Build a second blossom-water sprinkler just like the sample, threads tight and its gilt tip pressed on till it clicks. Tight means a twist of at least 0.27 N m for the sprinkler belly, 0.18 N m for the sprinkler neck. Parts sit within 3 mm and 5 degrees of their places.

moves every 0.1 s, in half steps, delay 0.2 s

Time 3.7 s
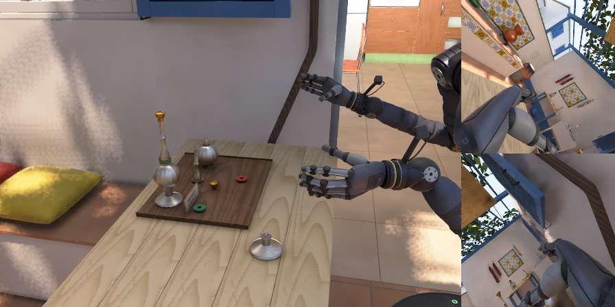C524 R568597585413487453461460583096t515488623i521606624m504606625r487607622l472604602e692643578 L546595447415486551552495585096t515512623i521394624m504394625r487393622l472396602e658654426

hold
R500494500 L500496500
R500482500e500484500 L500484500e500484500
R500468500e500466497 L500468500e503466500
R502456499e500456500 L500454500e500456500
R502448499e497456507 L502446499e493456500
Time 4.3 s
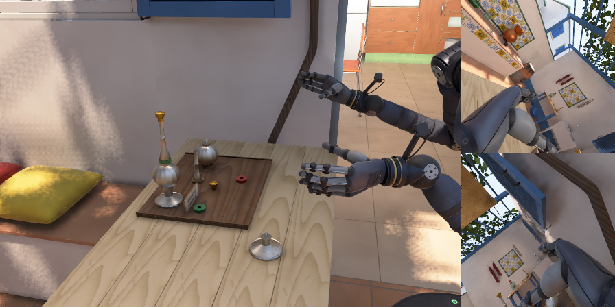C524 R568594585413487453461460583096t515488623i521606624m504606625r487607622l472604602e692642579 L546593447415486551552495585096t515512623i521394624m504394625r487393622l472396602e657653426

R500452500e499458506 L500450500e494458499
R498458501e498458501 L500458500e499458498
R500460500e500458500 L500460500e502458499
R502456499e500458500 L500458500e500458500
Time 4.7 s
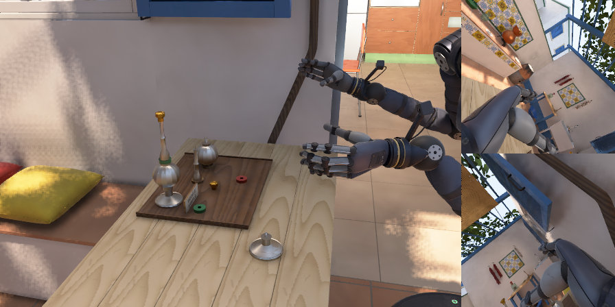C524 R568582585413487453461461583096t515488623i521606624m504606625r487607622l472604602e692630579 L546581447415486551552495585096t515512623i521394624m504394625r487393622l472396602e656641426

R502458499e500460500 L500458500e500458500
R500462500e500460497 L500462500e503460500
R498474501e503462490 L500474500e511462502
R500488500 L500490500
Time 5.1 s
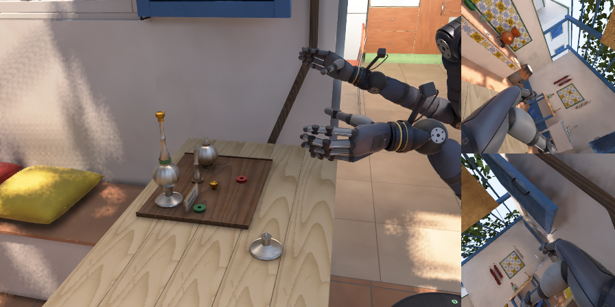C524 R568573585413487453461460583096t515488623i521606624m504606625r487607622l472604602e692621579 L546572447415486551552495585096t515512623i521394624m504394625r487393622l472396602e656632426

hold
L500500500
hold
hold
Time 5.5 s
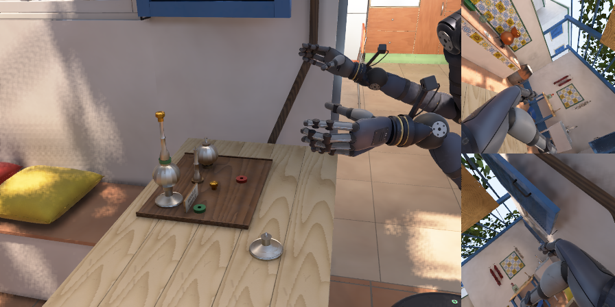C524 R568572585413487453461460583096t515488623i521606624m504606625r487607622l472604602e692618578 L546571447415486551552495585096t515512623i521394624m504394625r487393622l472396602e658629426

B501500501
B507500509
B518500524
R492502496 L495502496 B530501541
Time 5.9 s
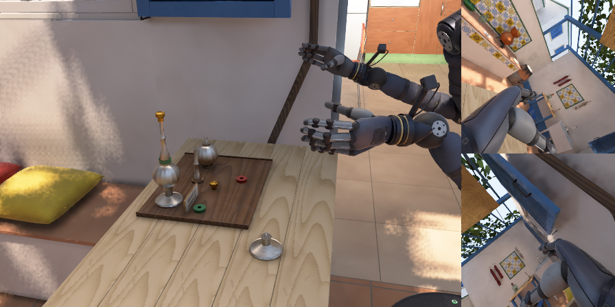C524 R567572584413487452460460583096t515488623i521606624m504606625r487607622l472604602e690618578 L546570446415486550551496586096t515512623i521394624m504394625r487393622l472396602e657629426

L491506494 B541502555
L493506493 B548503563
R495500496 B550503565
B549503564
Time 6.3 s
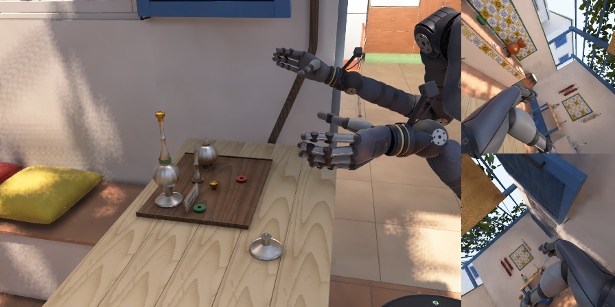C524 R537572561422487439448460576096t515488623i521606624m504606625r487607622l472604602e660618575 L538571422408486536537495593096t515512623i521394624m504394625r487393622l472396602e652629419

B545502558
B537502547
B525501533
R508498504 L505496504 B513501516
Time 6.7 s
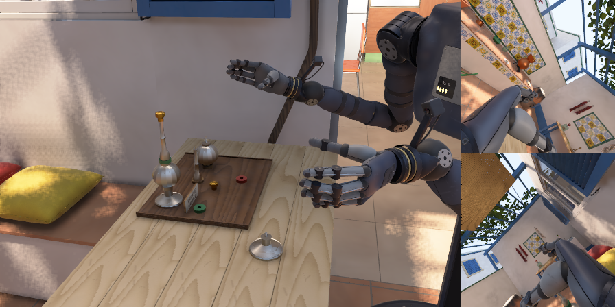C524 R510572532432487427436460566096t515488623i521606624m504606625r487607622l472604602e633619567 L534571395403486521522495597096t515512623i521394624m504394625r487393622l472396602e647629411

R511496509 L506494508
L506494508
hold
hold
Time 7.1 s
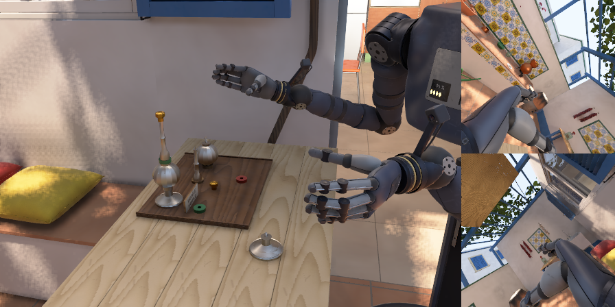C524 R504572524436487425434460563096t515488623i521606624m504606625r487607622l472604602e622618563 L534571388402486517518495598096t515512623i521394624m504394625r487393622l472396602e645629408

hold
hold
hold
hold
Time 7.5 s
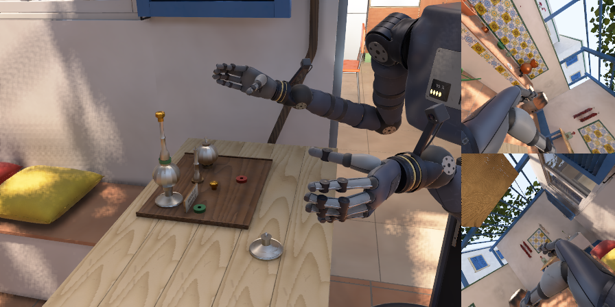C524 R504572524436487425434460563096t515488623i521606624m504606625r487607622l472604602e623618563 L534571388402486517518495598096t515512623i521394624m504394625r487393622l472396602e645629408

hold
hold
Lm500503500
Li498500500m500520498r500513502l500503502
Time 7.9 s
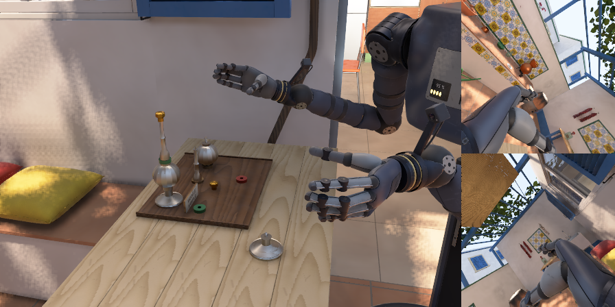C524 R504572524436487425434460563096t515488623i521606624m504606625r487607622l472604602e623618563 L534571388402486517518495598096t515512623i521394624m504394625r487393622l472396602e645629409

Li496500500m500547483r501546492l502524507
Li495500500m502554459r502560468l506556494
Lm503537455r502547450l507559464
Li498500500m502513470r502519457l504535454
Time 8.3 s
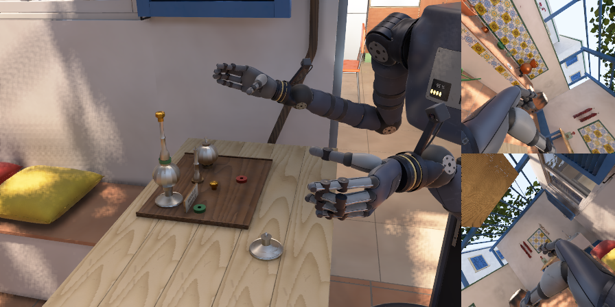C524 R504572524436487425434460563096t515488623i521606624m504606625r487607622l472604602e623618563 L534571388402486517518495598078t515512623i517394624m504443605r488441611l474427609e645629409

Ll501507469
Lm500500496l500499487
Lr500499497
Lr500500498
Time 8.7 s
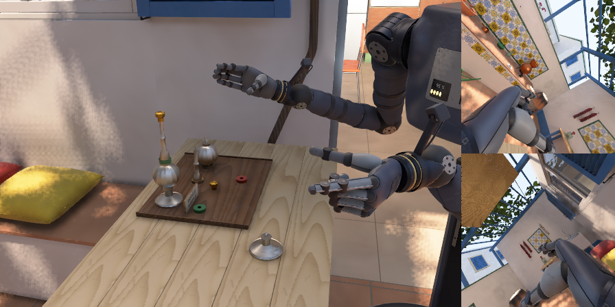C524 R504572524436487425434460563096t515488623i521606624m504606625r487607622l472604602e623618563 L534570388402486517518495598072t515512623i515395624m506456575r490460568l478461563e645629409

Ri501500500r500487501l500497502 Lr500500499
Ri502500500m501500500r500460494l502476507
Ri502500500m502500500r502440468l506444494
Rm502500500r503451451l507441464
Rr502478455l504465454
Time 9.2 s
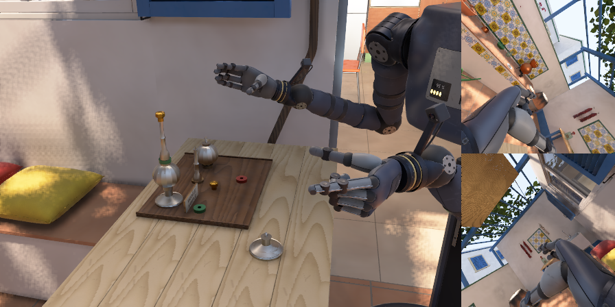C524 R504572524436487425434460563096t515488623i523605624m505606625r487575619l473587609e623618563 L534571388402486517518495598072t515512623i515394624m506456574r490460566l478461560e645629409

Rr501496477l501493469
Rl500501487
Rt500501501i500498501m500498500r500501497 Lt500498500i500501500
R497520520504504492500t500503501i500496501 L499526523497506492500t500490502i500509502e520496469
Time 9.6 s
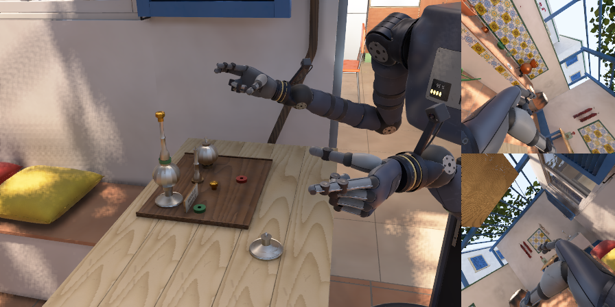C524 R504572524436487425434460563096t515488623i523606624m506606625r490540568l478538563e623618563 L534571388402486517518495598072t515512623i515394624m506456574r490460566l478461560e645629409

R492548547509510481500i500498501m500497500 L497562551495516482500t500487501i500512501e539494448
R491566563512516475500 L497584568490520475500t500486501i500515501e541496461
R489570567513518474500m500499500 L496588574489522474500t500489500i500512500e532498480
R487570568514518471500 L494586575487522475500t500489500i500512500e526498484
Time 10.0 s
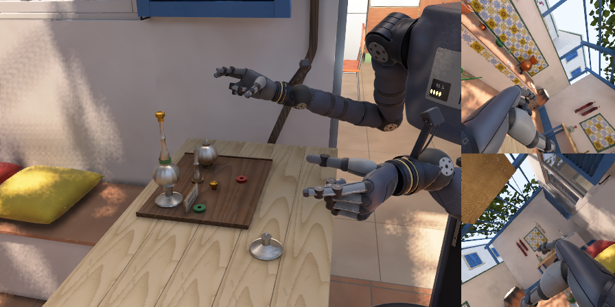C524 R503579531431497428433464565096t515490624i523603625m506604625r490540566l478539560e627614567 L533580396403495524524496597055t515501625i515406625m506456574r490460566l478461560e651628402

R485572569511518470500 L493588573487522475500t500488500i500510500e518496485
R486572566511520470500 L494588571485522476500t500493500i500506500r500500499l500499499e511496487
R486570566511520470500 L495588572484522477500t500502500i500501500r500499500e504496488
R486570566508520470500 L493586573484524477500t500498500i500501500
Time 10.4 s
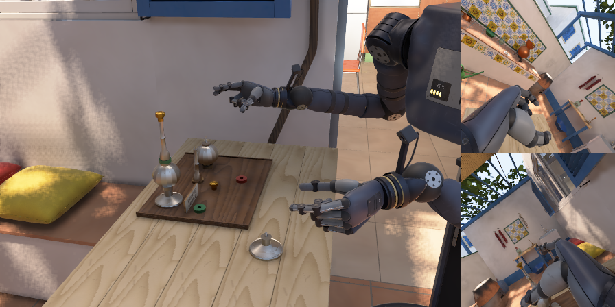C524 R500596546424518438436472571096t515491624i523603625m506603625r490540566l478539560e629608574 L532600413409516539539499592033t515486625i515421625m506456574r490460566l478461560e656628399

R486570566508520470500 L493586573484524477500t500490499i500511499m500500499r500500499
R486570566508522470500 L493588573482524478500t500500499i500501500m500501500r500501500
R486570566506522471500 L493588576482524478500t500501500i500498500e476498497
R485570565505522469500 L492586575481522479500m500500501e467498499
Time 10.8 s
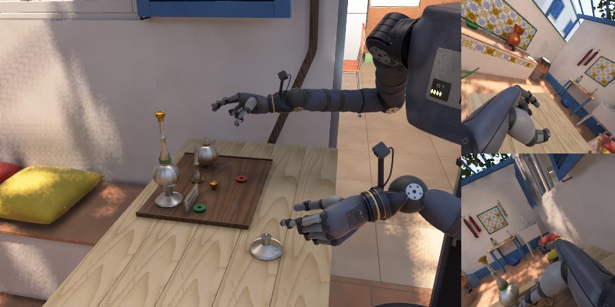C524 R497612562422540452441481579096t515491624i523603625m506603625r490540566l478539560e627605578 L531620429421536550555503584024t515481624i515427625m506456574r490460566l478460559e654628399

R485572565505524469500e464492518 L493586573481522479500r500499500
R485570565504524470500 L493586573480524482500t500499500
R485566562503522473500 L492582572480524482500e453494504
R490544541503514480500 L494558551486516488500e460494499
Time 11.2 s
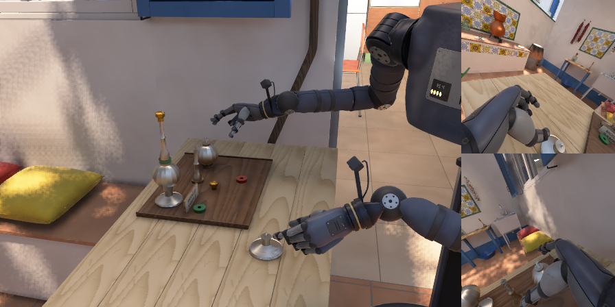C524 R494628577426558467453490587096t515491624i523603625m506603625r490540566l478539560e620603582 L530640446437555556569505573030t515484625i515423625m506456575r490460566l478460559e647627400

R497518517 L498524518494506495500e483496500
R501500502500502497500
hold
hold
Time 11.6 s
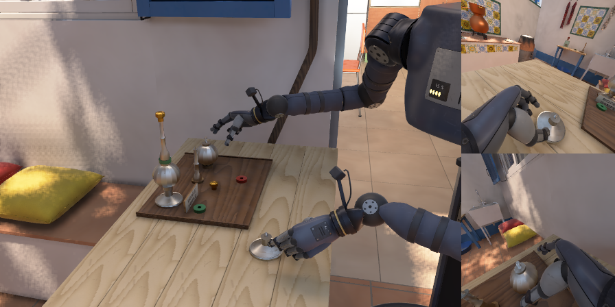C524 R492637584431567474459494591096t515491624i523603625m506603625r490540566l478539560e616603583 L529650455447563556576505565029t515484624i515423625m506456575r490459566l478460559e642626400

R487514495t500503500i500499500m500498500 L482522520
R475528493t500504501l500500499 L465544537
R470534492t500511502i500495501m500495500r500500498l501501498 L461542542
R471532491t499500500i501498500m500499500r500500501l501500500 L467528536
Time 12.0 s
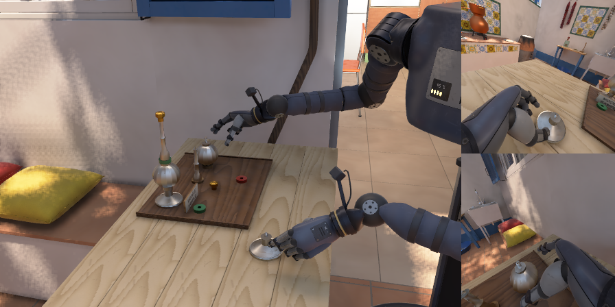C524 R491637584431567474460494591096t515492624i523603625m506603625r490540566l478539560e615604582 L528652456447563556576505565029t515484624i515423625m506456575r490459566l478460559e641627402

R476528490t500497499r500500501 L482520520
R480524489t500495499l500500501 L496518505500500500500
R481522491i500501500e480512489 L502520499e497500500
R483522493e480512489 L500526497
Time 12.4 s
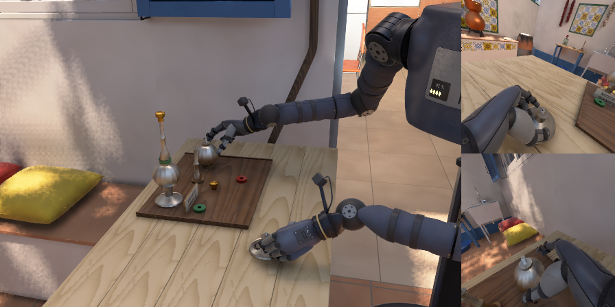C524 R484645582431567474459494591090t515494625i524600625m506600625r490540566l479539560e607609578 L521660464447563556576505565030t516484624i515423625m506456575r490459566l478460559e635627412

R481522494e481512487 L500530497t495499500
R481522494e484510487 L500534497
R487514495e490506493 Lt494492499i499508499m500500499r500500499
Re496504498 L502530496t493490499i499510499m500500497r500500498l501500498
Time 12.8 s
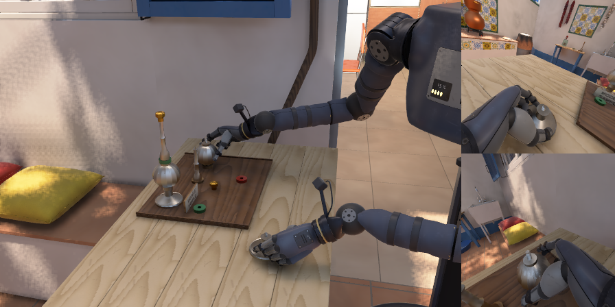C524 R481650580431567474459494591092t515493624i524600626m506601625r490540566l479539560e603612575 L521661464446562557576506565033t522487625i517420625m506456575r490459566l478460559e635627412

Lr500500497
Lm500500497
Ll500500499
hold
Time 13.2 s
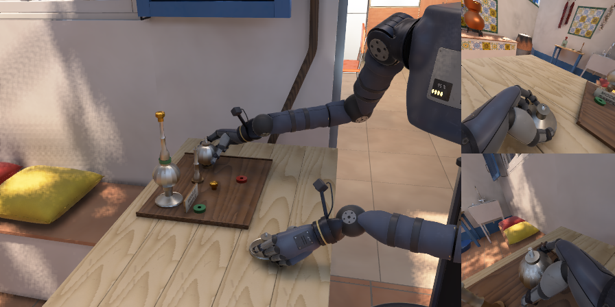C524 R480651580431567474459494591092t515493624i524600626m506601625r490540566l479539560e603612575 L521662464446561557576506565035t523487625i517419625m506456571r490460563l479460557e635627412

R494502502
R494504502
hold
hold
hold
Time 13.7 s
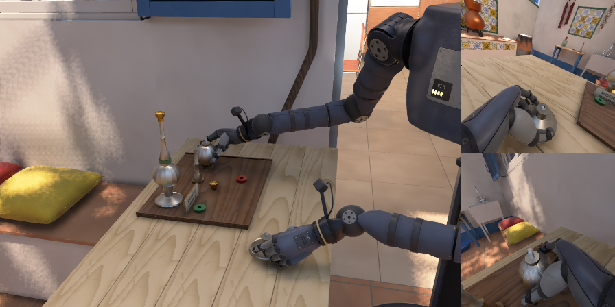C524 R480651580431567474459494591092t515493624i524600626m506601625r490540566l479539560e603612575 L521662464446561557576506565034t523487625i517419625m506456570r490460563l479460557e635627412

R496502501500502500500t500508500i500492500m500492500
Rt500512500i500488500m500488500
R496502498500502500500t500511500i500490500m500488500
R496502498500504500500t500503500i500501500m501500500
Rt501511501i499496501m500495500r500500499l500500498
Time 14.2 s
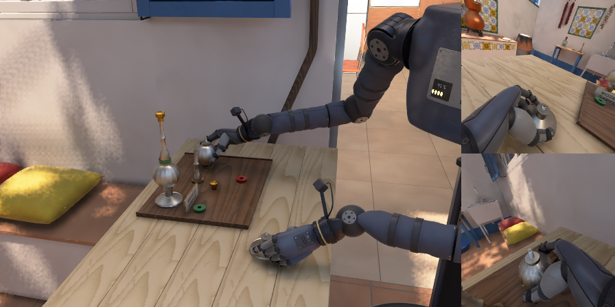C524 R480651580430567474460494592075t515501625i524591626m506592625r490540566l479539560e603613574 L521662464446561557576506565034t523487625i517419625m506456570r490460563l479460557e635627412

R496502498500502500500t502526500i499488501m500488499r500500497
R497502500500502500500t502536497i499482500m500482498l501500497
R497498500r500500497
R501476492500492500500t502535495i498481499m500480497r500500497l501501497
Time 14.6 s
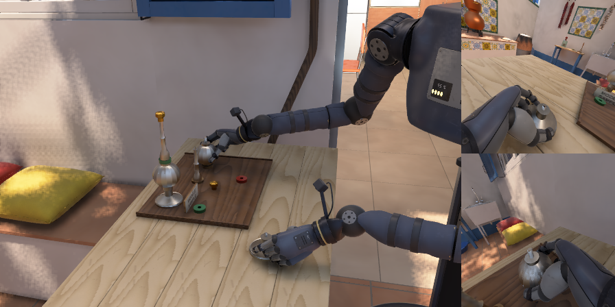C524 R480651580429567476462494592072t515504625i524591626m506592625r490540565l478539558e603614573 L521662464446561557576506565034t523487625i517419625m506456570r490460563l479460557e635627412

R511454480502480499500r500500497
R532460448502462499500t505533496r500500497l500500498e534434569
R549476421500446500500t504535495m500481497r500501497l500500498
R556490406499438498500
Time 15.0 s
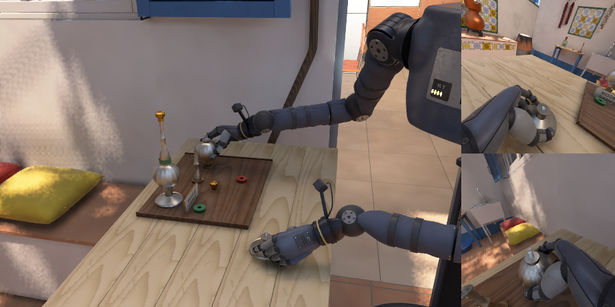C524 R482644576432567470453493588071t514504625i524591626m506591625r490540561l479540555e607606581 L521662464446562557576506565034t523487625i517420625m506456570r490460563l479460557e635627412

R556492402499434498500r500501498l500501498
R550494398499428498500
R544494396499424498500t503536496r500501498
R537492393499420498500
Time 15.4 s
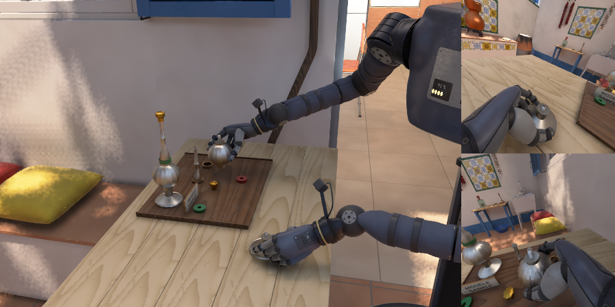C524 R495641555453567442419493558072t515504625i524590626m506591625r490541558l479540552e609586595 L521662464446561557576506565034t523487625i517419625m506456570r490460563l479460557e635627412

R535494390499418498500r499501499l500501499
R532494386499416498500e359410494
R527494390499418498500e367438474
R519494423500440500500e404464472
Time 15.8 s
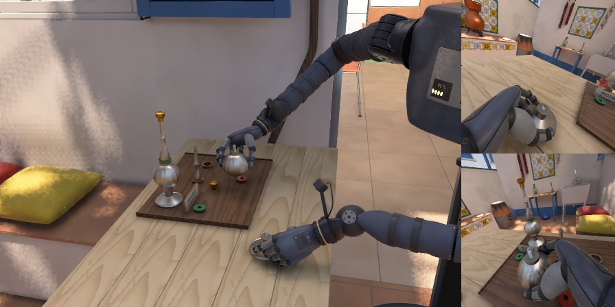C524 R506639531494567426400493502072t515504625i524590626m506590625r490542556l478541551e584564600 L521662464446562557576506565034t523487624i517419625m506456570r490460563l479460557e635627412

R509496457500466500500e443480479
R505498472500478500500e461486483
R502496474500480500500e474494487
R502498474500480500500
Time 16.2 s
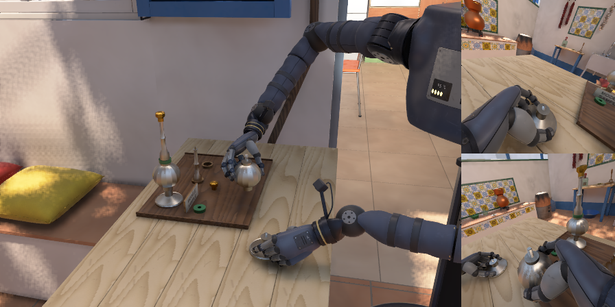C524 R512638516523567429407493464072t515503625i524590626m506590625r490542556l478542551e569558596 L521662464446561557576506565034t523487625i518419625m506456570r490460563l479460557e635627413

R503500473500480500500
R503500473500480500500
R503498473500482500500
R504496460500474500500e496546488
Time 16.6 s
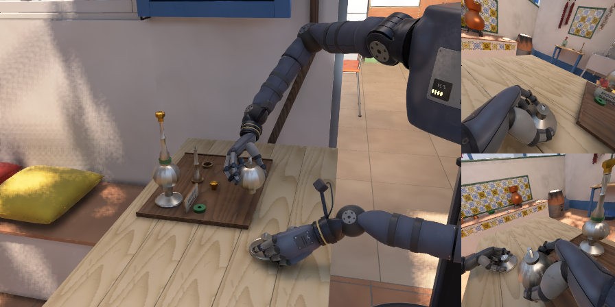C524 R514638511532567433413493452072t515503625i524590626m506590625r490542556l478542551e567560594 L521662464446561557576506565034t523487624i517419625m506456570r490460563l479460557e635627412

R509496440499460498500e489574474
R511498426502450499500e472588454
R508496414503444500500
R506494401501438502500
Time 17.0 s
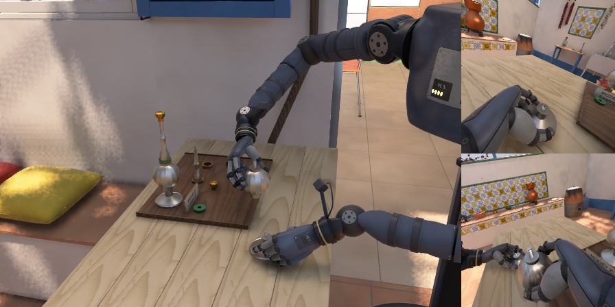C524 R517637500549566443428493431072t515503625i524590626m506590625r490542556l478542551e563576588 L521662464446562557576506565034t523487624i517419625m506456570r490460563l479460557e635627413

R500492390500434500500
R495494381500432500500
R492498385500436500500
R493512417500454500500
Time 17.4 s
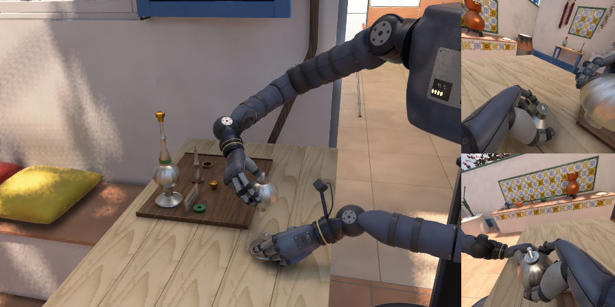C524 R520636482567567468462494408072t515503625i524590626m506590625r490542556l478542551e552589571 L521662464446562557576506565034t523487624i517419625m506456570r490460563l479460557e635627413

R495526455501476502500t501536496m501483498
R496522483498490501500
R498508497498498501500
hold
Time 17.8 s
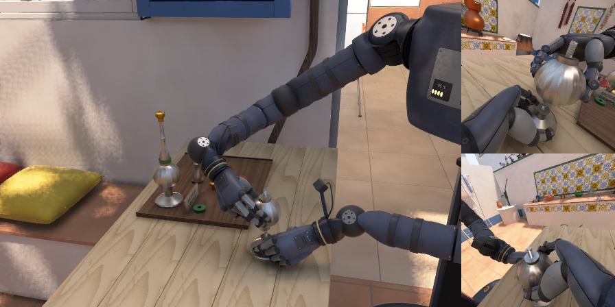C524 R519639465574567494497494400072t515504625i524590626m506590625r490542556l478542551e540595541 L521662464446561557576506565034t523487625i518420625m506456570r490460563l479460557e635627413

hold
R497502500499500498500
R500504500497500495500t504536496
R502508499
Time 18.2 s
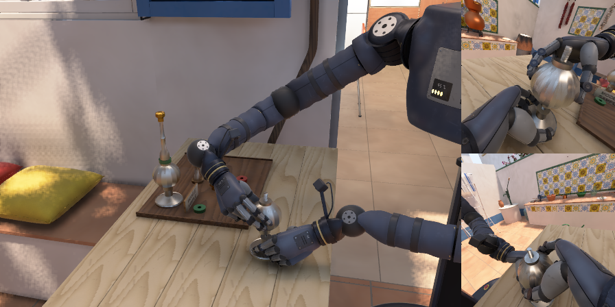C524 R520639464574567494498494400072t514504625i524590626m506591625r490542556l478542551e540595542 L521662464446561557576506565034t523487624i518419625m506456570r490460563l479460557e635627413

R500512500
R497512500
R496512501
R497510500
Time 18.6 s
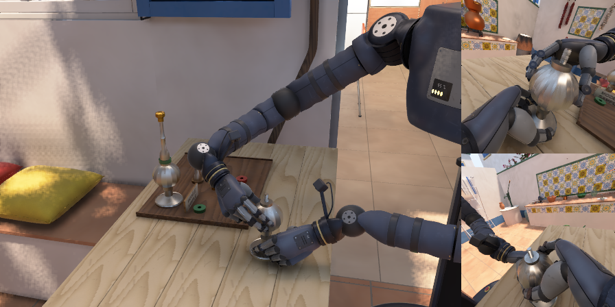C524 R520641465575566493497492400072t515503625i524590626m506591625r490542556l478542551e540596541 L521662464446561557576506565034t523487624i518419625m506456570r490460563l479460557e635627413

R497508500
hold
hold
R498504501502512499500
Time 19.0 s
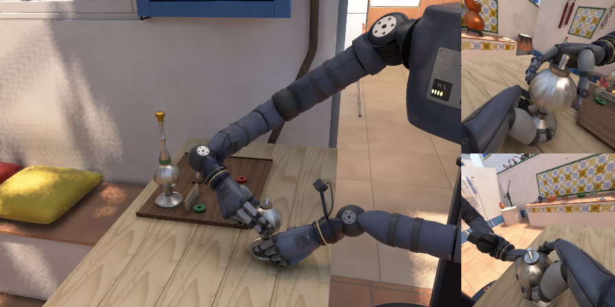C524 R520642465575566493497492400072t515503625i524590626m506591625r490542556l478542551e540596541 L521662464446562557576506565034t523487624i518419625m506456570r490460563l479460557e635627413

R498504504502530499500
R500506507500556500500
R501506509500576500500
R503504508500570500500
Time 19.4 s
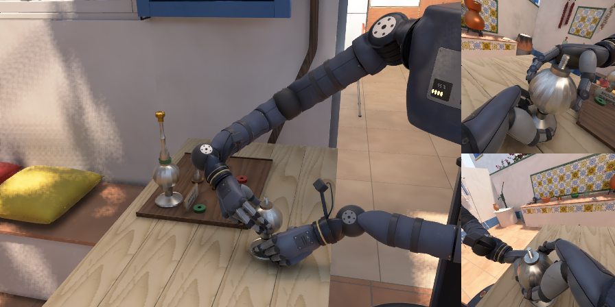C524 R520642464573566481482492402071t514504625i525590626m507590625r490542556l478542551e546597552 L521662464446561557576506565034t523487624i518419625m506456570r490460563l479460557e635627413

R502504506500552500500
R500498503500530497500t505536496
R499494498
R498494497500502500500
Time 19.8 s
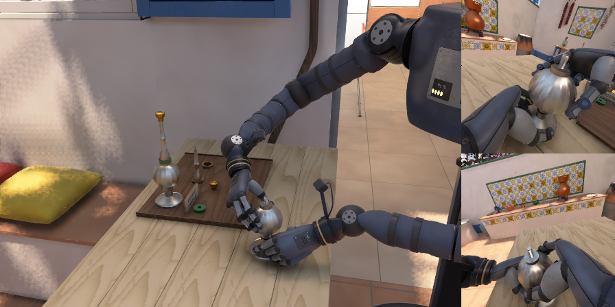C524 R520642465557566451441492420071t514504625i525590626m506591625r490542556l478542551e554595568 L521662464446561557576506565034t523487624i518419625m506456570r490460563l479460557e635627412

R497494500
hold
hold
R497498500499502498500t504518500i499491500m500491499
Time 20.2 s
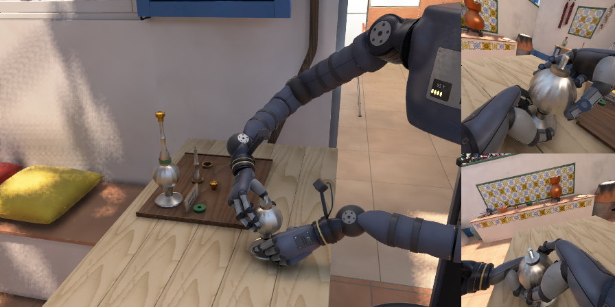C524 R520642465556566450439492421072t513504625i524590626m506591626r490542556l478542551e555594569 L521662464446561557576506565034t523487625i518420625m506456570r490460563l479460557e635627412

R497500500t501500500i501500500m501500500e506506501
R497500500500502500500t500499500i500502500m500502500
R497500500500504500500t500498500i500503500m500503500
Rt501498500i500504500m500503500
R497504502502502499500t502495500i500506500m500506500r500499502l500499501
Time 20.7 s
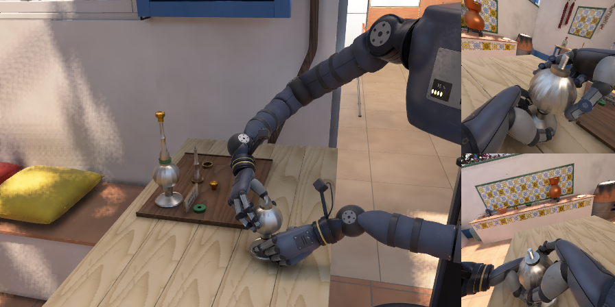C524 R520641465556566449438492422077t512500624i524592626m506593626r490542556l478542551e555595569 L521662464446562557576506565034t523487624i518419625m506456570r490460563l479460557e635627412

R497502502503506500500t503494500i500505500m501505500r501497503l500500503
R498500501507508503500t502496500r500499506l500499503
R499498498507508503500r500499504l501497504
R500494493505508504500r500500503l501498504e481462511
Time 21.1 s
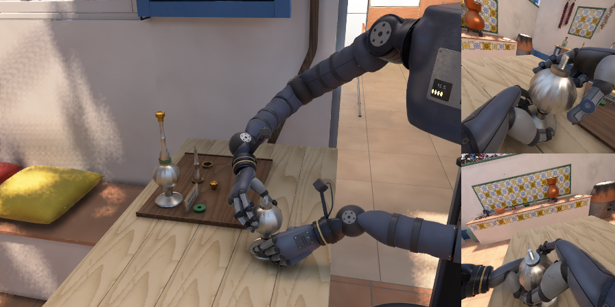C524 R520641465553567448435493424089t514495624i524599626m506599626r490540559l478541553e555593571 L521662464446561557576506565034t523487624i518419625m506456570r490460563l479460557e635627412

R499496496505508504500r500500502l501499503e468442513
R498496501505510504500r500500502e465432513
R502496496504508502500r500500502l500500502e461428503
R500496497504508502500r500500502
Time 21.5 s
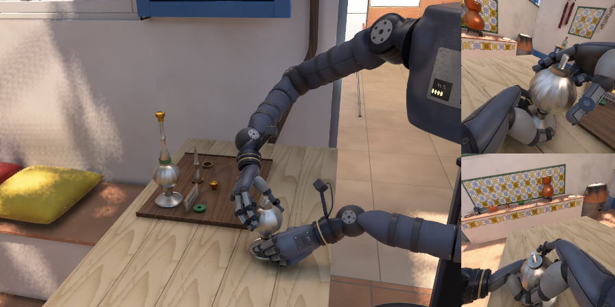C524 R521640464549570448432494427090t514494624i524599626m506599626r490540563l479539557e551586572 L521662464446561557576506565034t523487624i518419625m506456570r490460563l479460557e635627413

R497500502507510503500r500500503
R500500500507510503500
R500500503507510503500
R499500506507510503500
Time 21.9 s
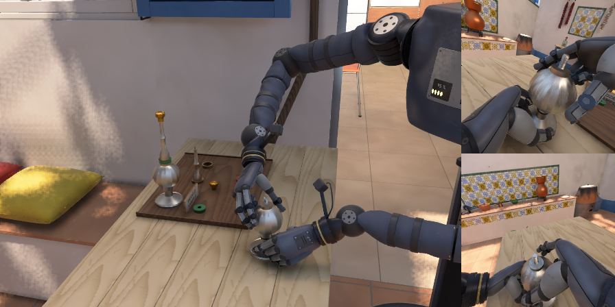C524 R521639464543573447427494432090t514494624i524599626m506599626r490540566l478539559e544571572 L521662464446561557576506565034t523487624i518419625m506456570r490460563l479460557e635627412

R497500502507510503500
R498500501507510503500r500500499
R497496500510512503500
R494492499513518505500e473434458 Le500500503
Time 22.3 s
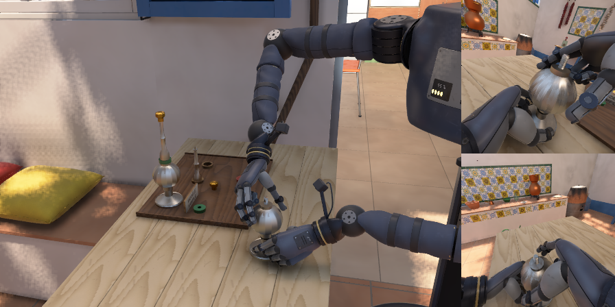C524 R521638464536577447421495439090t514494624i524599626m506599626r490540567l478539559e536555566 L521662464446561557576506565034t523487624i518419625m506456570r490460563l479460557e635627413

R492490499519522506500e481446462
R497494500522522507500e486464470
R498492497522522507500e488472472
R499492496521522505500e485470462
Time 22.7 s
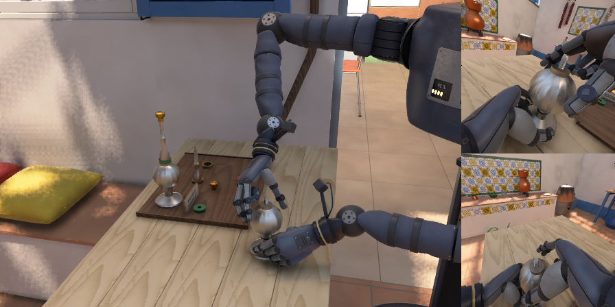C524 R520636464525583451413497450090t515494624i524599626m506599626r490540566l478539559e531543559 L521662464446561557576506565034t523487624i518419625m506456570r490460563l479460557e635627412

R498490494521522505500e484472457
R492488486529524509500e479470436
R482484471546526514500e471462390
R476482459560526516500e472470360
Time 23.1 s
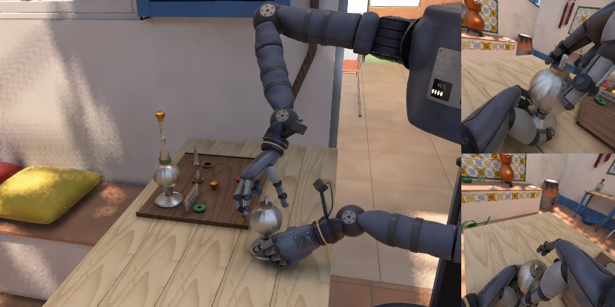C524 R520633464513591462406500466090t515494624i524599626m506599626r490540566l478539559e528537549 L521662464446561557576506565034t523487624i518419625m506456570r490460563l479460557e635627412

R479500463552518512500e481500386
R483528480532510504500e488534438
R472532488514504502500e493546476
R458520483e495538493
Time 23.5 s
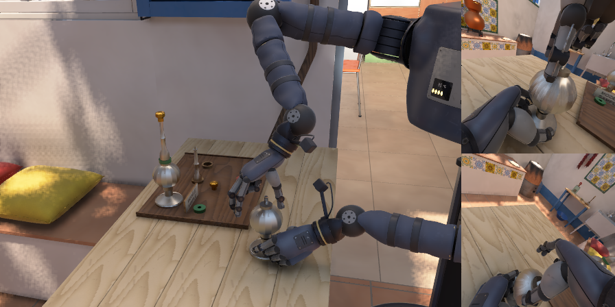C524 R516631459501600494402500480090t515494624i524599626m506599626r490540566l478539559e524534529 L521662464446561558576506565034t524487624i518419625m506456570r490460563l479460557e635627413

R446512486t500506502e498534514
R439510497t500513504e500532527
R442510514t496517505e502530540
R451510535t492520505e505530548
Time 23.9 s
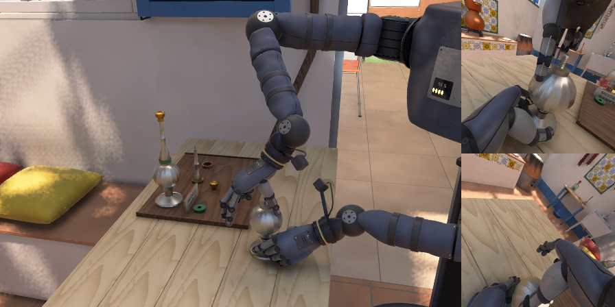C524 R508635456501600501402501482096t520481621i524599626m506599626r490540566l478539559e523544528 L521662464446561557576506565034t524486624i518419626m506456570r490460563l479460557e635627413

R469512549t490520504e507520551
R490516556t484517503e509512550
R515520556t481510501 L502528496
R536518541t482498499 L502528496
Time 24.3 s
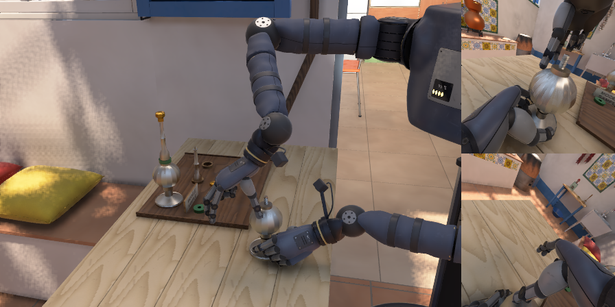C524 R501633461501600500401501484082t530501625i524599626m506599626r490540566l478539559e524546538 L521662464446561557576506565034t524487625i518419625m506456570r490460563l479460557e635627413

R548514520t485488498
R554508501t492482498 L502528496
R546506482t498481498
R536504467t507484499e491504463
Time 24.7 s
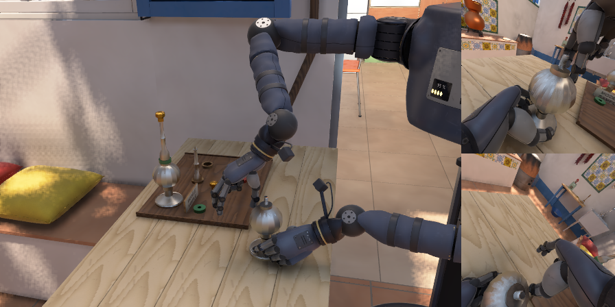C524 R509636469500600501402500482074t503510624i524599626m506599626r490540566l478539559e525548543 L521662464446562557576506565034t524487624i518419625m506456570r490460563l479460557e635627412

R518504456t511488500e490500451
R497504451t513494501
R476504456t511500501
R459502466t511506503
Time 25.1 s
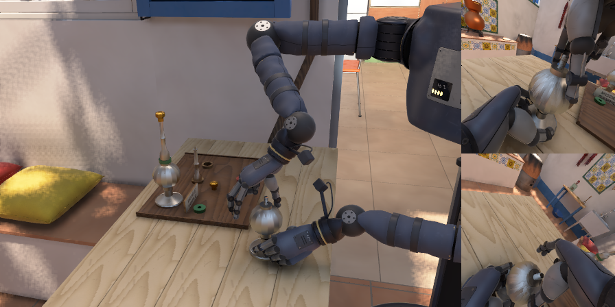C524 R515636462500600501402500482096t505487621i524599626m506599626r490540566l478539559e523549534 L521662464446561557576506565034t524487624i518419625m506456570r490460563l479460557e635627413

R446502479t509511504
R439504497t504515504
R443506516t498518504e500496517
R454508535t495518504e505494531
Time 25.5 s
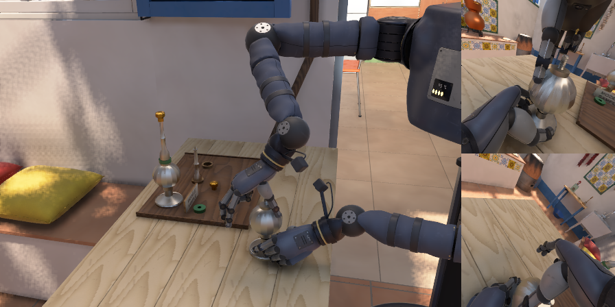C524 R508635455500600500402500482096t523482621i524599626m506599626r490540566l478539559e523549531 L521662464446561557576506565034t524487624i518419626m506456570r490460563l479460557e635627413

R473510548t490515503e507496537
R494514553t486510503
R516516550501498502500t484502501
R536516541t484495500
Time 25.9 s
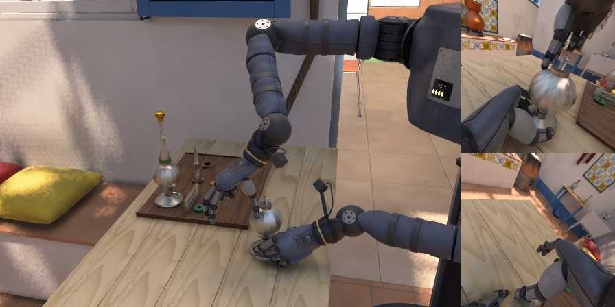C524 R501634461501600499401500483080t529503625i524599626m506599626r490540566l478539559e524547538 L521662464446561557576507565034t524487624i518419625m506456570r490460563l479460557e635627413

R549516524t484486498
R558518506t490479497
R551516486t499477497e494510477
R536506467t507483498e491504460
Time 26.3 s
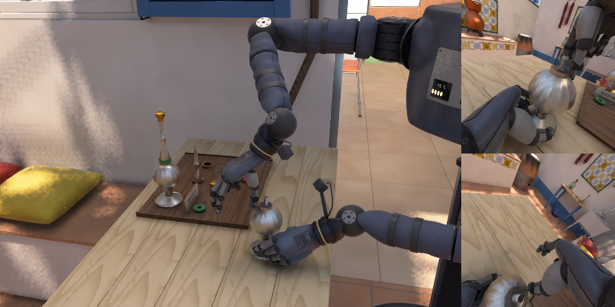C524 R508635469500600500401500483075t503508625i524599626m506599626r490540566l478539559e525549543 L521662464446562557576507565034t524487624i518419625m506456570r490460563l479460557e635627412

R519504457t510489499
R498504452t509496500
R476504459t509501501
R460502467t508505502
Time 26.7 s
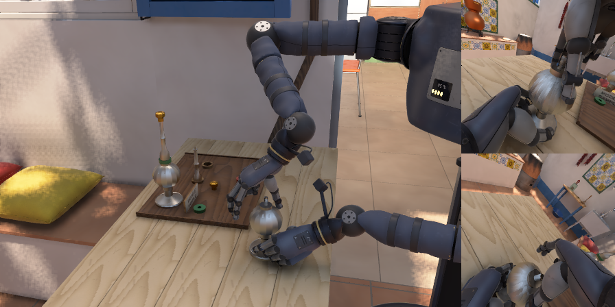C524 R515636462500600500402500482096t508486622i524599626m506599626r490540566l478539559e523550534 L521662464446561557576506565034t524487624i518419625m506456570r490460563l479460557e635627413

R448502483t507510503
R440504498t502513504e500494500
R444506518t497513503e502492516
R454508535t494514503e505496531
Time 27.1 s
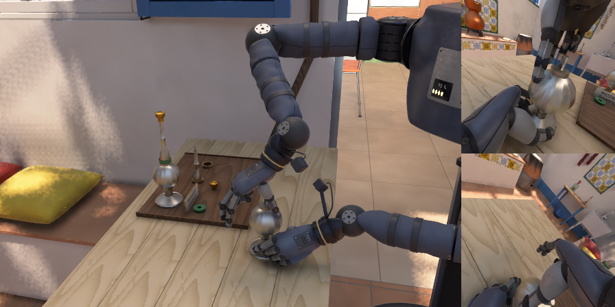C524 R510636456501600500402501482096t521484622i524599626m506599626r490540566l478539559e523550531 L521662464446561557576506565034t524486624i518419626m506456570r490460563l479460557e635627413

R469510536t488513503
R484512526t485509503
Rt483504501
Rt484500500
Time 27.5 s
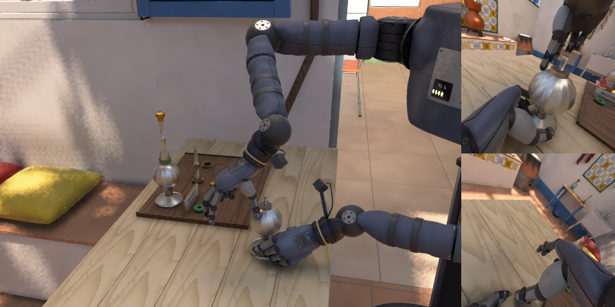C524 R500635459501600499401501483085t527499625i524599626m506599626r490540566l478539559e524548536 L521662464446561557576507565034t524487624i518419625m506456570r490460563l479460557e635627413

Rt487497498
Rt491493498e503518510
Rt494491498e506544523
R501506504t496488498e509556530
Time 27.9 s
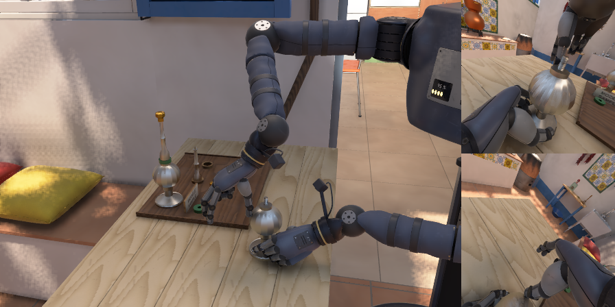C524 R500636460500600500401500483079t511505626i524599626m506599626r490540566l478539559e524550536 L521662464446561557576506565034t524487625i518419625m506456570r490460563l479460557e635627413

Rt498486497e512562528
Rt499485497e514560527
Rt501483496e516560523
Rt502482496e518560519
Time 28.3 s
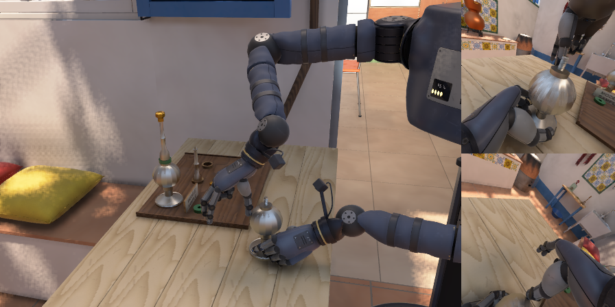C524 R500636460500600500401500483080t510504625i524599626m506599626r490540566l478539559e526562542 L521662464446561557576506565034t524487625i518419625m506456570r490460563l479460557e635627413

Rt503481496e520560515
Rt503479496e522558514
Rt504478495e525562512
Rt504477494e526562506
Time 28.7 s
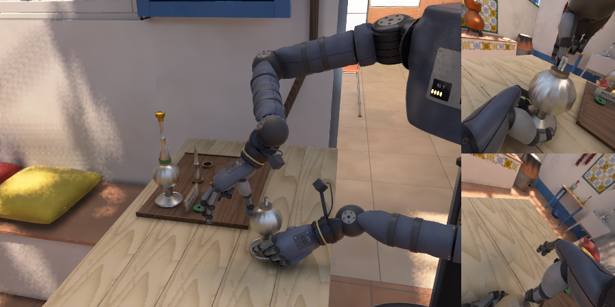C524 R499636461500600500402500483082t511502625i524599626m506599626r490540566l478539559e530574545 L521662464446561557576506565034t524487624i518419625m506456570r490460563l479460557e635627412

Rt505477494e528560502
R509506499t505476493e530560498
Rt505475493e533562494
Rt504475492e536562492
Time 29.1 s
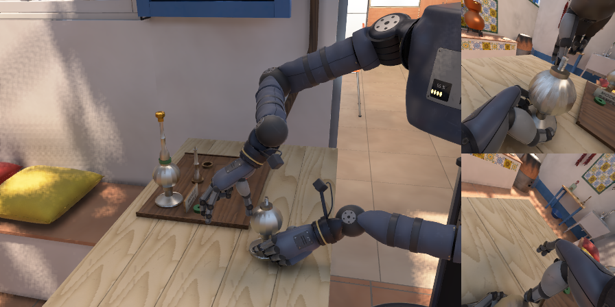C524 R499636461499600500402499483084t513500625i524599626m506599626r490540566l478539559e536587546 L521662464446562557576506565034t524488625i518420625m506456570r490460563l479460557e635627412

Rt503474492e538562488
Rt502474491e542562483
R509504499t502473491e544560479
Re546558475
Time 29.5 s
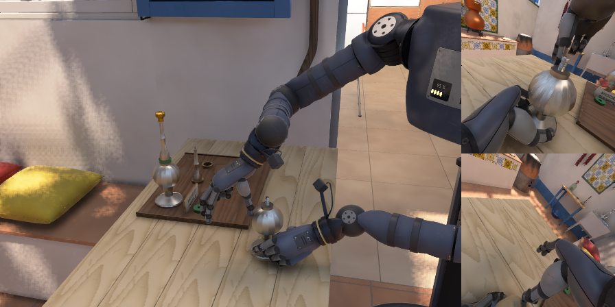C524 R499636461499600500402499483085t516498625i524599626m506599626r490540566l478539559e544600543 L521662464446561557576506565035t524488625i518420625m506456570r490460563l479460557e635627412

Rt500475491e550558470
R508506501t500474491e550554470
R513506518e540534494
R520506535t500474490
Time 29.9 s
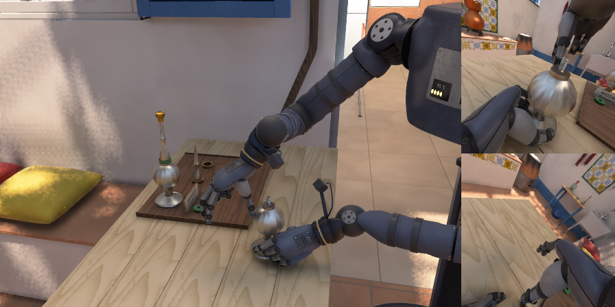C524 R499636461499600499402499483088t516496625i524599626m506599626r490540566l478539559e553611537 L521662464446561558576506565035t524489624i518421625m506456570r490460563l479460557e635627412

R533506540t497474490
R548508533t494474490 Lt491486499i498508499
R556510514t497476490 Lt490484499m500500499r500499499l500500499
R554504496t504486494 Lt490486498i500507499
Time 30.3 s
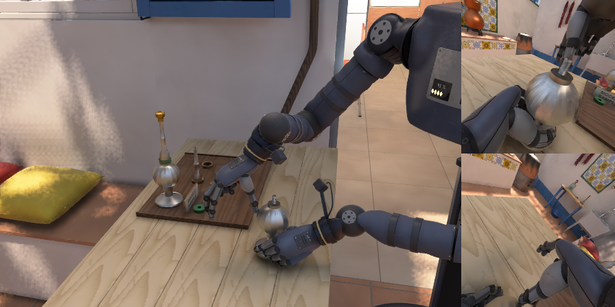C524 R503635467499600500401499483091t513492624i524599626m506599626r490540566l478539559e559613543 L521662464446562558576506565034t526490624i517425625m506456570r490460563l479460557e635627412

R541502478t504495498 Lt490485498i500508499m500500498r500500498l500500499
R529504468t504499500 Lt490483498i500509499m500500498r500500498l500499498
R510504459t504503502 Lt491482498i501510498m500500497r500500497
R490504455t505507503 Lt490484499i500508499m500500497l500499498
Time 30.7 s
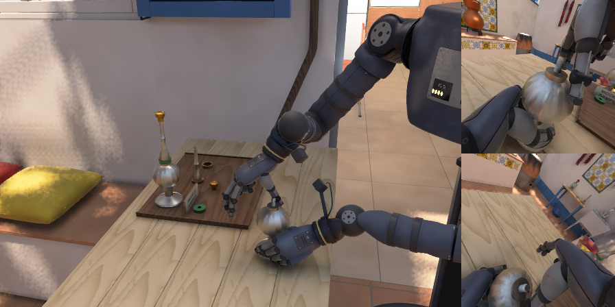C524 R513636467500600500402500482096t512477618i524599626m506599626r490540566l478539559e562615543 L521662464447562557576506564031t526487624i516427625m506456569r490459561l479460556e635627412

R470502458t506511504 Lt490488499i500505499m500500497r500499497l500499498
R452502467t507517507 Lt489492500i499502500l500499498
R441502486t505523508 Lt489494500i499501500m500499499l500500499
R439506504t500524508 Lt489495500i499500500m500500501r500501500l501501501
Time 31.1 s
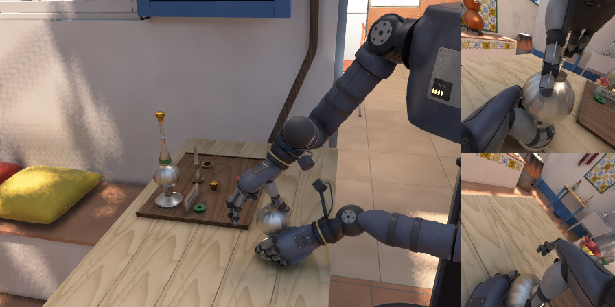C524 R513636457501600500402501482096t516472615i524599626m506599626r490540566l478539559e559616533 L521662464447562557576506564029t526485624i516426625m506456565r490458558l478459553e634627412

R446510524t496520506 Lm500500503r500501502l501501502
R459510536t494511503e493488535 Lm500500504r500501503l501501503
R481508545t491500500 Lt489496500i500499500m500500504r500501503l500501503
R501502546t495498501 Lr500500503l500501503
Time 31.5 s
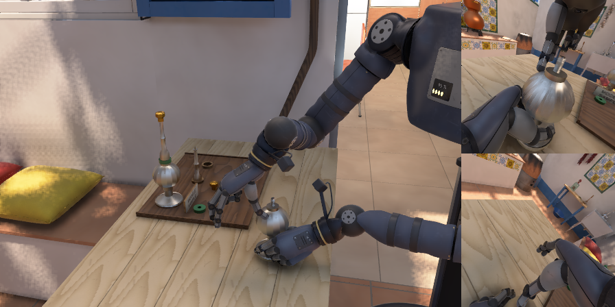C524 R502636458501600500402502483090t520493622i524599626m506599626r490540566l478539559e556613534 L521662464447562557576506565030t526485625i516425625m506456567r490459559l479459553e635627412

R521502537t498498502 Lt489497500i499499500m500500502r500500503
R537506528t500499499 Li499500500m500500502l500500502
R546506514t501495497 Lt489496500
R552504497t503492497 Li499501500
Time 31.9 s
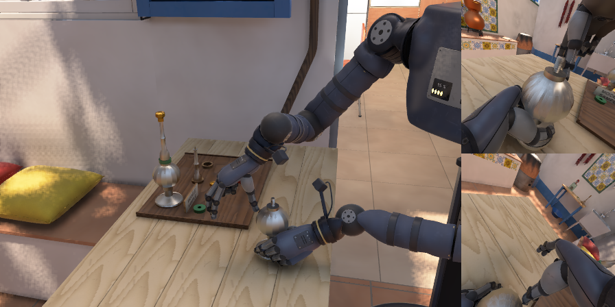C524 R504636467500600500402500482084t513499626i524599626m506599626r490540566l478539559e559613543 L521662464447563557576506565030t526485625i516424625m506456570r490459562l479461556e635627412

R557500487t506489498
R558496481499496498500t511489499
R542504480489470495500t513493500
R521516485481440491500t508498501
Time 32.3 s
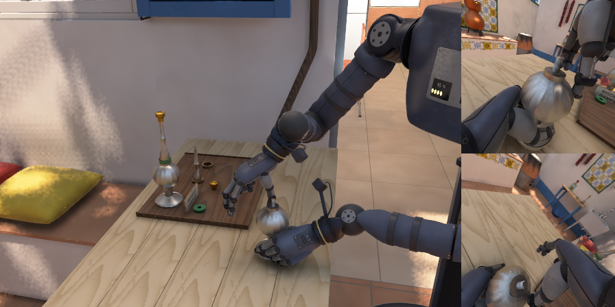C524 R516636468500600500402500481090t509493622i524599626m506599626r490540566l478539559e563616545 L521662464447563557576506565030t526485625i516424625m506456571r490459562l479461557e635627412

R504520495478422486500t500503502e489450589
R494518502476416483500t496505502e475438582
R490516503478416479500e465442551
R486516500480420475500e460458513
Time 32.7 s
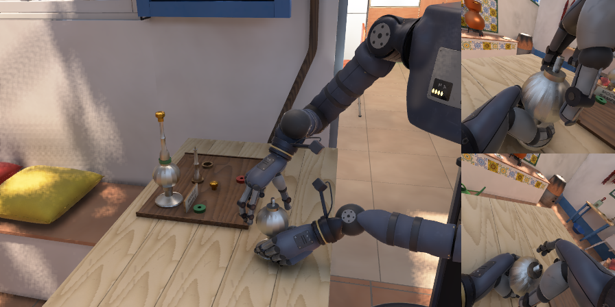C524 R521639465510599490421502439093t518491624i524599626m506599626r490540566l478539559e561607560 L521662464447563557576506565030t526485625i516425625m506456571r490459562l479461557e635627412

R484514499483424476500e458478478
R486514498485428476500
R489508495492448481500
R492504496496476491500
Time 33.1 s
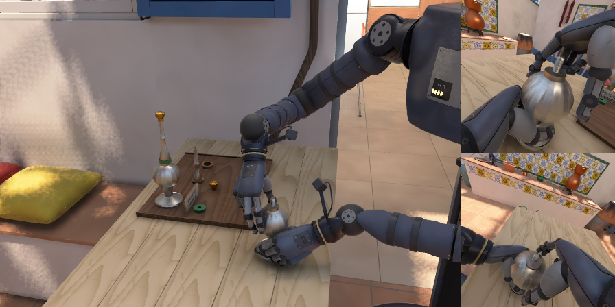C524 R521642465533594490468502405090t515494625i524599626m506599626r490540566l478539559e553602557 L521662464447563557576506565030t526485625i516425625m506456571r490459562l479461557e635627412

hold
hold
hold
hold
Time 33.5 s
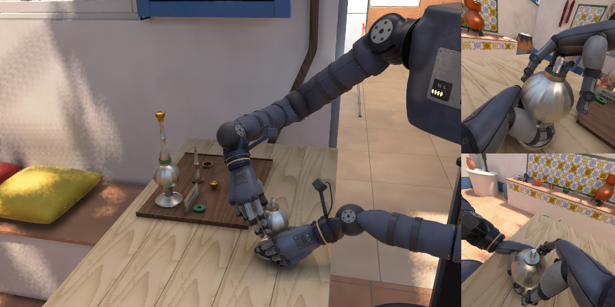C524 R520642465541591494485500401090t515494625i524599626m506599626r490540566l478539559e551602553 L521662464447563557576506565030t526485625i516425625m506456571r490459562l479461557e635627412

hold
R496502498
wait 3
R503502498
R512502496
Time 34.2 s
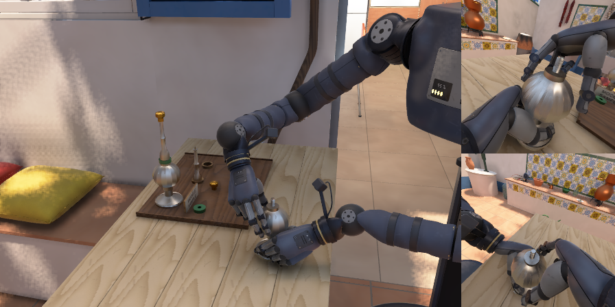C524 R520642465540591494485500401090t515494625i524599626m506599626r490540566l478539559e550602553 L521662464447563557576506565030t526485625i516425625m506456571r490459562l479461557e635627412

R515504497
R512504496
R506502498
hold
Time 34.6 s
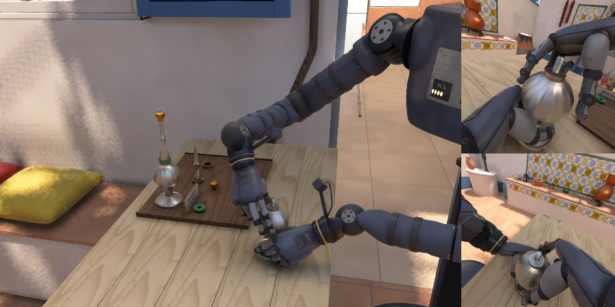C524 R524642464540591494485500401090t515494625i524599626m506599626r490540566l478539559e552603554 L521662464447563557576506565030t526485625i516425625m506456571r490459562l479461557e635627412

hold
R496504498
Rt500504500i500496500m500496500
R496502498500502500500t500511500i500489500m500489500
Rt500511500i500489500m500489500
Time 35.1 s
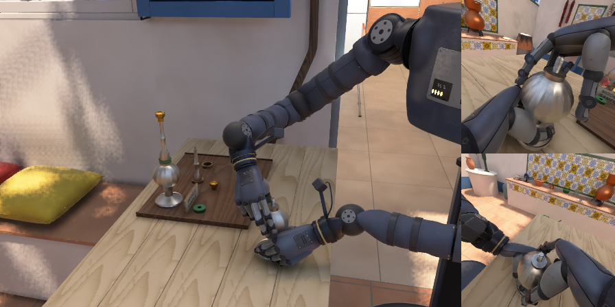C524 R524642464540591494485500401089t515494625i524599626m506599626r490540566l478539559e552603555 L521662464447563557576506565030t526485625i516425625m506456571r490459562l479461557e635627412

R496502501500502500500t500510500i500499500m500495500
R496502501500504500500t500506501i499498501
Rt501520501i499490501m500491499r500501498l501501498
Rt502533498i498481500m499483498r500500497 L501522494
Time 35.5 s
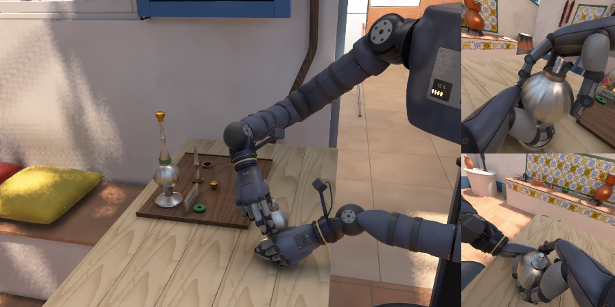C524 R524642464540591493483500401076t515501624i524593625m507592626r490540566l478539559e552603555 L521662464447563557576506565030t526485625i516425625m506456571r490459562l479461557e635627412

R497502500500502500500t503537496i498480499m499481497r500500497l501501497 L501514494
Rr500500497 L503506493
R496502501r500500497l500500498 L505498494
Rt502536496i498480500r500500497l500500498 L510492493r500500501
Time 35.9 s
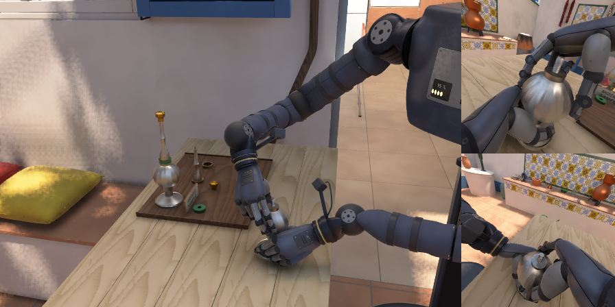C524 R524642464540591492482500402073t515503625i524592626m506591626r490540563l479540556e552603556 L521662464447563557576505565030t525485625i515424625m506456571r490459563l479461557e635627412

Rt500535496r500500497l500500498 L513490494t492498499i500501500
R500502500502500499500 L514490495i500499500m500500501
Rr500501497l500501498 L514492495t495501500i500498500m500500503r500500502l500500502
L513496498i500498500
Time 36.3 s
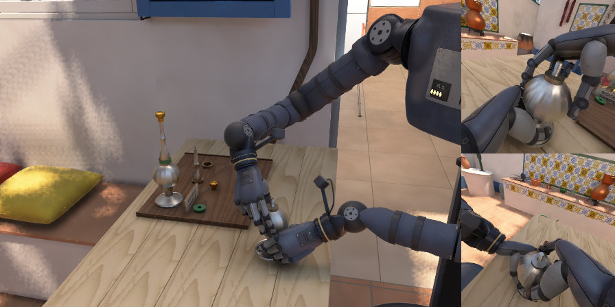C524 R524642464540591492481499402073t516503625i524592625m506591626r490540559l479540554e552603556 L523660463447563556576505565027t518483624i515425625m506456572r490459564l479461558e637628411

Lt499501500
Rt500536496r500501499l500501499 Lr500501501
R500500500500500500500
L499502498
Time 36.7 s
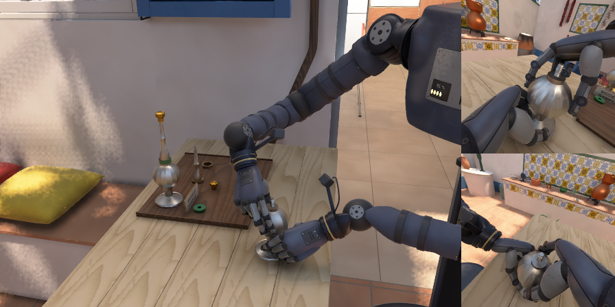C524 R524642464540591492482500402073t516503625i524592625m506591625r490542557l478542552e552603556 L525659463447564556576505565029t514484624i515423625m506456574r490460566l479461560e638628410

Rr499501499 L498506497
L498514497
L499522498
L502530499
L502536499t496497500
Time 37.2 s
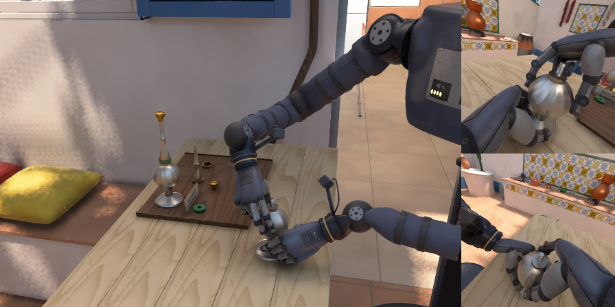C524 R524642464540591492481500402073t515503625i524592625m506591626r490542556l478542551e552603556 L525660463447563557576505565031t518485624i515423625m506456574r490460566l479461560e638628410

L502536499t494496500
Lt491495500i498504500
Lt489494500i498506500
Lt487494500i497507500
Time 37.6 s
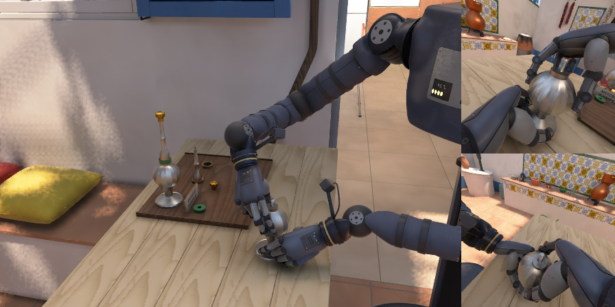C524 R524642464540591492481500402073t514503625i523592625m505591625r490542556l478542551e552603556 L525662463446562557576506565035t522487624i517418625m506456574r490460566l479461560e639628412

Lt486493499i498509500
Lt484492498i497510499
R497502500500502500500 Lt483491498i497511499
R498500501500510500500 Li497512499
R498500501500522500500 Lt482489498
R498502504500542500500 Li498513499
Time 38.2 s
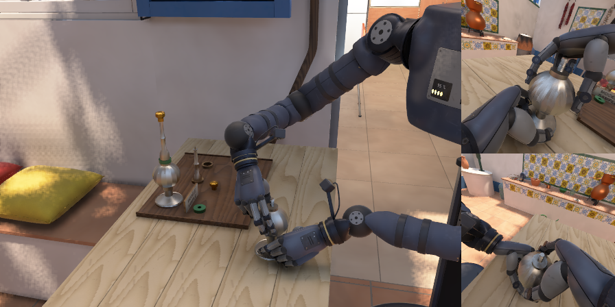C524 R524642464540591491480500402073t514503625i524592626m505591626r490542556l478542551e553603557 L525661463446561558576506565035t521487625i515418626m506456574r490460566l479461560e639628412

R499502506500560500500 Lt481488497i498514498
R501502504500568500500 Li499515498
R501502504500572500500t507535496r500501500 Lt480487496i499516498
R499502506498562501500t510535496m500480496 Lt480486496i500517498
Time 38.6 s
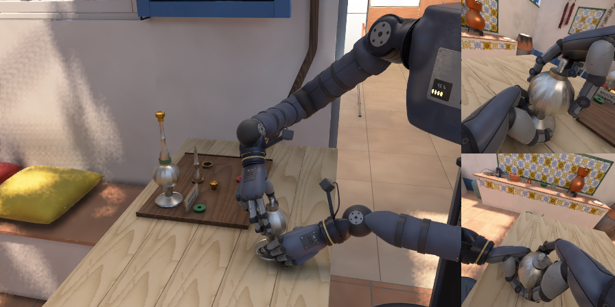C524 R524642464535591479448500415073t510504625i525592626m506592626r490542556l478542551e560603565 L525661463446561558576506565035t519487625i514418626m506456574r490460566l479461560e639628412

R500502503498548501500t512534496 Lt480485496i500518498
R497502500498532501500t514534496i496480499 Lt481484496
Rt516534497m498479497 Lt482482496
Li499516497
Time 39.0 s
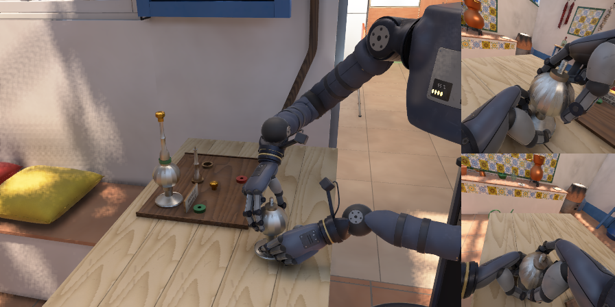C524 R524642464525591468421501439072t507505624i525591626m507592626r490543556l478542551e566606567 L525661464446561559576505564034t516488624i515421626m506456574r490460566l479461560e638628411

Rt518535497 Lt483481495
Rt519536496 Lt483480495
R499500498500514500500 Lt483479495
R499500498500526500500t519536496 Lt484478495i500515497
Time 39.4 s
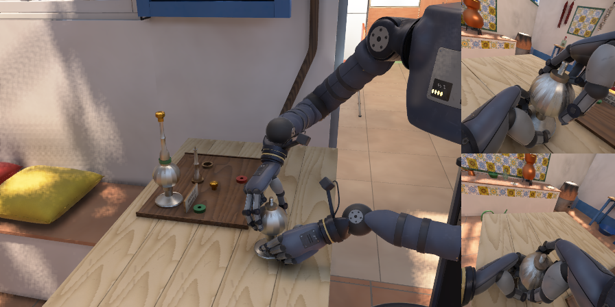C524 R524642464523591467418500443072t508504624i525591626m507592626r490543556l478542551e568607567 L525660464447561559577505564034t515488624i515423625m506456574r490460566l479461560e638628411

R500500497500532500500 Lt485477495
R500500497499536498500t521536496 Lt486476495
R501500494499528498500 Lt487476495i499513498
Rt522536495i496481499 Lt488475495i499512498
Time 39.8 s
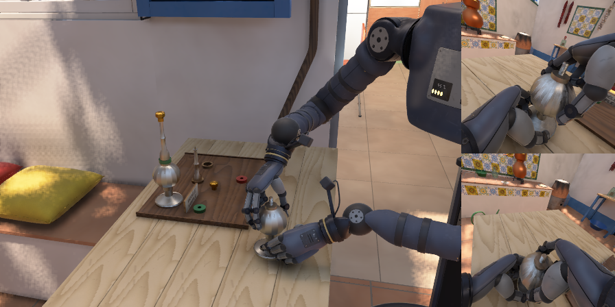C524 R524642465518592464410500456072t508504624i524591626m507592626r490543556l478542551e573612565 L525660464447561559577505564033t513488624i516425625m506456574r490460566l479461560e638628410

R498500494 Lt489474495i499511498
hold
R496504498500500500500t523537495i495481499m498479496 Lt490473494i498510498 B500500500
Lt491472494
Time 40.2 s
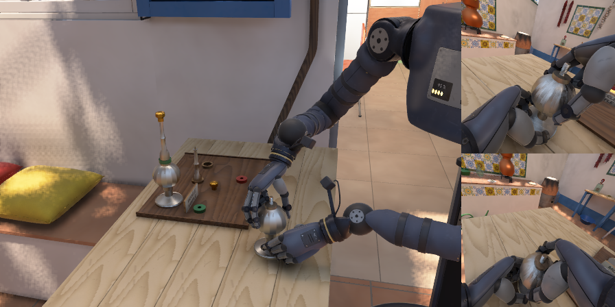C524 R524642465515592463408499462072t510504624i524591626m507592626r490543556l478542551e574613564 L525660464448561560577504563032t513488624i516425625m506456574r490460566l479461560e638628410

Lt492472494
Lt493472494i498510499
Lt493471494i498509499
R494504499502500499500 Lt493471494
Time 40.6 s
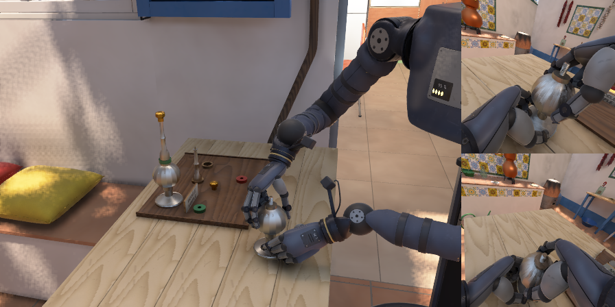C524 R524643465514592463409498459072t515504625i523591625m505591626r490543556l478542551e574612565 L526660464448561560577505563032t513487624i516424625m506456574r490460566l479461560e638628410

Rt514536495m499480497 Lt494471494
Rt504534496 Lt494471494
Rt502534496 Li497509499
R494504499500500500500t501534496i498480500m500480497 Lt493472494
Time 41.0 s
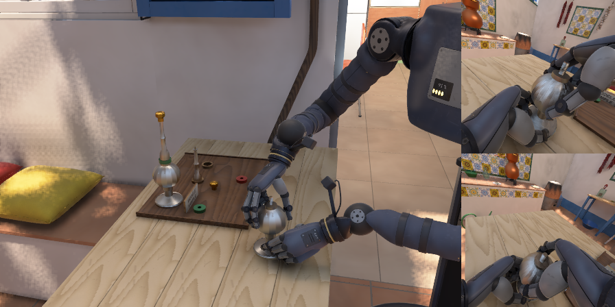C524 R524643465514592463410497457071t525505625i522591625m505591626r490543556l478542551e574611566 L526660464447561559577505563030t514485624i516424626m506456574r490460566l479461560e639628411

Rt500534496m501480497 Lt493472493i497509498
Rt499534496
Rt497534496
R494504499502504496500t497524498i499486500m501486498
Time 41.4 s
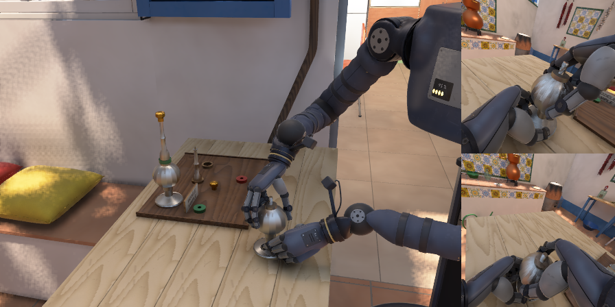C524 R524643465514592463410496457071t524505625i522591626m505591626r490543556l478542551e574611566 L526660464447561559577506564028t516483625i515423625m506456574r490460566l479461560e639628411

R498502497501510494500t500507500i500496500m500496500 Lt493475494
R500500493500514493500t501499500i500501500m500501500
R501500494t502498500i499503500m499502500
R499502496500502497500t502497500i499504500m499503500 Li497509499
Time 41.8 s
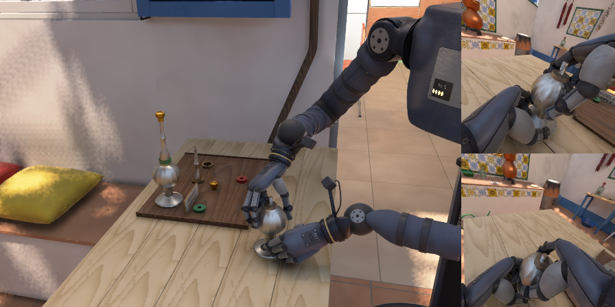C524 R524642465514591462408498462074t522503625i523592626m505593626r490544557l478542551e575613564 L526660464447561559577506563028t516482625i515423625m506456574r490460566l479461560e639628411

R498504497500498497500t501495500i499504500m500503500r500499500 Lt492476494
R496498501t496495500i500503500m501503500r500499502l500500503
R491468511502498499500t493496500i501502500m502503499r500497506l501498505 Lt492477494
R485436523502504499500t493498500r500499505l501497504
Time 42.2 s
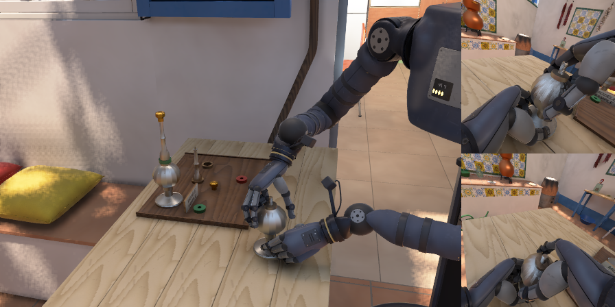C524 R525641465515591462408500462084t523498625i522597626m505598626r490543557l478542552e574613564 L526660464446561559577506564027t517482624i515423625m506456574r490460566l479461560e639628411

R482422537499526498500r500499505l501498504
R485430545497550500500t497499500m500499500r500499503 Lt491478494
R492458540494572499500t498499499r500499503
R495486535493588500500l500500502 Lt491479494
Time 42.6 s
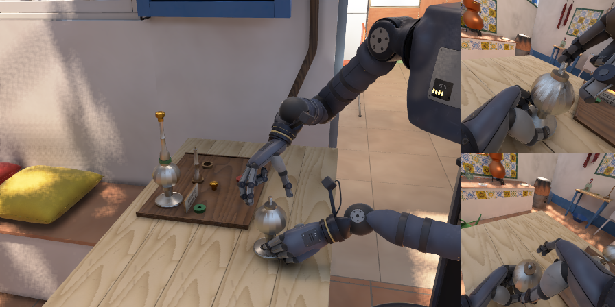C524 R523627471510591460403499474087t517496625i523598626m506599625r490541563l479539557e572610567 L526660464446561559577506564027t517482624i515423625m506456574r490460566l479461560e639628411

R494500533492594503500 Li497508499
R492506530492596503500r500500501e541556410 Lt491479495
R485506530493596505500e527546403 Lt491479495
R476506529494594509500e530542386 Lt491480495
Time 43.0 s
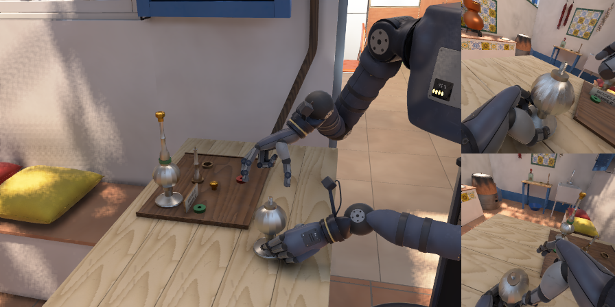C524 R522623480477587458411498546088t515495624i523598626m506598625r490540566l479539559e584623552 L526660464446560559577507564028t517482624i515423625m506456574r490460566l479461560e639628411

R471508528495592511500e528534380
R464508528498592511500 Lt490481495
R455508530500592514500e501508380 Lt490481496
R446508531503590515500e501498367
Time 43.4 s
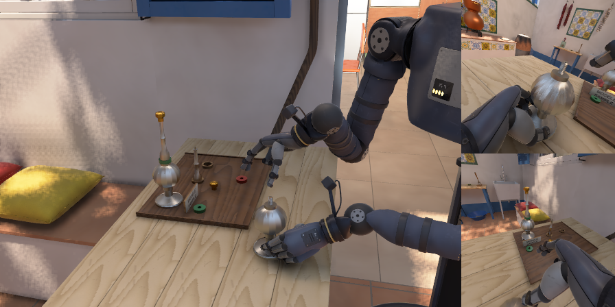C524 R517623487450583476454497589088t515495624i523598626m506598625r490540566l479539560e589629534 L526660464446560559577507564028t517482624i515423625m506456574r490460566l479461560e639628411

R439514531506588515500e489484366 Lt490482496
R430526530512584516500e465470385 Li497507499
R420546532515570514500e438466426
R413566532514550512500e423468471
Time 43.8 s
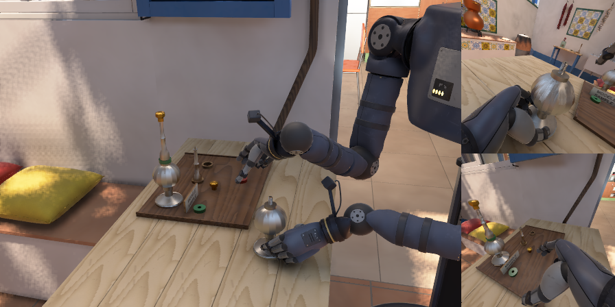C524 R503625498438575523527492596088t515495624i523598626m506598625r490540566l479539560e585626502 L525660464446560559577507564028t516483624i515424625m506456574r490460566l479461560e639628411

R416582530513522511500e433480513 Lt489483496
R424590524510498507500e458490527 Li497506499
R436584521506488505500
R450566513503486505500
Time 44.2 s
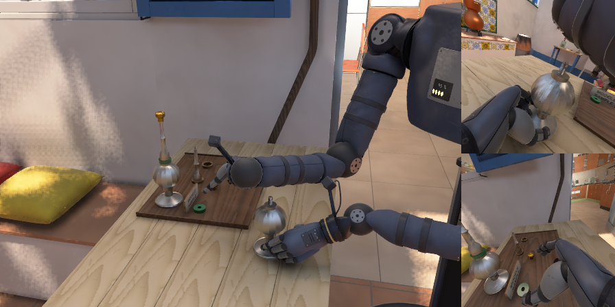C524 R487640505439566543547487587088t515495624i523598626m506598625r490540566l479539560e572621501 L525660464446560559577506564028t516483624i515424625m506456574r490460566l479461560e639628411

R471538504 Lt489484497
R490530507
R493530507503498493500 Lt488487497
hold
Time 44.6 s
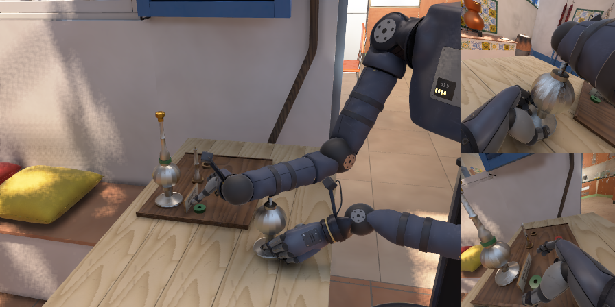C524 R481645506433563540543489590088t515495624i523598626m506598625r490540566l479539560e569620502 L526660464446560559576507564027t517481624i515422625m506456574r490460566l479461560e639628412

R496530508t500507500i500496500m500495500 Lt488488497
R492528499504498495500t500514500i500489500m500488500 Lt488488497
R490532500t500513500i500489500m500488500 Lt488488497
R490538503t500513500i500490500m500488500 Li498507500
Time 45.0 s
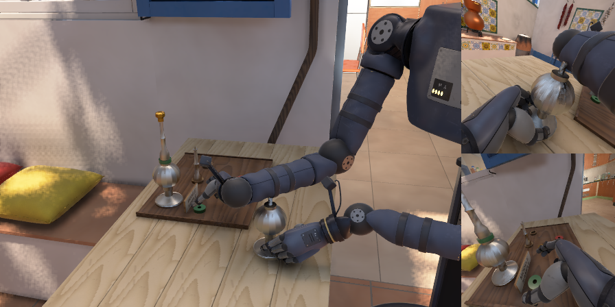C524 R480649508435564540542487590080t515499624i523595626m506595625r490540566l479539560e570621503 L525660464446561558577507564028t517482625i514423625m506456574r490460566l479461560e639628411

R488540501t500505500i500489500m500490500 Lt487489497
R490544503t500504500i500496500m500495500
R489552505503500493500t500503500i500496500m500496500 L495542486t487491497
R487510495500500497500t500501500m500499500 L487510495500500497500t487493498i499509499
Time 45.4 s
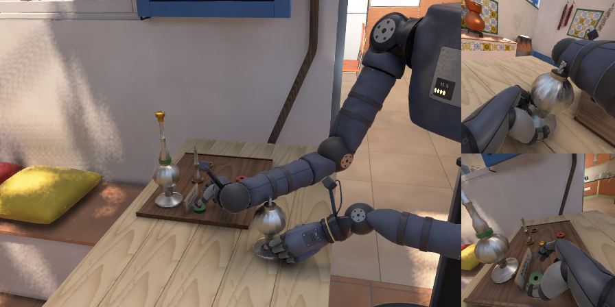C524 R479652508434563540542488590051t515513624i523580626m506579625r490540566l479539560e567619502 L526660464445561558576507565026t517480624i514421626m506456574r490460566l479461560e639628412

Rt500503500i500497500m500498500r500500498l500500498
R490510497t500504500i500497500m500497500r500500497 Lt489494498i500509498
Rr500500497l501500497 Lt492496498
R500510503t500503500r500500497l501501498 L498516497t493497499i500506499
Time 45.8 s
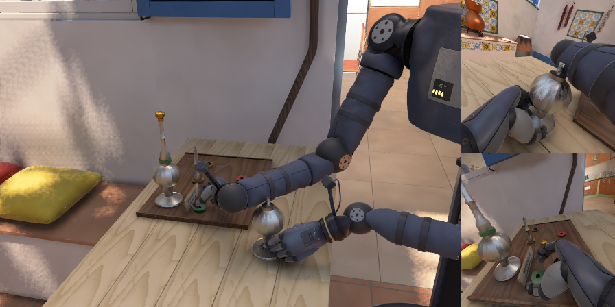C524 R477652507434563540542488590047t515515624i523577626m506577625r490540565l478539559e567620502 L525659464445560558576507564024t512479624i514424626m506456574r490460566l479461560e639629412

R494498499500500500500t500503500r500501498l500501498 Lt494498499
R494492499t500503500r500501498 Lt495499499i501505499
R496486498l500500499 Lt495500499
R500488500 Lt496500500i501503500
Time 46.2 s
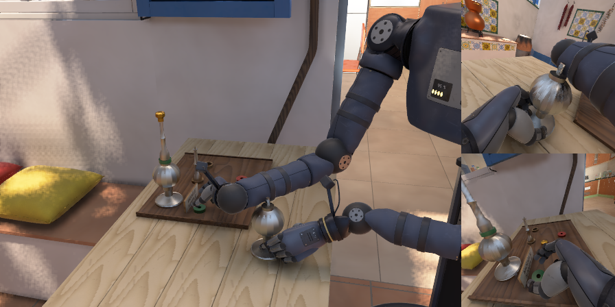C524 R477651507434563540542488590040t515520624i523576626m506575625r490541561l478540556e567620502 L524659464445560558576506565024t512480624i514426625m506456574r490460566l479461560e639628412

hold
Lt496500500i500502500
Lt496501500i499501500
Lt496502499
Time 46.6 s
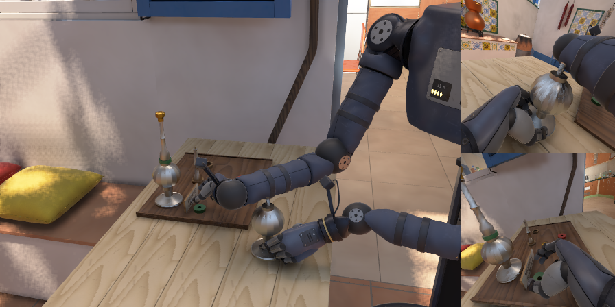C524 R477649507434563540542488590039t515521624i523576626m506575625r490541561l479540555e568620502 L524659464446560558576507564025t513481624i515426625m506456574r490460566l479461560e639628412

R500498503497494492500t500495500i500501500m500502500r500499505l500499505 L500510500t497502500i499500501
R501494504493482480500 L500500500497498495500i499500500
R502494506489474471500m500502500 L497494500t498501500i499499500
R503494508487468468500 L493494500498500497500t500501500
R501502509489470471500 L492496499t504500500i501498500
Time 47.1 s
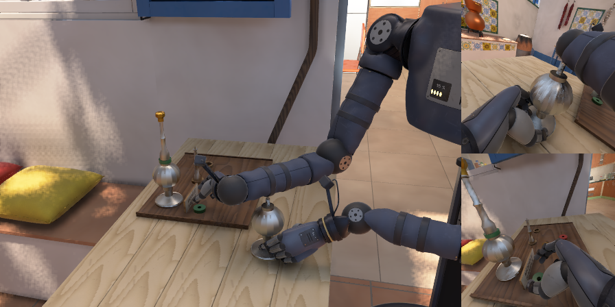C524 R477649507436569534536488593044t515518624i523576626m506576625r490540565l478539559e569621504 L524659464446562557576506565028t511483624i515425626m506456574r490460566l479461560e639628412

R497518507493480480500 L496502498
R495528503497492490500 L496508498t503500500
R496530501499498496500 L499514498
R494528502 L500518500
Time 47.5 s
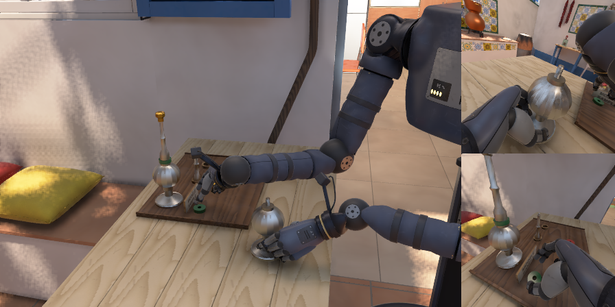C524 R478650508446583516514490598046t515516624i523577626m506577625r490540566l478539560e572623510 L523658463447563557576506565029t514484624i515423625m506456574r490460566l479461560e637628411

R497526502 L502524499
R494526502 L502528499
R494526502 L502534499t495498500
R493520500 L500534500t493497500i498502500
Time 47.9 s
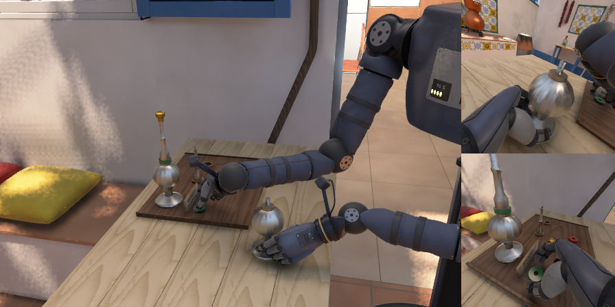C524 R477657509448584516513490599046t515516624i523577626m506577625r490540566l478539560e571623510 L523661463446562557576506565031t520485624i516422625m506456574r490460566l479461560e637628413

L502532499t490496500
Lt488495500
L500530497t487495500i497506500
Lt486494499i497507499
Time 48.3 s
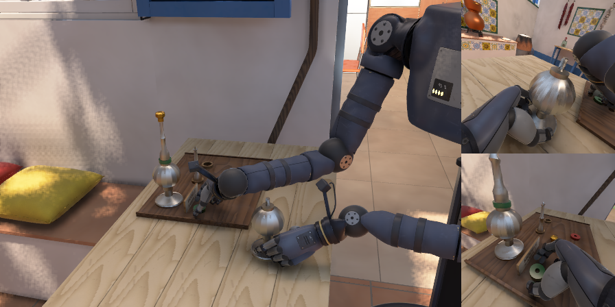C524 R476659509447584515513490599045t516517624i523577626m506577625r490540566l478539560e571623509 L523661464446561558576507564034t522486625i517419626m506456574r490460566l479461560e637628414

Rt499508500i500491499m500492500 Lt485494499i497508499
Rt499503500i500497500m500498500 Lt484493498
R496506501500502500500t500515498i500493499m500494499r500501498l501500498 Lt483492498i497509499
R497506500500504500500t501526493i499488497m500488496r500500497 Lt482491498i497510499
Rt503534488i498483495m499483494r500500497l501500497 Li498511499
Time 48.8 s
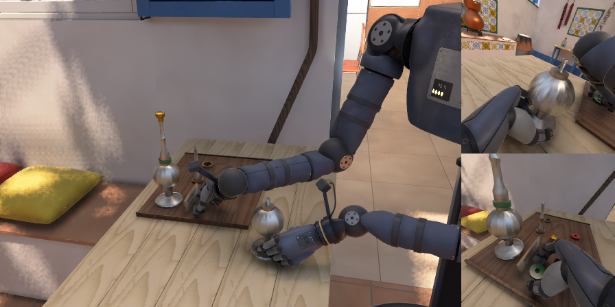C524 R476659509447584515513490599037t516520624i523572625m506573625r490540566l478539560e571623509 L522661464446561558576506564034t521487625i516419625m506456574r490460566l479461560e637628413

R496504498500502497500t502527490m499482494r500500497 Lt481490497
R497488500500500497500t502526490i499488497m499479493r500500497l501500497 Lt481489497i499512499
R500458497500494500500t501526490i499487496r500500497 Lt480489497i499513499
R506426491500486500500t500520493i499491497m500483494r500500497l500500498 Lt480488496
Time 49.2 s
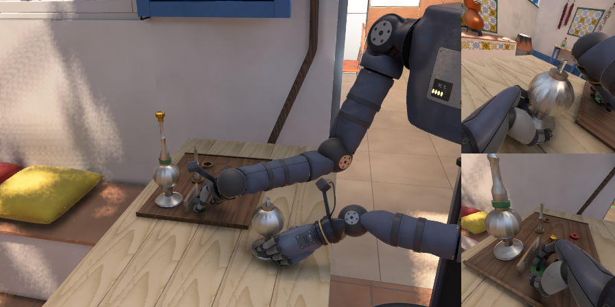C524 R476658509448584516515490598022t517531623i523563624m506572625r490540561l479539556e570622509 L522661464446561558576506564034t519487625i514419625m506456574r490460566l479461560e637628413

R516404481500480500500t499516495i499494498m500485495r500501497l500500498e515510521 Lt480487496i500514499
R526394474500474500500t499515495i500495498m500486495l500501498 Lt479486496
R530392469500470500500t499517495r500501498l500501498 Li501515499
R538400461502462499500t500518494m500485495 Lt479485495i501516498
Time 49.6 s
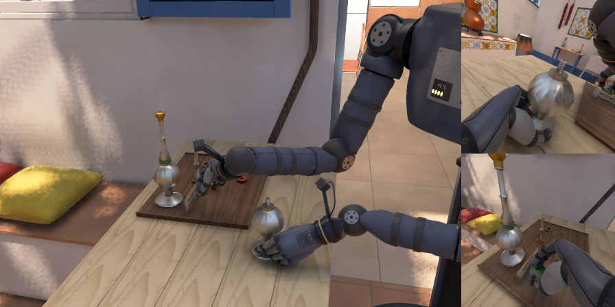C524 R480638505446584508500491600022t516530623i523562624m506572625r491541558l479539553e574625512 L522661464446561558576506565034t518487624i514419626m506456574r490460566l479461560e637628414

R552414449502452499500t500521493i499493498m500483494r499501499l500501499e520510525 Lt478484495i501517498
R564440435500440500500e534514537
R573468426500428500500r499501499l500501499e550518546 Lt478483495i501518497
R578490420500422500500e554518555
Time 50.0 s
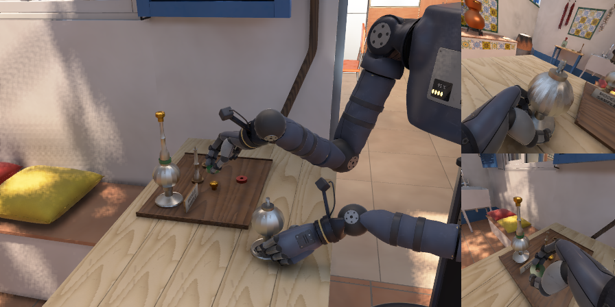C524 R492619493446584489466490593022t516529623i523562624m506571625r490542557l479541552e579627517 L522661464446560558576506565034t517487624i514420626m506456574r490460566l479461560e637628414

R580500416500422500500e540510570 Lt479482495i501518497
R579504417500422500500t501520494m499484495r500501500l500501500e526502572
R577506419500422497500e521496564 Lt480482495i501518497
R564516431500436497500e518494553 Lt480481495
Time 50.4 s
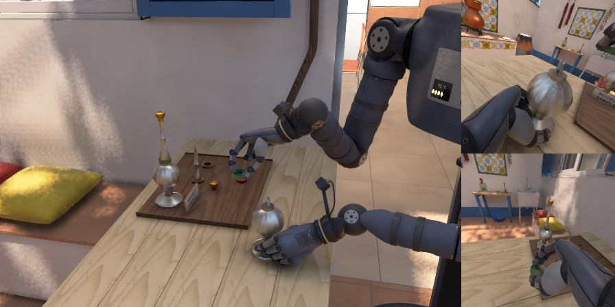C524 R511617475460584462420489559022t516529623i523562624m506571625r490542556l478542551e587629531 L522660465446560559576506565033t516486624i515421625m506456574r490460566l479461560e637628414

R538532453499458498500t501518495i499495499m500485495e520496545
R515536477499478498500t501517495 Lt481481495
R503522490t500516495i499496499m500486495 Li500517497
R496508498499498498500t500512496i499498499m500489496 Lt482481495
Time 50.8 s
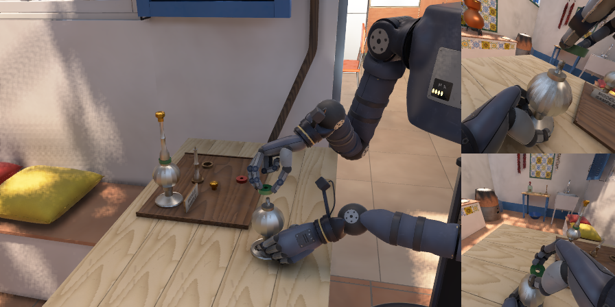C524 R522622464476584452405490529022t516529624i523561624m506571626r490543556l478542551e591628540 L522660465446560559576506565031t516486624i515423625m506456574r490460566l479461560e637628414

Rt500509498i500500499m500491498
Rt500508498m500490497 Lt482480495
R495504496t500511498i500499500m500489497 Lt483480495
R494506495t500509498m500490497
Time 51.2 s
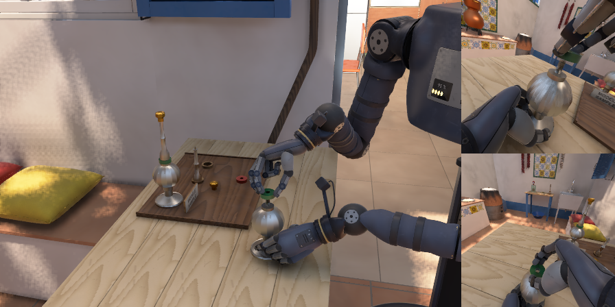C524 R522622464477584451405490528023t516528624i523562624m507571626r490543556l478542551e591628540 L522660465446560559576506564031t516485625i515423625m506456574r490460566l479461560e637628414

R494510495t500507498i500501500m499491497
R495512496t500506498i500501500 Lt483479494
R496514498m499492498 Lt484479494
R494514499t500508499m500492498
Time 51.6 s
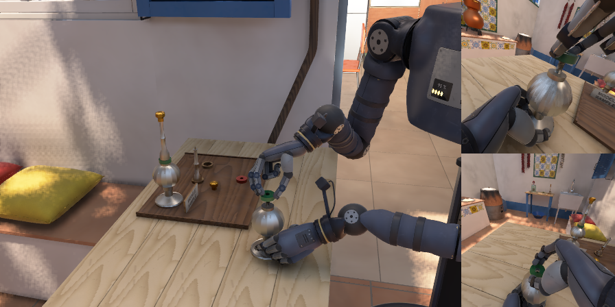C524 R522624463477584451405490528024t516527624i523562624m506571626r490543556l478542551e592628540 L522660465446560559576506564031t516485625i515422625m506456574r490460566l479461560e637628414

R494514499t500509498i500499500m500492497 Li500518497
R496514501t500510498 Lt485479495
R497514500m500491497
R494514499t500509498 Lt485478495
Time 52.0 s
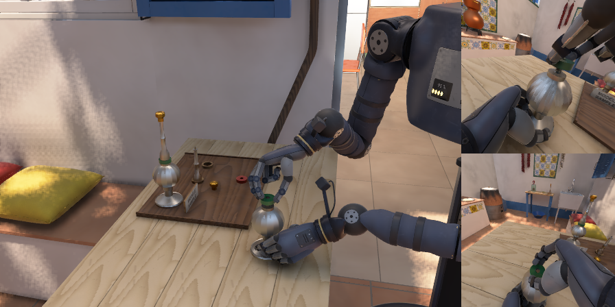C524 R522626463477584451405490528023t516527624i523561624m506571626r490543556l478542551e593628541 L522660465446560559576506564031t516485624i515422625m506456574r490460566l479461560e637628414

R493514497
R494512499
R497508500t499508498 Lt486478494
Rm500492498
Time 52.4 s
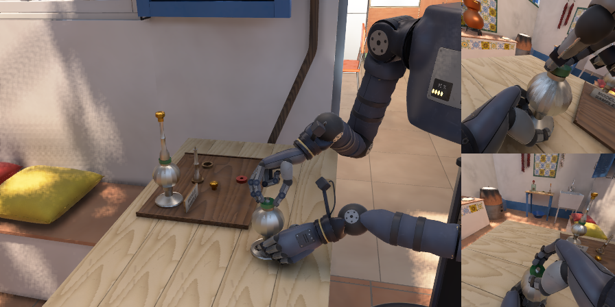C524 R522628463477584451405490528023t516527624i523561624m506571626r490543556l478542551e594628542 L522660465446560559576506564031t516485625i515422625m506456574r490460566l479461560e637628414

hold
Rt500511497i500499500m500490497
Rt500506499m500494498 Lt487477494
R494504499502502499500t500501500i500500499m500499500
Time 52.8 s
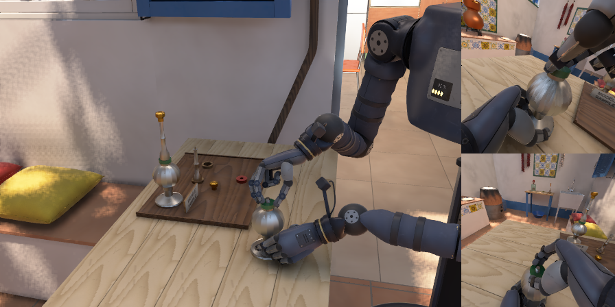C524 R522629464477584451405490528023t516528624i523561624m507571626r490543556l478542551e595628542 L522660465446560559576506564031t516485625i515422625m506456574r490460566l479461560e637628414

Rt500498500i500502500m500501500 Li500519497
R495504496500502500500t500497500i500503500m500503500
R497488502500504500500t500496500i500505501m500504500
R501456509t500493500i500509501m500506500r500499502l500499501e483500490
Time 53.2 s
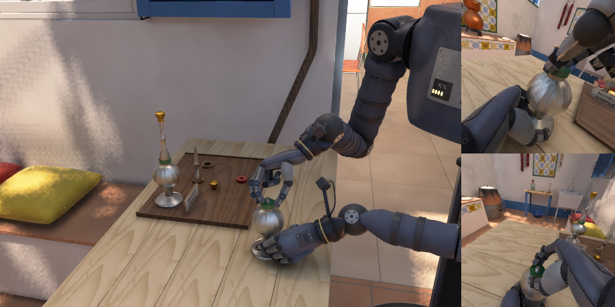C524 R522629463476584451405490529027t516525624i523563624m507573626r490543556l478542551e595628541 L522660465446560559576506564031t516485624i515422626m506456574r490460566l479461560e637628414

R511446529500514500500t500493500i500510501m500503499l501498503e491502487
R525470563500542500500i500508501m500500499r500498506l501498506e533508484 Lt488477494
R535500588502564499500r500499504l500499504e569510483 Lt488476494
R535518598502574499500t499499500i500502500l500500503e578506486 Li499519496
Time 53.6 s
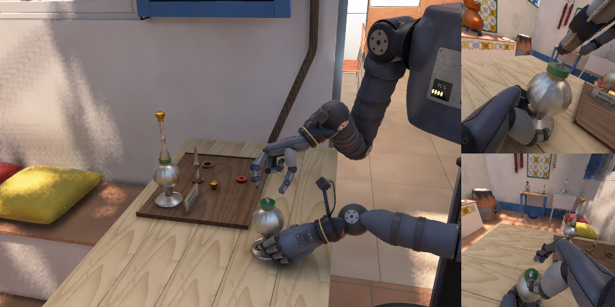C524 R526620471469584456411490544042t516518624i523574625m507577625r490541559l478540554e596629539 L522660465446560558576506564031t517485624i515422626m506456574r490460566l479461560e637628414

R524532600502570499500r500500502e571500496
R507540600502560499500l501500502e557496511
R486544601503546498500i500501500r500500502e537490525 Li500520496
R464546599504530499500r500500502e520488542 Lt489476494
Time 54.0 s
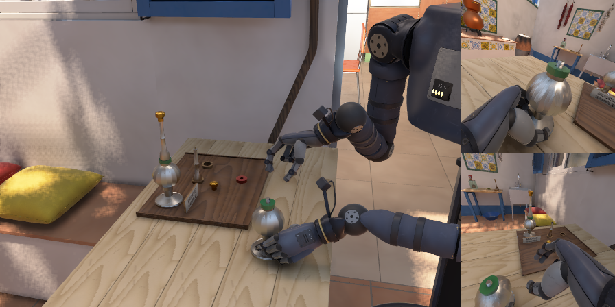C524 R531625494452584476442490581044t515517624i523575625m507576625r490541563l478540558e611630539 L522660465446560559576507564030t516484624i515422626m506456574r490460566l479461560e637628414

R450546596504518499500r500500502l500499501e507486551
R445546593503512498500e503484552
R441546590502508499500r500500501e497480551
R440544589502506499500e494480551
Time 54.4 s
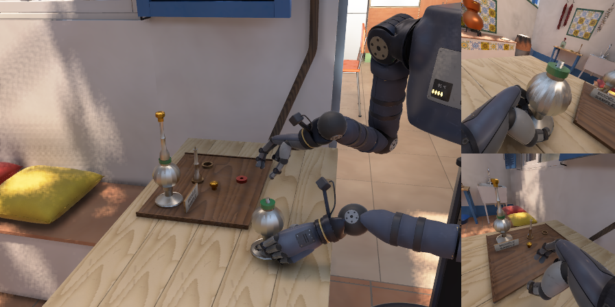C524 R522634515449585486456488589044t515517624i523576625m507576625r490541565l478539559e614626549 L522660465446560559577507564030t516484624i515422626m506456574r490460566l479461560e637628413

R435542588502498499500e486478554
R427540584502486499500e482470564
R419534579503474500500e475458576
R412530577503462500500e466444587 Li501520495
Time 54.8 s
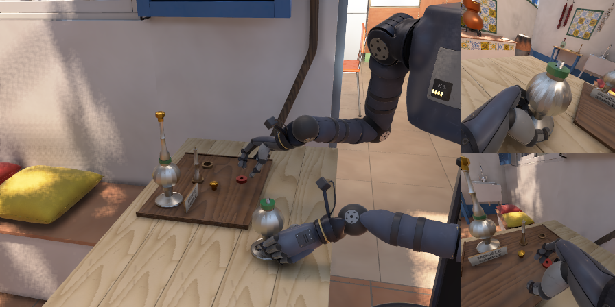C524 R511642532450585486456488589044t515517624i523576625m507576625r490541566l478539559e613623558 L522660465446560559577507564030t517484624i515422626m506456574r490460566l479461560e637628414

R407528573502454499500e454430594
R405526570502448499500e440418592
R409522565502450499500e430410581
R419520555500456500500e424408566
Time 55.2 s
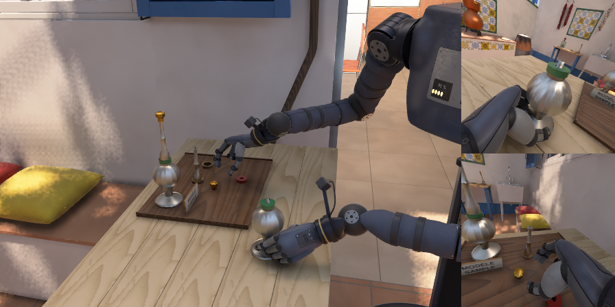C524 R490649550457586471428487569044t515517624i523576625m507576625r490541566l478539559e601607581 L522660465446560559577507564029t517484624i515423625m506456574r490460566l479461560e637628413

R440514540500468500500 Li500520496
R469506522501484502500
hold
Lt489477495
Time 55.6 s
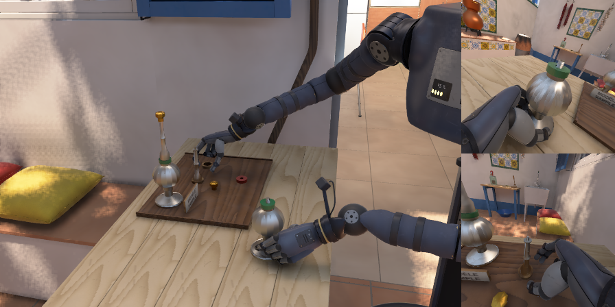C524 R478651559464585462414487550044t515517624i523576625m507576625r490541566l478539559e589592591 L522660465446560559577506564029t517484624i515423625m506456574r490460566l479461560e637628413

hold
Li500520497
hold
R496506498
Li500519496
Lt488478495
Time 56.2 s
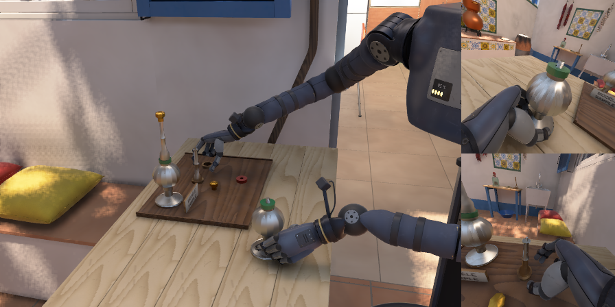C524 R478651559464585462414486550044t515517624i523576625m507576625r490541566l478539559e589592590 L522660465446560558577507564029t517484625i515423626m506456574r490460566l479461560e637628413

R496504498
Lt488479495
R495504496t500502500i500498500m500498500
R485516486t501505500
R473528472500500497500t500502500
R468530469t500505499i500498500m500498499 Li500518496
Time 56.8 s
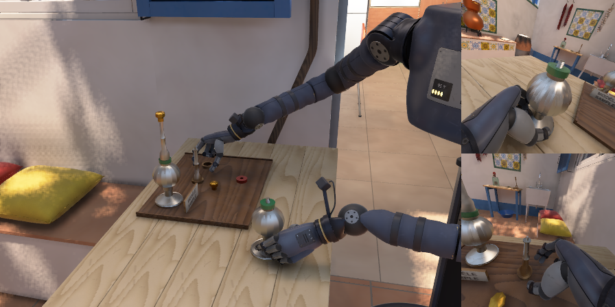C524 R478652559464585462414486550042t515518624i523575625m507575625r490541566l478539559e588593589 L522660465446560559576507564029t517483625i515423626m506456574r490460566l479461560e637628413

R472528474t500499500i501500500m499500500 Lt488480495
R483518483
R493508493i500501500
hold
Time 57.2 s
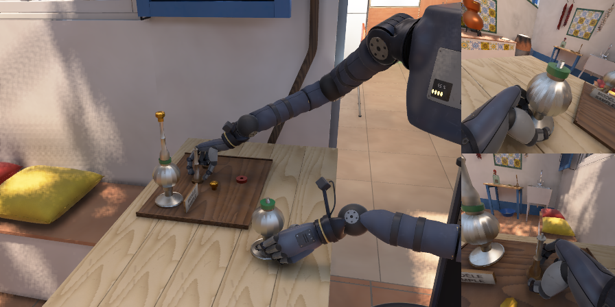C524 R472657553465586462414487550038t515521624i524574625m506574625r490541566l478539559e583598584 L522660465446560559577507564029t517484625i515423625m506456574r490460566l479461560e637628413

Rm501500500
hold
Lt488481495
Re504508495 Lt488481496
Re513526481
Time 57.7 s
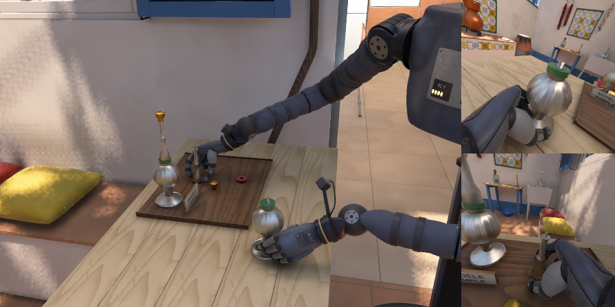C524 R472658552465586462414487550040t515519624i523574625m507574625r490541566l478539559e583599584 L522660465446560559577507564029t517484625i515423625m506456574r490460566l479461560e637628413

Re520542469 Li500517497
Re521548461
Re519550457
Re517548451 Lt487482496
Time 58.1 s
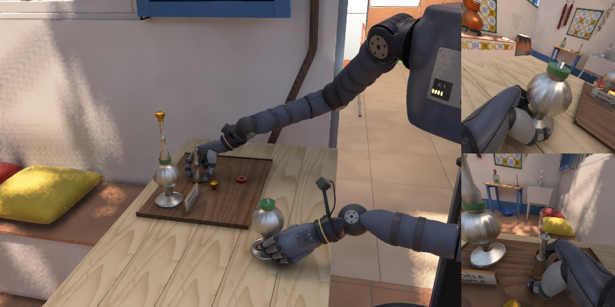C524 R472658552465586462414487550040t515519624i523574625m507574625r490541566l478539559e586604580 L522660465446560559577507564029t517484625i515423625m506456574r490460566l479461560e637628413

R494504499t500504500i500497500m500496500e514544451
Rt500512500i500489500m500488500e507528465
R497504500500502500500i500489500 Li500516497
R497504500500504500500t500508498i500497499m499497499
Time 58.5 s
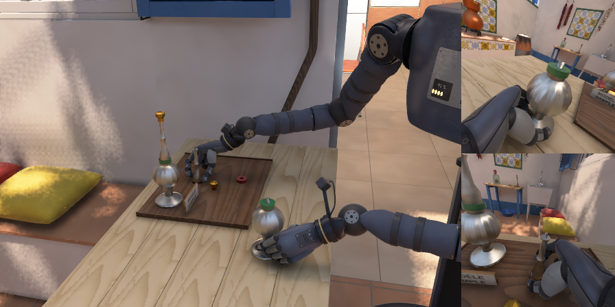C524 R472658552465586462414487550031t515524624i524570625m507569625r490541566l478539559e589615569 L522660465446560559577507564029t517484625i515423625m506456574r490460566l479461560e637628413

Rt502517494i499495498m499492496r500500497l501501498
R496504498502504499500t503528489i498490496m499486493 Lt487483496
Rt503530487i498489496m499484493r500500497l501501497
R494502499500502500500r500500497
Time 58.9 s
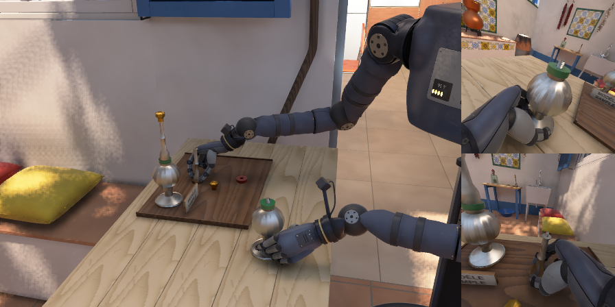C524 R472658552464586463415487551021t515529624i523563624m506569626r490541564l479539558e590616568 L522660465446560559577506564029t517484625i515423625m506456574r490460566l479461560e637628413

R494498499500502500500l500500498
R498472497500500500500t504529488r500500497l500500498
R502442486500496500500t504528488i500493498m500484493l500500498 Lt487484496
R519424462500484500500t502522491i500492498m500482493r500501497l500501498 Li500515497
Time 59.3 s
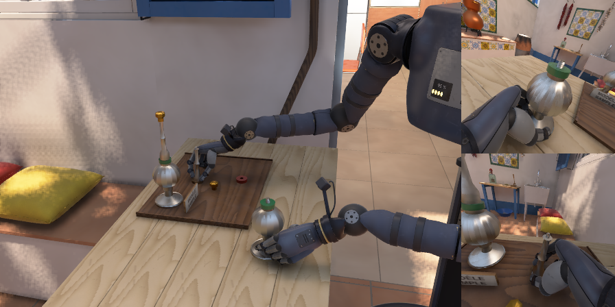C524 R472655552464586463416487552015t515534622i522560623m505569626r490541560l479540555e590616567 L522660464446560559577506564029t517484625i515424625m506456574r490460566l479461560e637628413

R531424436500474500500t500518494i500494499m500484494l500501498 Li499515497
R537424425500468497500t501520493i499493499m500482494r500501498l500501498e506462547
R540426418499462498500t500520493i499495499m500483494r500501498l500501498e499456550 Lt486484496
R542434411499450498500t500519493m500483494
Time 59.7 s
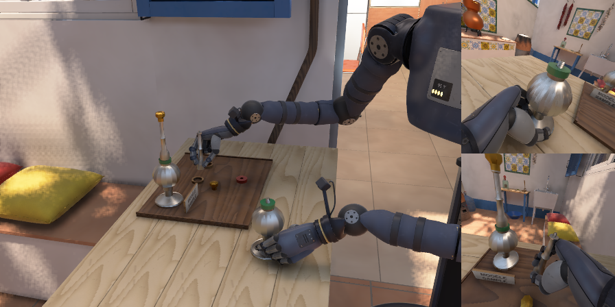C524 R479638540470586458409486538014t516534623i523558623m506569626r490541557l478541552e592611575 L522660465446560559577507564029t517484625i515424625m506456574r490460566l479461560e637628413

R545444407499438498500t500516494i499497499m500486495r500501499 Li499514497
R546456402499422498500t500513496i499499500m500487496
R548470398500410497500t499511497i499500500m500488496e438426537
R545482397500402497500t499510497m500489496e422454504 Lt486485496
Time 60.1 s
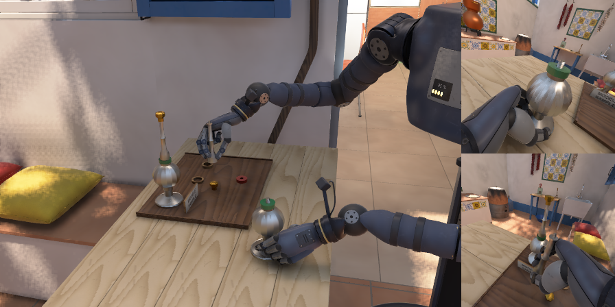C524 R491625520491586450401486494014t516534623i523558624m506569626r490542556l478542551e587597587 L522660465446560559577507564029t517484625i515423625m506456574r490460566l479461560e637628413

R542486397497400500500t499508498i500501500m500490497e411482475
R540486401497402500500e405504449
R541486405497404500500e406530419 Li499514498
R541488402496404498500m500491497e402538393
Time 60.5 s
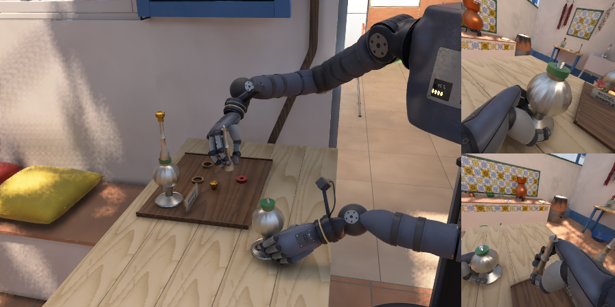C524 R503621499527586457430487430016t515532624i523559624m506568626r490543556l478542551e569591583 L522660465446560559577507564029t517484624i515423625m506456574r490460566l479461560e637628413

R544488396499400498500e397528372
R546488392500398500500 Li499514498
R548488388499398498500t500508497m500492497 Lt486485497
R542500407499414498500
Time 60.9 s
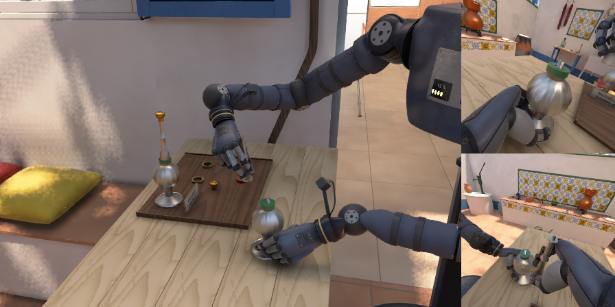C524 R515618478550586487496487401017t515532624i523560624m506568626r490543556l478542551e548598556 L522660465446560558576507564029t517484624i515423625m506456574r490460566l479461560e637628413

R528520439500442500500 Li499513498
R512526469500472500500t500511497i500499500m499490497e485494454
R500516490500490500500t501514496i500497499m499489496e494494487
Rt501515496m499488496e498496501
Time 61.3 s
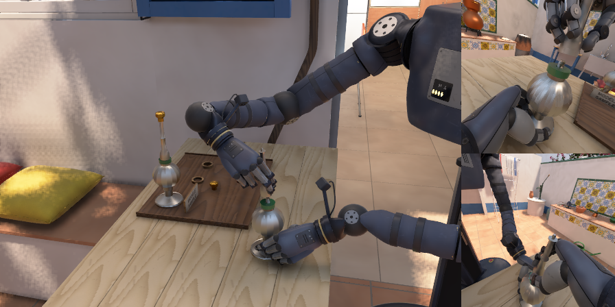C524 R522620464551586511542487410016t515532623i523560624m506568626r490543556l478542551e539596534 L522660464446560559577507564029t517484625i515424625m506456574r490460566l479461560e637628414

hold
Rt500513496m500488496 Li499512498
R498504501495502503500t500511496i500499500m500489496 Lt485486496
R502504506491502511500t499510497
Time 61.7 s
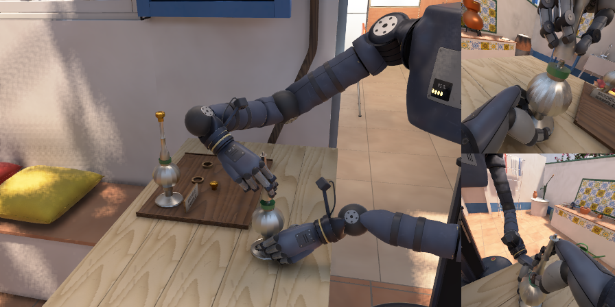C524 R522621464550586511542487410015t515533624i523559624m506568627r490543556l478542551e538596534 L522660465446560559577507564029t517484625i515424625m506456574r490460566l479461560e637628413

R501506509489500513500t499509497
R498510504m500490497
R494512499t499509498i499500500
R496514498 Li499512498
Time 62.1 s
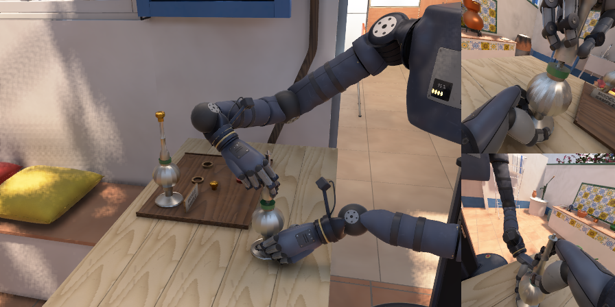C524 R523622466544590505543484411016t515533624i523559624m506568627r490543556l478542551e541597538 L522660465446560558576507564029t517484624i515423625m506456574r490460566l479461560e637628414

R496512498m500491497
R496510501t499508497i500501500 Lt485486497i499511498
Rt499506498m500492497
hold
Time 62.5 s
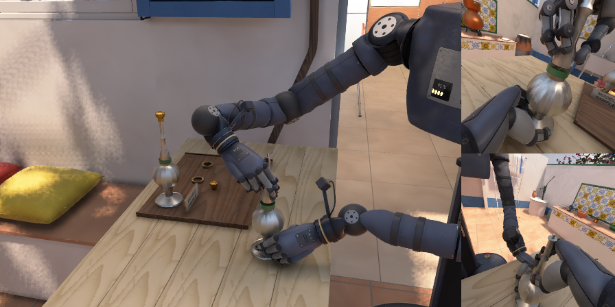C524 R523623466544590505543484411016t515533624i523560624m506568627r490543556l478542551e541598538 L522660465446560558576507564029t517484625i515423625m506456574r490460566l479461560e637628414

Rt499508498i500499500
Rt500511497i500498500m500490497
Ri500498499
R496508498500508500500
R497506500500520500500t499510497
R498506501502542499500 Lt484487497i498511499
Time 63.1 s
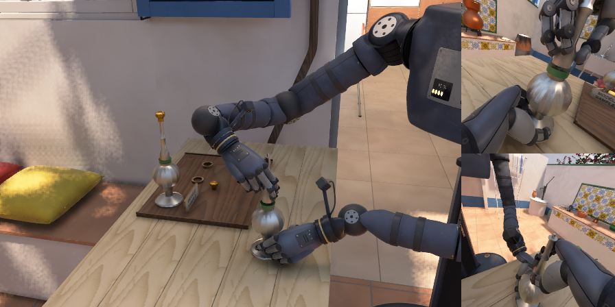C524 R523623466544590505543484411016t515533624i523559624m506568626r490543556l478542551e541598538 L522660465446560559577506564029t517484625i515423625m506456574r490460566l479461560e637628413

R500508500502570499500
R501508502500588500500
R501508502500594500500 Li498510498
R502508499502594499500 Lt485488496
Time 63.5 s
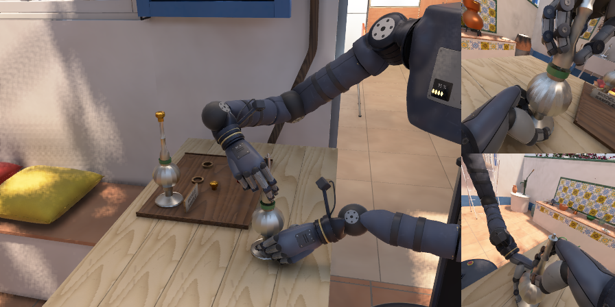C524 R523623465542590488505485401015t515533624i523559623m506568627r490543556l478542551e551601555 L522660465446560559577507564029t517484625i515423626m506456574r490460566l479461560e637628413

R500508497500592497500e568508565
R502508496499588498500e570528534
R502508496500584500500e573552500 Lt485489497
R501508494500580500500
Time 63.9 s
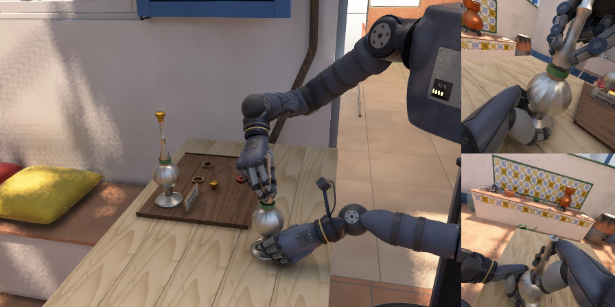C524 R524623464526590464442485420015t514533623i523559623m506569627r490543556l478542551e565604568 L522660465446560559576507564029t517484624i515423625m506456574r490460566l479461560e637628414

R498506494500568500500t501510497i500498500m500488496
R498504497500552500500
R496500498500528500500 Li499510499
R496496498 Li499509499
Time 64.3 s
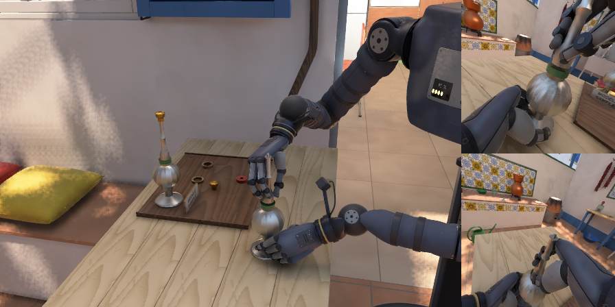C524 R524623463503590456409484461015t514534623i523559624m507569627r490543556l478542551e578617560 L522660465446560558576507564029t517484624i515423625m506456574r490460566l479461560e637628414

Rt502509497i500500499m499489496
R496496501t502508498 Lt484488497
Rt502507498i500501500m499490496
Rt501508498i500501501m500489496
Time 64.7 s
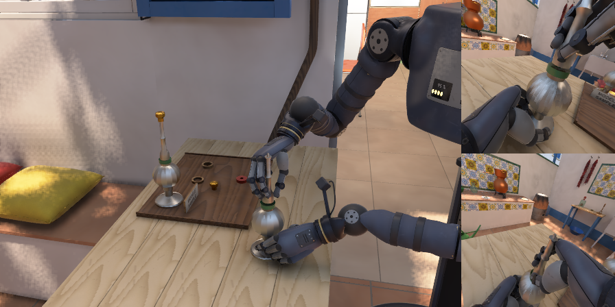C524 R524623463500590456407484468015t514534623i523558623m507569627r490543556l478542551e579618558 L522660465446560558576507564029t517484624i515423625m506456574r490460566l479461560e637628414

R497502500t501509498i500500501m500488496
Rt501509497
Rt500510497i500498500m499487496 Li498508499
Rt500509497 Lt484489497
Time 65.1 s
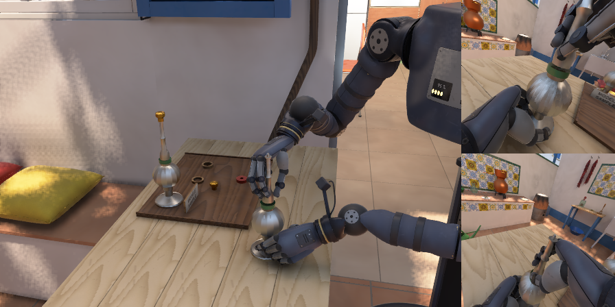C524 R524623463499590456407484468015t515534624i523559624m507569627r490543556l478542551e579618558 L522660465446560558576506564029t517484625i515423625m506456574r490460566l479461560e637628414

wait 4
R494502499499504498500t500508498m500488496
R494502502498508494500t500503499m500495498
R492504503497504492500t500500499m500501500
R491506504496494491500t500499500i500502500m499502500 Li498507499
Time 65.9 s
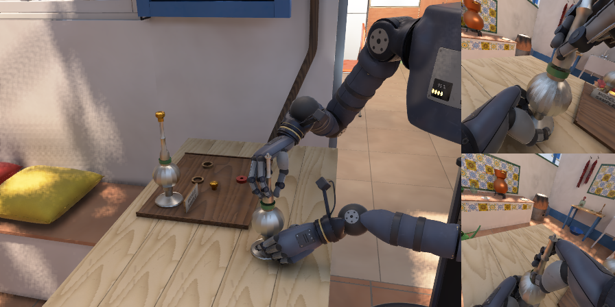C524 R524623463499589455406484469014t515534623i523558624m507569627r490543556l478542551e579618558 L522660465446560558576507564029t517484624i515423625m506456574r490460566l479461560e637628414

R489510505496468488500t500497500i500504500m499503500
R485512506498442487500t500496500i500505500m500503499
R482510505498430484500t499490501i500511501m500505499r500498502l500499501e423434537 Lt484490497
R480508502501428484500t500491501i500512501m500502499r500498506l501498505e423448505
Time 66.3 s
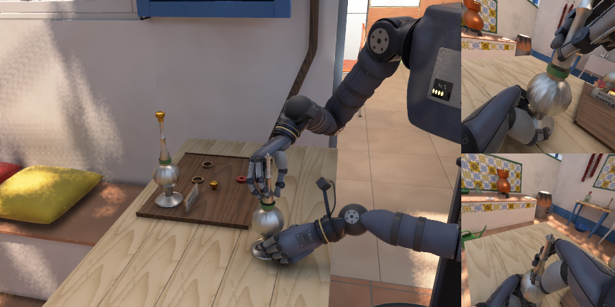C524 R523624463513588454411490456020t516532624i523561624m506572627r490543556l478542551e572611564 L522660465446560558576507564029t517483625i515423625m506456574r490460566l479461560e637628414

R479506498502426486500i500511501m500499499l500499503e424466473
R481504494502420489500t500497500i500504500l501498503e425478443
R487502492501414494500t500498500i500499500r500500502l501498503e427484422 Lt484491497
R490502490500410497500i500498500r500500502
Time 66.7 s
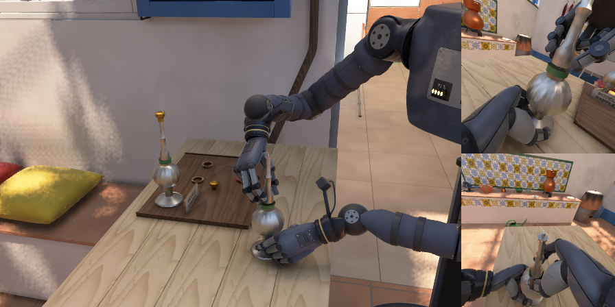C524 R522625465543585472446499416037t515522624i524575625m506574626r490540561l478540555e556603559 L522660465446560558576507564029t517483625i515423625m506456574r490460566l479461560e637628414

R494502487500408500500r500500502
R495502489500406500500r500500502l500500501
R497502490500406500500r500500502l500500501e441456392
R499502488500406500500e440432405
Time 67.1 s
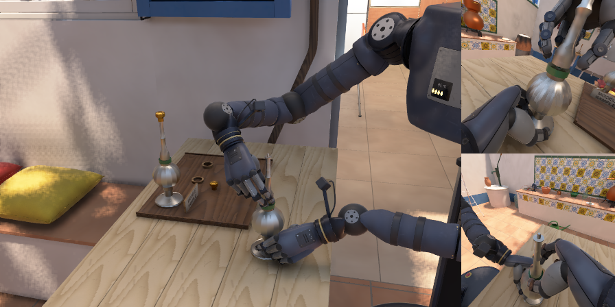C524 R521625464553585506511500401037t515521624i524573625m506574626r490540564l479538558e541598538 L522660465446560558576507564029t517484624i515423625m506456574r490460566l479461560e637628414

R500502490500406500500l500501501e445418412
R498502494500408500500e456416414
R500502493500414500500e471424418
R501504494500418500500l500500501e481426425
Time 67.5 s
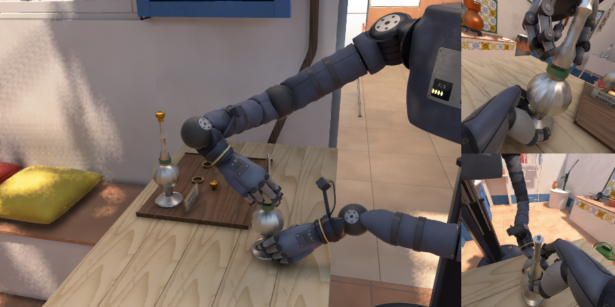C524 R522625463536585539574500432037t515521624i524573625m506574626r490540565l479539559e530582518 L522660465446560558576507564029t517484624i515423625m506456574r490460566l479461560e637628414

R502504496500416500500r500500501e486424429
R503504498500410500500e494428433
R504504499500408500500e500438444
R506504501500408500500e501432450
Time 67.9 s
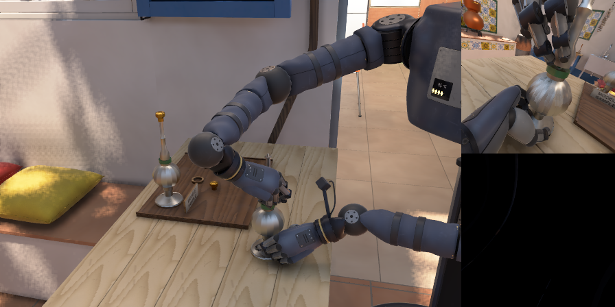C524 R522625463505585552600500491037t515521624i524573625m506574626r490540566l479539560e527566502 L522660465446560558576507564029t517484624i515423625m506456574r490460566l479461560e637628414

R505504504502408499500e503438463 Lt483491497
R503502505502408499500 Li498507499
R503504505500408497500e500468493
R502504506499408498500 Li498506499
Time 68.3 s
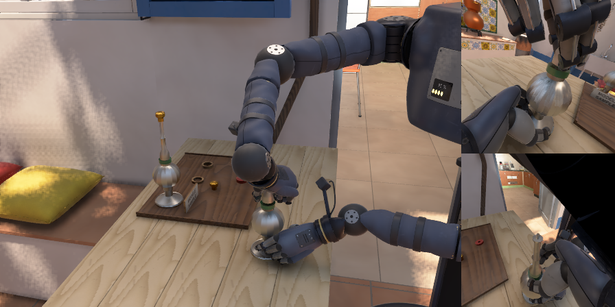C524 R522625463473585546587500550037t515521624i524573625m506574626r490540566l479539560e527556495 L522660465446560558576507564029t517484624i515423625m506456574r490460566l479461560e637628414

R501502504500422500500
R498502504502442499500
R497502502502466499500
Lt483492498
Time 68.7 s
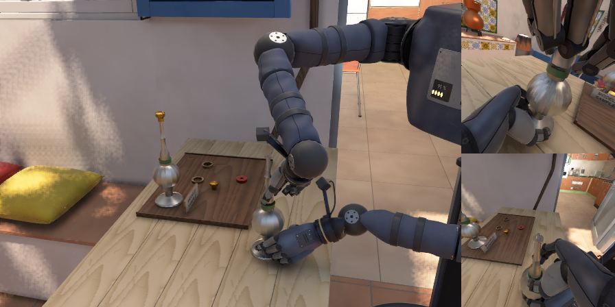C524 R523625463450585517532500595037t515521624i524573625m506574626r490540566l479539560e527548496 L522660465446560558576506564029t517484624i515423625m506456574r490460566l479461560e637628413

hold
R496504498
R496504498
hold
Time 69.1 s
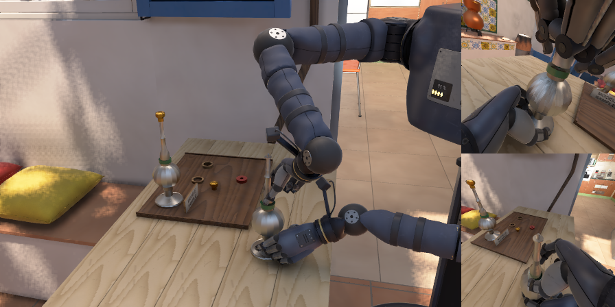C524 R523625463448585512522500597037t515521624i524573625m506574626r490540566l479539560e527548496 L522660465446560559576506564029t517484625i515423625m506456574r490460566l479461560e637628413

Re496516512
Re496532515 Lt483493497i498506500
Rt500508500i500492500m500491500
Rt500504500i500499500m500497499
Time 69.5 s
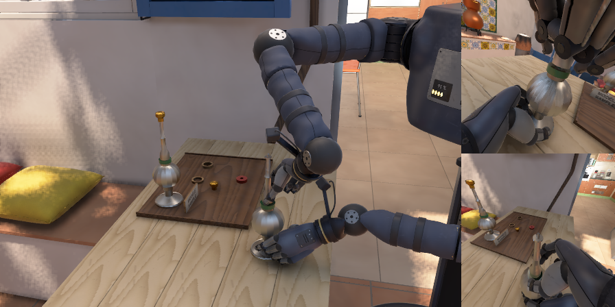C524 R523625463448585512523500597037t515521624i524573625m506574626r490540566l479539560e526548497 L522660465446560559577506564029t517483625i515423625m506456574r490460566l479461560e637628413

R494502499500502500500t501515497i499493499m500493498r500500498l500500498
Rt500504500i500495500m500495500r499500500l501500500e500486497
R493504497500510500500t500498500i500496500m500496500e504480485
R493504497500524500500t500504499i500498499m500499499e504486485 Lt483493497
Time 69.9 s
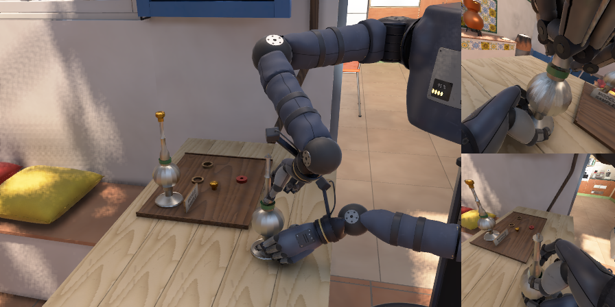C524 R523625463448585513523500597025t515528624i523569625m506568625r490540566l479539559e526552498 L522660465446560558576506564029t517484625i515423626m506456574r490460566l479461560e637628414

R491504494499550498500t502519494i499493498m500494497r500500498l500500498
R489504491499582498500t504531488i498487496m499488495r500500497
R489504491500602500500t505532487i498485495m499486494l501500497 Li498506499
R488504494502608499500t505532487i498484495m499484494r500500497l501501497
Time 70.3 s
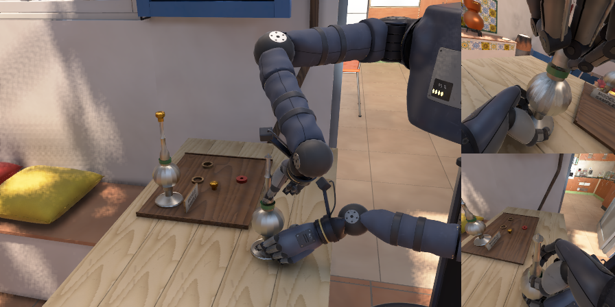C524 R522625463454585526550500587021t514530623i524566625m506566625r490540565l479539559e527552495 L522660465445560558576507564029t517484624i515423626m506456574r490460566l479461560e637628414

R487504495500608500500r500500497
R486504498500608500500r500500497l500500498 Li498505499
R486504500500608500500t504530488i498485495m500486494r500500497l500500498e489518550
R484504502500608500500t503528489i498487496m500487495l500500498e486510574
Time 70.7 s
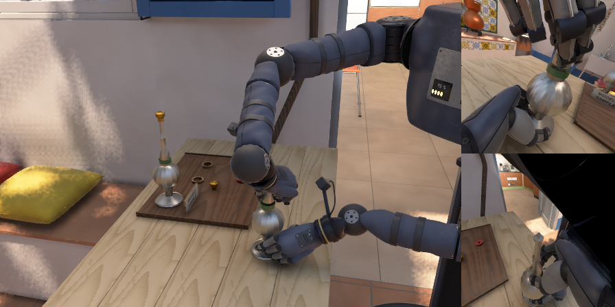C524 R522625463483585550595500533020t515530624i524565625m506565625r490540562l479540555e527559497 L522660464446560558576506564030t517484624i515423626m506456574r490460566l479461560e637628414

R486504505498608501500t503526490i498488496m500488495r500501497l500501498e482508599
R487504506498608501500t503525491m499489496l500501498e488504626
R489504508500608500500t503524492i498489497e498500639 Lt483493498
R491504509500608500500t503523492m499490496r500501499l500501499e511494651
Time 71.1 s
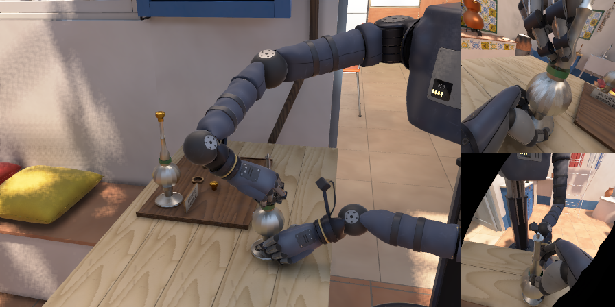C524 R521625463530585544583500444020t515530624i524565625m507565625r490541558l478540553e524563519 L522660465446560559576506564030t517484624i515423625m506456574r490460566l479461560e637628414

R493504510500610500500e525490654
R495506511500610500500i498490497r500501499e540482650
R497506510500604500500t502523492r500501499
R499506508501592502500r500501499
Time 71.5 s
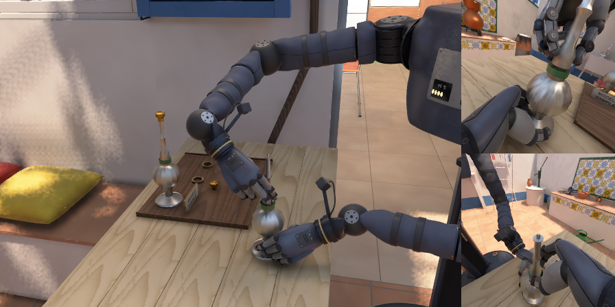C524 R521625464553585508515500401020t516530624i524565625m506565625r490542557l478541551e529560551 L522660464446560559576506564029t517484625i515423625m506456574r490460566l479461560e637628413

R499506508501582502500
R499506506500562500500
R498506501499538498500t502524491i499488496e511470522
R497504500500526500500
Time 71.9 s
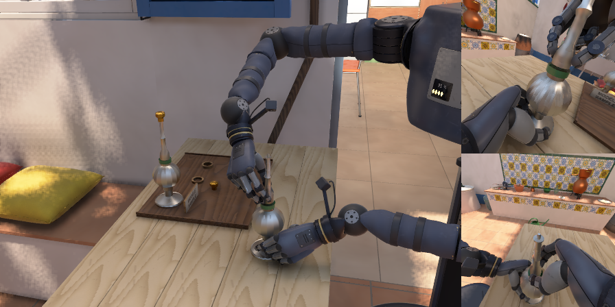C524 R521625464547585477456501410020t516530624i523566625m506565625r490542556l478542551e535556566 L522660465446560559577506564029t517483625i515422625m506456574r490460566l479461560e637628413

R496506501502524499500t502522492i499490497
R497506502502524499500 Lt483494497
R498504501502524499500t502519494i498491498m500492497e501488504
R500504500502524499500t502522493i498490497m500491497
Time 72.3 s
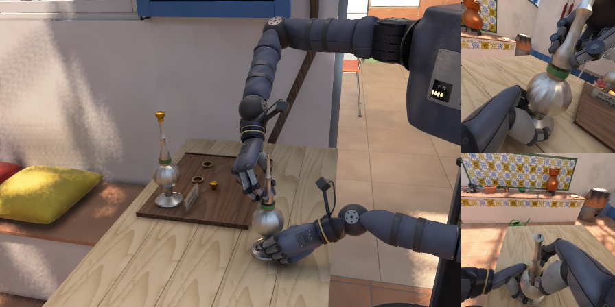C524 R521625465540585465433500425020t516530624i524565625m506565625r490543556l478542551e537548568 L522660464446560559576506564029t517483625i515422625m506456574r490460566l479461560e637629413

R500506500500524497500t502518494i499491497m500492497
R498506501499526498500t502520493i499490497m500490496
R500506500502538499500t503522492i499488497m500489496
R500506500503550500500t503526490i498486496m500487495
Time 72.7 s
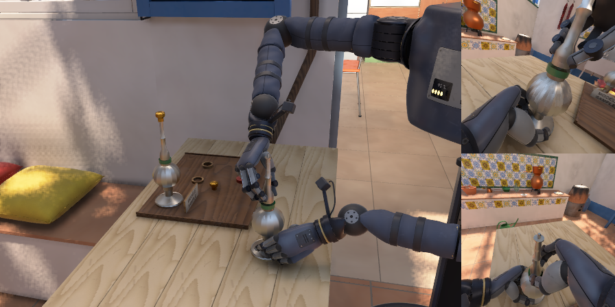C524 R522625465533585458421500438020t515530624i524566625m506566625r490543556l478542551e540553572 L522660464446560558576506564030t517484624i515423625m506456574r490460566l479461560e637628414

R501504502500558500500m499486495 Lt483494498
R500504500500560500500
R499504498500558500500m499487495
R499504498500552500500
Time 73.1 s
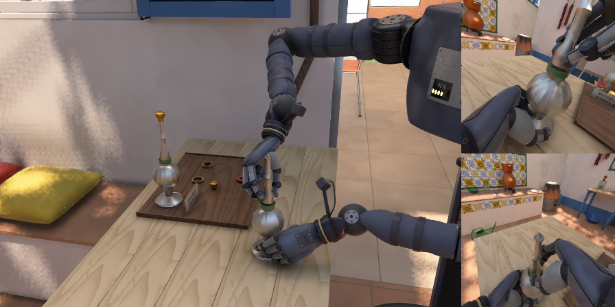C524 R522625465518585450406500466020t515531624i524566625m507566625r490543556l478542551e542560574 L522660464446560558576506564030t517484624i515423625m506456574r490460566l479461560e637628414

R497504500499530498500t503525491i498487496 Li499506499
R496504501500510497500
R494504499502502499500t503520493i498490497m500490496
Rt502516495i498492498m500492497
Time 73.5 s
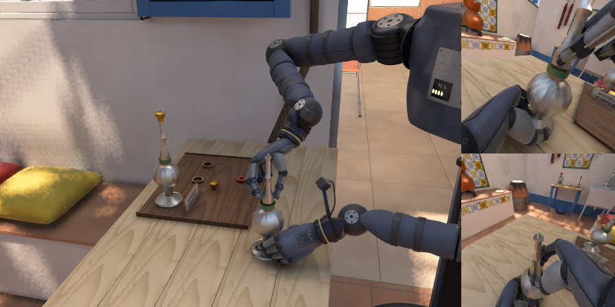C524 R522625465500584446400500500020t515530624i524565625m506565625r490543556l478542551e539567568 L522660464446560559576506564029t517484624i515423625m506456574r490460566l479461560e637628413

Rm500493497
Li498506500
Lt482494498
Rt501508498i500496499m500496499
R494504499500502500500t500499500i500501500m500500501
R494504499500496500500t500498500i500502500m500502500
R494504499500482500500t500498500i500503500m500503500 Li498506499
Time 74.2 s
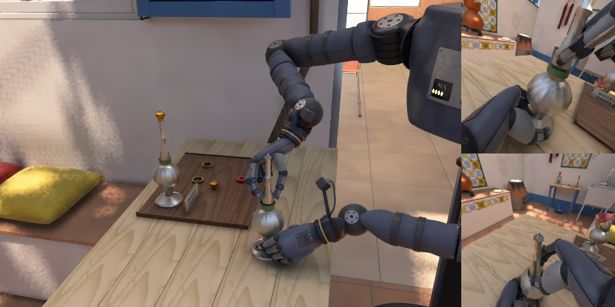C524 R522625465500585447400500501021t515529624i523566625m507566625r490543556l478542551e539567568 L522660464446560559576506564029t517484625i515423626m506456574r490460566l479461560e637628413

R492504499500464497500t500497500i500504500m500504500
R490504500500444497500t500494500i500505500m500505500r500499502l500499501e521476534
R490504500500434497500r500499504l501497503 Lt482494497
R490502500499438498500r500497505l501498505
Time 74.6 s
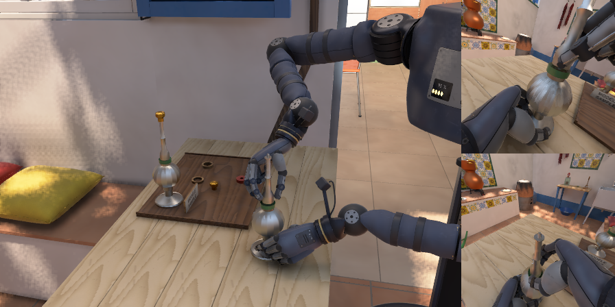C524 R522625464507585448401500487028t515526624i524569625m507569625r490543556l478542551e541565571 L522660464446560559576506564029t517484625i515423626m506456574r490460566l479461560e637628413

R489500498498452501500r500499506l500499503
R490500497498462501500l500500502 Lt482495497
R492502496499466498500r500501503l500500502
R492502496500466500500r500500502
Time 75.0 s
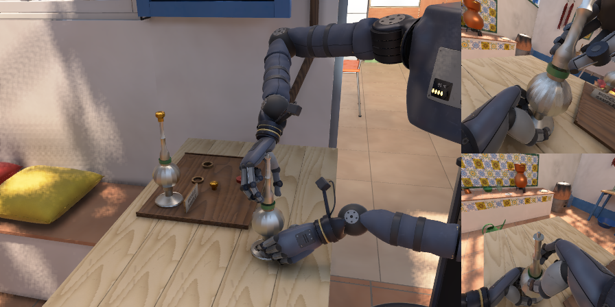C524 R522625465530585457417500444036t515521624i523573625m507573625r490540563l478539556e541557574 L522660464446560559576506564029t517484625i515423625m506456574r490460566l479461560e637628413

R490502497500468500500r500500502l501500502
R492502496502466499500e491508487 Li498505499
R493504497502458499500l500500502e495532489
R495504496499448498500e491550477
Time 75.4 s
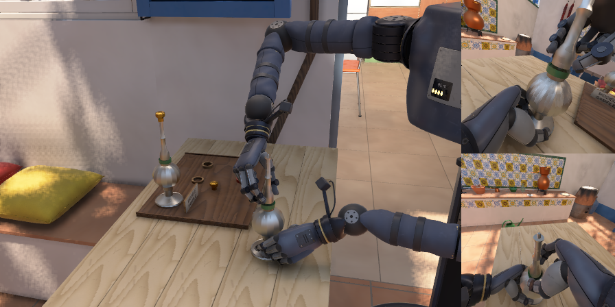C524 R521625465539585465433500425036t515521624i523573625m507573625r490540565l479539558e538554570 L522660464446560558576506564030t517484624i515423625m506456574r490460566l479461560e637628414

R494502492499440498500l500500501e485550464
R494502492499436498500e476548446
R493502490500418500500e464538418
R495504489500398500500e453526381 Lt482494498
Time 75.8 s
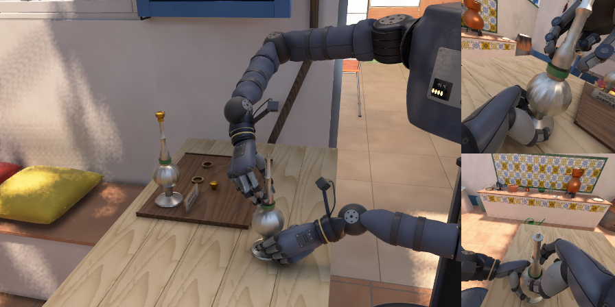C524 R521625464550585484468501405036t515521624i523573625m507573625r490540566l479539560e535565562 L522660464446560558576506564030t517484624i515423625m506456574r490460566l479461560e637628414

R495502486500390500500e453518354
R498502487500388500500e465506346
R502502489502388499500e477490342
R501502492503388500500e490486348
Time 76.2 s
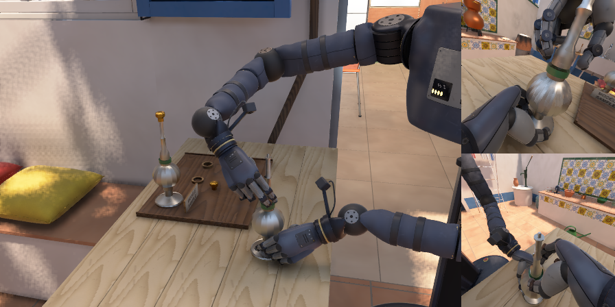C524 R521625464548585521541499409036t515521624i523573625m507573625r490540566l479539560e526569534 L522660464446560559576506564030t517484625i515423625m506456574r490460566l479461560e637628413

R503502493501388502500
R505502494501388502500e508468387
R505502497502386503500e508438401 Li498506500
R502502499502386503500e512424416
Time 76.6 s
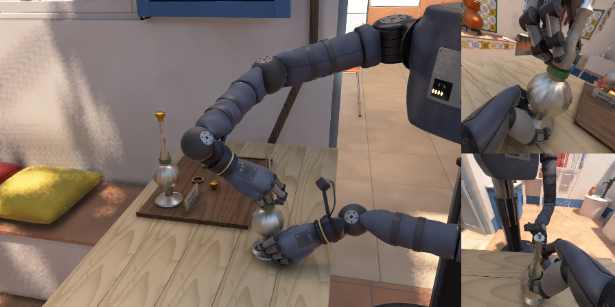C524 R522625463518585549595498469036t515521624i523573625m507573625r490540566l479539560e526565506 L522660464446560559576506564030t517484625i515423625m506456574r490460566l479461560e637628413

R502502503501388502500e511434446
R503502508501390502500
R501504509500390500500e502458489 Li498505499
R501502509500392500500e501456494
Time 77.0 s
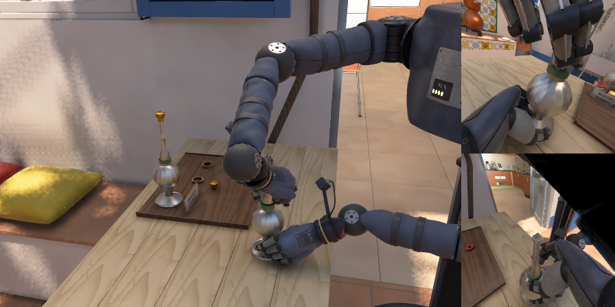C524 R522625463473585545586500551036t515521624i523573625m507573625r490540566l479539560e528552493 L522660464446560559576506564029t517484625i515423626m506456574r490460566l479461560e637628414

R499502506500412500500e500462503
R498502504502438499500
R495502503502468499500 Lt482495497
hold
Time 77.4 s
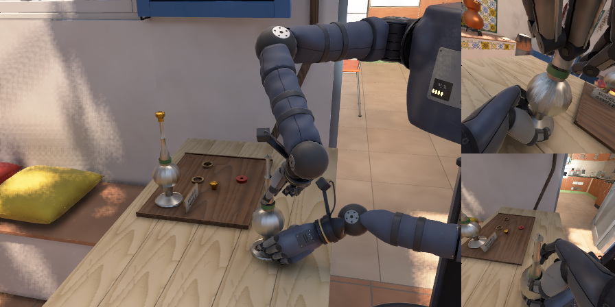C524 R523625463450585516531500595036t515521624i523573625m507573625r490540566l479539560e528544494 L522660464446560559576506564029t517484625i515423625m506456574r490460566l479461560e637628413

hold
hold
hold
hold
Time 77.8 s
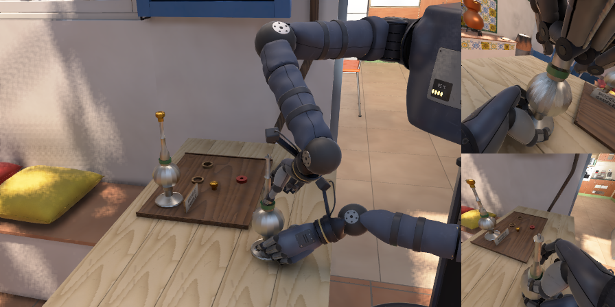C524 R523625464448585512523500597036t515521624i523573625m507573625r490540566l479539560e527544494 L522660464446560558576506564030t517484624i515423625m506456574r490460566l479461560e637628413

hold
R496502501
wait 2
Lt482494497
Li498505500
Re498510504
Re495522511
Re493530517 Li498505499
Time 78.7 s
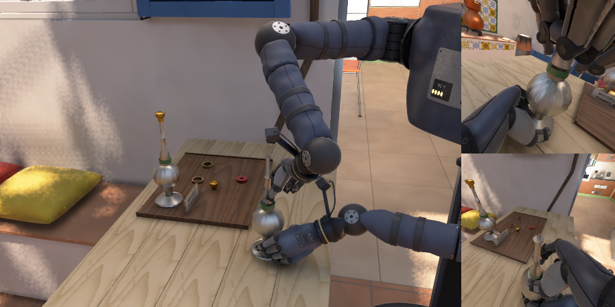C524 R523625464448585512523500597036t515521624i523573625m507573625r490540566l479539560e527544495 L522660464446560558576506564030t517484624i515423626m506456574r490460566l479461560e637628414

Rt500507500i500492500m500493500e495530518
Rt500502500i500498500m500499500 Lt482494498
R496504498500502500500t501513498i499494499m499495499r500500498l500500499
R495502496500504500500t500504500i500494500m500496500r499500500l501500500
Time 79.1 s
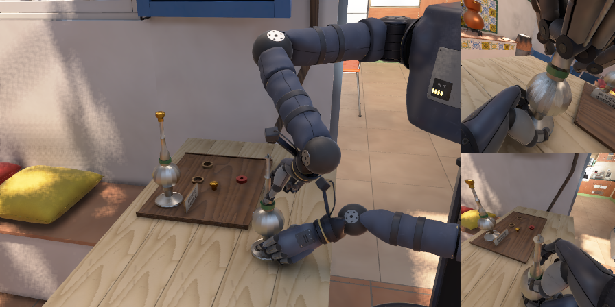C524 R523625464449585512523500597029t515525624i524569626m507569625r490540566l479539560e526550498 L522660464446560558576506564030t517484624i515422625m506456574r490460566l479461560e637628414

R496504498500510500500t499498500i500495500r500500501
R496504498500522500500t500501500i501500500m500501500
R494504495500544500500t501516496i499495498m499495498r500500499l500500499
R490504493500578500500t503528490i498488495m499489495r500500497l500500497
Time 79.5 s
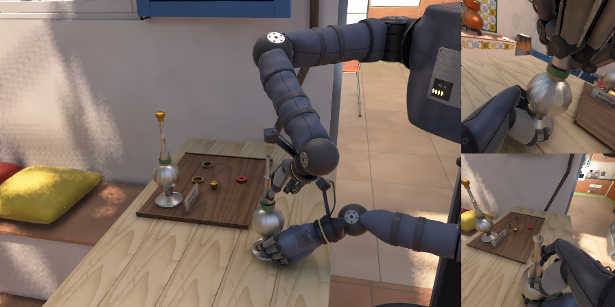C524 R523625464449585515529500596025t515526624i524565626m507566625r490540566l479539560e526550497 L522660464446560559576506564030t517484624i515422625m506456574r490460566l479461560e637628413

R487504492500600500500t504533487i498484494m499486494e505532489 Li498506499
R487504495499608498500t505531487i498484494r500500497l501500497e502528499
R485504496499610498500t505531487i498483494m500485494r500500497e499530516
R484504499500610500500r500500497l501501498e494528529
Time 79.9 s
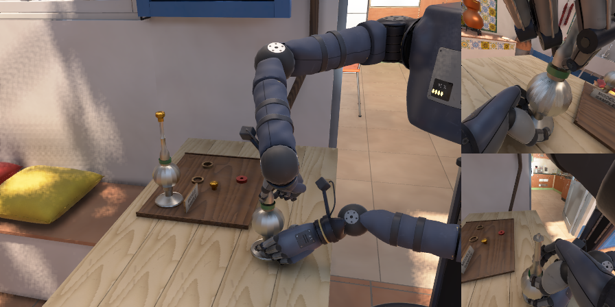C524 R522625463472585545584500554020t514530624i524565625m506565624r490540563l479539556e527557496 L522660464446560559576506564030t517484625i515422625m506456574r490460566l479461560e637628413

R486504500500608500500t505529488m500486494r500500497l500500498e490522551
R485504503500608500500t505528489i497484495l500500498e485516572
R485504506500610500500t505527489i497485495m499487494r500501497l500500498e484510599
R486504508500610500500t505526490l500501498e488504621 Li499506500
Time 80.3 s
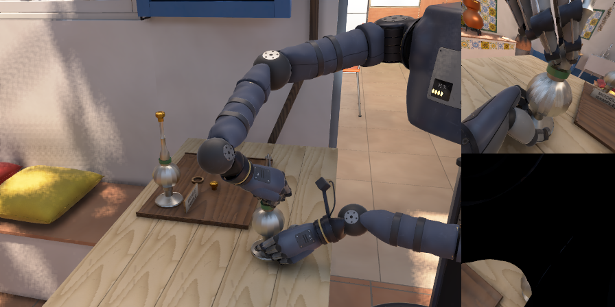C524 R521625463514585551597500475019t514530623i525565625m507565624r490540559l479539554e525562505 L522660464446560559576506564030t517484625i515422625m506456574r490460566l479461560e637628413

R489504508500610500500t505525491i497486495m499488495e497498642
R490504510500610500500t505524491r499501499l500501499e511494654
R491504511500610500500r499501499l500501499e526490658
R494506512500610500500e540484653
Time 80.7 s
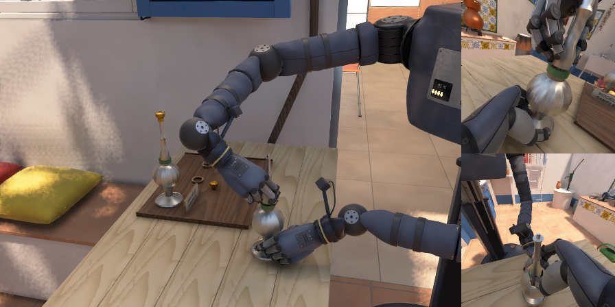C524 R521625464544585530556500417020t514530624i524565625m506565624r490541557l479540552e524562525 L522660464446560559576506564030t517484625i515423626m506456574r490460566l479461560e637628413

R496506512501606502500r500501499l500501499e547478636
R498506511501594502500e545476605
R499506508501586502500e539466580 Li498507499
R497506507500566500500
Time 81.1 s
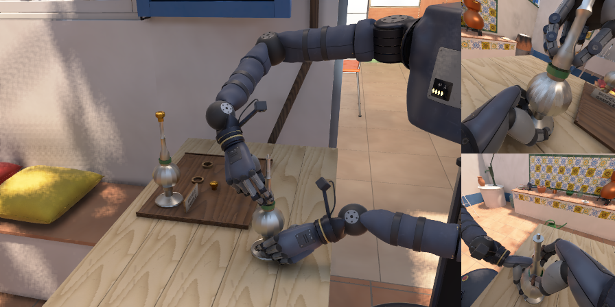C524 R521625464552585490480501402020t515530624i524565625m506565624r490542556l478541551e531559556 L522660464446560559576506564029t517484625i515422626m506456574r490460566l479461560e637628413

R498504504497540500500
R497504502500528500500
R497504502501524502500 Li499507498
R497504502500522500500
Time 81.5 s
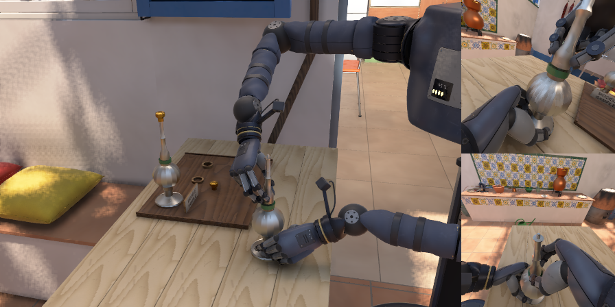C524 R521625464542585468439500421020t515530624i524565625m506565624r490543556l478542551e537552568 L522660464446560559576506564030t517484625i515422626m506456574r490460566l479461560e637628413

R497504502502524499500 Lt482495497
R500504503502524499500
R500504503499522498500
R498504501499524498500
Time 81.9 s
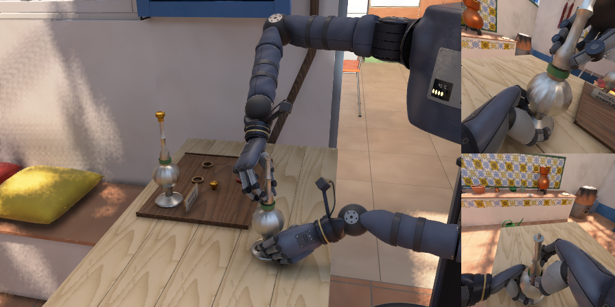C524 R521625465536585461426500432020t515530624i524565625m506565624r490543556l478542551e538549569 L522660464446560559576506564030t517484624i515422625m506456574r490460566l479461560e637628413

R500506503502532499500 Li498507500
R501506502502544499500
R501506502502554499500
R501504502502558499500 Lt482494498
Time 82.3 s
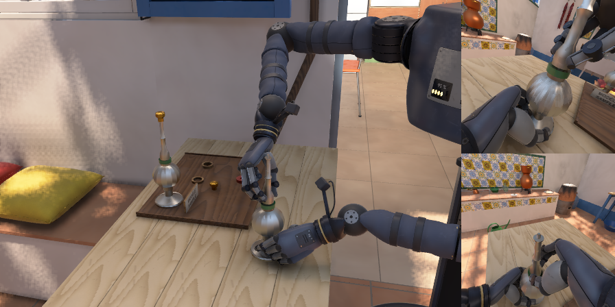C524 R522625465525585454412500452020t515530624i524565625m506565624r490543556l478542551e541557574 L522660464446560559576506564030t517484624i515423625m506456574r490460566l479461560e637628413

R501504502500556500500
R500504500500556500500
R500504500499542498500
hold
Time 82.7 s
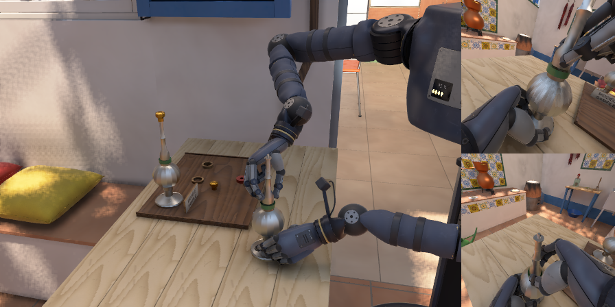C524 R522625465504585447400500493020t516530624i524565625m506565624r490543556l478542551e540565570 L522660464446560559576506564030t517484625i515423625m506456574r490460566l479461560e637628413

hold
R496502501502500499500t503523492i498486496r500501500
R496502501502502499500t501511497i499493498m500494498
Rt500499500i499500500m500501500r500499500
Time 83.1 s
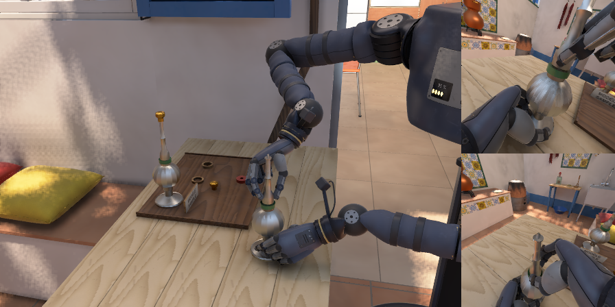C524 R522625465499585447400500501020t516530624i524565625m506565624r490543556l478542551e539567568 L522660464446560559576506564030t517484625i515423625m506456574r490460566l479461560e637628413

R494504502499490498500t500499500i500502500m500502500r500499500
R493504500500476500500t500498500i500503500m500503500 Lt482494497
R490504500502454499500t500497500i500503500m500504500
R490504500500436497500t500493500i500505500m500505500r500499502l500499502
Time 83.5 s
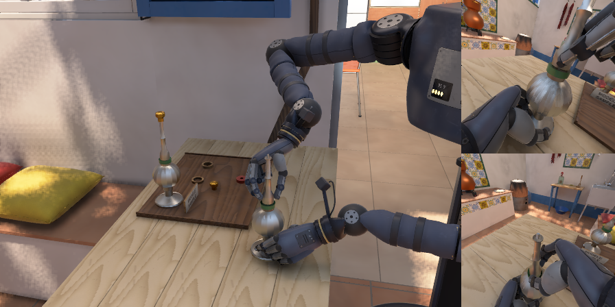C524 R522625465503585447400500493025t516527624i524568625m506567624r490542556l478542550e540566570 L522660464446560559576506564030t517484625i515423625m506456574r490460566l479461560e637628413

R492504499499430498500t500494500m500504501r500499504l501498505 Li499507499
R490500497497444500500l500499504
R489498495497462500500r500499506l501499506e488462494
R492500496500470500500m500501500e482462481 Lt482493498
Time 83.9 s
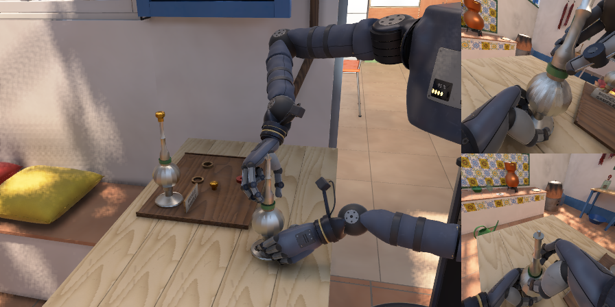C524 R522626465527585454413500450036t515521624i524572625m506572625r490541560l478540554e542559574 L522660464446560558576506565030t517484624i515423625m506456574r490460566l479461560e637628413

R493502497502472499500r500499504l501499503e481460479
R494504499502474499500l500500502
R492504499500474500500r500500502l500500501e485478482
R492502499500474500500
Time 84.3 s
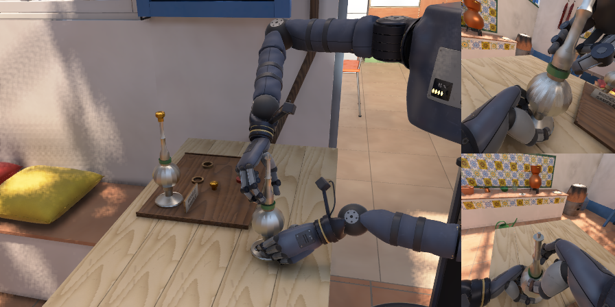C524 R522625465536585461426501433037t515521624i524573625m506573625r490540565l479539559e538550570 L522660464446560559576506564030t517484625i515423625m506456574r490460566l479461560e637628413

R493502497500472500500
R494504495500460500500
R494504495499448498500e493554483
R493502493499440498500e488560469
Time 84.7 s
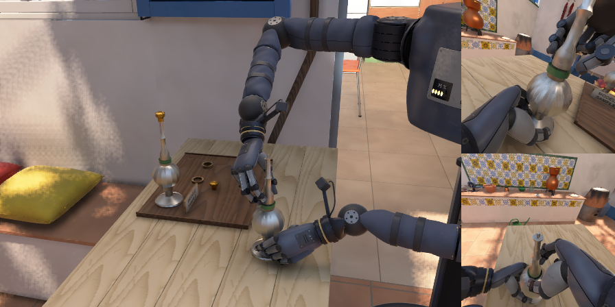C524 R521626465543585471444500417037t515521624i524573625m506573625r490540566l479539560e536553568 L522660464446560559576506564029t517484625i515422625m506456574r490460566l479461560e637628413

R493502493499434498500e476544449
R495502489499416498500e460530413 Li499508499
R495502489500398500500e452522380 Lt482494497
R496502488500390500500e456514358
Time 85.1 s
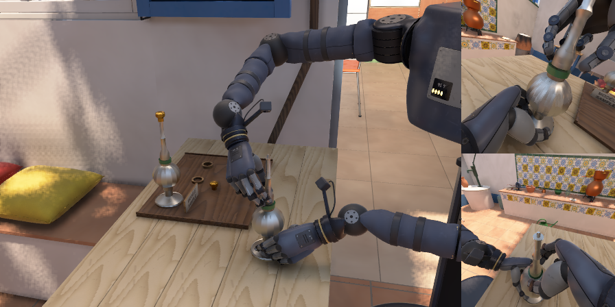C524 R521625464553585496492500400037t515521624i524573625m506573625r490540566l479539560e531563556 L522660464446560559576506564030t517484625i515422625m506456574r490460566l479461560e637628413

R498502487500388500500e467512342
R502502489503388500500e481500342 Li498508499
R504504492503388500500e495490351
R503502493501386502500e507488368
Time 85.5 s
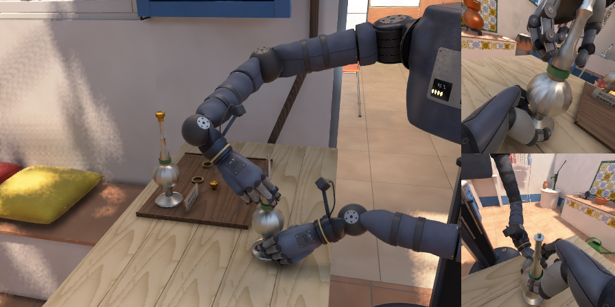C524 R521625464539585535568499427037t515521624i524573625m506573625r490540566l479539560e524565524 L522660464446560559576506564030t517484625i515423625m506456574r490460566l479461560e637628413

R504502495501386502500 Lt482493497
R505502497502388503500e513466408
R503502500502388503500e512442430
R502502503501388502500e509446454
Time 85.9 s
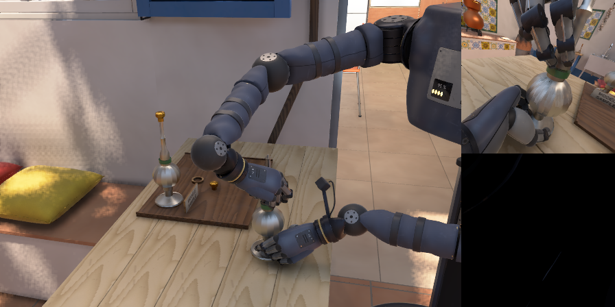C524 R522625463506585552600499492037t515521624i524573625m506573625r490540566l479539560e526564505 L522660464446560559576506564030t517485624i515423625m506456574r490460566l479461560e637628413

R505504507501388502500
R501502509501388502500e501456492
R499502508500394500500e498456501 Lt482492497
R499502506500416500500
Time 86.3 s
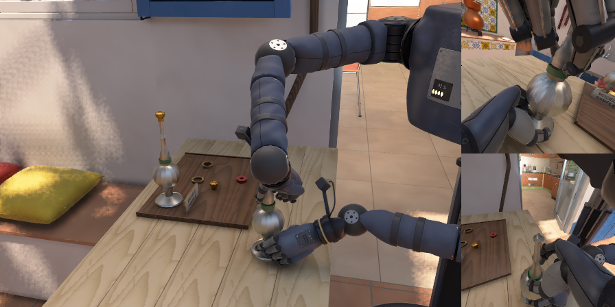C524 R522625463460585534565500576037t515521624i524573625m506573625r490540566l479539560e527551494 L522660464446560558576506564030t517485624i515423625m506456574r490460566l479461560e637628414

R501504504500442500500
R497502502502470499500
hold
Li499508499
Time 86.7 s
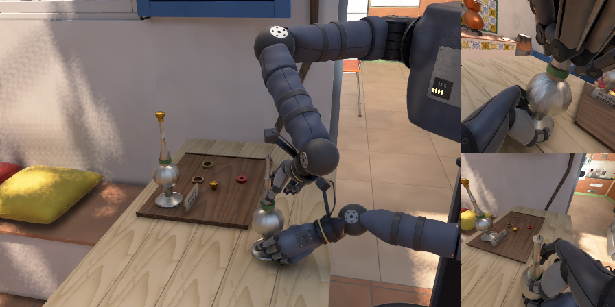C524 R523625464449585512524500597037t515521624i524573625m506573625r490540566l479539560e527546495 L522660464446560558576506564030t517484624i515423625m506456574r490460566l479461560e637627414

hold
R497504500500500500500
Re497514507
R494504499e495524513
Rt500502500i500497500m500497500e494528519
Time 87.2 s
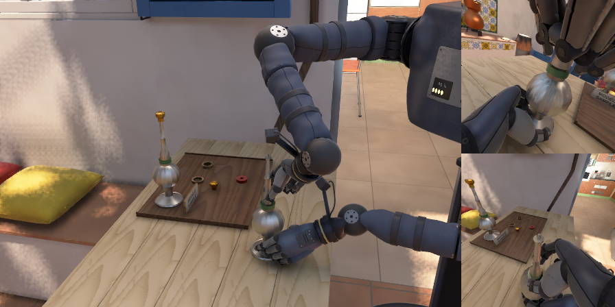C524 R523625464448585512522500597037t515521624i524573625m506573625r490540566l479539560e527547496 L522660464446560558576506564030t517484624i515423625m506456574r490460566l479461560e637628414

Rt500511500i500489500m500489500e496522515 Li499508500
R494502499500502500500t500506499i499497499m500497499r500500499
R496504498500504500500t499500500i499498500m500498500r499500500 Lt482492498
R496504498500504500500t500502500i500498500m500498500 Li499508499
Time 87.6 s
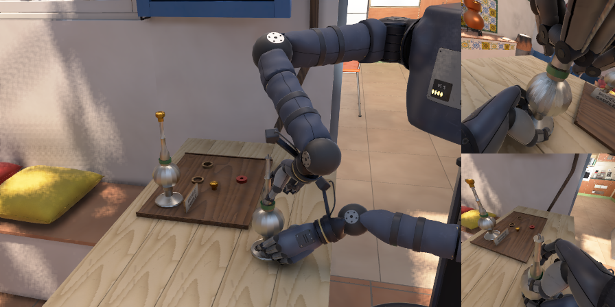C524 R523625464449585512523500597025t515526624i524566625m506566625r490540566l479539560e526551498 L522660464446560558576506564030t517484624i515423626m506456574r490460566l479461560e637628414

R496502498500514500500t501516496i499490498m500490497r500500498l500500498
R493502497500532500500t503529490i498485495m500485494r500500497 Lt482492497
R491502494499562498500t504532487i498483494m499485493l501500497 Li499508498
R490502493499592498500r500500497
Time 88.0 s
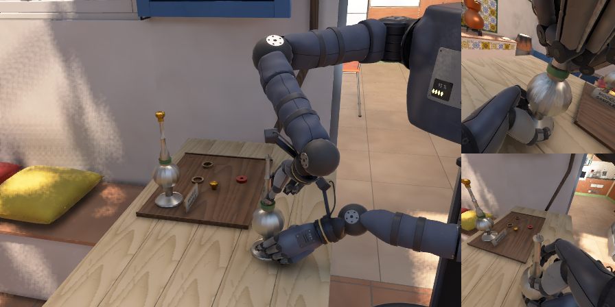C524 R523625464449585517531500595021t515528624i524564625m506564625r490540565l479539558e526553498 L522660464446560559576506564030t517484625i515423626m506456574r490460566l479461560e637628413

R487502492500606500500t505531487m499484493r500500497l501501497e505530494
R485502493500608500500t505530488m500485494e502524499
R485502496500608500500t505527489i497485495m500486494r500501497l500500498e497524517
R484502499500608500500t505525491i497486496m500487495l500500498e492524537
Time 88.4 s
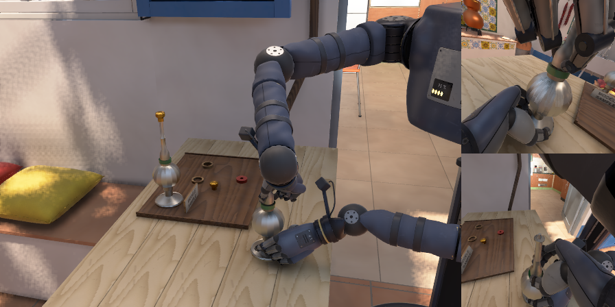C524 R522625463472585545585500553019t514529623i524564625m505564625r490540561l479540555e527560496 L522660464446560559576506564030t517484625i515422625m506456574r490460566l479461560e637628413

R484504502500608500500t505523492i497487496r500501497l500500498e488518560
R483504504500608500500t504521493i498487496m500488495l500501498e486512584
R485504506500608500500t504520494i498488496m500489496r500501498e487506610
R486504508500610503500t503519494i498489496l500501499e491504633 Li499509499
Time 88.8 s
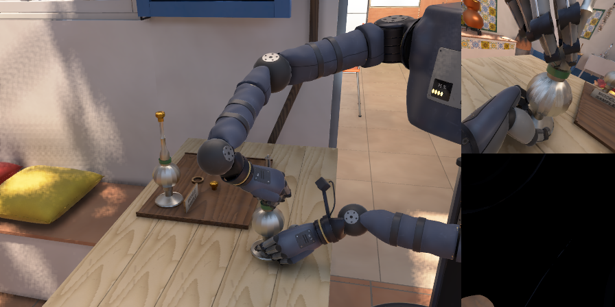C524 R522625463514585551597499474020t515529623i524564625m506564625r490541558l479540553e525564508 L522660464446560559576506564030t517484625i515422625m506456574r490460566l479461560e637628413

R488504511501610502500t503518494m499490496r500501499l500501499e504496651
R489504513500610500500r500502499e518496654
R492504513498610501500t503519494e533492653 Lt482492497
R495504513500608503500t504522493i498487496m499488495e544482645
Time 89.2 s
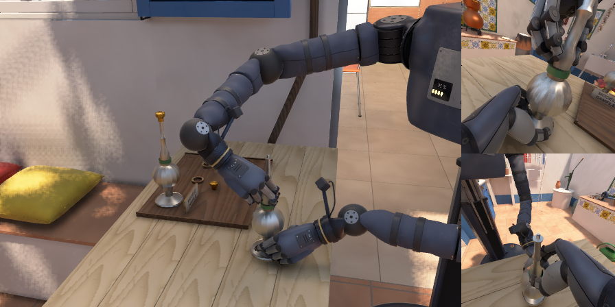C524 R521626463547584525546501411020t515529624i524564625m506564625r490542556l478542551e526564538 L522660464446560559576506564030t517484625i515422625m506456574r490460566l479461560e637628413

R496504512501598502500t504523492e545474620
R496506512501586502500e541472589 Li499510499
R497506510500576503500e535468566
R499504508498556501500e523466543
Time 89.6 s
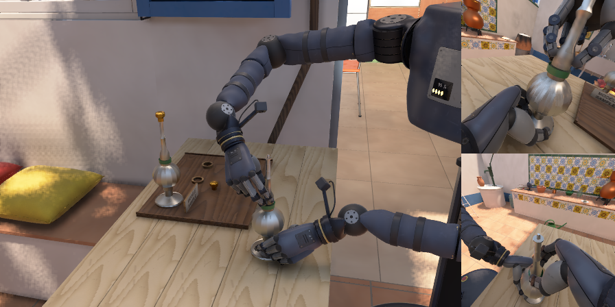C524 R521625464552585490480501402020t515529624i524564625m506564625r490543556l478542551e532561559 L522660464446560559576506564029t517484625i515422625m506456574r490460566l479461560e637628413

R499504506500538500500
R498504504500530500500t502522493m500489496 Lt482493497
R499504506501528502500
R501504504502526499500e508494511
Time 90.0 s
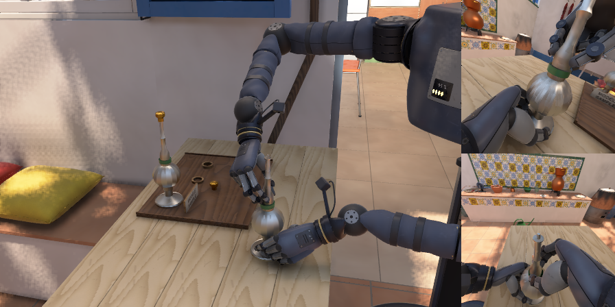C524 R521626464542585467437500422020t516529624i524564625m506564625r490543556l478542551e538553569 L522660464446560559576506564030t517484625i515422626m506456574r490460566l479461560e637628413

R502504503502526499500t501521493i498488496m500490496
R502504503500528500500
R502506503501534502500t502519494m500491497e522546521
R505506504503546500500i498489497
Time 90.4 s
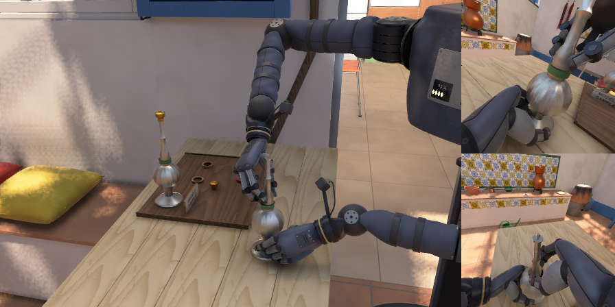C524 R521626464534585459422501437020t516529624i524564625m506564625r490543556l478542551e540555572 L522660464446560559576506564030t517484624i515423626m506456574r490460566l479461560e637628413

R503504505503556500500e518552512
R504504502501558502500t502518494 Lt481492497i498510499
R504504502500556500500 Li498510498
R503504500500554500500
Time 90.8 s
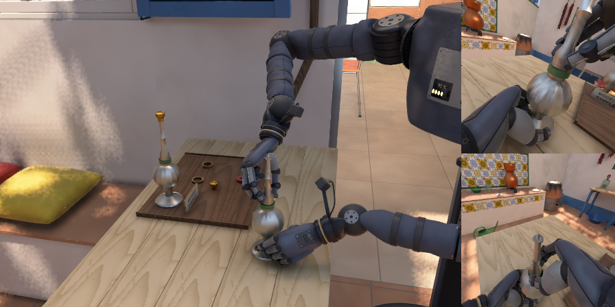C524 R521626465520585451407501464020t516529624i524564625m507564625r490543556l478542551e543563574 L522660464446560559576506564030t517484624i515423626m506456574r490460566l479461560e637628413

R501504502500536500500 Li499510498
R500502500
hold
hold
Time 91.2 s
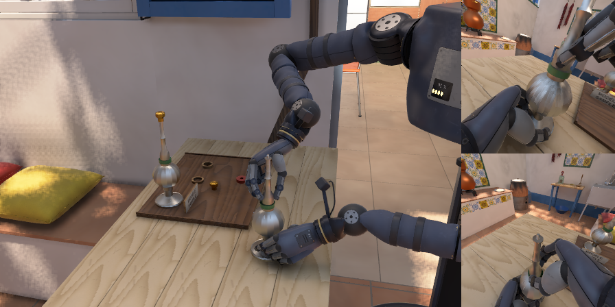C524 R522626465500584447400501501020t516528624i524564625m507563625r490543556l478542551e542571570 L522660464446560559576506564030t517485624i515423625m506456574r490460566l479461560e637628413

R498502501501500502500t501512497i499494498m499495498
Rt500502500i500499500m500499500
R497502500500490500500t500499500i500501500m500501500 Lt482491497i499510499
R496504501502474499500t500498500i500503500m500503500
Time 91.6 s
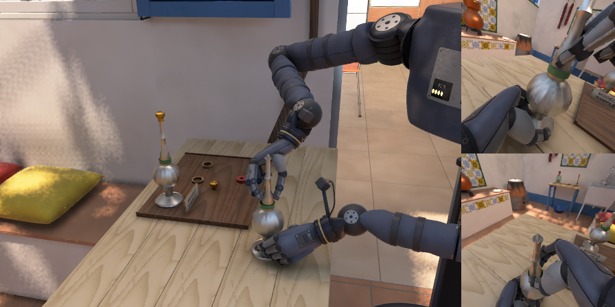C524 R522626465499585447400500502021t516527624i524564625m506563625r490543556l478542551e541572569 L522660464446560559576506564030t517485624i515423625m506456574r490460566l479461560e637628413

R496504501502454499500t500497500i500504500m500504500
R494504499502438499500t499495500i500507500m500508501r500499501l500499501
R493504497500432500500m500510501r500499502
R492504496497440500500m500511501r500498506l501498505
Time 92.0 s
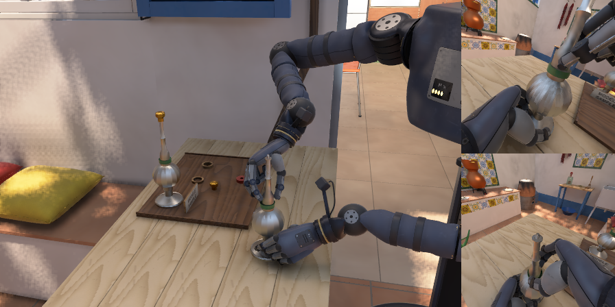C524 R522626465512585449402501478027t516524624i524568626m507565624r490543556l478542551e544566574 L522660464446560559576506564030t517484624i515423625m506456574r490460566l479461560e637628413

R493500493497450500500m500503500r500499504l501499504
R494498495500458500500m500499500r500499507
R492500496500460500500l500500502
R493502497500462500500r500499503
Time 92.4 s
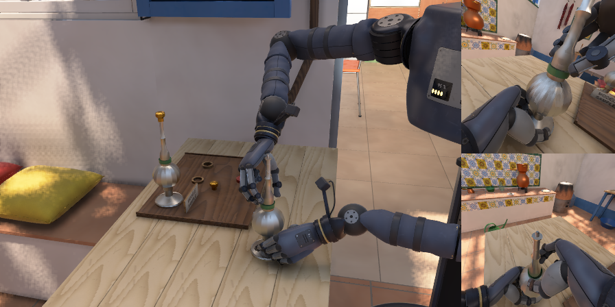C524 R521626465532585458419501441038t515521624i524573626m507575625r490541561l479540555e542559574 L522660464446560558576506564030t517484624i515423625m506456574r490460566l479461560e637628413

R492502496500462500500r500500501l500500502
R494504495500452500500l500500502e488532476 Li500510499
R494504495499444498500e486542470
R495502493499440498500r500500501
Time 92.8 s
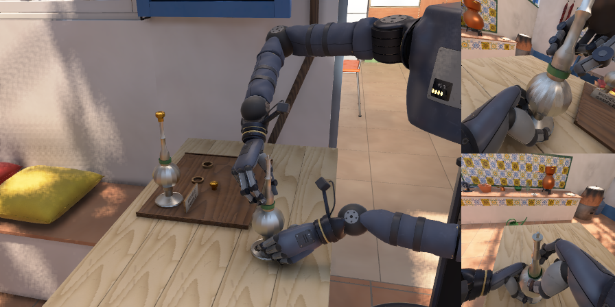C524 R521626465542585469440501420037t515520624i524573626m507573625r490540565l478540558e539560570 L522660464446560558576506564030t517484624i515423625m506456574r490460566l479461560e637628413

R493500490499432498500l501500501
R495502489499414498500
R496502488500396500500
R498502487500390500500e454514351
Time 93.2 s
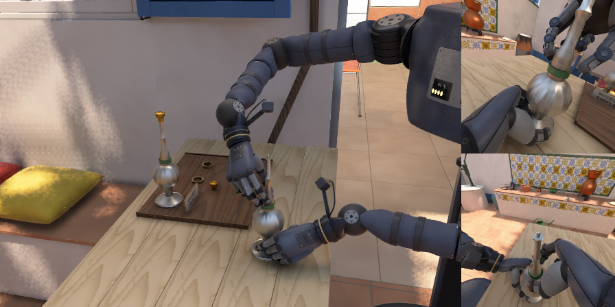C524 R521626465553585492485500401037t515520624i524573626m507573625r490540566l479540559e532567556 L522660464446560558576506565030t517484624i515423626m506456574r490460566l479461560e637628414

R498504487500388500500e465500343 Li499510498
R500502490500388500500e480496343 Lt482491496
R503502493503388500500e495492354
R505502494502388503500
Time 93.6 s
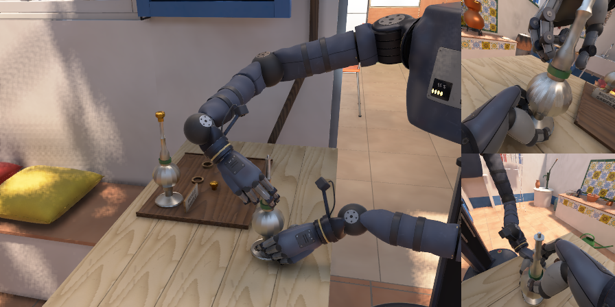C524 R521626464542585532562499422037t515520624i524573626m507573625r490540566l479540559e525569524 L522660464446560558576506565030t517484624i515423625m506456574r490460566l479461560e637628414

R505502494501386502500e510466393 Lt482490497
R505502497501386502500e508434404 Li499510499
R503502500502388503500e508428425
R503504505502388503500 Lt482489497
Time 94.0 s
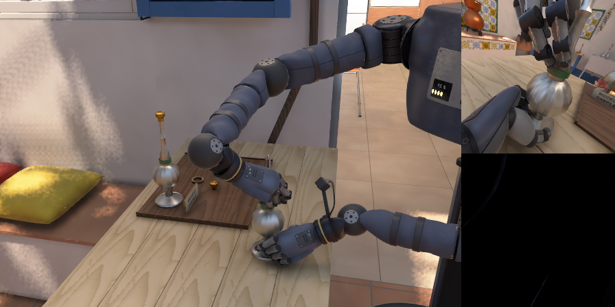C524 R522626463504585552600499494037t515520624i524573626m507573625r490540566l479540559e526562500 L522660464446560558576506565030t517485624i515423625m506456574r490460566l479461560e637628414

R505504507501388502500e504462478
R503502508500390500500e500460493
R500502507500396500500e497460502
R499502506502418499500
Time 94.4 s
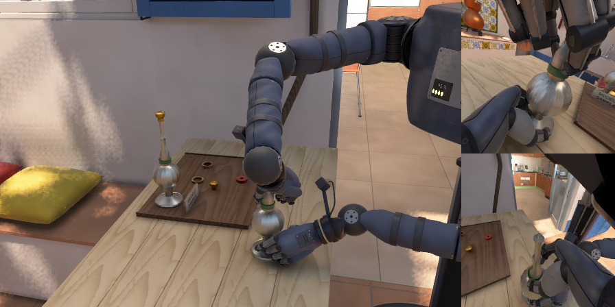C524 R522626463462585537571500571037t515520624i524573626m507573625r490540566l479540559e527552494 L522660464446560558576506565030t517484624i515422625m506456574r490460566l479461560e637628414

R498502504502444499500 Lt481490497
R497502502500472500500 Li499511499
hold
hold
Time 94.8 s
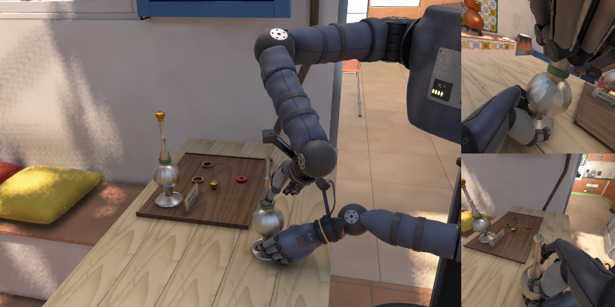C524 R523626464448585512523500597037t515520624i524573626m507573625r490540566l479540559e527547496 L522660464446560558576506565030t517484624i515422625m506456574r490460566l479461560e637628414

hold
Re497510507 Lt481489497
Re496526512
Re496532515
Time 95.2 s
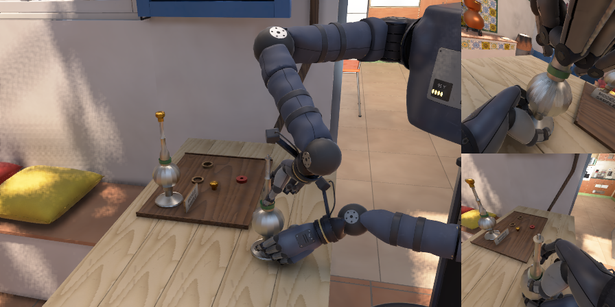C524 R523625464448585512522500597037t515520624i524573626m507573625r490540566l479540559e527547496 L522660464446560558576506565030t517484625i515423626m506456574r490460566l479461560e637628414

Rt500509500i500494500m500492500 Li499511498
R494504499500502500500t500511500m500489500
Rt500505500i500494500m500495500
R496502498500504497500t500499500i500494500m500496500
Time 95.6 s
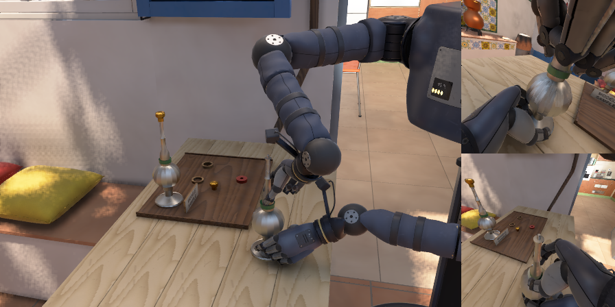C524 R522626464448585512523500597026t515526625i524568626m507566625r490540566l479540559e526552498 L522660464446560559576506564030t517484625i515423626m506456574r490460566l479461560e637628413

R494502499500510497500t501512496i499494498m499494497r500500498l500500499
R494504499500522500500t502525491i498490496m499488495r500500497l500500497 Lt482490496
R494504495500548500500t503533487i498487495m499485493
R491502491500582500500r500500497l500500498
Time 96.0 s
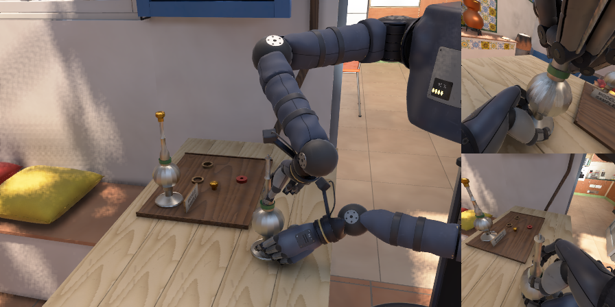C524 R522626464450585517532500595021t515528624i523563625m506564625r491540565l479540558e526553498 L522660464446560559576506564030t517484625i515423625m506456574r490460566l479461560e637628413

R489502491500602500500t504532487i498487495m499484493r500500497l500500498
R487502492500608500500t505530488i498487496m499484493l501501498
R487502495500608500500t505528489i498488496m499485493r499500497l501501498
R485502496498608501500t504527490i499489496m499486494l500501498e494520529
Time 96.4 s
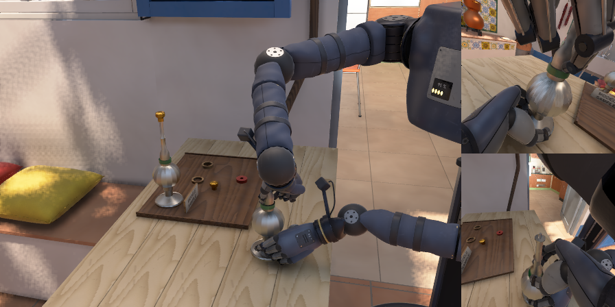C524 R522626463469585543580499560019t514529624i523563625m506565625r491540562l479540555e527558496 L522660464446560558576506564030t517484624i515423625m506456574r490460566l479461560e637628414

R484504499500608503500t504525491r500501497l500500498e489512550
R484504502501608502500t504524492i498490497m499487495r500501497l500500498e486510571
R483504504500610500500i498490497e486510598
R485504506498610501500t504523492r500501498l500501499e489508623
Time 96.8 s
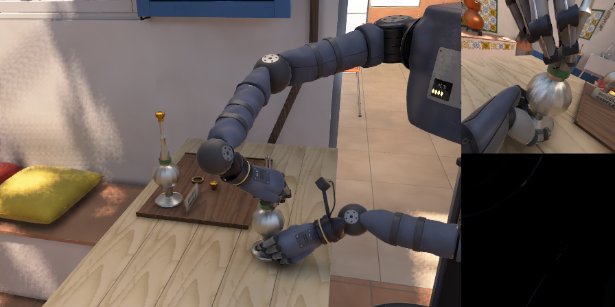C524 R522626463510585552598500482020t514529624i524563625m506565625r490541558l479541553e526564502 L522660464446560558576506564030t517484624i515423625m506456574r490460566l479461560e637628414

R487504509500608503500l500501499e498502643 Lt482489496
R488504511501608502500t503522493r500502499e511496651
R489504513501610502500i499490497e526490655 Lt482489497
R492504513501610502500t502521493e541482652
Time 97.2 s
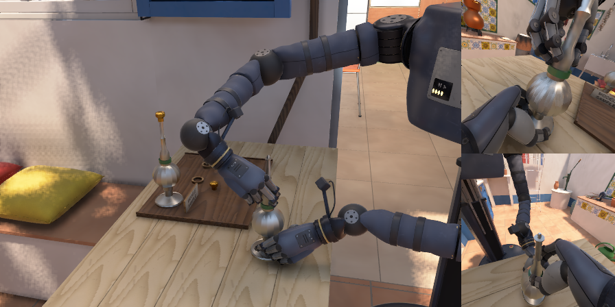C524 R521626464548584524545500411020t515530624i524564625m506566625r490542556l478542551e525565535 L522660464446560559576506564030t517484624i515422625m506456574r490460566l479461560e637628414

R495504513501604502500i498490497m500487495e548474633
R496506512501590502500e544474601
R495506511501580502500e538466578
R497504510501564502500
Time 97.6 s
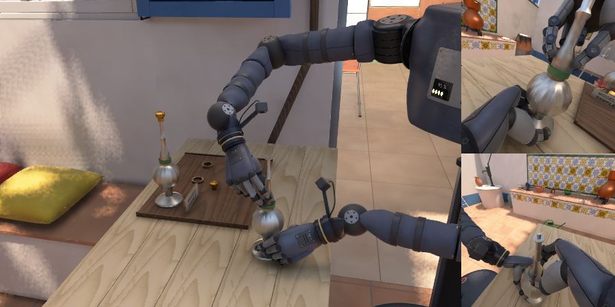C524 R521626464551585485471501404020t515530624i524564625m506566625r490543556l478542551e534561562 L522660464446560559576506564030t517484624i515422625m506456574r490460566l479461560e637628413

R497504507498546501500
R496506505500534500500
R497504507503530500500
R499504506503530500500
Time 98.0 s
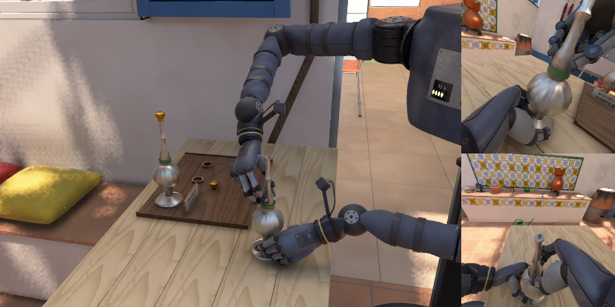C524 R521626464542584466436500423020t515529624i524564625m506566625r490543556l478542551e538555570 L522660464446560559576506564030t517484625i515422625m506456574r490460566l479461560e637628413

R501504504500530500500t501520493i499491497e515512518
R501504504500530500500 Lt482490496i500512498
R502506506503538500500e523542523
R503506505503548500500e524554517 Li499512498
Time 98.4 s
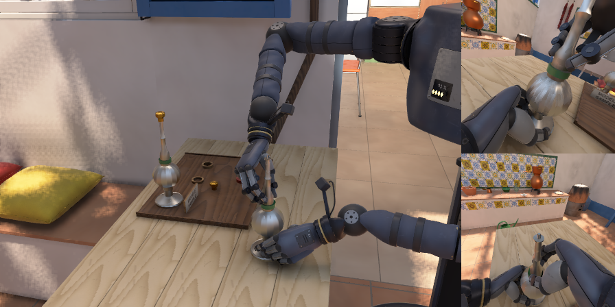C524 R521626464533584457420500440020t515529624i524564625m506566625r490543556l478542551e541556573 L522660464446560559576506564030t517484624i515422625m506456574r490460566l479461560e637628413

R502504506503556500500
R502504506501558502500t502521493i498490497m499486494
R502504503501556502500 Lt482489497
R502504503503554500500
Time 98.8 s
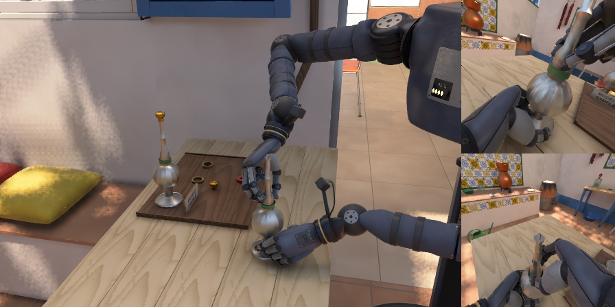C524 R522626465514585448403500475020t514530624i524564625m507566626r490543556l478542551e544566574 L522660465446560559576506564030t517484624i515423625m506456574r490460566l479461560e637628414

R500504503502536499500
hold
Rt506521493i498491497 Li499512499
hold
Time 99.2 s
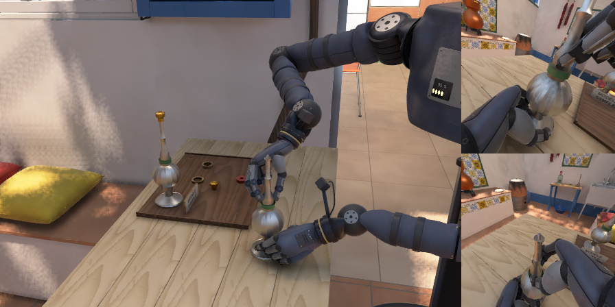C524 R522626464500584446400501501020t513530624i524564625m507566625r490543556l478542551e542572570 L522660465446560559577506564030t517484624i515423625m506456574r490460566l479461560e637628414

R496502501500500500500
Li499512498
R496502501
hold
R494502499500500500500
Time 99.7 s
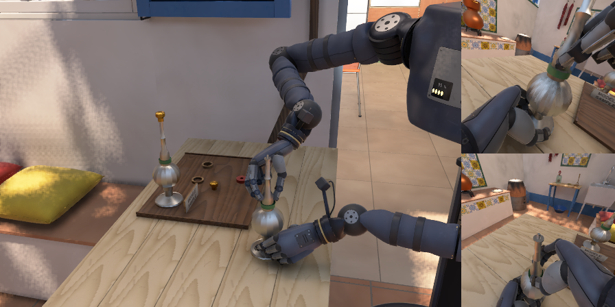C524 R522626464500584446400501501020t513529624i524563625m506565625r490543556l478542551e542572570 L522660465446560559577506564030t517484624i515423626m506456574r490460566l479461560e637628414

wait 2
Rt507522492
hold
R498502501t504512497i499496499m500493498
R500502503503500500500t500501500i500501500m500500501 Li499512497
R500502503503496500500t500499500i500501500m500502500
R498502501501486502500t499498500i500502500m500503500
R494504499502466499500t499497500i500503500m500504500
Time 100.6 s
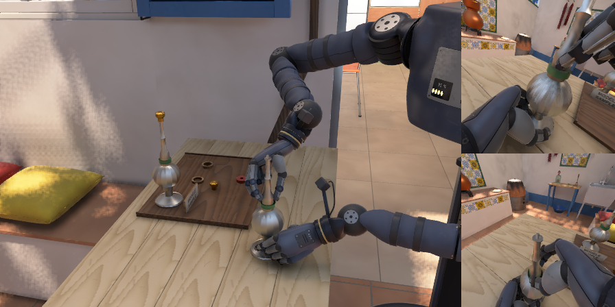C524 R522626465500585447400500501023t514527624i525566625m506566626r490543556l478542551e542572570 L522660465446560559577506564030t517484624i515423625m506456574r490460566l479461560e637628413

R492504499502440499500t500493500i500506500m500506500r500499502l500499501
R492502499500428500500t501495500i499506500m500504500r500497503l501497503 Lt482489497
R492500499497440500500i499504500r500498506l500498505
R490498497497456500500t501499500r500499504l500499503e489460498
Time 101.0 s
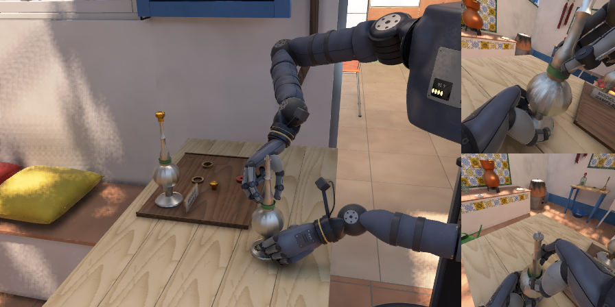C524 R522627465520585452407501464035t514522624i524572625m506572625r490541558l478540552e544565575 L522660465446560559577506564030t517484624i515423625m506456574r490460566l479461560e637628413

R492500496500462500500l500500502
R493502497500464500500r500500502l501500502 Li499512499
R495504496500464500500 Li498512499
R493502497500464500500r500500502l500500502e486490483
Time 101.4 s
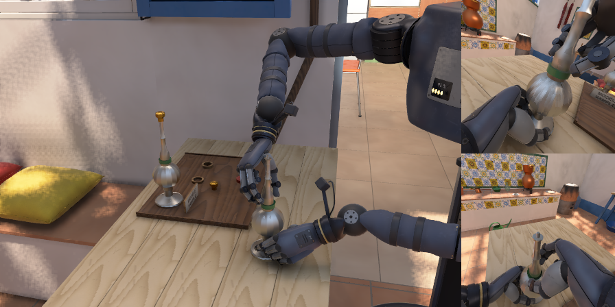C524 R521626465533585459422500437036t514521624i524573625m506572625r490540562l478539556e541558573 L522660464446560559577506564030t517484625i515423625m506456574r490460566l479461560e637628413

R492502496502464499500r500500502l500500502
R494504495500462497500e492524486 Li499511498
R494502495499460498500r500500502l500500501e495536486
R497502495499460498500e492536479
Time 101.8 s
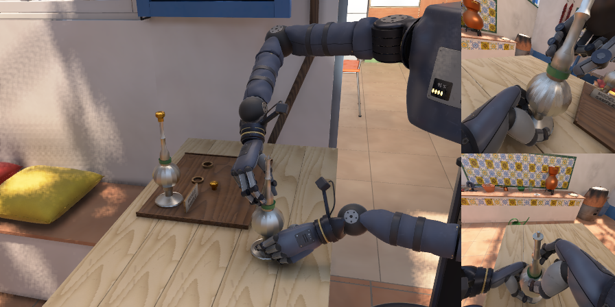C524 R521626465542585468439501421037t514521624i524573625m506572625r490540564l479539559e539557571 L522660465446560559576506564029t517484625i515423626m506456574r490460566l479461560e637628413

R494502495500448500500
R494504492500424500500
R495504489500408500500
R494502487500402500500
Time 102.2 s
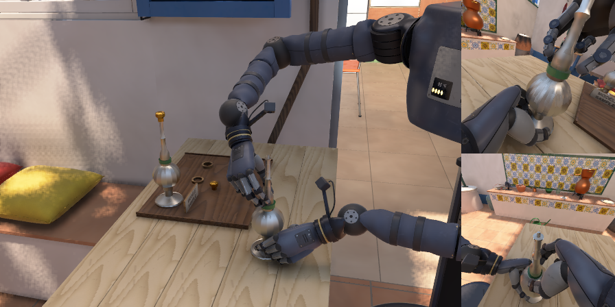C524 R521626465552585490480500402037t514521624i524573625m506572625r490540566l478539559e534566560 L522660465446560559577506564029t517484625i515423625m506456574r490460566l479461560e637627413

R495500489500412500500e461506383 Lt483490497
R497500492500432500500
R497502495502458499500
R496504498502482499500
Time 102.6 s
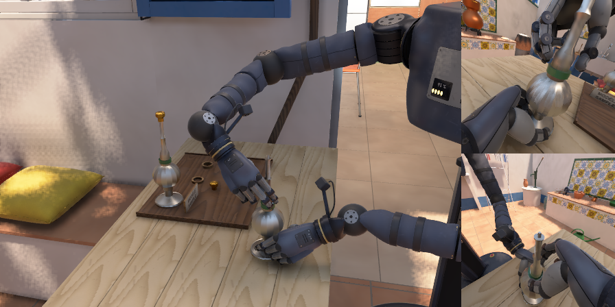C524 R521626464548585522542499409037t514521624i524573625m506572625r490540566l478539559e527569538 L522660465446560559577506564030t517484625i515423625m506456574r490460566l479461560e637628413

hold
hold
hold
Rt501508500i500492500m500491500
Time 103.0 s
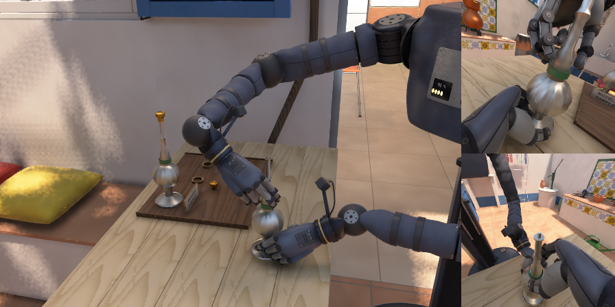C524 R521626464547585526549500413037t514521624i524573625m506572625r490540566l478539559e526569534 L522660465446560559577506564029t517484625i515423625m506456574r490460566l479461560e637628413

R496502501500502500500t501512500i500488500m500488500
Rt500511500i500489500m500492500
R494504502500502500500t499500500i500500499m500499499
R494504502502504499500t501511497i499494498m499491496r500500499 Li499510498
Rt502524491i498487495m499485493r500500497l501500497
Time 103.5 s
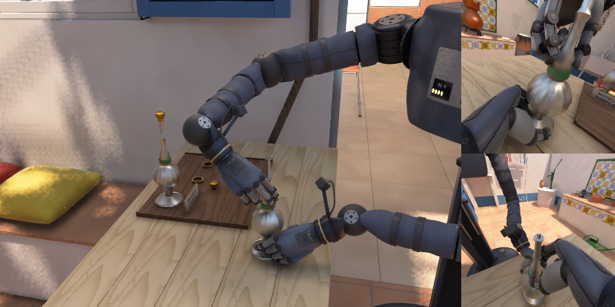C524 R521626464547585525548500412023t515528625i524565626m507567627r490540566l478539559e526569535 L522660465446560559577506564030t517484625i515423625m506456574r490460566l479461560e637628413

R494504502500502500500t504532486i497481494m499480491
R494504502500506500500m499479491r500500497 Lt483491497
R494504502500516500500i497483494r500500497l501501498
R492504503502526499500l501501498
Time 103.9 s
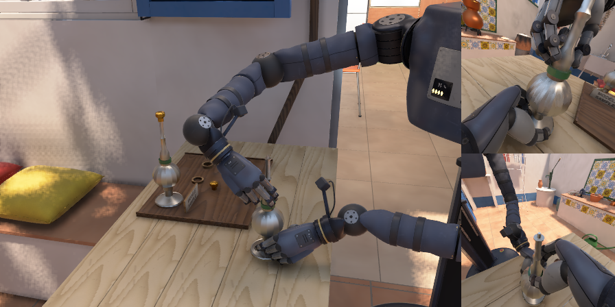C524 R521626464547585524546499411020t515530624i524565625m507567626r491540563l479539557e526569536 L522660465446560559577506564029t517484625i515423625m506456574r490460566l479461560e637628413

R493504505503542500500m498479490r499500497l500500498
R492504506503554500500l500500498 Li499511499
R492504506500560500500t508529488r500501497l500500498e524486579
R489506505500560500500t511528488m499477489l500501498 Lt484492497
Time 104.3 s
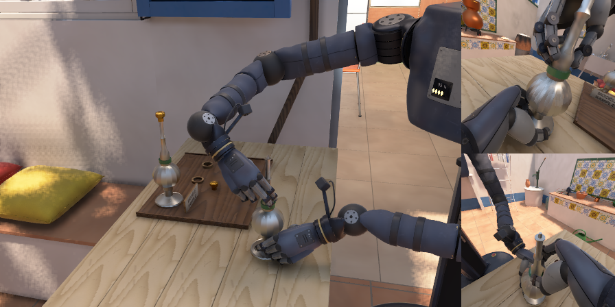C524 R522626464552585513524500403019t511532623i524564625m507568627r490540560l479540554e529569547 L522660465446560559577506564029t517484625i515422625m506456574r490460566l479461560e637628413

R488506504500552500500
R488504504501538502500t514528488m498475488r499501498l500501499
R487502502503522500500
Rt515526489r500501499l500501499 Li499512498
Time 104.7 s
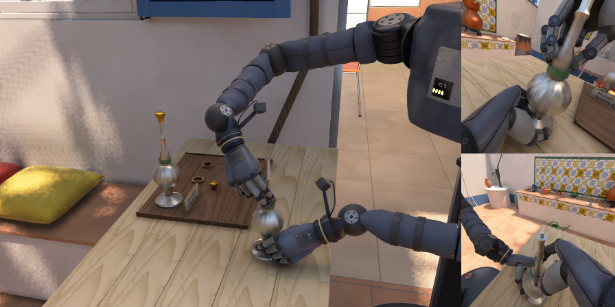C524 R522626465553584492487499401018t508533622i524563625m509569627r490541557l479541552e534567560 L522660465446560559577506564029t517483624i515422626m506456574r490460566l479461560e637628413

R487504502500506500500 Lt484493497
Rt516526489r500501499
Li499512498
R494504499500500500500t517526489m496474487 Lt484493498
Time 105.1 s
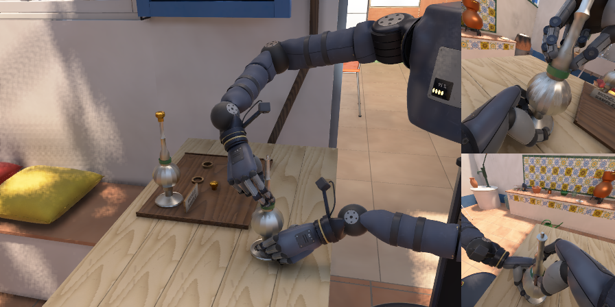C524 R522626464553584490482499402018t509533622i524563625m509569627r490542556l478542551e534567560 L522660464446560559577506564029t516484624i515422626m506456574r490460566l479461560e637627413

hold
hold
Rt517526489
R497502500500500500500 Lt484492498
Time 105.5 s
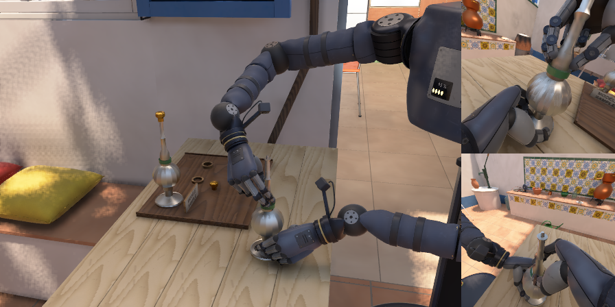C524 R522626464553584490483499401018t511533622i524563625m509569627r490543556l478542551e534567560 L522660464446560559577506564030t516484624i515423626m506456574r490460566l479461560e637627413

hold
hold
R496502501t516527488m496475487 Li498512498
Rt513526489i497486495m496476488
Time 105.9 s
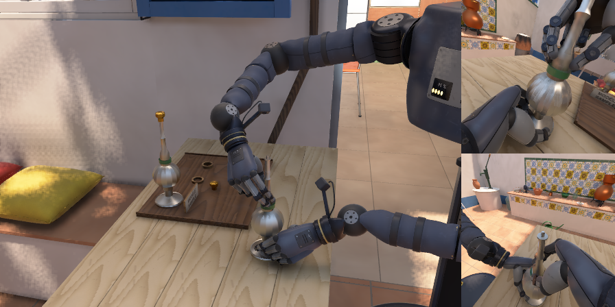C524 R522626464552584489484498401018t513532623i524563625m509568627r490543556l478542551e535567560 L522660464446560559577506564030t516484624i516423625m506456574r490460566l479461560e637627413

R490502503504504499500t501511496i499496499m498489496
R483504507504506499500t487487505i502509503m503507503
R481504508506504501500t488485504i502509502m502508502
R485506506t488486503i502509501m502508501
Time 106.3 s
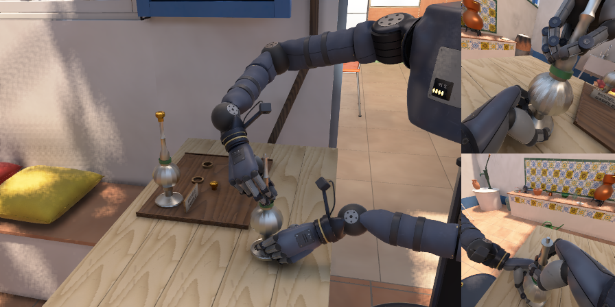C524 R523626464553584489483498402000t526544619i522556623m507562625r490543556l478542551e534567560 L522660464446560559576506564030t517485625i515423625m506456574r490460566l479461560e637628414

R487508502500498500500t489490501i501506500m501506500
Rt494489501i500508500m500507499r500499502l500499502 Lt485491498
R478490503t499489501i499509500m498506499r500499503l500499503 Lt485491497
R455472510m498502499r500498507l501498506
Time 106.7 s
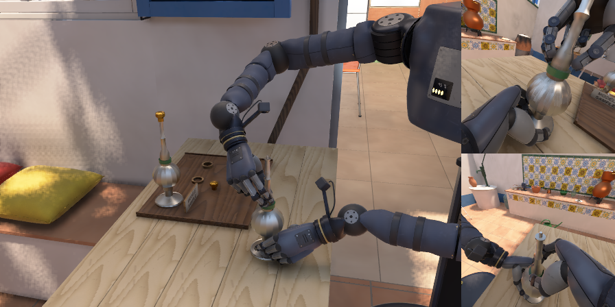C524 R521626465552585490482500402028t514528623i525569625m509573626r490543556l478542551e534567560 L522660464446560559576506564030t516485625i515423625m506456574r490460566l479461560e637628414

R441478534503520505500t502497500i499502500l500499504
R444500566506548513500t501499501m499499500r500500503l500500503
R454518591509568516500m499499500r500500502l500500502
R464528599510574517500r500500502 Lt485490497
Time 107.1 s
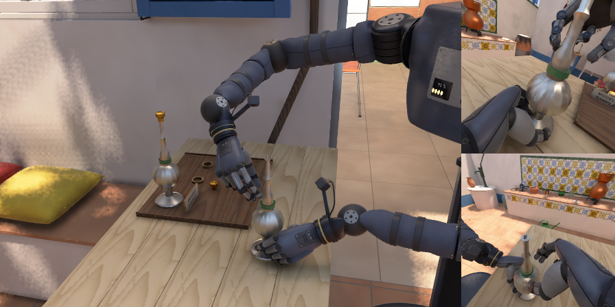C524 R512622470549586486472501404042t514519624i523576625m507576625r490540563l478540556e538563567 L522660464446560559576507564030t517485624i515423625m506456574r490460566l479461560e637628414

R470530590512572516500r500500502 Li499511498
R474526575511562512500r500500502l501500501 Lt485490498
R476524566511556509500
R475528569515558507500
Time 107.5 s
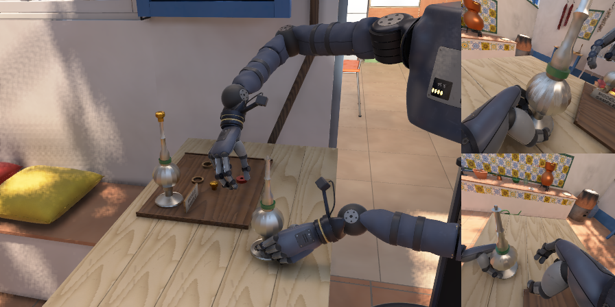C524 R505627488528592474431501428042t514518625i523576625m506576625r490540564l478540558e548557581 L522660465445560558576507564030t517484624i515423625m506456574r490460566l479461560e637628414

R473528573516560506500l500499501
R470528575517564507500
R467530582519570506500
R463534590521578502500
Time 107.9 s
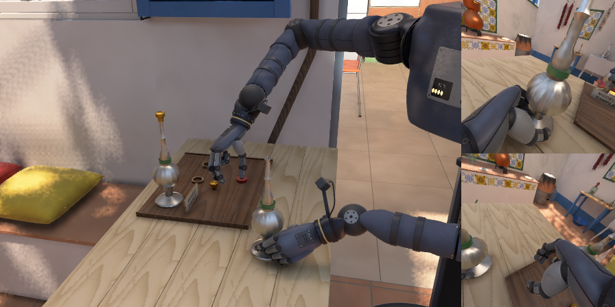C524 R500632503511596474407501464042t515518625i523576625m506576625r490540566l479539559e555555588 L522660464446560559576506564030t517484625i515423625m506456574r490460566l479461560e637628413

R459536595523582498500
R459536595524580495500 Lt486490497
R461536591521578492500
R466532580520570491500
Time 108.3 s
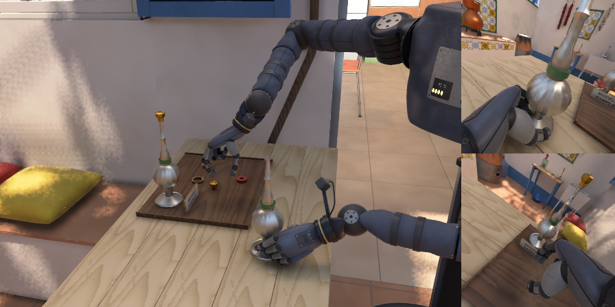C524 R491640526497599488403501526042t515518625i523576625m506576625r490540566l479539560e554557586 L522660464446560559577506564030t517484625i515423625m506456574r490460566l479461560e637628413

R479522547514542492500
R490510514
Li499512499
hold
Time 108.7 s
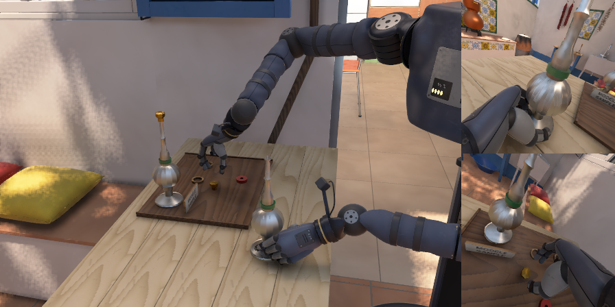C524 R486645540500600500421500562042t515518625i523576625m506576625r490540566l479539560e550561582 L522660464446560558576507564030t517485624i515423625m506456574r490460566l479461560e637628414

R496508498t500502500i500497501m500498500
R496530498499502498500t501506499i500498500m500497499
R495554496t500502500m500498500
R495558496
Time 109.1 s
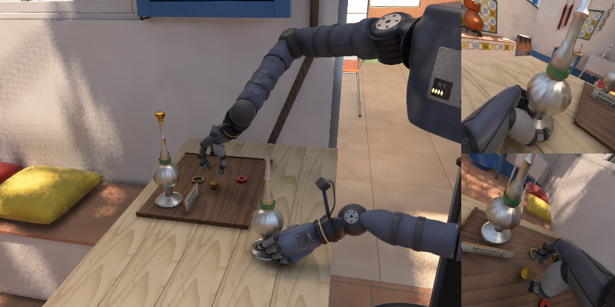C524 R486646540500600500421500562040t515519625i523574626m506575625r490540566l479539560e549562581 L522660464445560558576507564030t517484624i515423626m506456574r490460566l479461560e637628414

R496550498
R496530498t500499500
hold
hold
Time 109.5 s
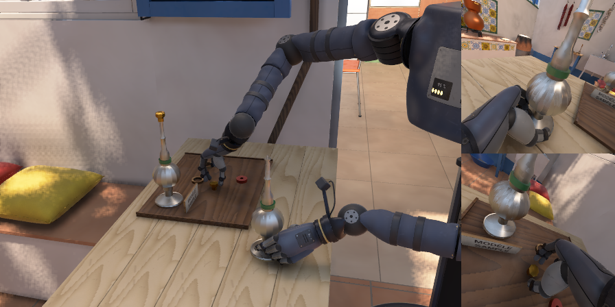C524 R486656539501600500422501562038t515521625i523574625m506573625r490540566l479539560e548566578 L522660464445560558576507564030t517484624i515423626m506456574r490460566l479461560e637628414

hold
Li499511498
Rt500505500i500497500m500496500
Rt500511500i500489500m500489500 Lt486489498
R496504498502502499500t500508500m500493500
Rt500505500i500496500m500494500
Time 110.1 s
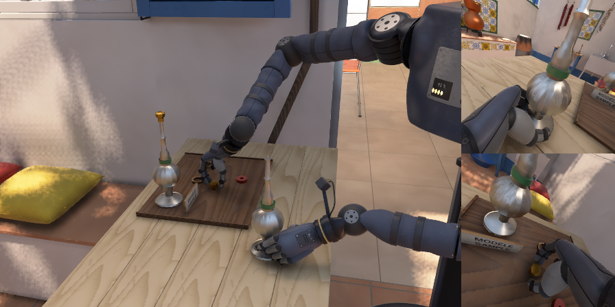C524 R486657539500600500422501562033t515523625i523572625m506571625r490540566l479539560e548566578 L522660464445560558576507564030t517484624i515423625m506456574r490460566l479461560e637628414

R496504498500502500500t501506499i500499500m500497499
R497504500500504500500t502518495i499493498m500492497r500500498l500501498
Rt503528489i498487496m499487494r500500497l501500497 Lt486490497
R496504501500502500500r500500497l501501497
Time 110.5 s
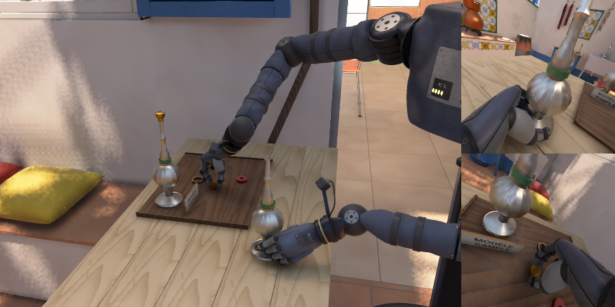C524 R486657539500600500423500563023t515527625i523566625m506565626r490540566l479539560e547567578 L522660464446560559576506564030t517484625i515422625m506456574r490460566l479461560e637628414

R496498501500502500500t502524491m499486494r500500497l501501497 Li498512498
R498474497500500500500t502522492i499487496r500500497
R500448490500496500500m500487495r500500497l500500498
R509434471500494497500t501521493i499488496r500500497l500500498
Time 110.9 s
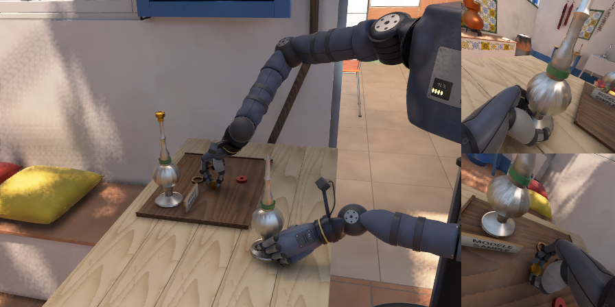C524 R486656539500600500424500565020t515530624i523565625m505565625r490540562l479540556e548566578 L522660464446560558576507564030t517484625i515423625m506456574r490460566l479461560e637628414

R520430449500496497500m500488495l500500498 Li499512498
R527430427t501520494i498489497r500501497l500501498
R533432415i498490497l500501498
R535436411m500489496
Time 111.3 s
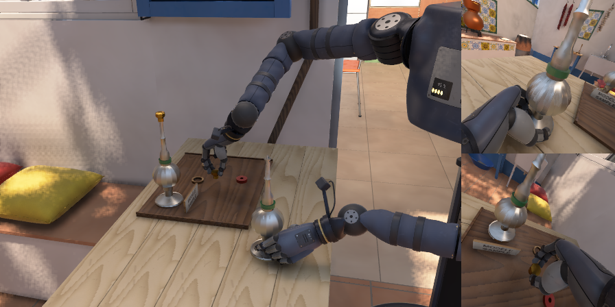C524 R490641532500600500422500563020t515530624i524564625m506565625r490540559l479540553e547562579 L522660464446560558576507564030t517484624i515423625m506456574r490460566l479461560e637628414

R535436411i499491497m500490496r499501499l500501499
R535436411500502500500t501519494e461504452
R535436411r500502499e457500442
R535434411500502497500i498492498
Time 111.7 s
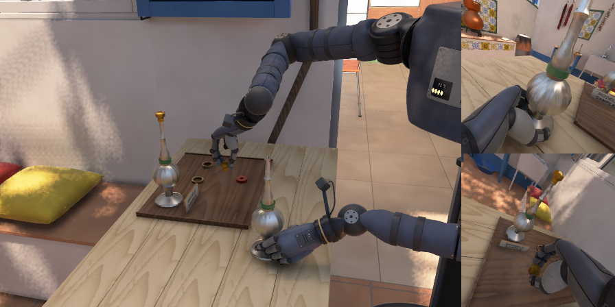C524 R499625513500600500422500563020t515529624i524564625m506564625r490542556l478542551e541564571 L522660464446560558576507564030t517484624i515423625m506456574r490460566l479461560e637628414

R534434410e453494423
R534436410e449458418
R534436410e450420413
R535434411e457402405
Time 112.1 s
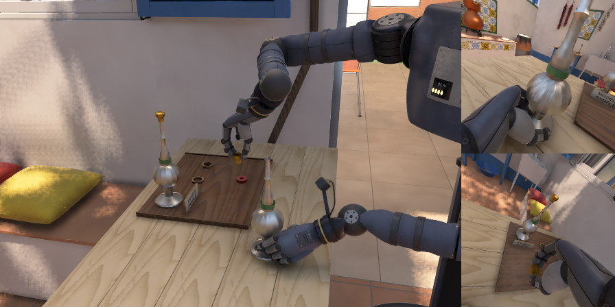C524 R506612496500600500423500564020t515529624i523565625m506564625r490543556l478542551e533563560 L522660464446560558576507564030t517484624i515423625m506456574r490460566l479461560e637628414

R535434411502502499500e471402400
R535436414e483412404
R531444419499502498500e496420412
R521474439t502518494m500490496e503442432
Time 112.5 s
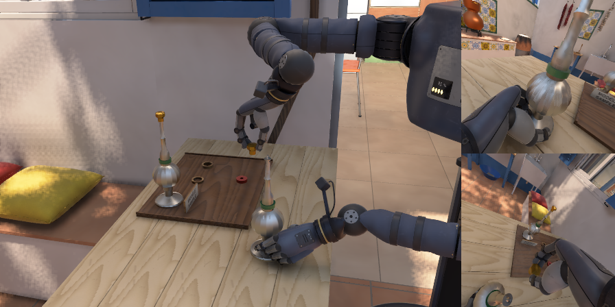C524 R515597477500600500423500564020t515529624i523565625m506564625r490543556l478542551e524544539 L522660464446560558576507564030t517484624i515423625m506456574r490460566l479461560e637627414

R511506463e503470456
R503514483e501490480
Lt487489497
Rt502520494i499490497
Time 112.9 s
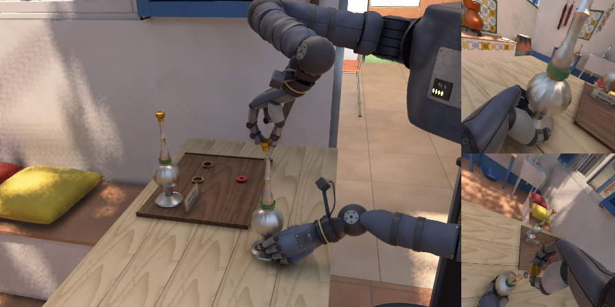C524 R521591464500600500424500565020t515529624i523565625m507564625r490543556l478542551e524532524 L522660464446560558576507564030t517484624i515423625m506456574r490460566l479461560e637628414

hold
Rt502524492i499488496m499488495
R497506500t503532487i498484495m499484493
R498510501t504533486i497484494m499483492e503488498
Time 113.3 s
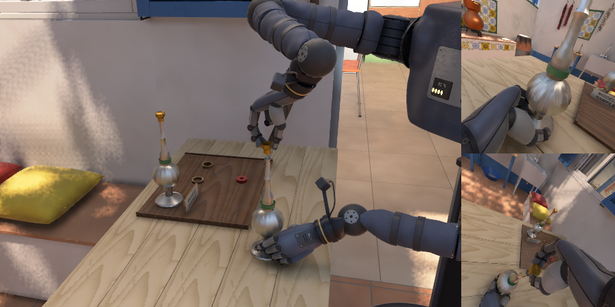C524 R521591463500600500424500565020t515529624i524564625m507564625r490543556l478542551e524531524 L522660464445560558576507564030t517484624i515423625m506456574r490460566l479461560e637627414

R496512501e503486498
R494510499e503486498 Lt487488498
R494512499e504488495
R494514499t504531488i498485495m499484493e504488495
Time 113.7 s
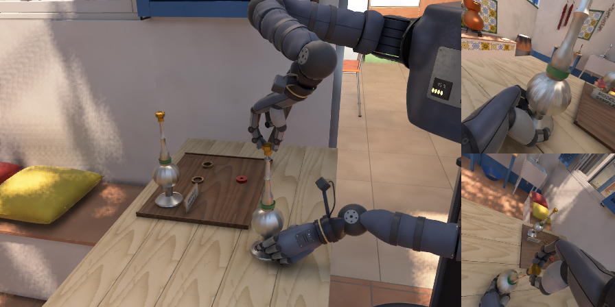C524 R522593464500600500424500565019t515530624i524564625m507564625r490543556l478542551e525529523 L522660464445560558576507564030t517484624i515423625m506456574r490460566l479461560e637628414

R496516501e503492493
R496518501t504530488e502490496
R494522499t503529489i498486496m499485494e501496492
R494524499t503528489e501496492 Lt486489497
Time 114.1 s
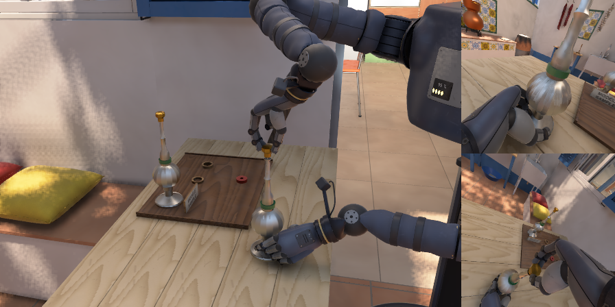C524 R522594464500600500424500565019t515530624i524564625m507564625r490543556l478542551e526526522 L522660465446560559576507564030t517484625i515422625m506456574r490460566l479461560e637627414

hold
R494516499t503527490i497487495 Li499513498
Rm499486494
hold
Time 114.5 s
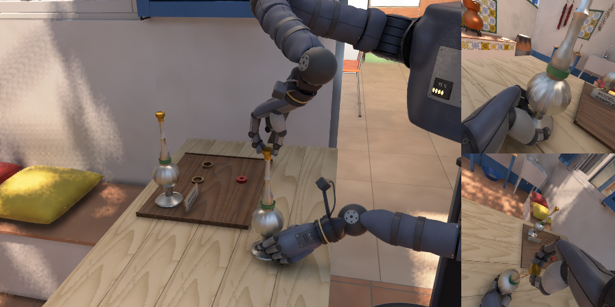C524 R522595463500600500424500565019t515530624i525564625m507564625r490543556l478542551e526525522 L522660465446560559576507564030t517484625i515422625m506456574r490460566l479461560e637627414

Rt504528489m499485494 Lt486494498i498509499
Rt504530489i498486496 L504528492t485504498i497499500
L506516491t485509498i497495500
Rt505531488i498485495m499484494 L505506489t486512498i497493500
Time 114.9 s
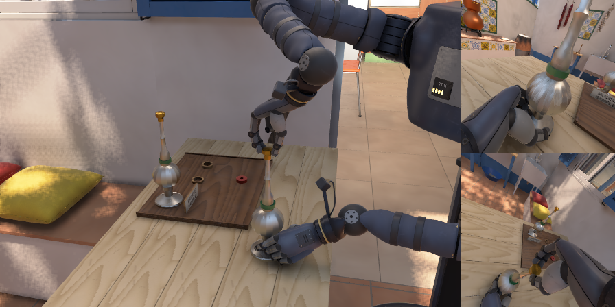C524 R522595463500600499424500565019t515530624i524564625m506564625r490543556l478542551e526525522 L522660465446561558576507564030t516484624i515422625m506456574r490460566l479461560e637627414

L503498493t489508498i498493500
L499492496t494504499i499493500
Rt505530489i497486496m499485494 L499492496t499501500i502494500
L506496491t507501502
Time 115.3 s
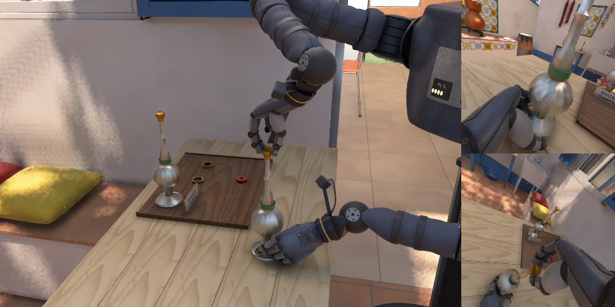C524 R521595463500600500424500565019t515529624i524563625m506564625r490543556l478542551e526525522 L523659463447563557576506565047t504496623i512412626m506456574r490460566l479461560e637628412

L514498485t510501502i502498500
Rt505529489i498487495m500486494 L520500476t509501501i501499500
R498516501 L527498469e527500466
Rt505528490m500487495 L534494459e536498455
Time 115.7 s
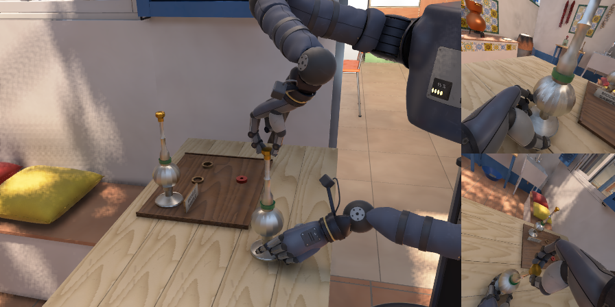C524 R521595463500600500424500565019t514529624i523563625m505564625r490543556l478542551e526525522 L526658460447563556576506565051t513498624i515408626m506456574r490460566l479461560e641628409

L543486453e543496450
Rt505530488i498486495m500486494 L545476449e545492446
L543468453e541488444
L534464461
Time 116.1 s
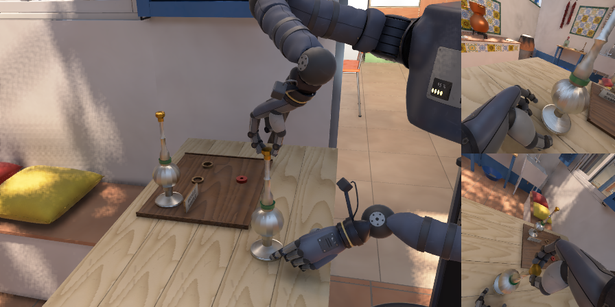C524 R521595463500600499424500565019t515529624i524563625m506564625r490543556l478542551e526525522 L535655450447563556576506565051t515498624i515408626m506456574r490460566l479461560e649627399

L525468470
Rt505531488m499485494 L513482484
L501496494
hold
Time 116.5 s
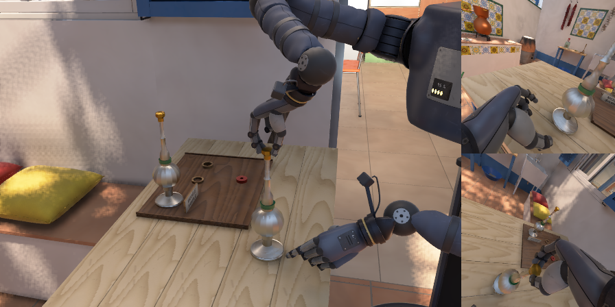C524 R521595463500600500424500565019t515529624i524563625m506564625r490543556l478542551e526525522 L542648444447563557576506565051t515498624i515408626m506456574r490460566l479461560e655624391

hold
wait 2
L496502501
L494502499
hold
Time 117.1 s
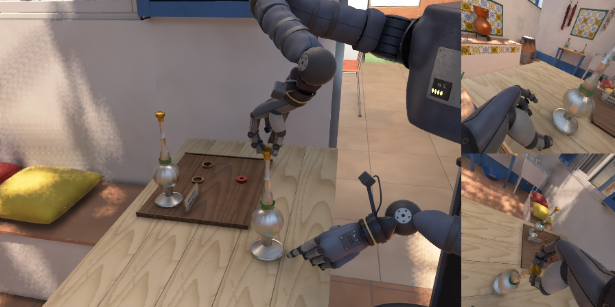C524 R521595463500600499424500565019t515529624i524563625m506564625r490543556l478542551e526525522 L541648444447563557576506565051t515498624i515408626m506456574r490460566l479461560e655624391

hold
hold
R498514501t502516496i498493498m500492498e501498494
R498512501t499500500i500499500m500499500e504488492
R498510501t500499500i500501500m500501500e504488492
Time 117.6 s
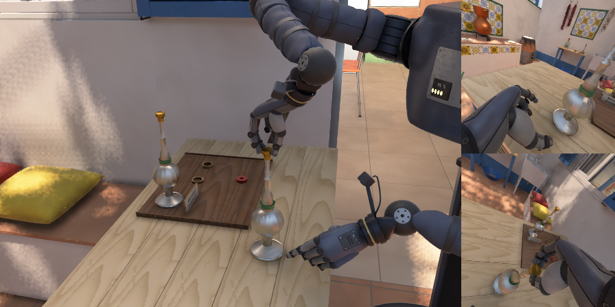C524 R521595463500600499424500565019t515529624i524563625m506564625r490543556l478542551e526524522 L541648443447563557576506565051t515498624i515408626m506456574r490460566l479461560e654624391

R497508500t500498500i500503500m500503500e504490495
R497500500t501498500i500504500m500504500e503490498
R500492500t501493500i500508500m500508500r500499502l500499501
R503468500t501484499i500516500m500515500r500497503l500500503
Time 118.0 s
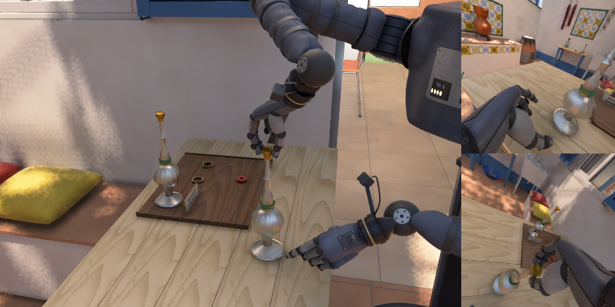C524 R521596463501600500424500565024t514526625i524565625m506565625r490543556l478542551e527522521 L541648443447563557576506565051t515498624i515408626m506456574r490460566l479461560e654624391

R498448504t500479499i500521500m500520500r500499505l500499503e505486518
R481444521495500506500t500486500i500515500r500499503l501498506e505490548
R462452544485500513500r500500502e509492582
R441472569477500519500r500500502l500500503e515506614
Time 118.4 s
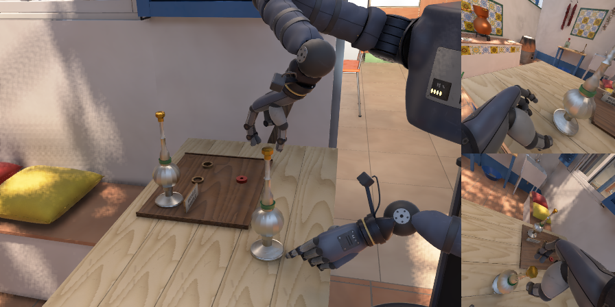C524 R521590464500600500424500565056t515511624i524582625m506582625r490541559l478541553e528519523 L541648443447563557576506565051t515498624i515408626m506456574r490460566l479461560e654624391

R428492585473500524500r500500502l500500502e521526634
R430502581473500524500r500500502e528536627
R441502566477500519500r500500502
R467502536488500511500r500500502
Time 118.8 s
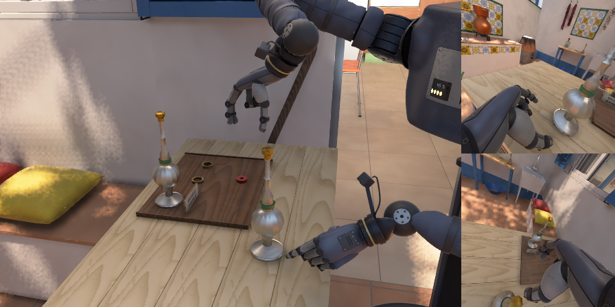C524 R506583479485597482424500565070t515504624i524589625m506589625r490541563l478540559e533523552 L541648443447563557576506565051t515498624i515408626m506456574r490460566l479461560e654624391

hold
R500500497r500500502
Rr500499501
hold
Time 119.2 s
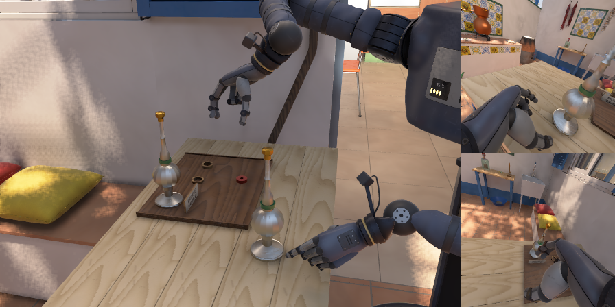C524 R500583485479594474424500565070t515504625i524589625m506589625r490541565l479539559e535526560 L541648443447563557576506565051t515498624i515408626m506456574r490460566l479461560e654624391

hold
R501498502
R503498500
R504498499
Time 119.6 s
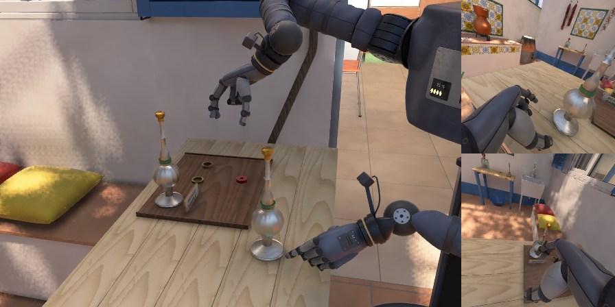C524 R500583485478594474424500565070t515504625i524589625m506589625r491540566l479539559e535526560 L541648443447563557576506565051t515498624i515408626m506456574r490460566l479461560e654624391

hold
hold
hold
hold
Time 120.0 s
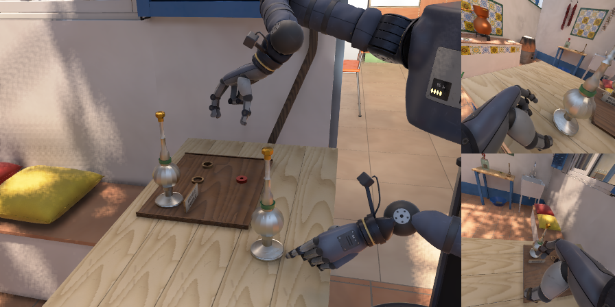C524 R501583485478594474424500565070t515504625i524589625m506589625r491540566l479539559e535526560 L541648443447563557576506565051t515498624i515408626m506456574r490460566l479461560e654624391

R500500500
hold
hold
hold
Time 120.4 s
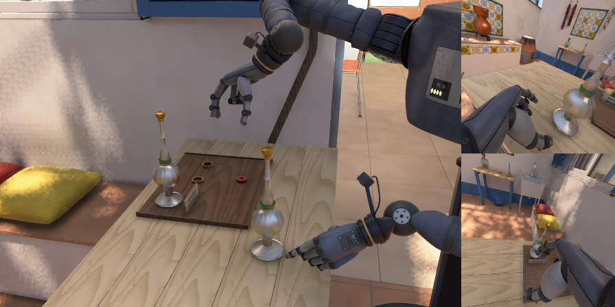C524 R501583485478594474424500565070t515504625i524589625m506589625r491540566l479539559e535526560 L541648443447563557576506565051t515498624i515408626m506456574r490460566l479461560e654624391

hold
hold
hold
hold
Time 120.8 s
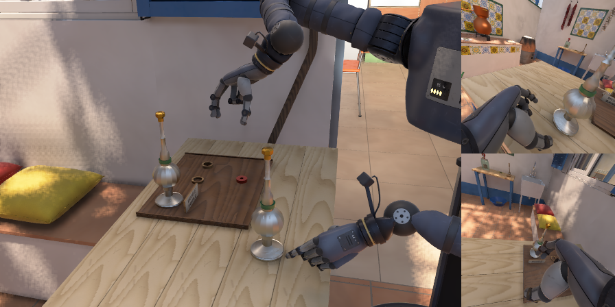C524 R501583485478594474424500565070t515504625i524589625m506589625r491540566l479539559e535526560 L541648443447563557576506565051t515498624i515408626m506456574r490460566l479461560e654624391

done
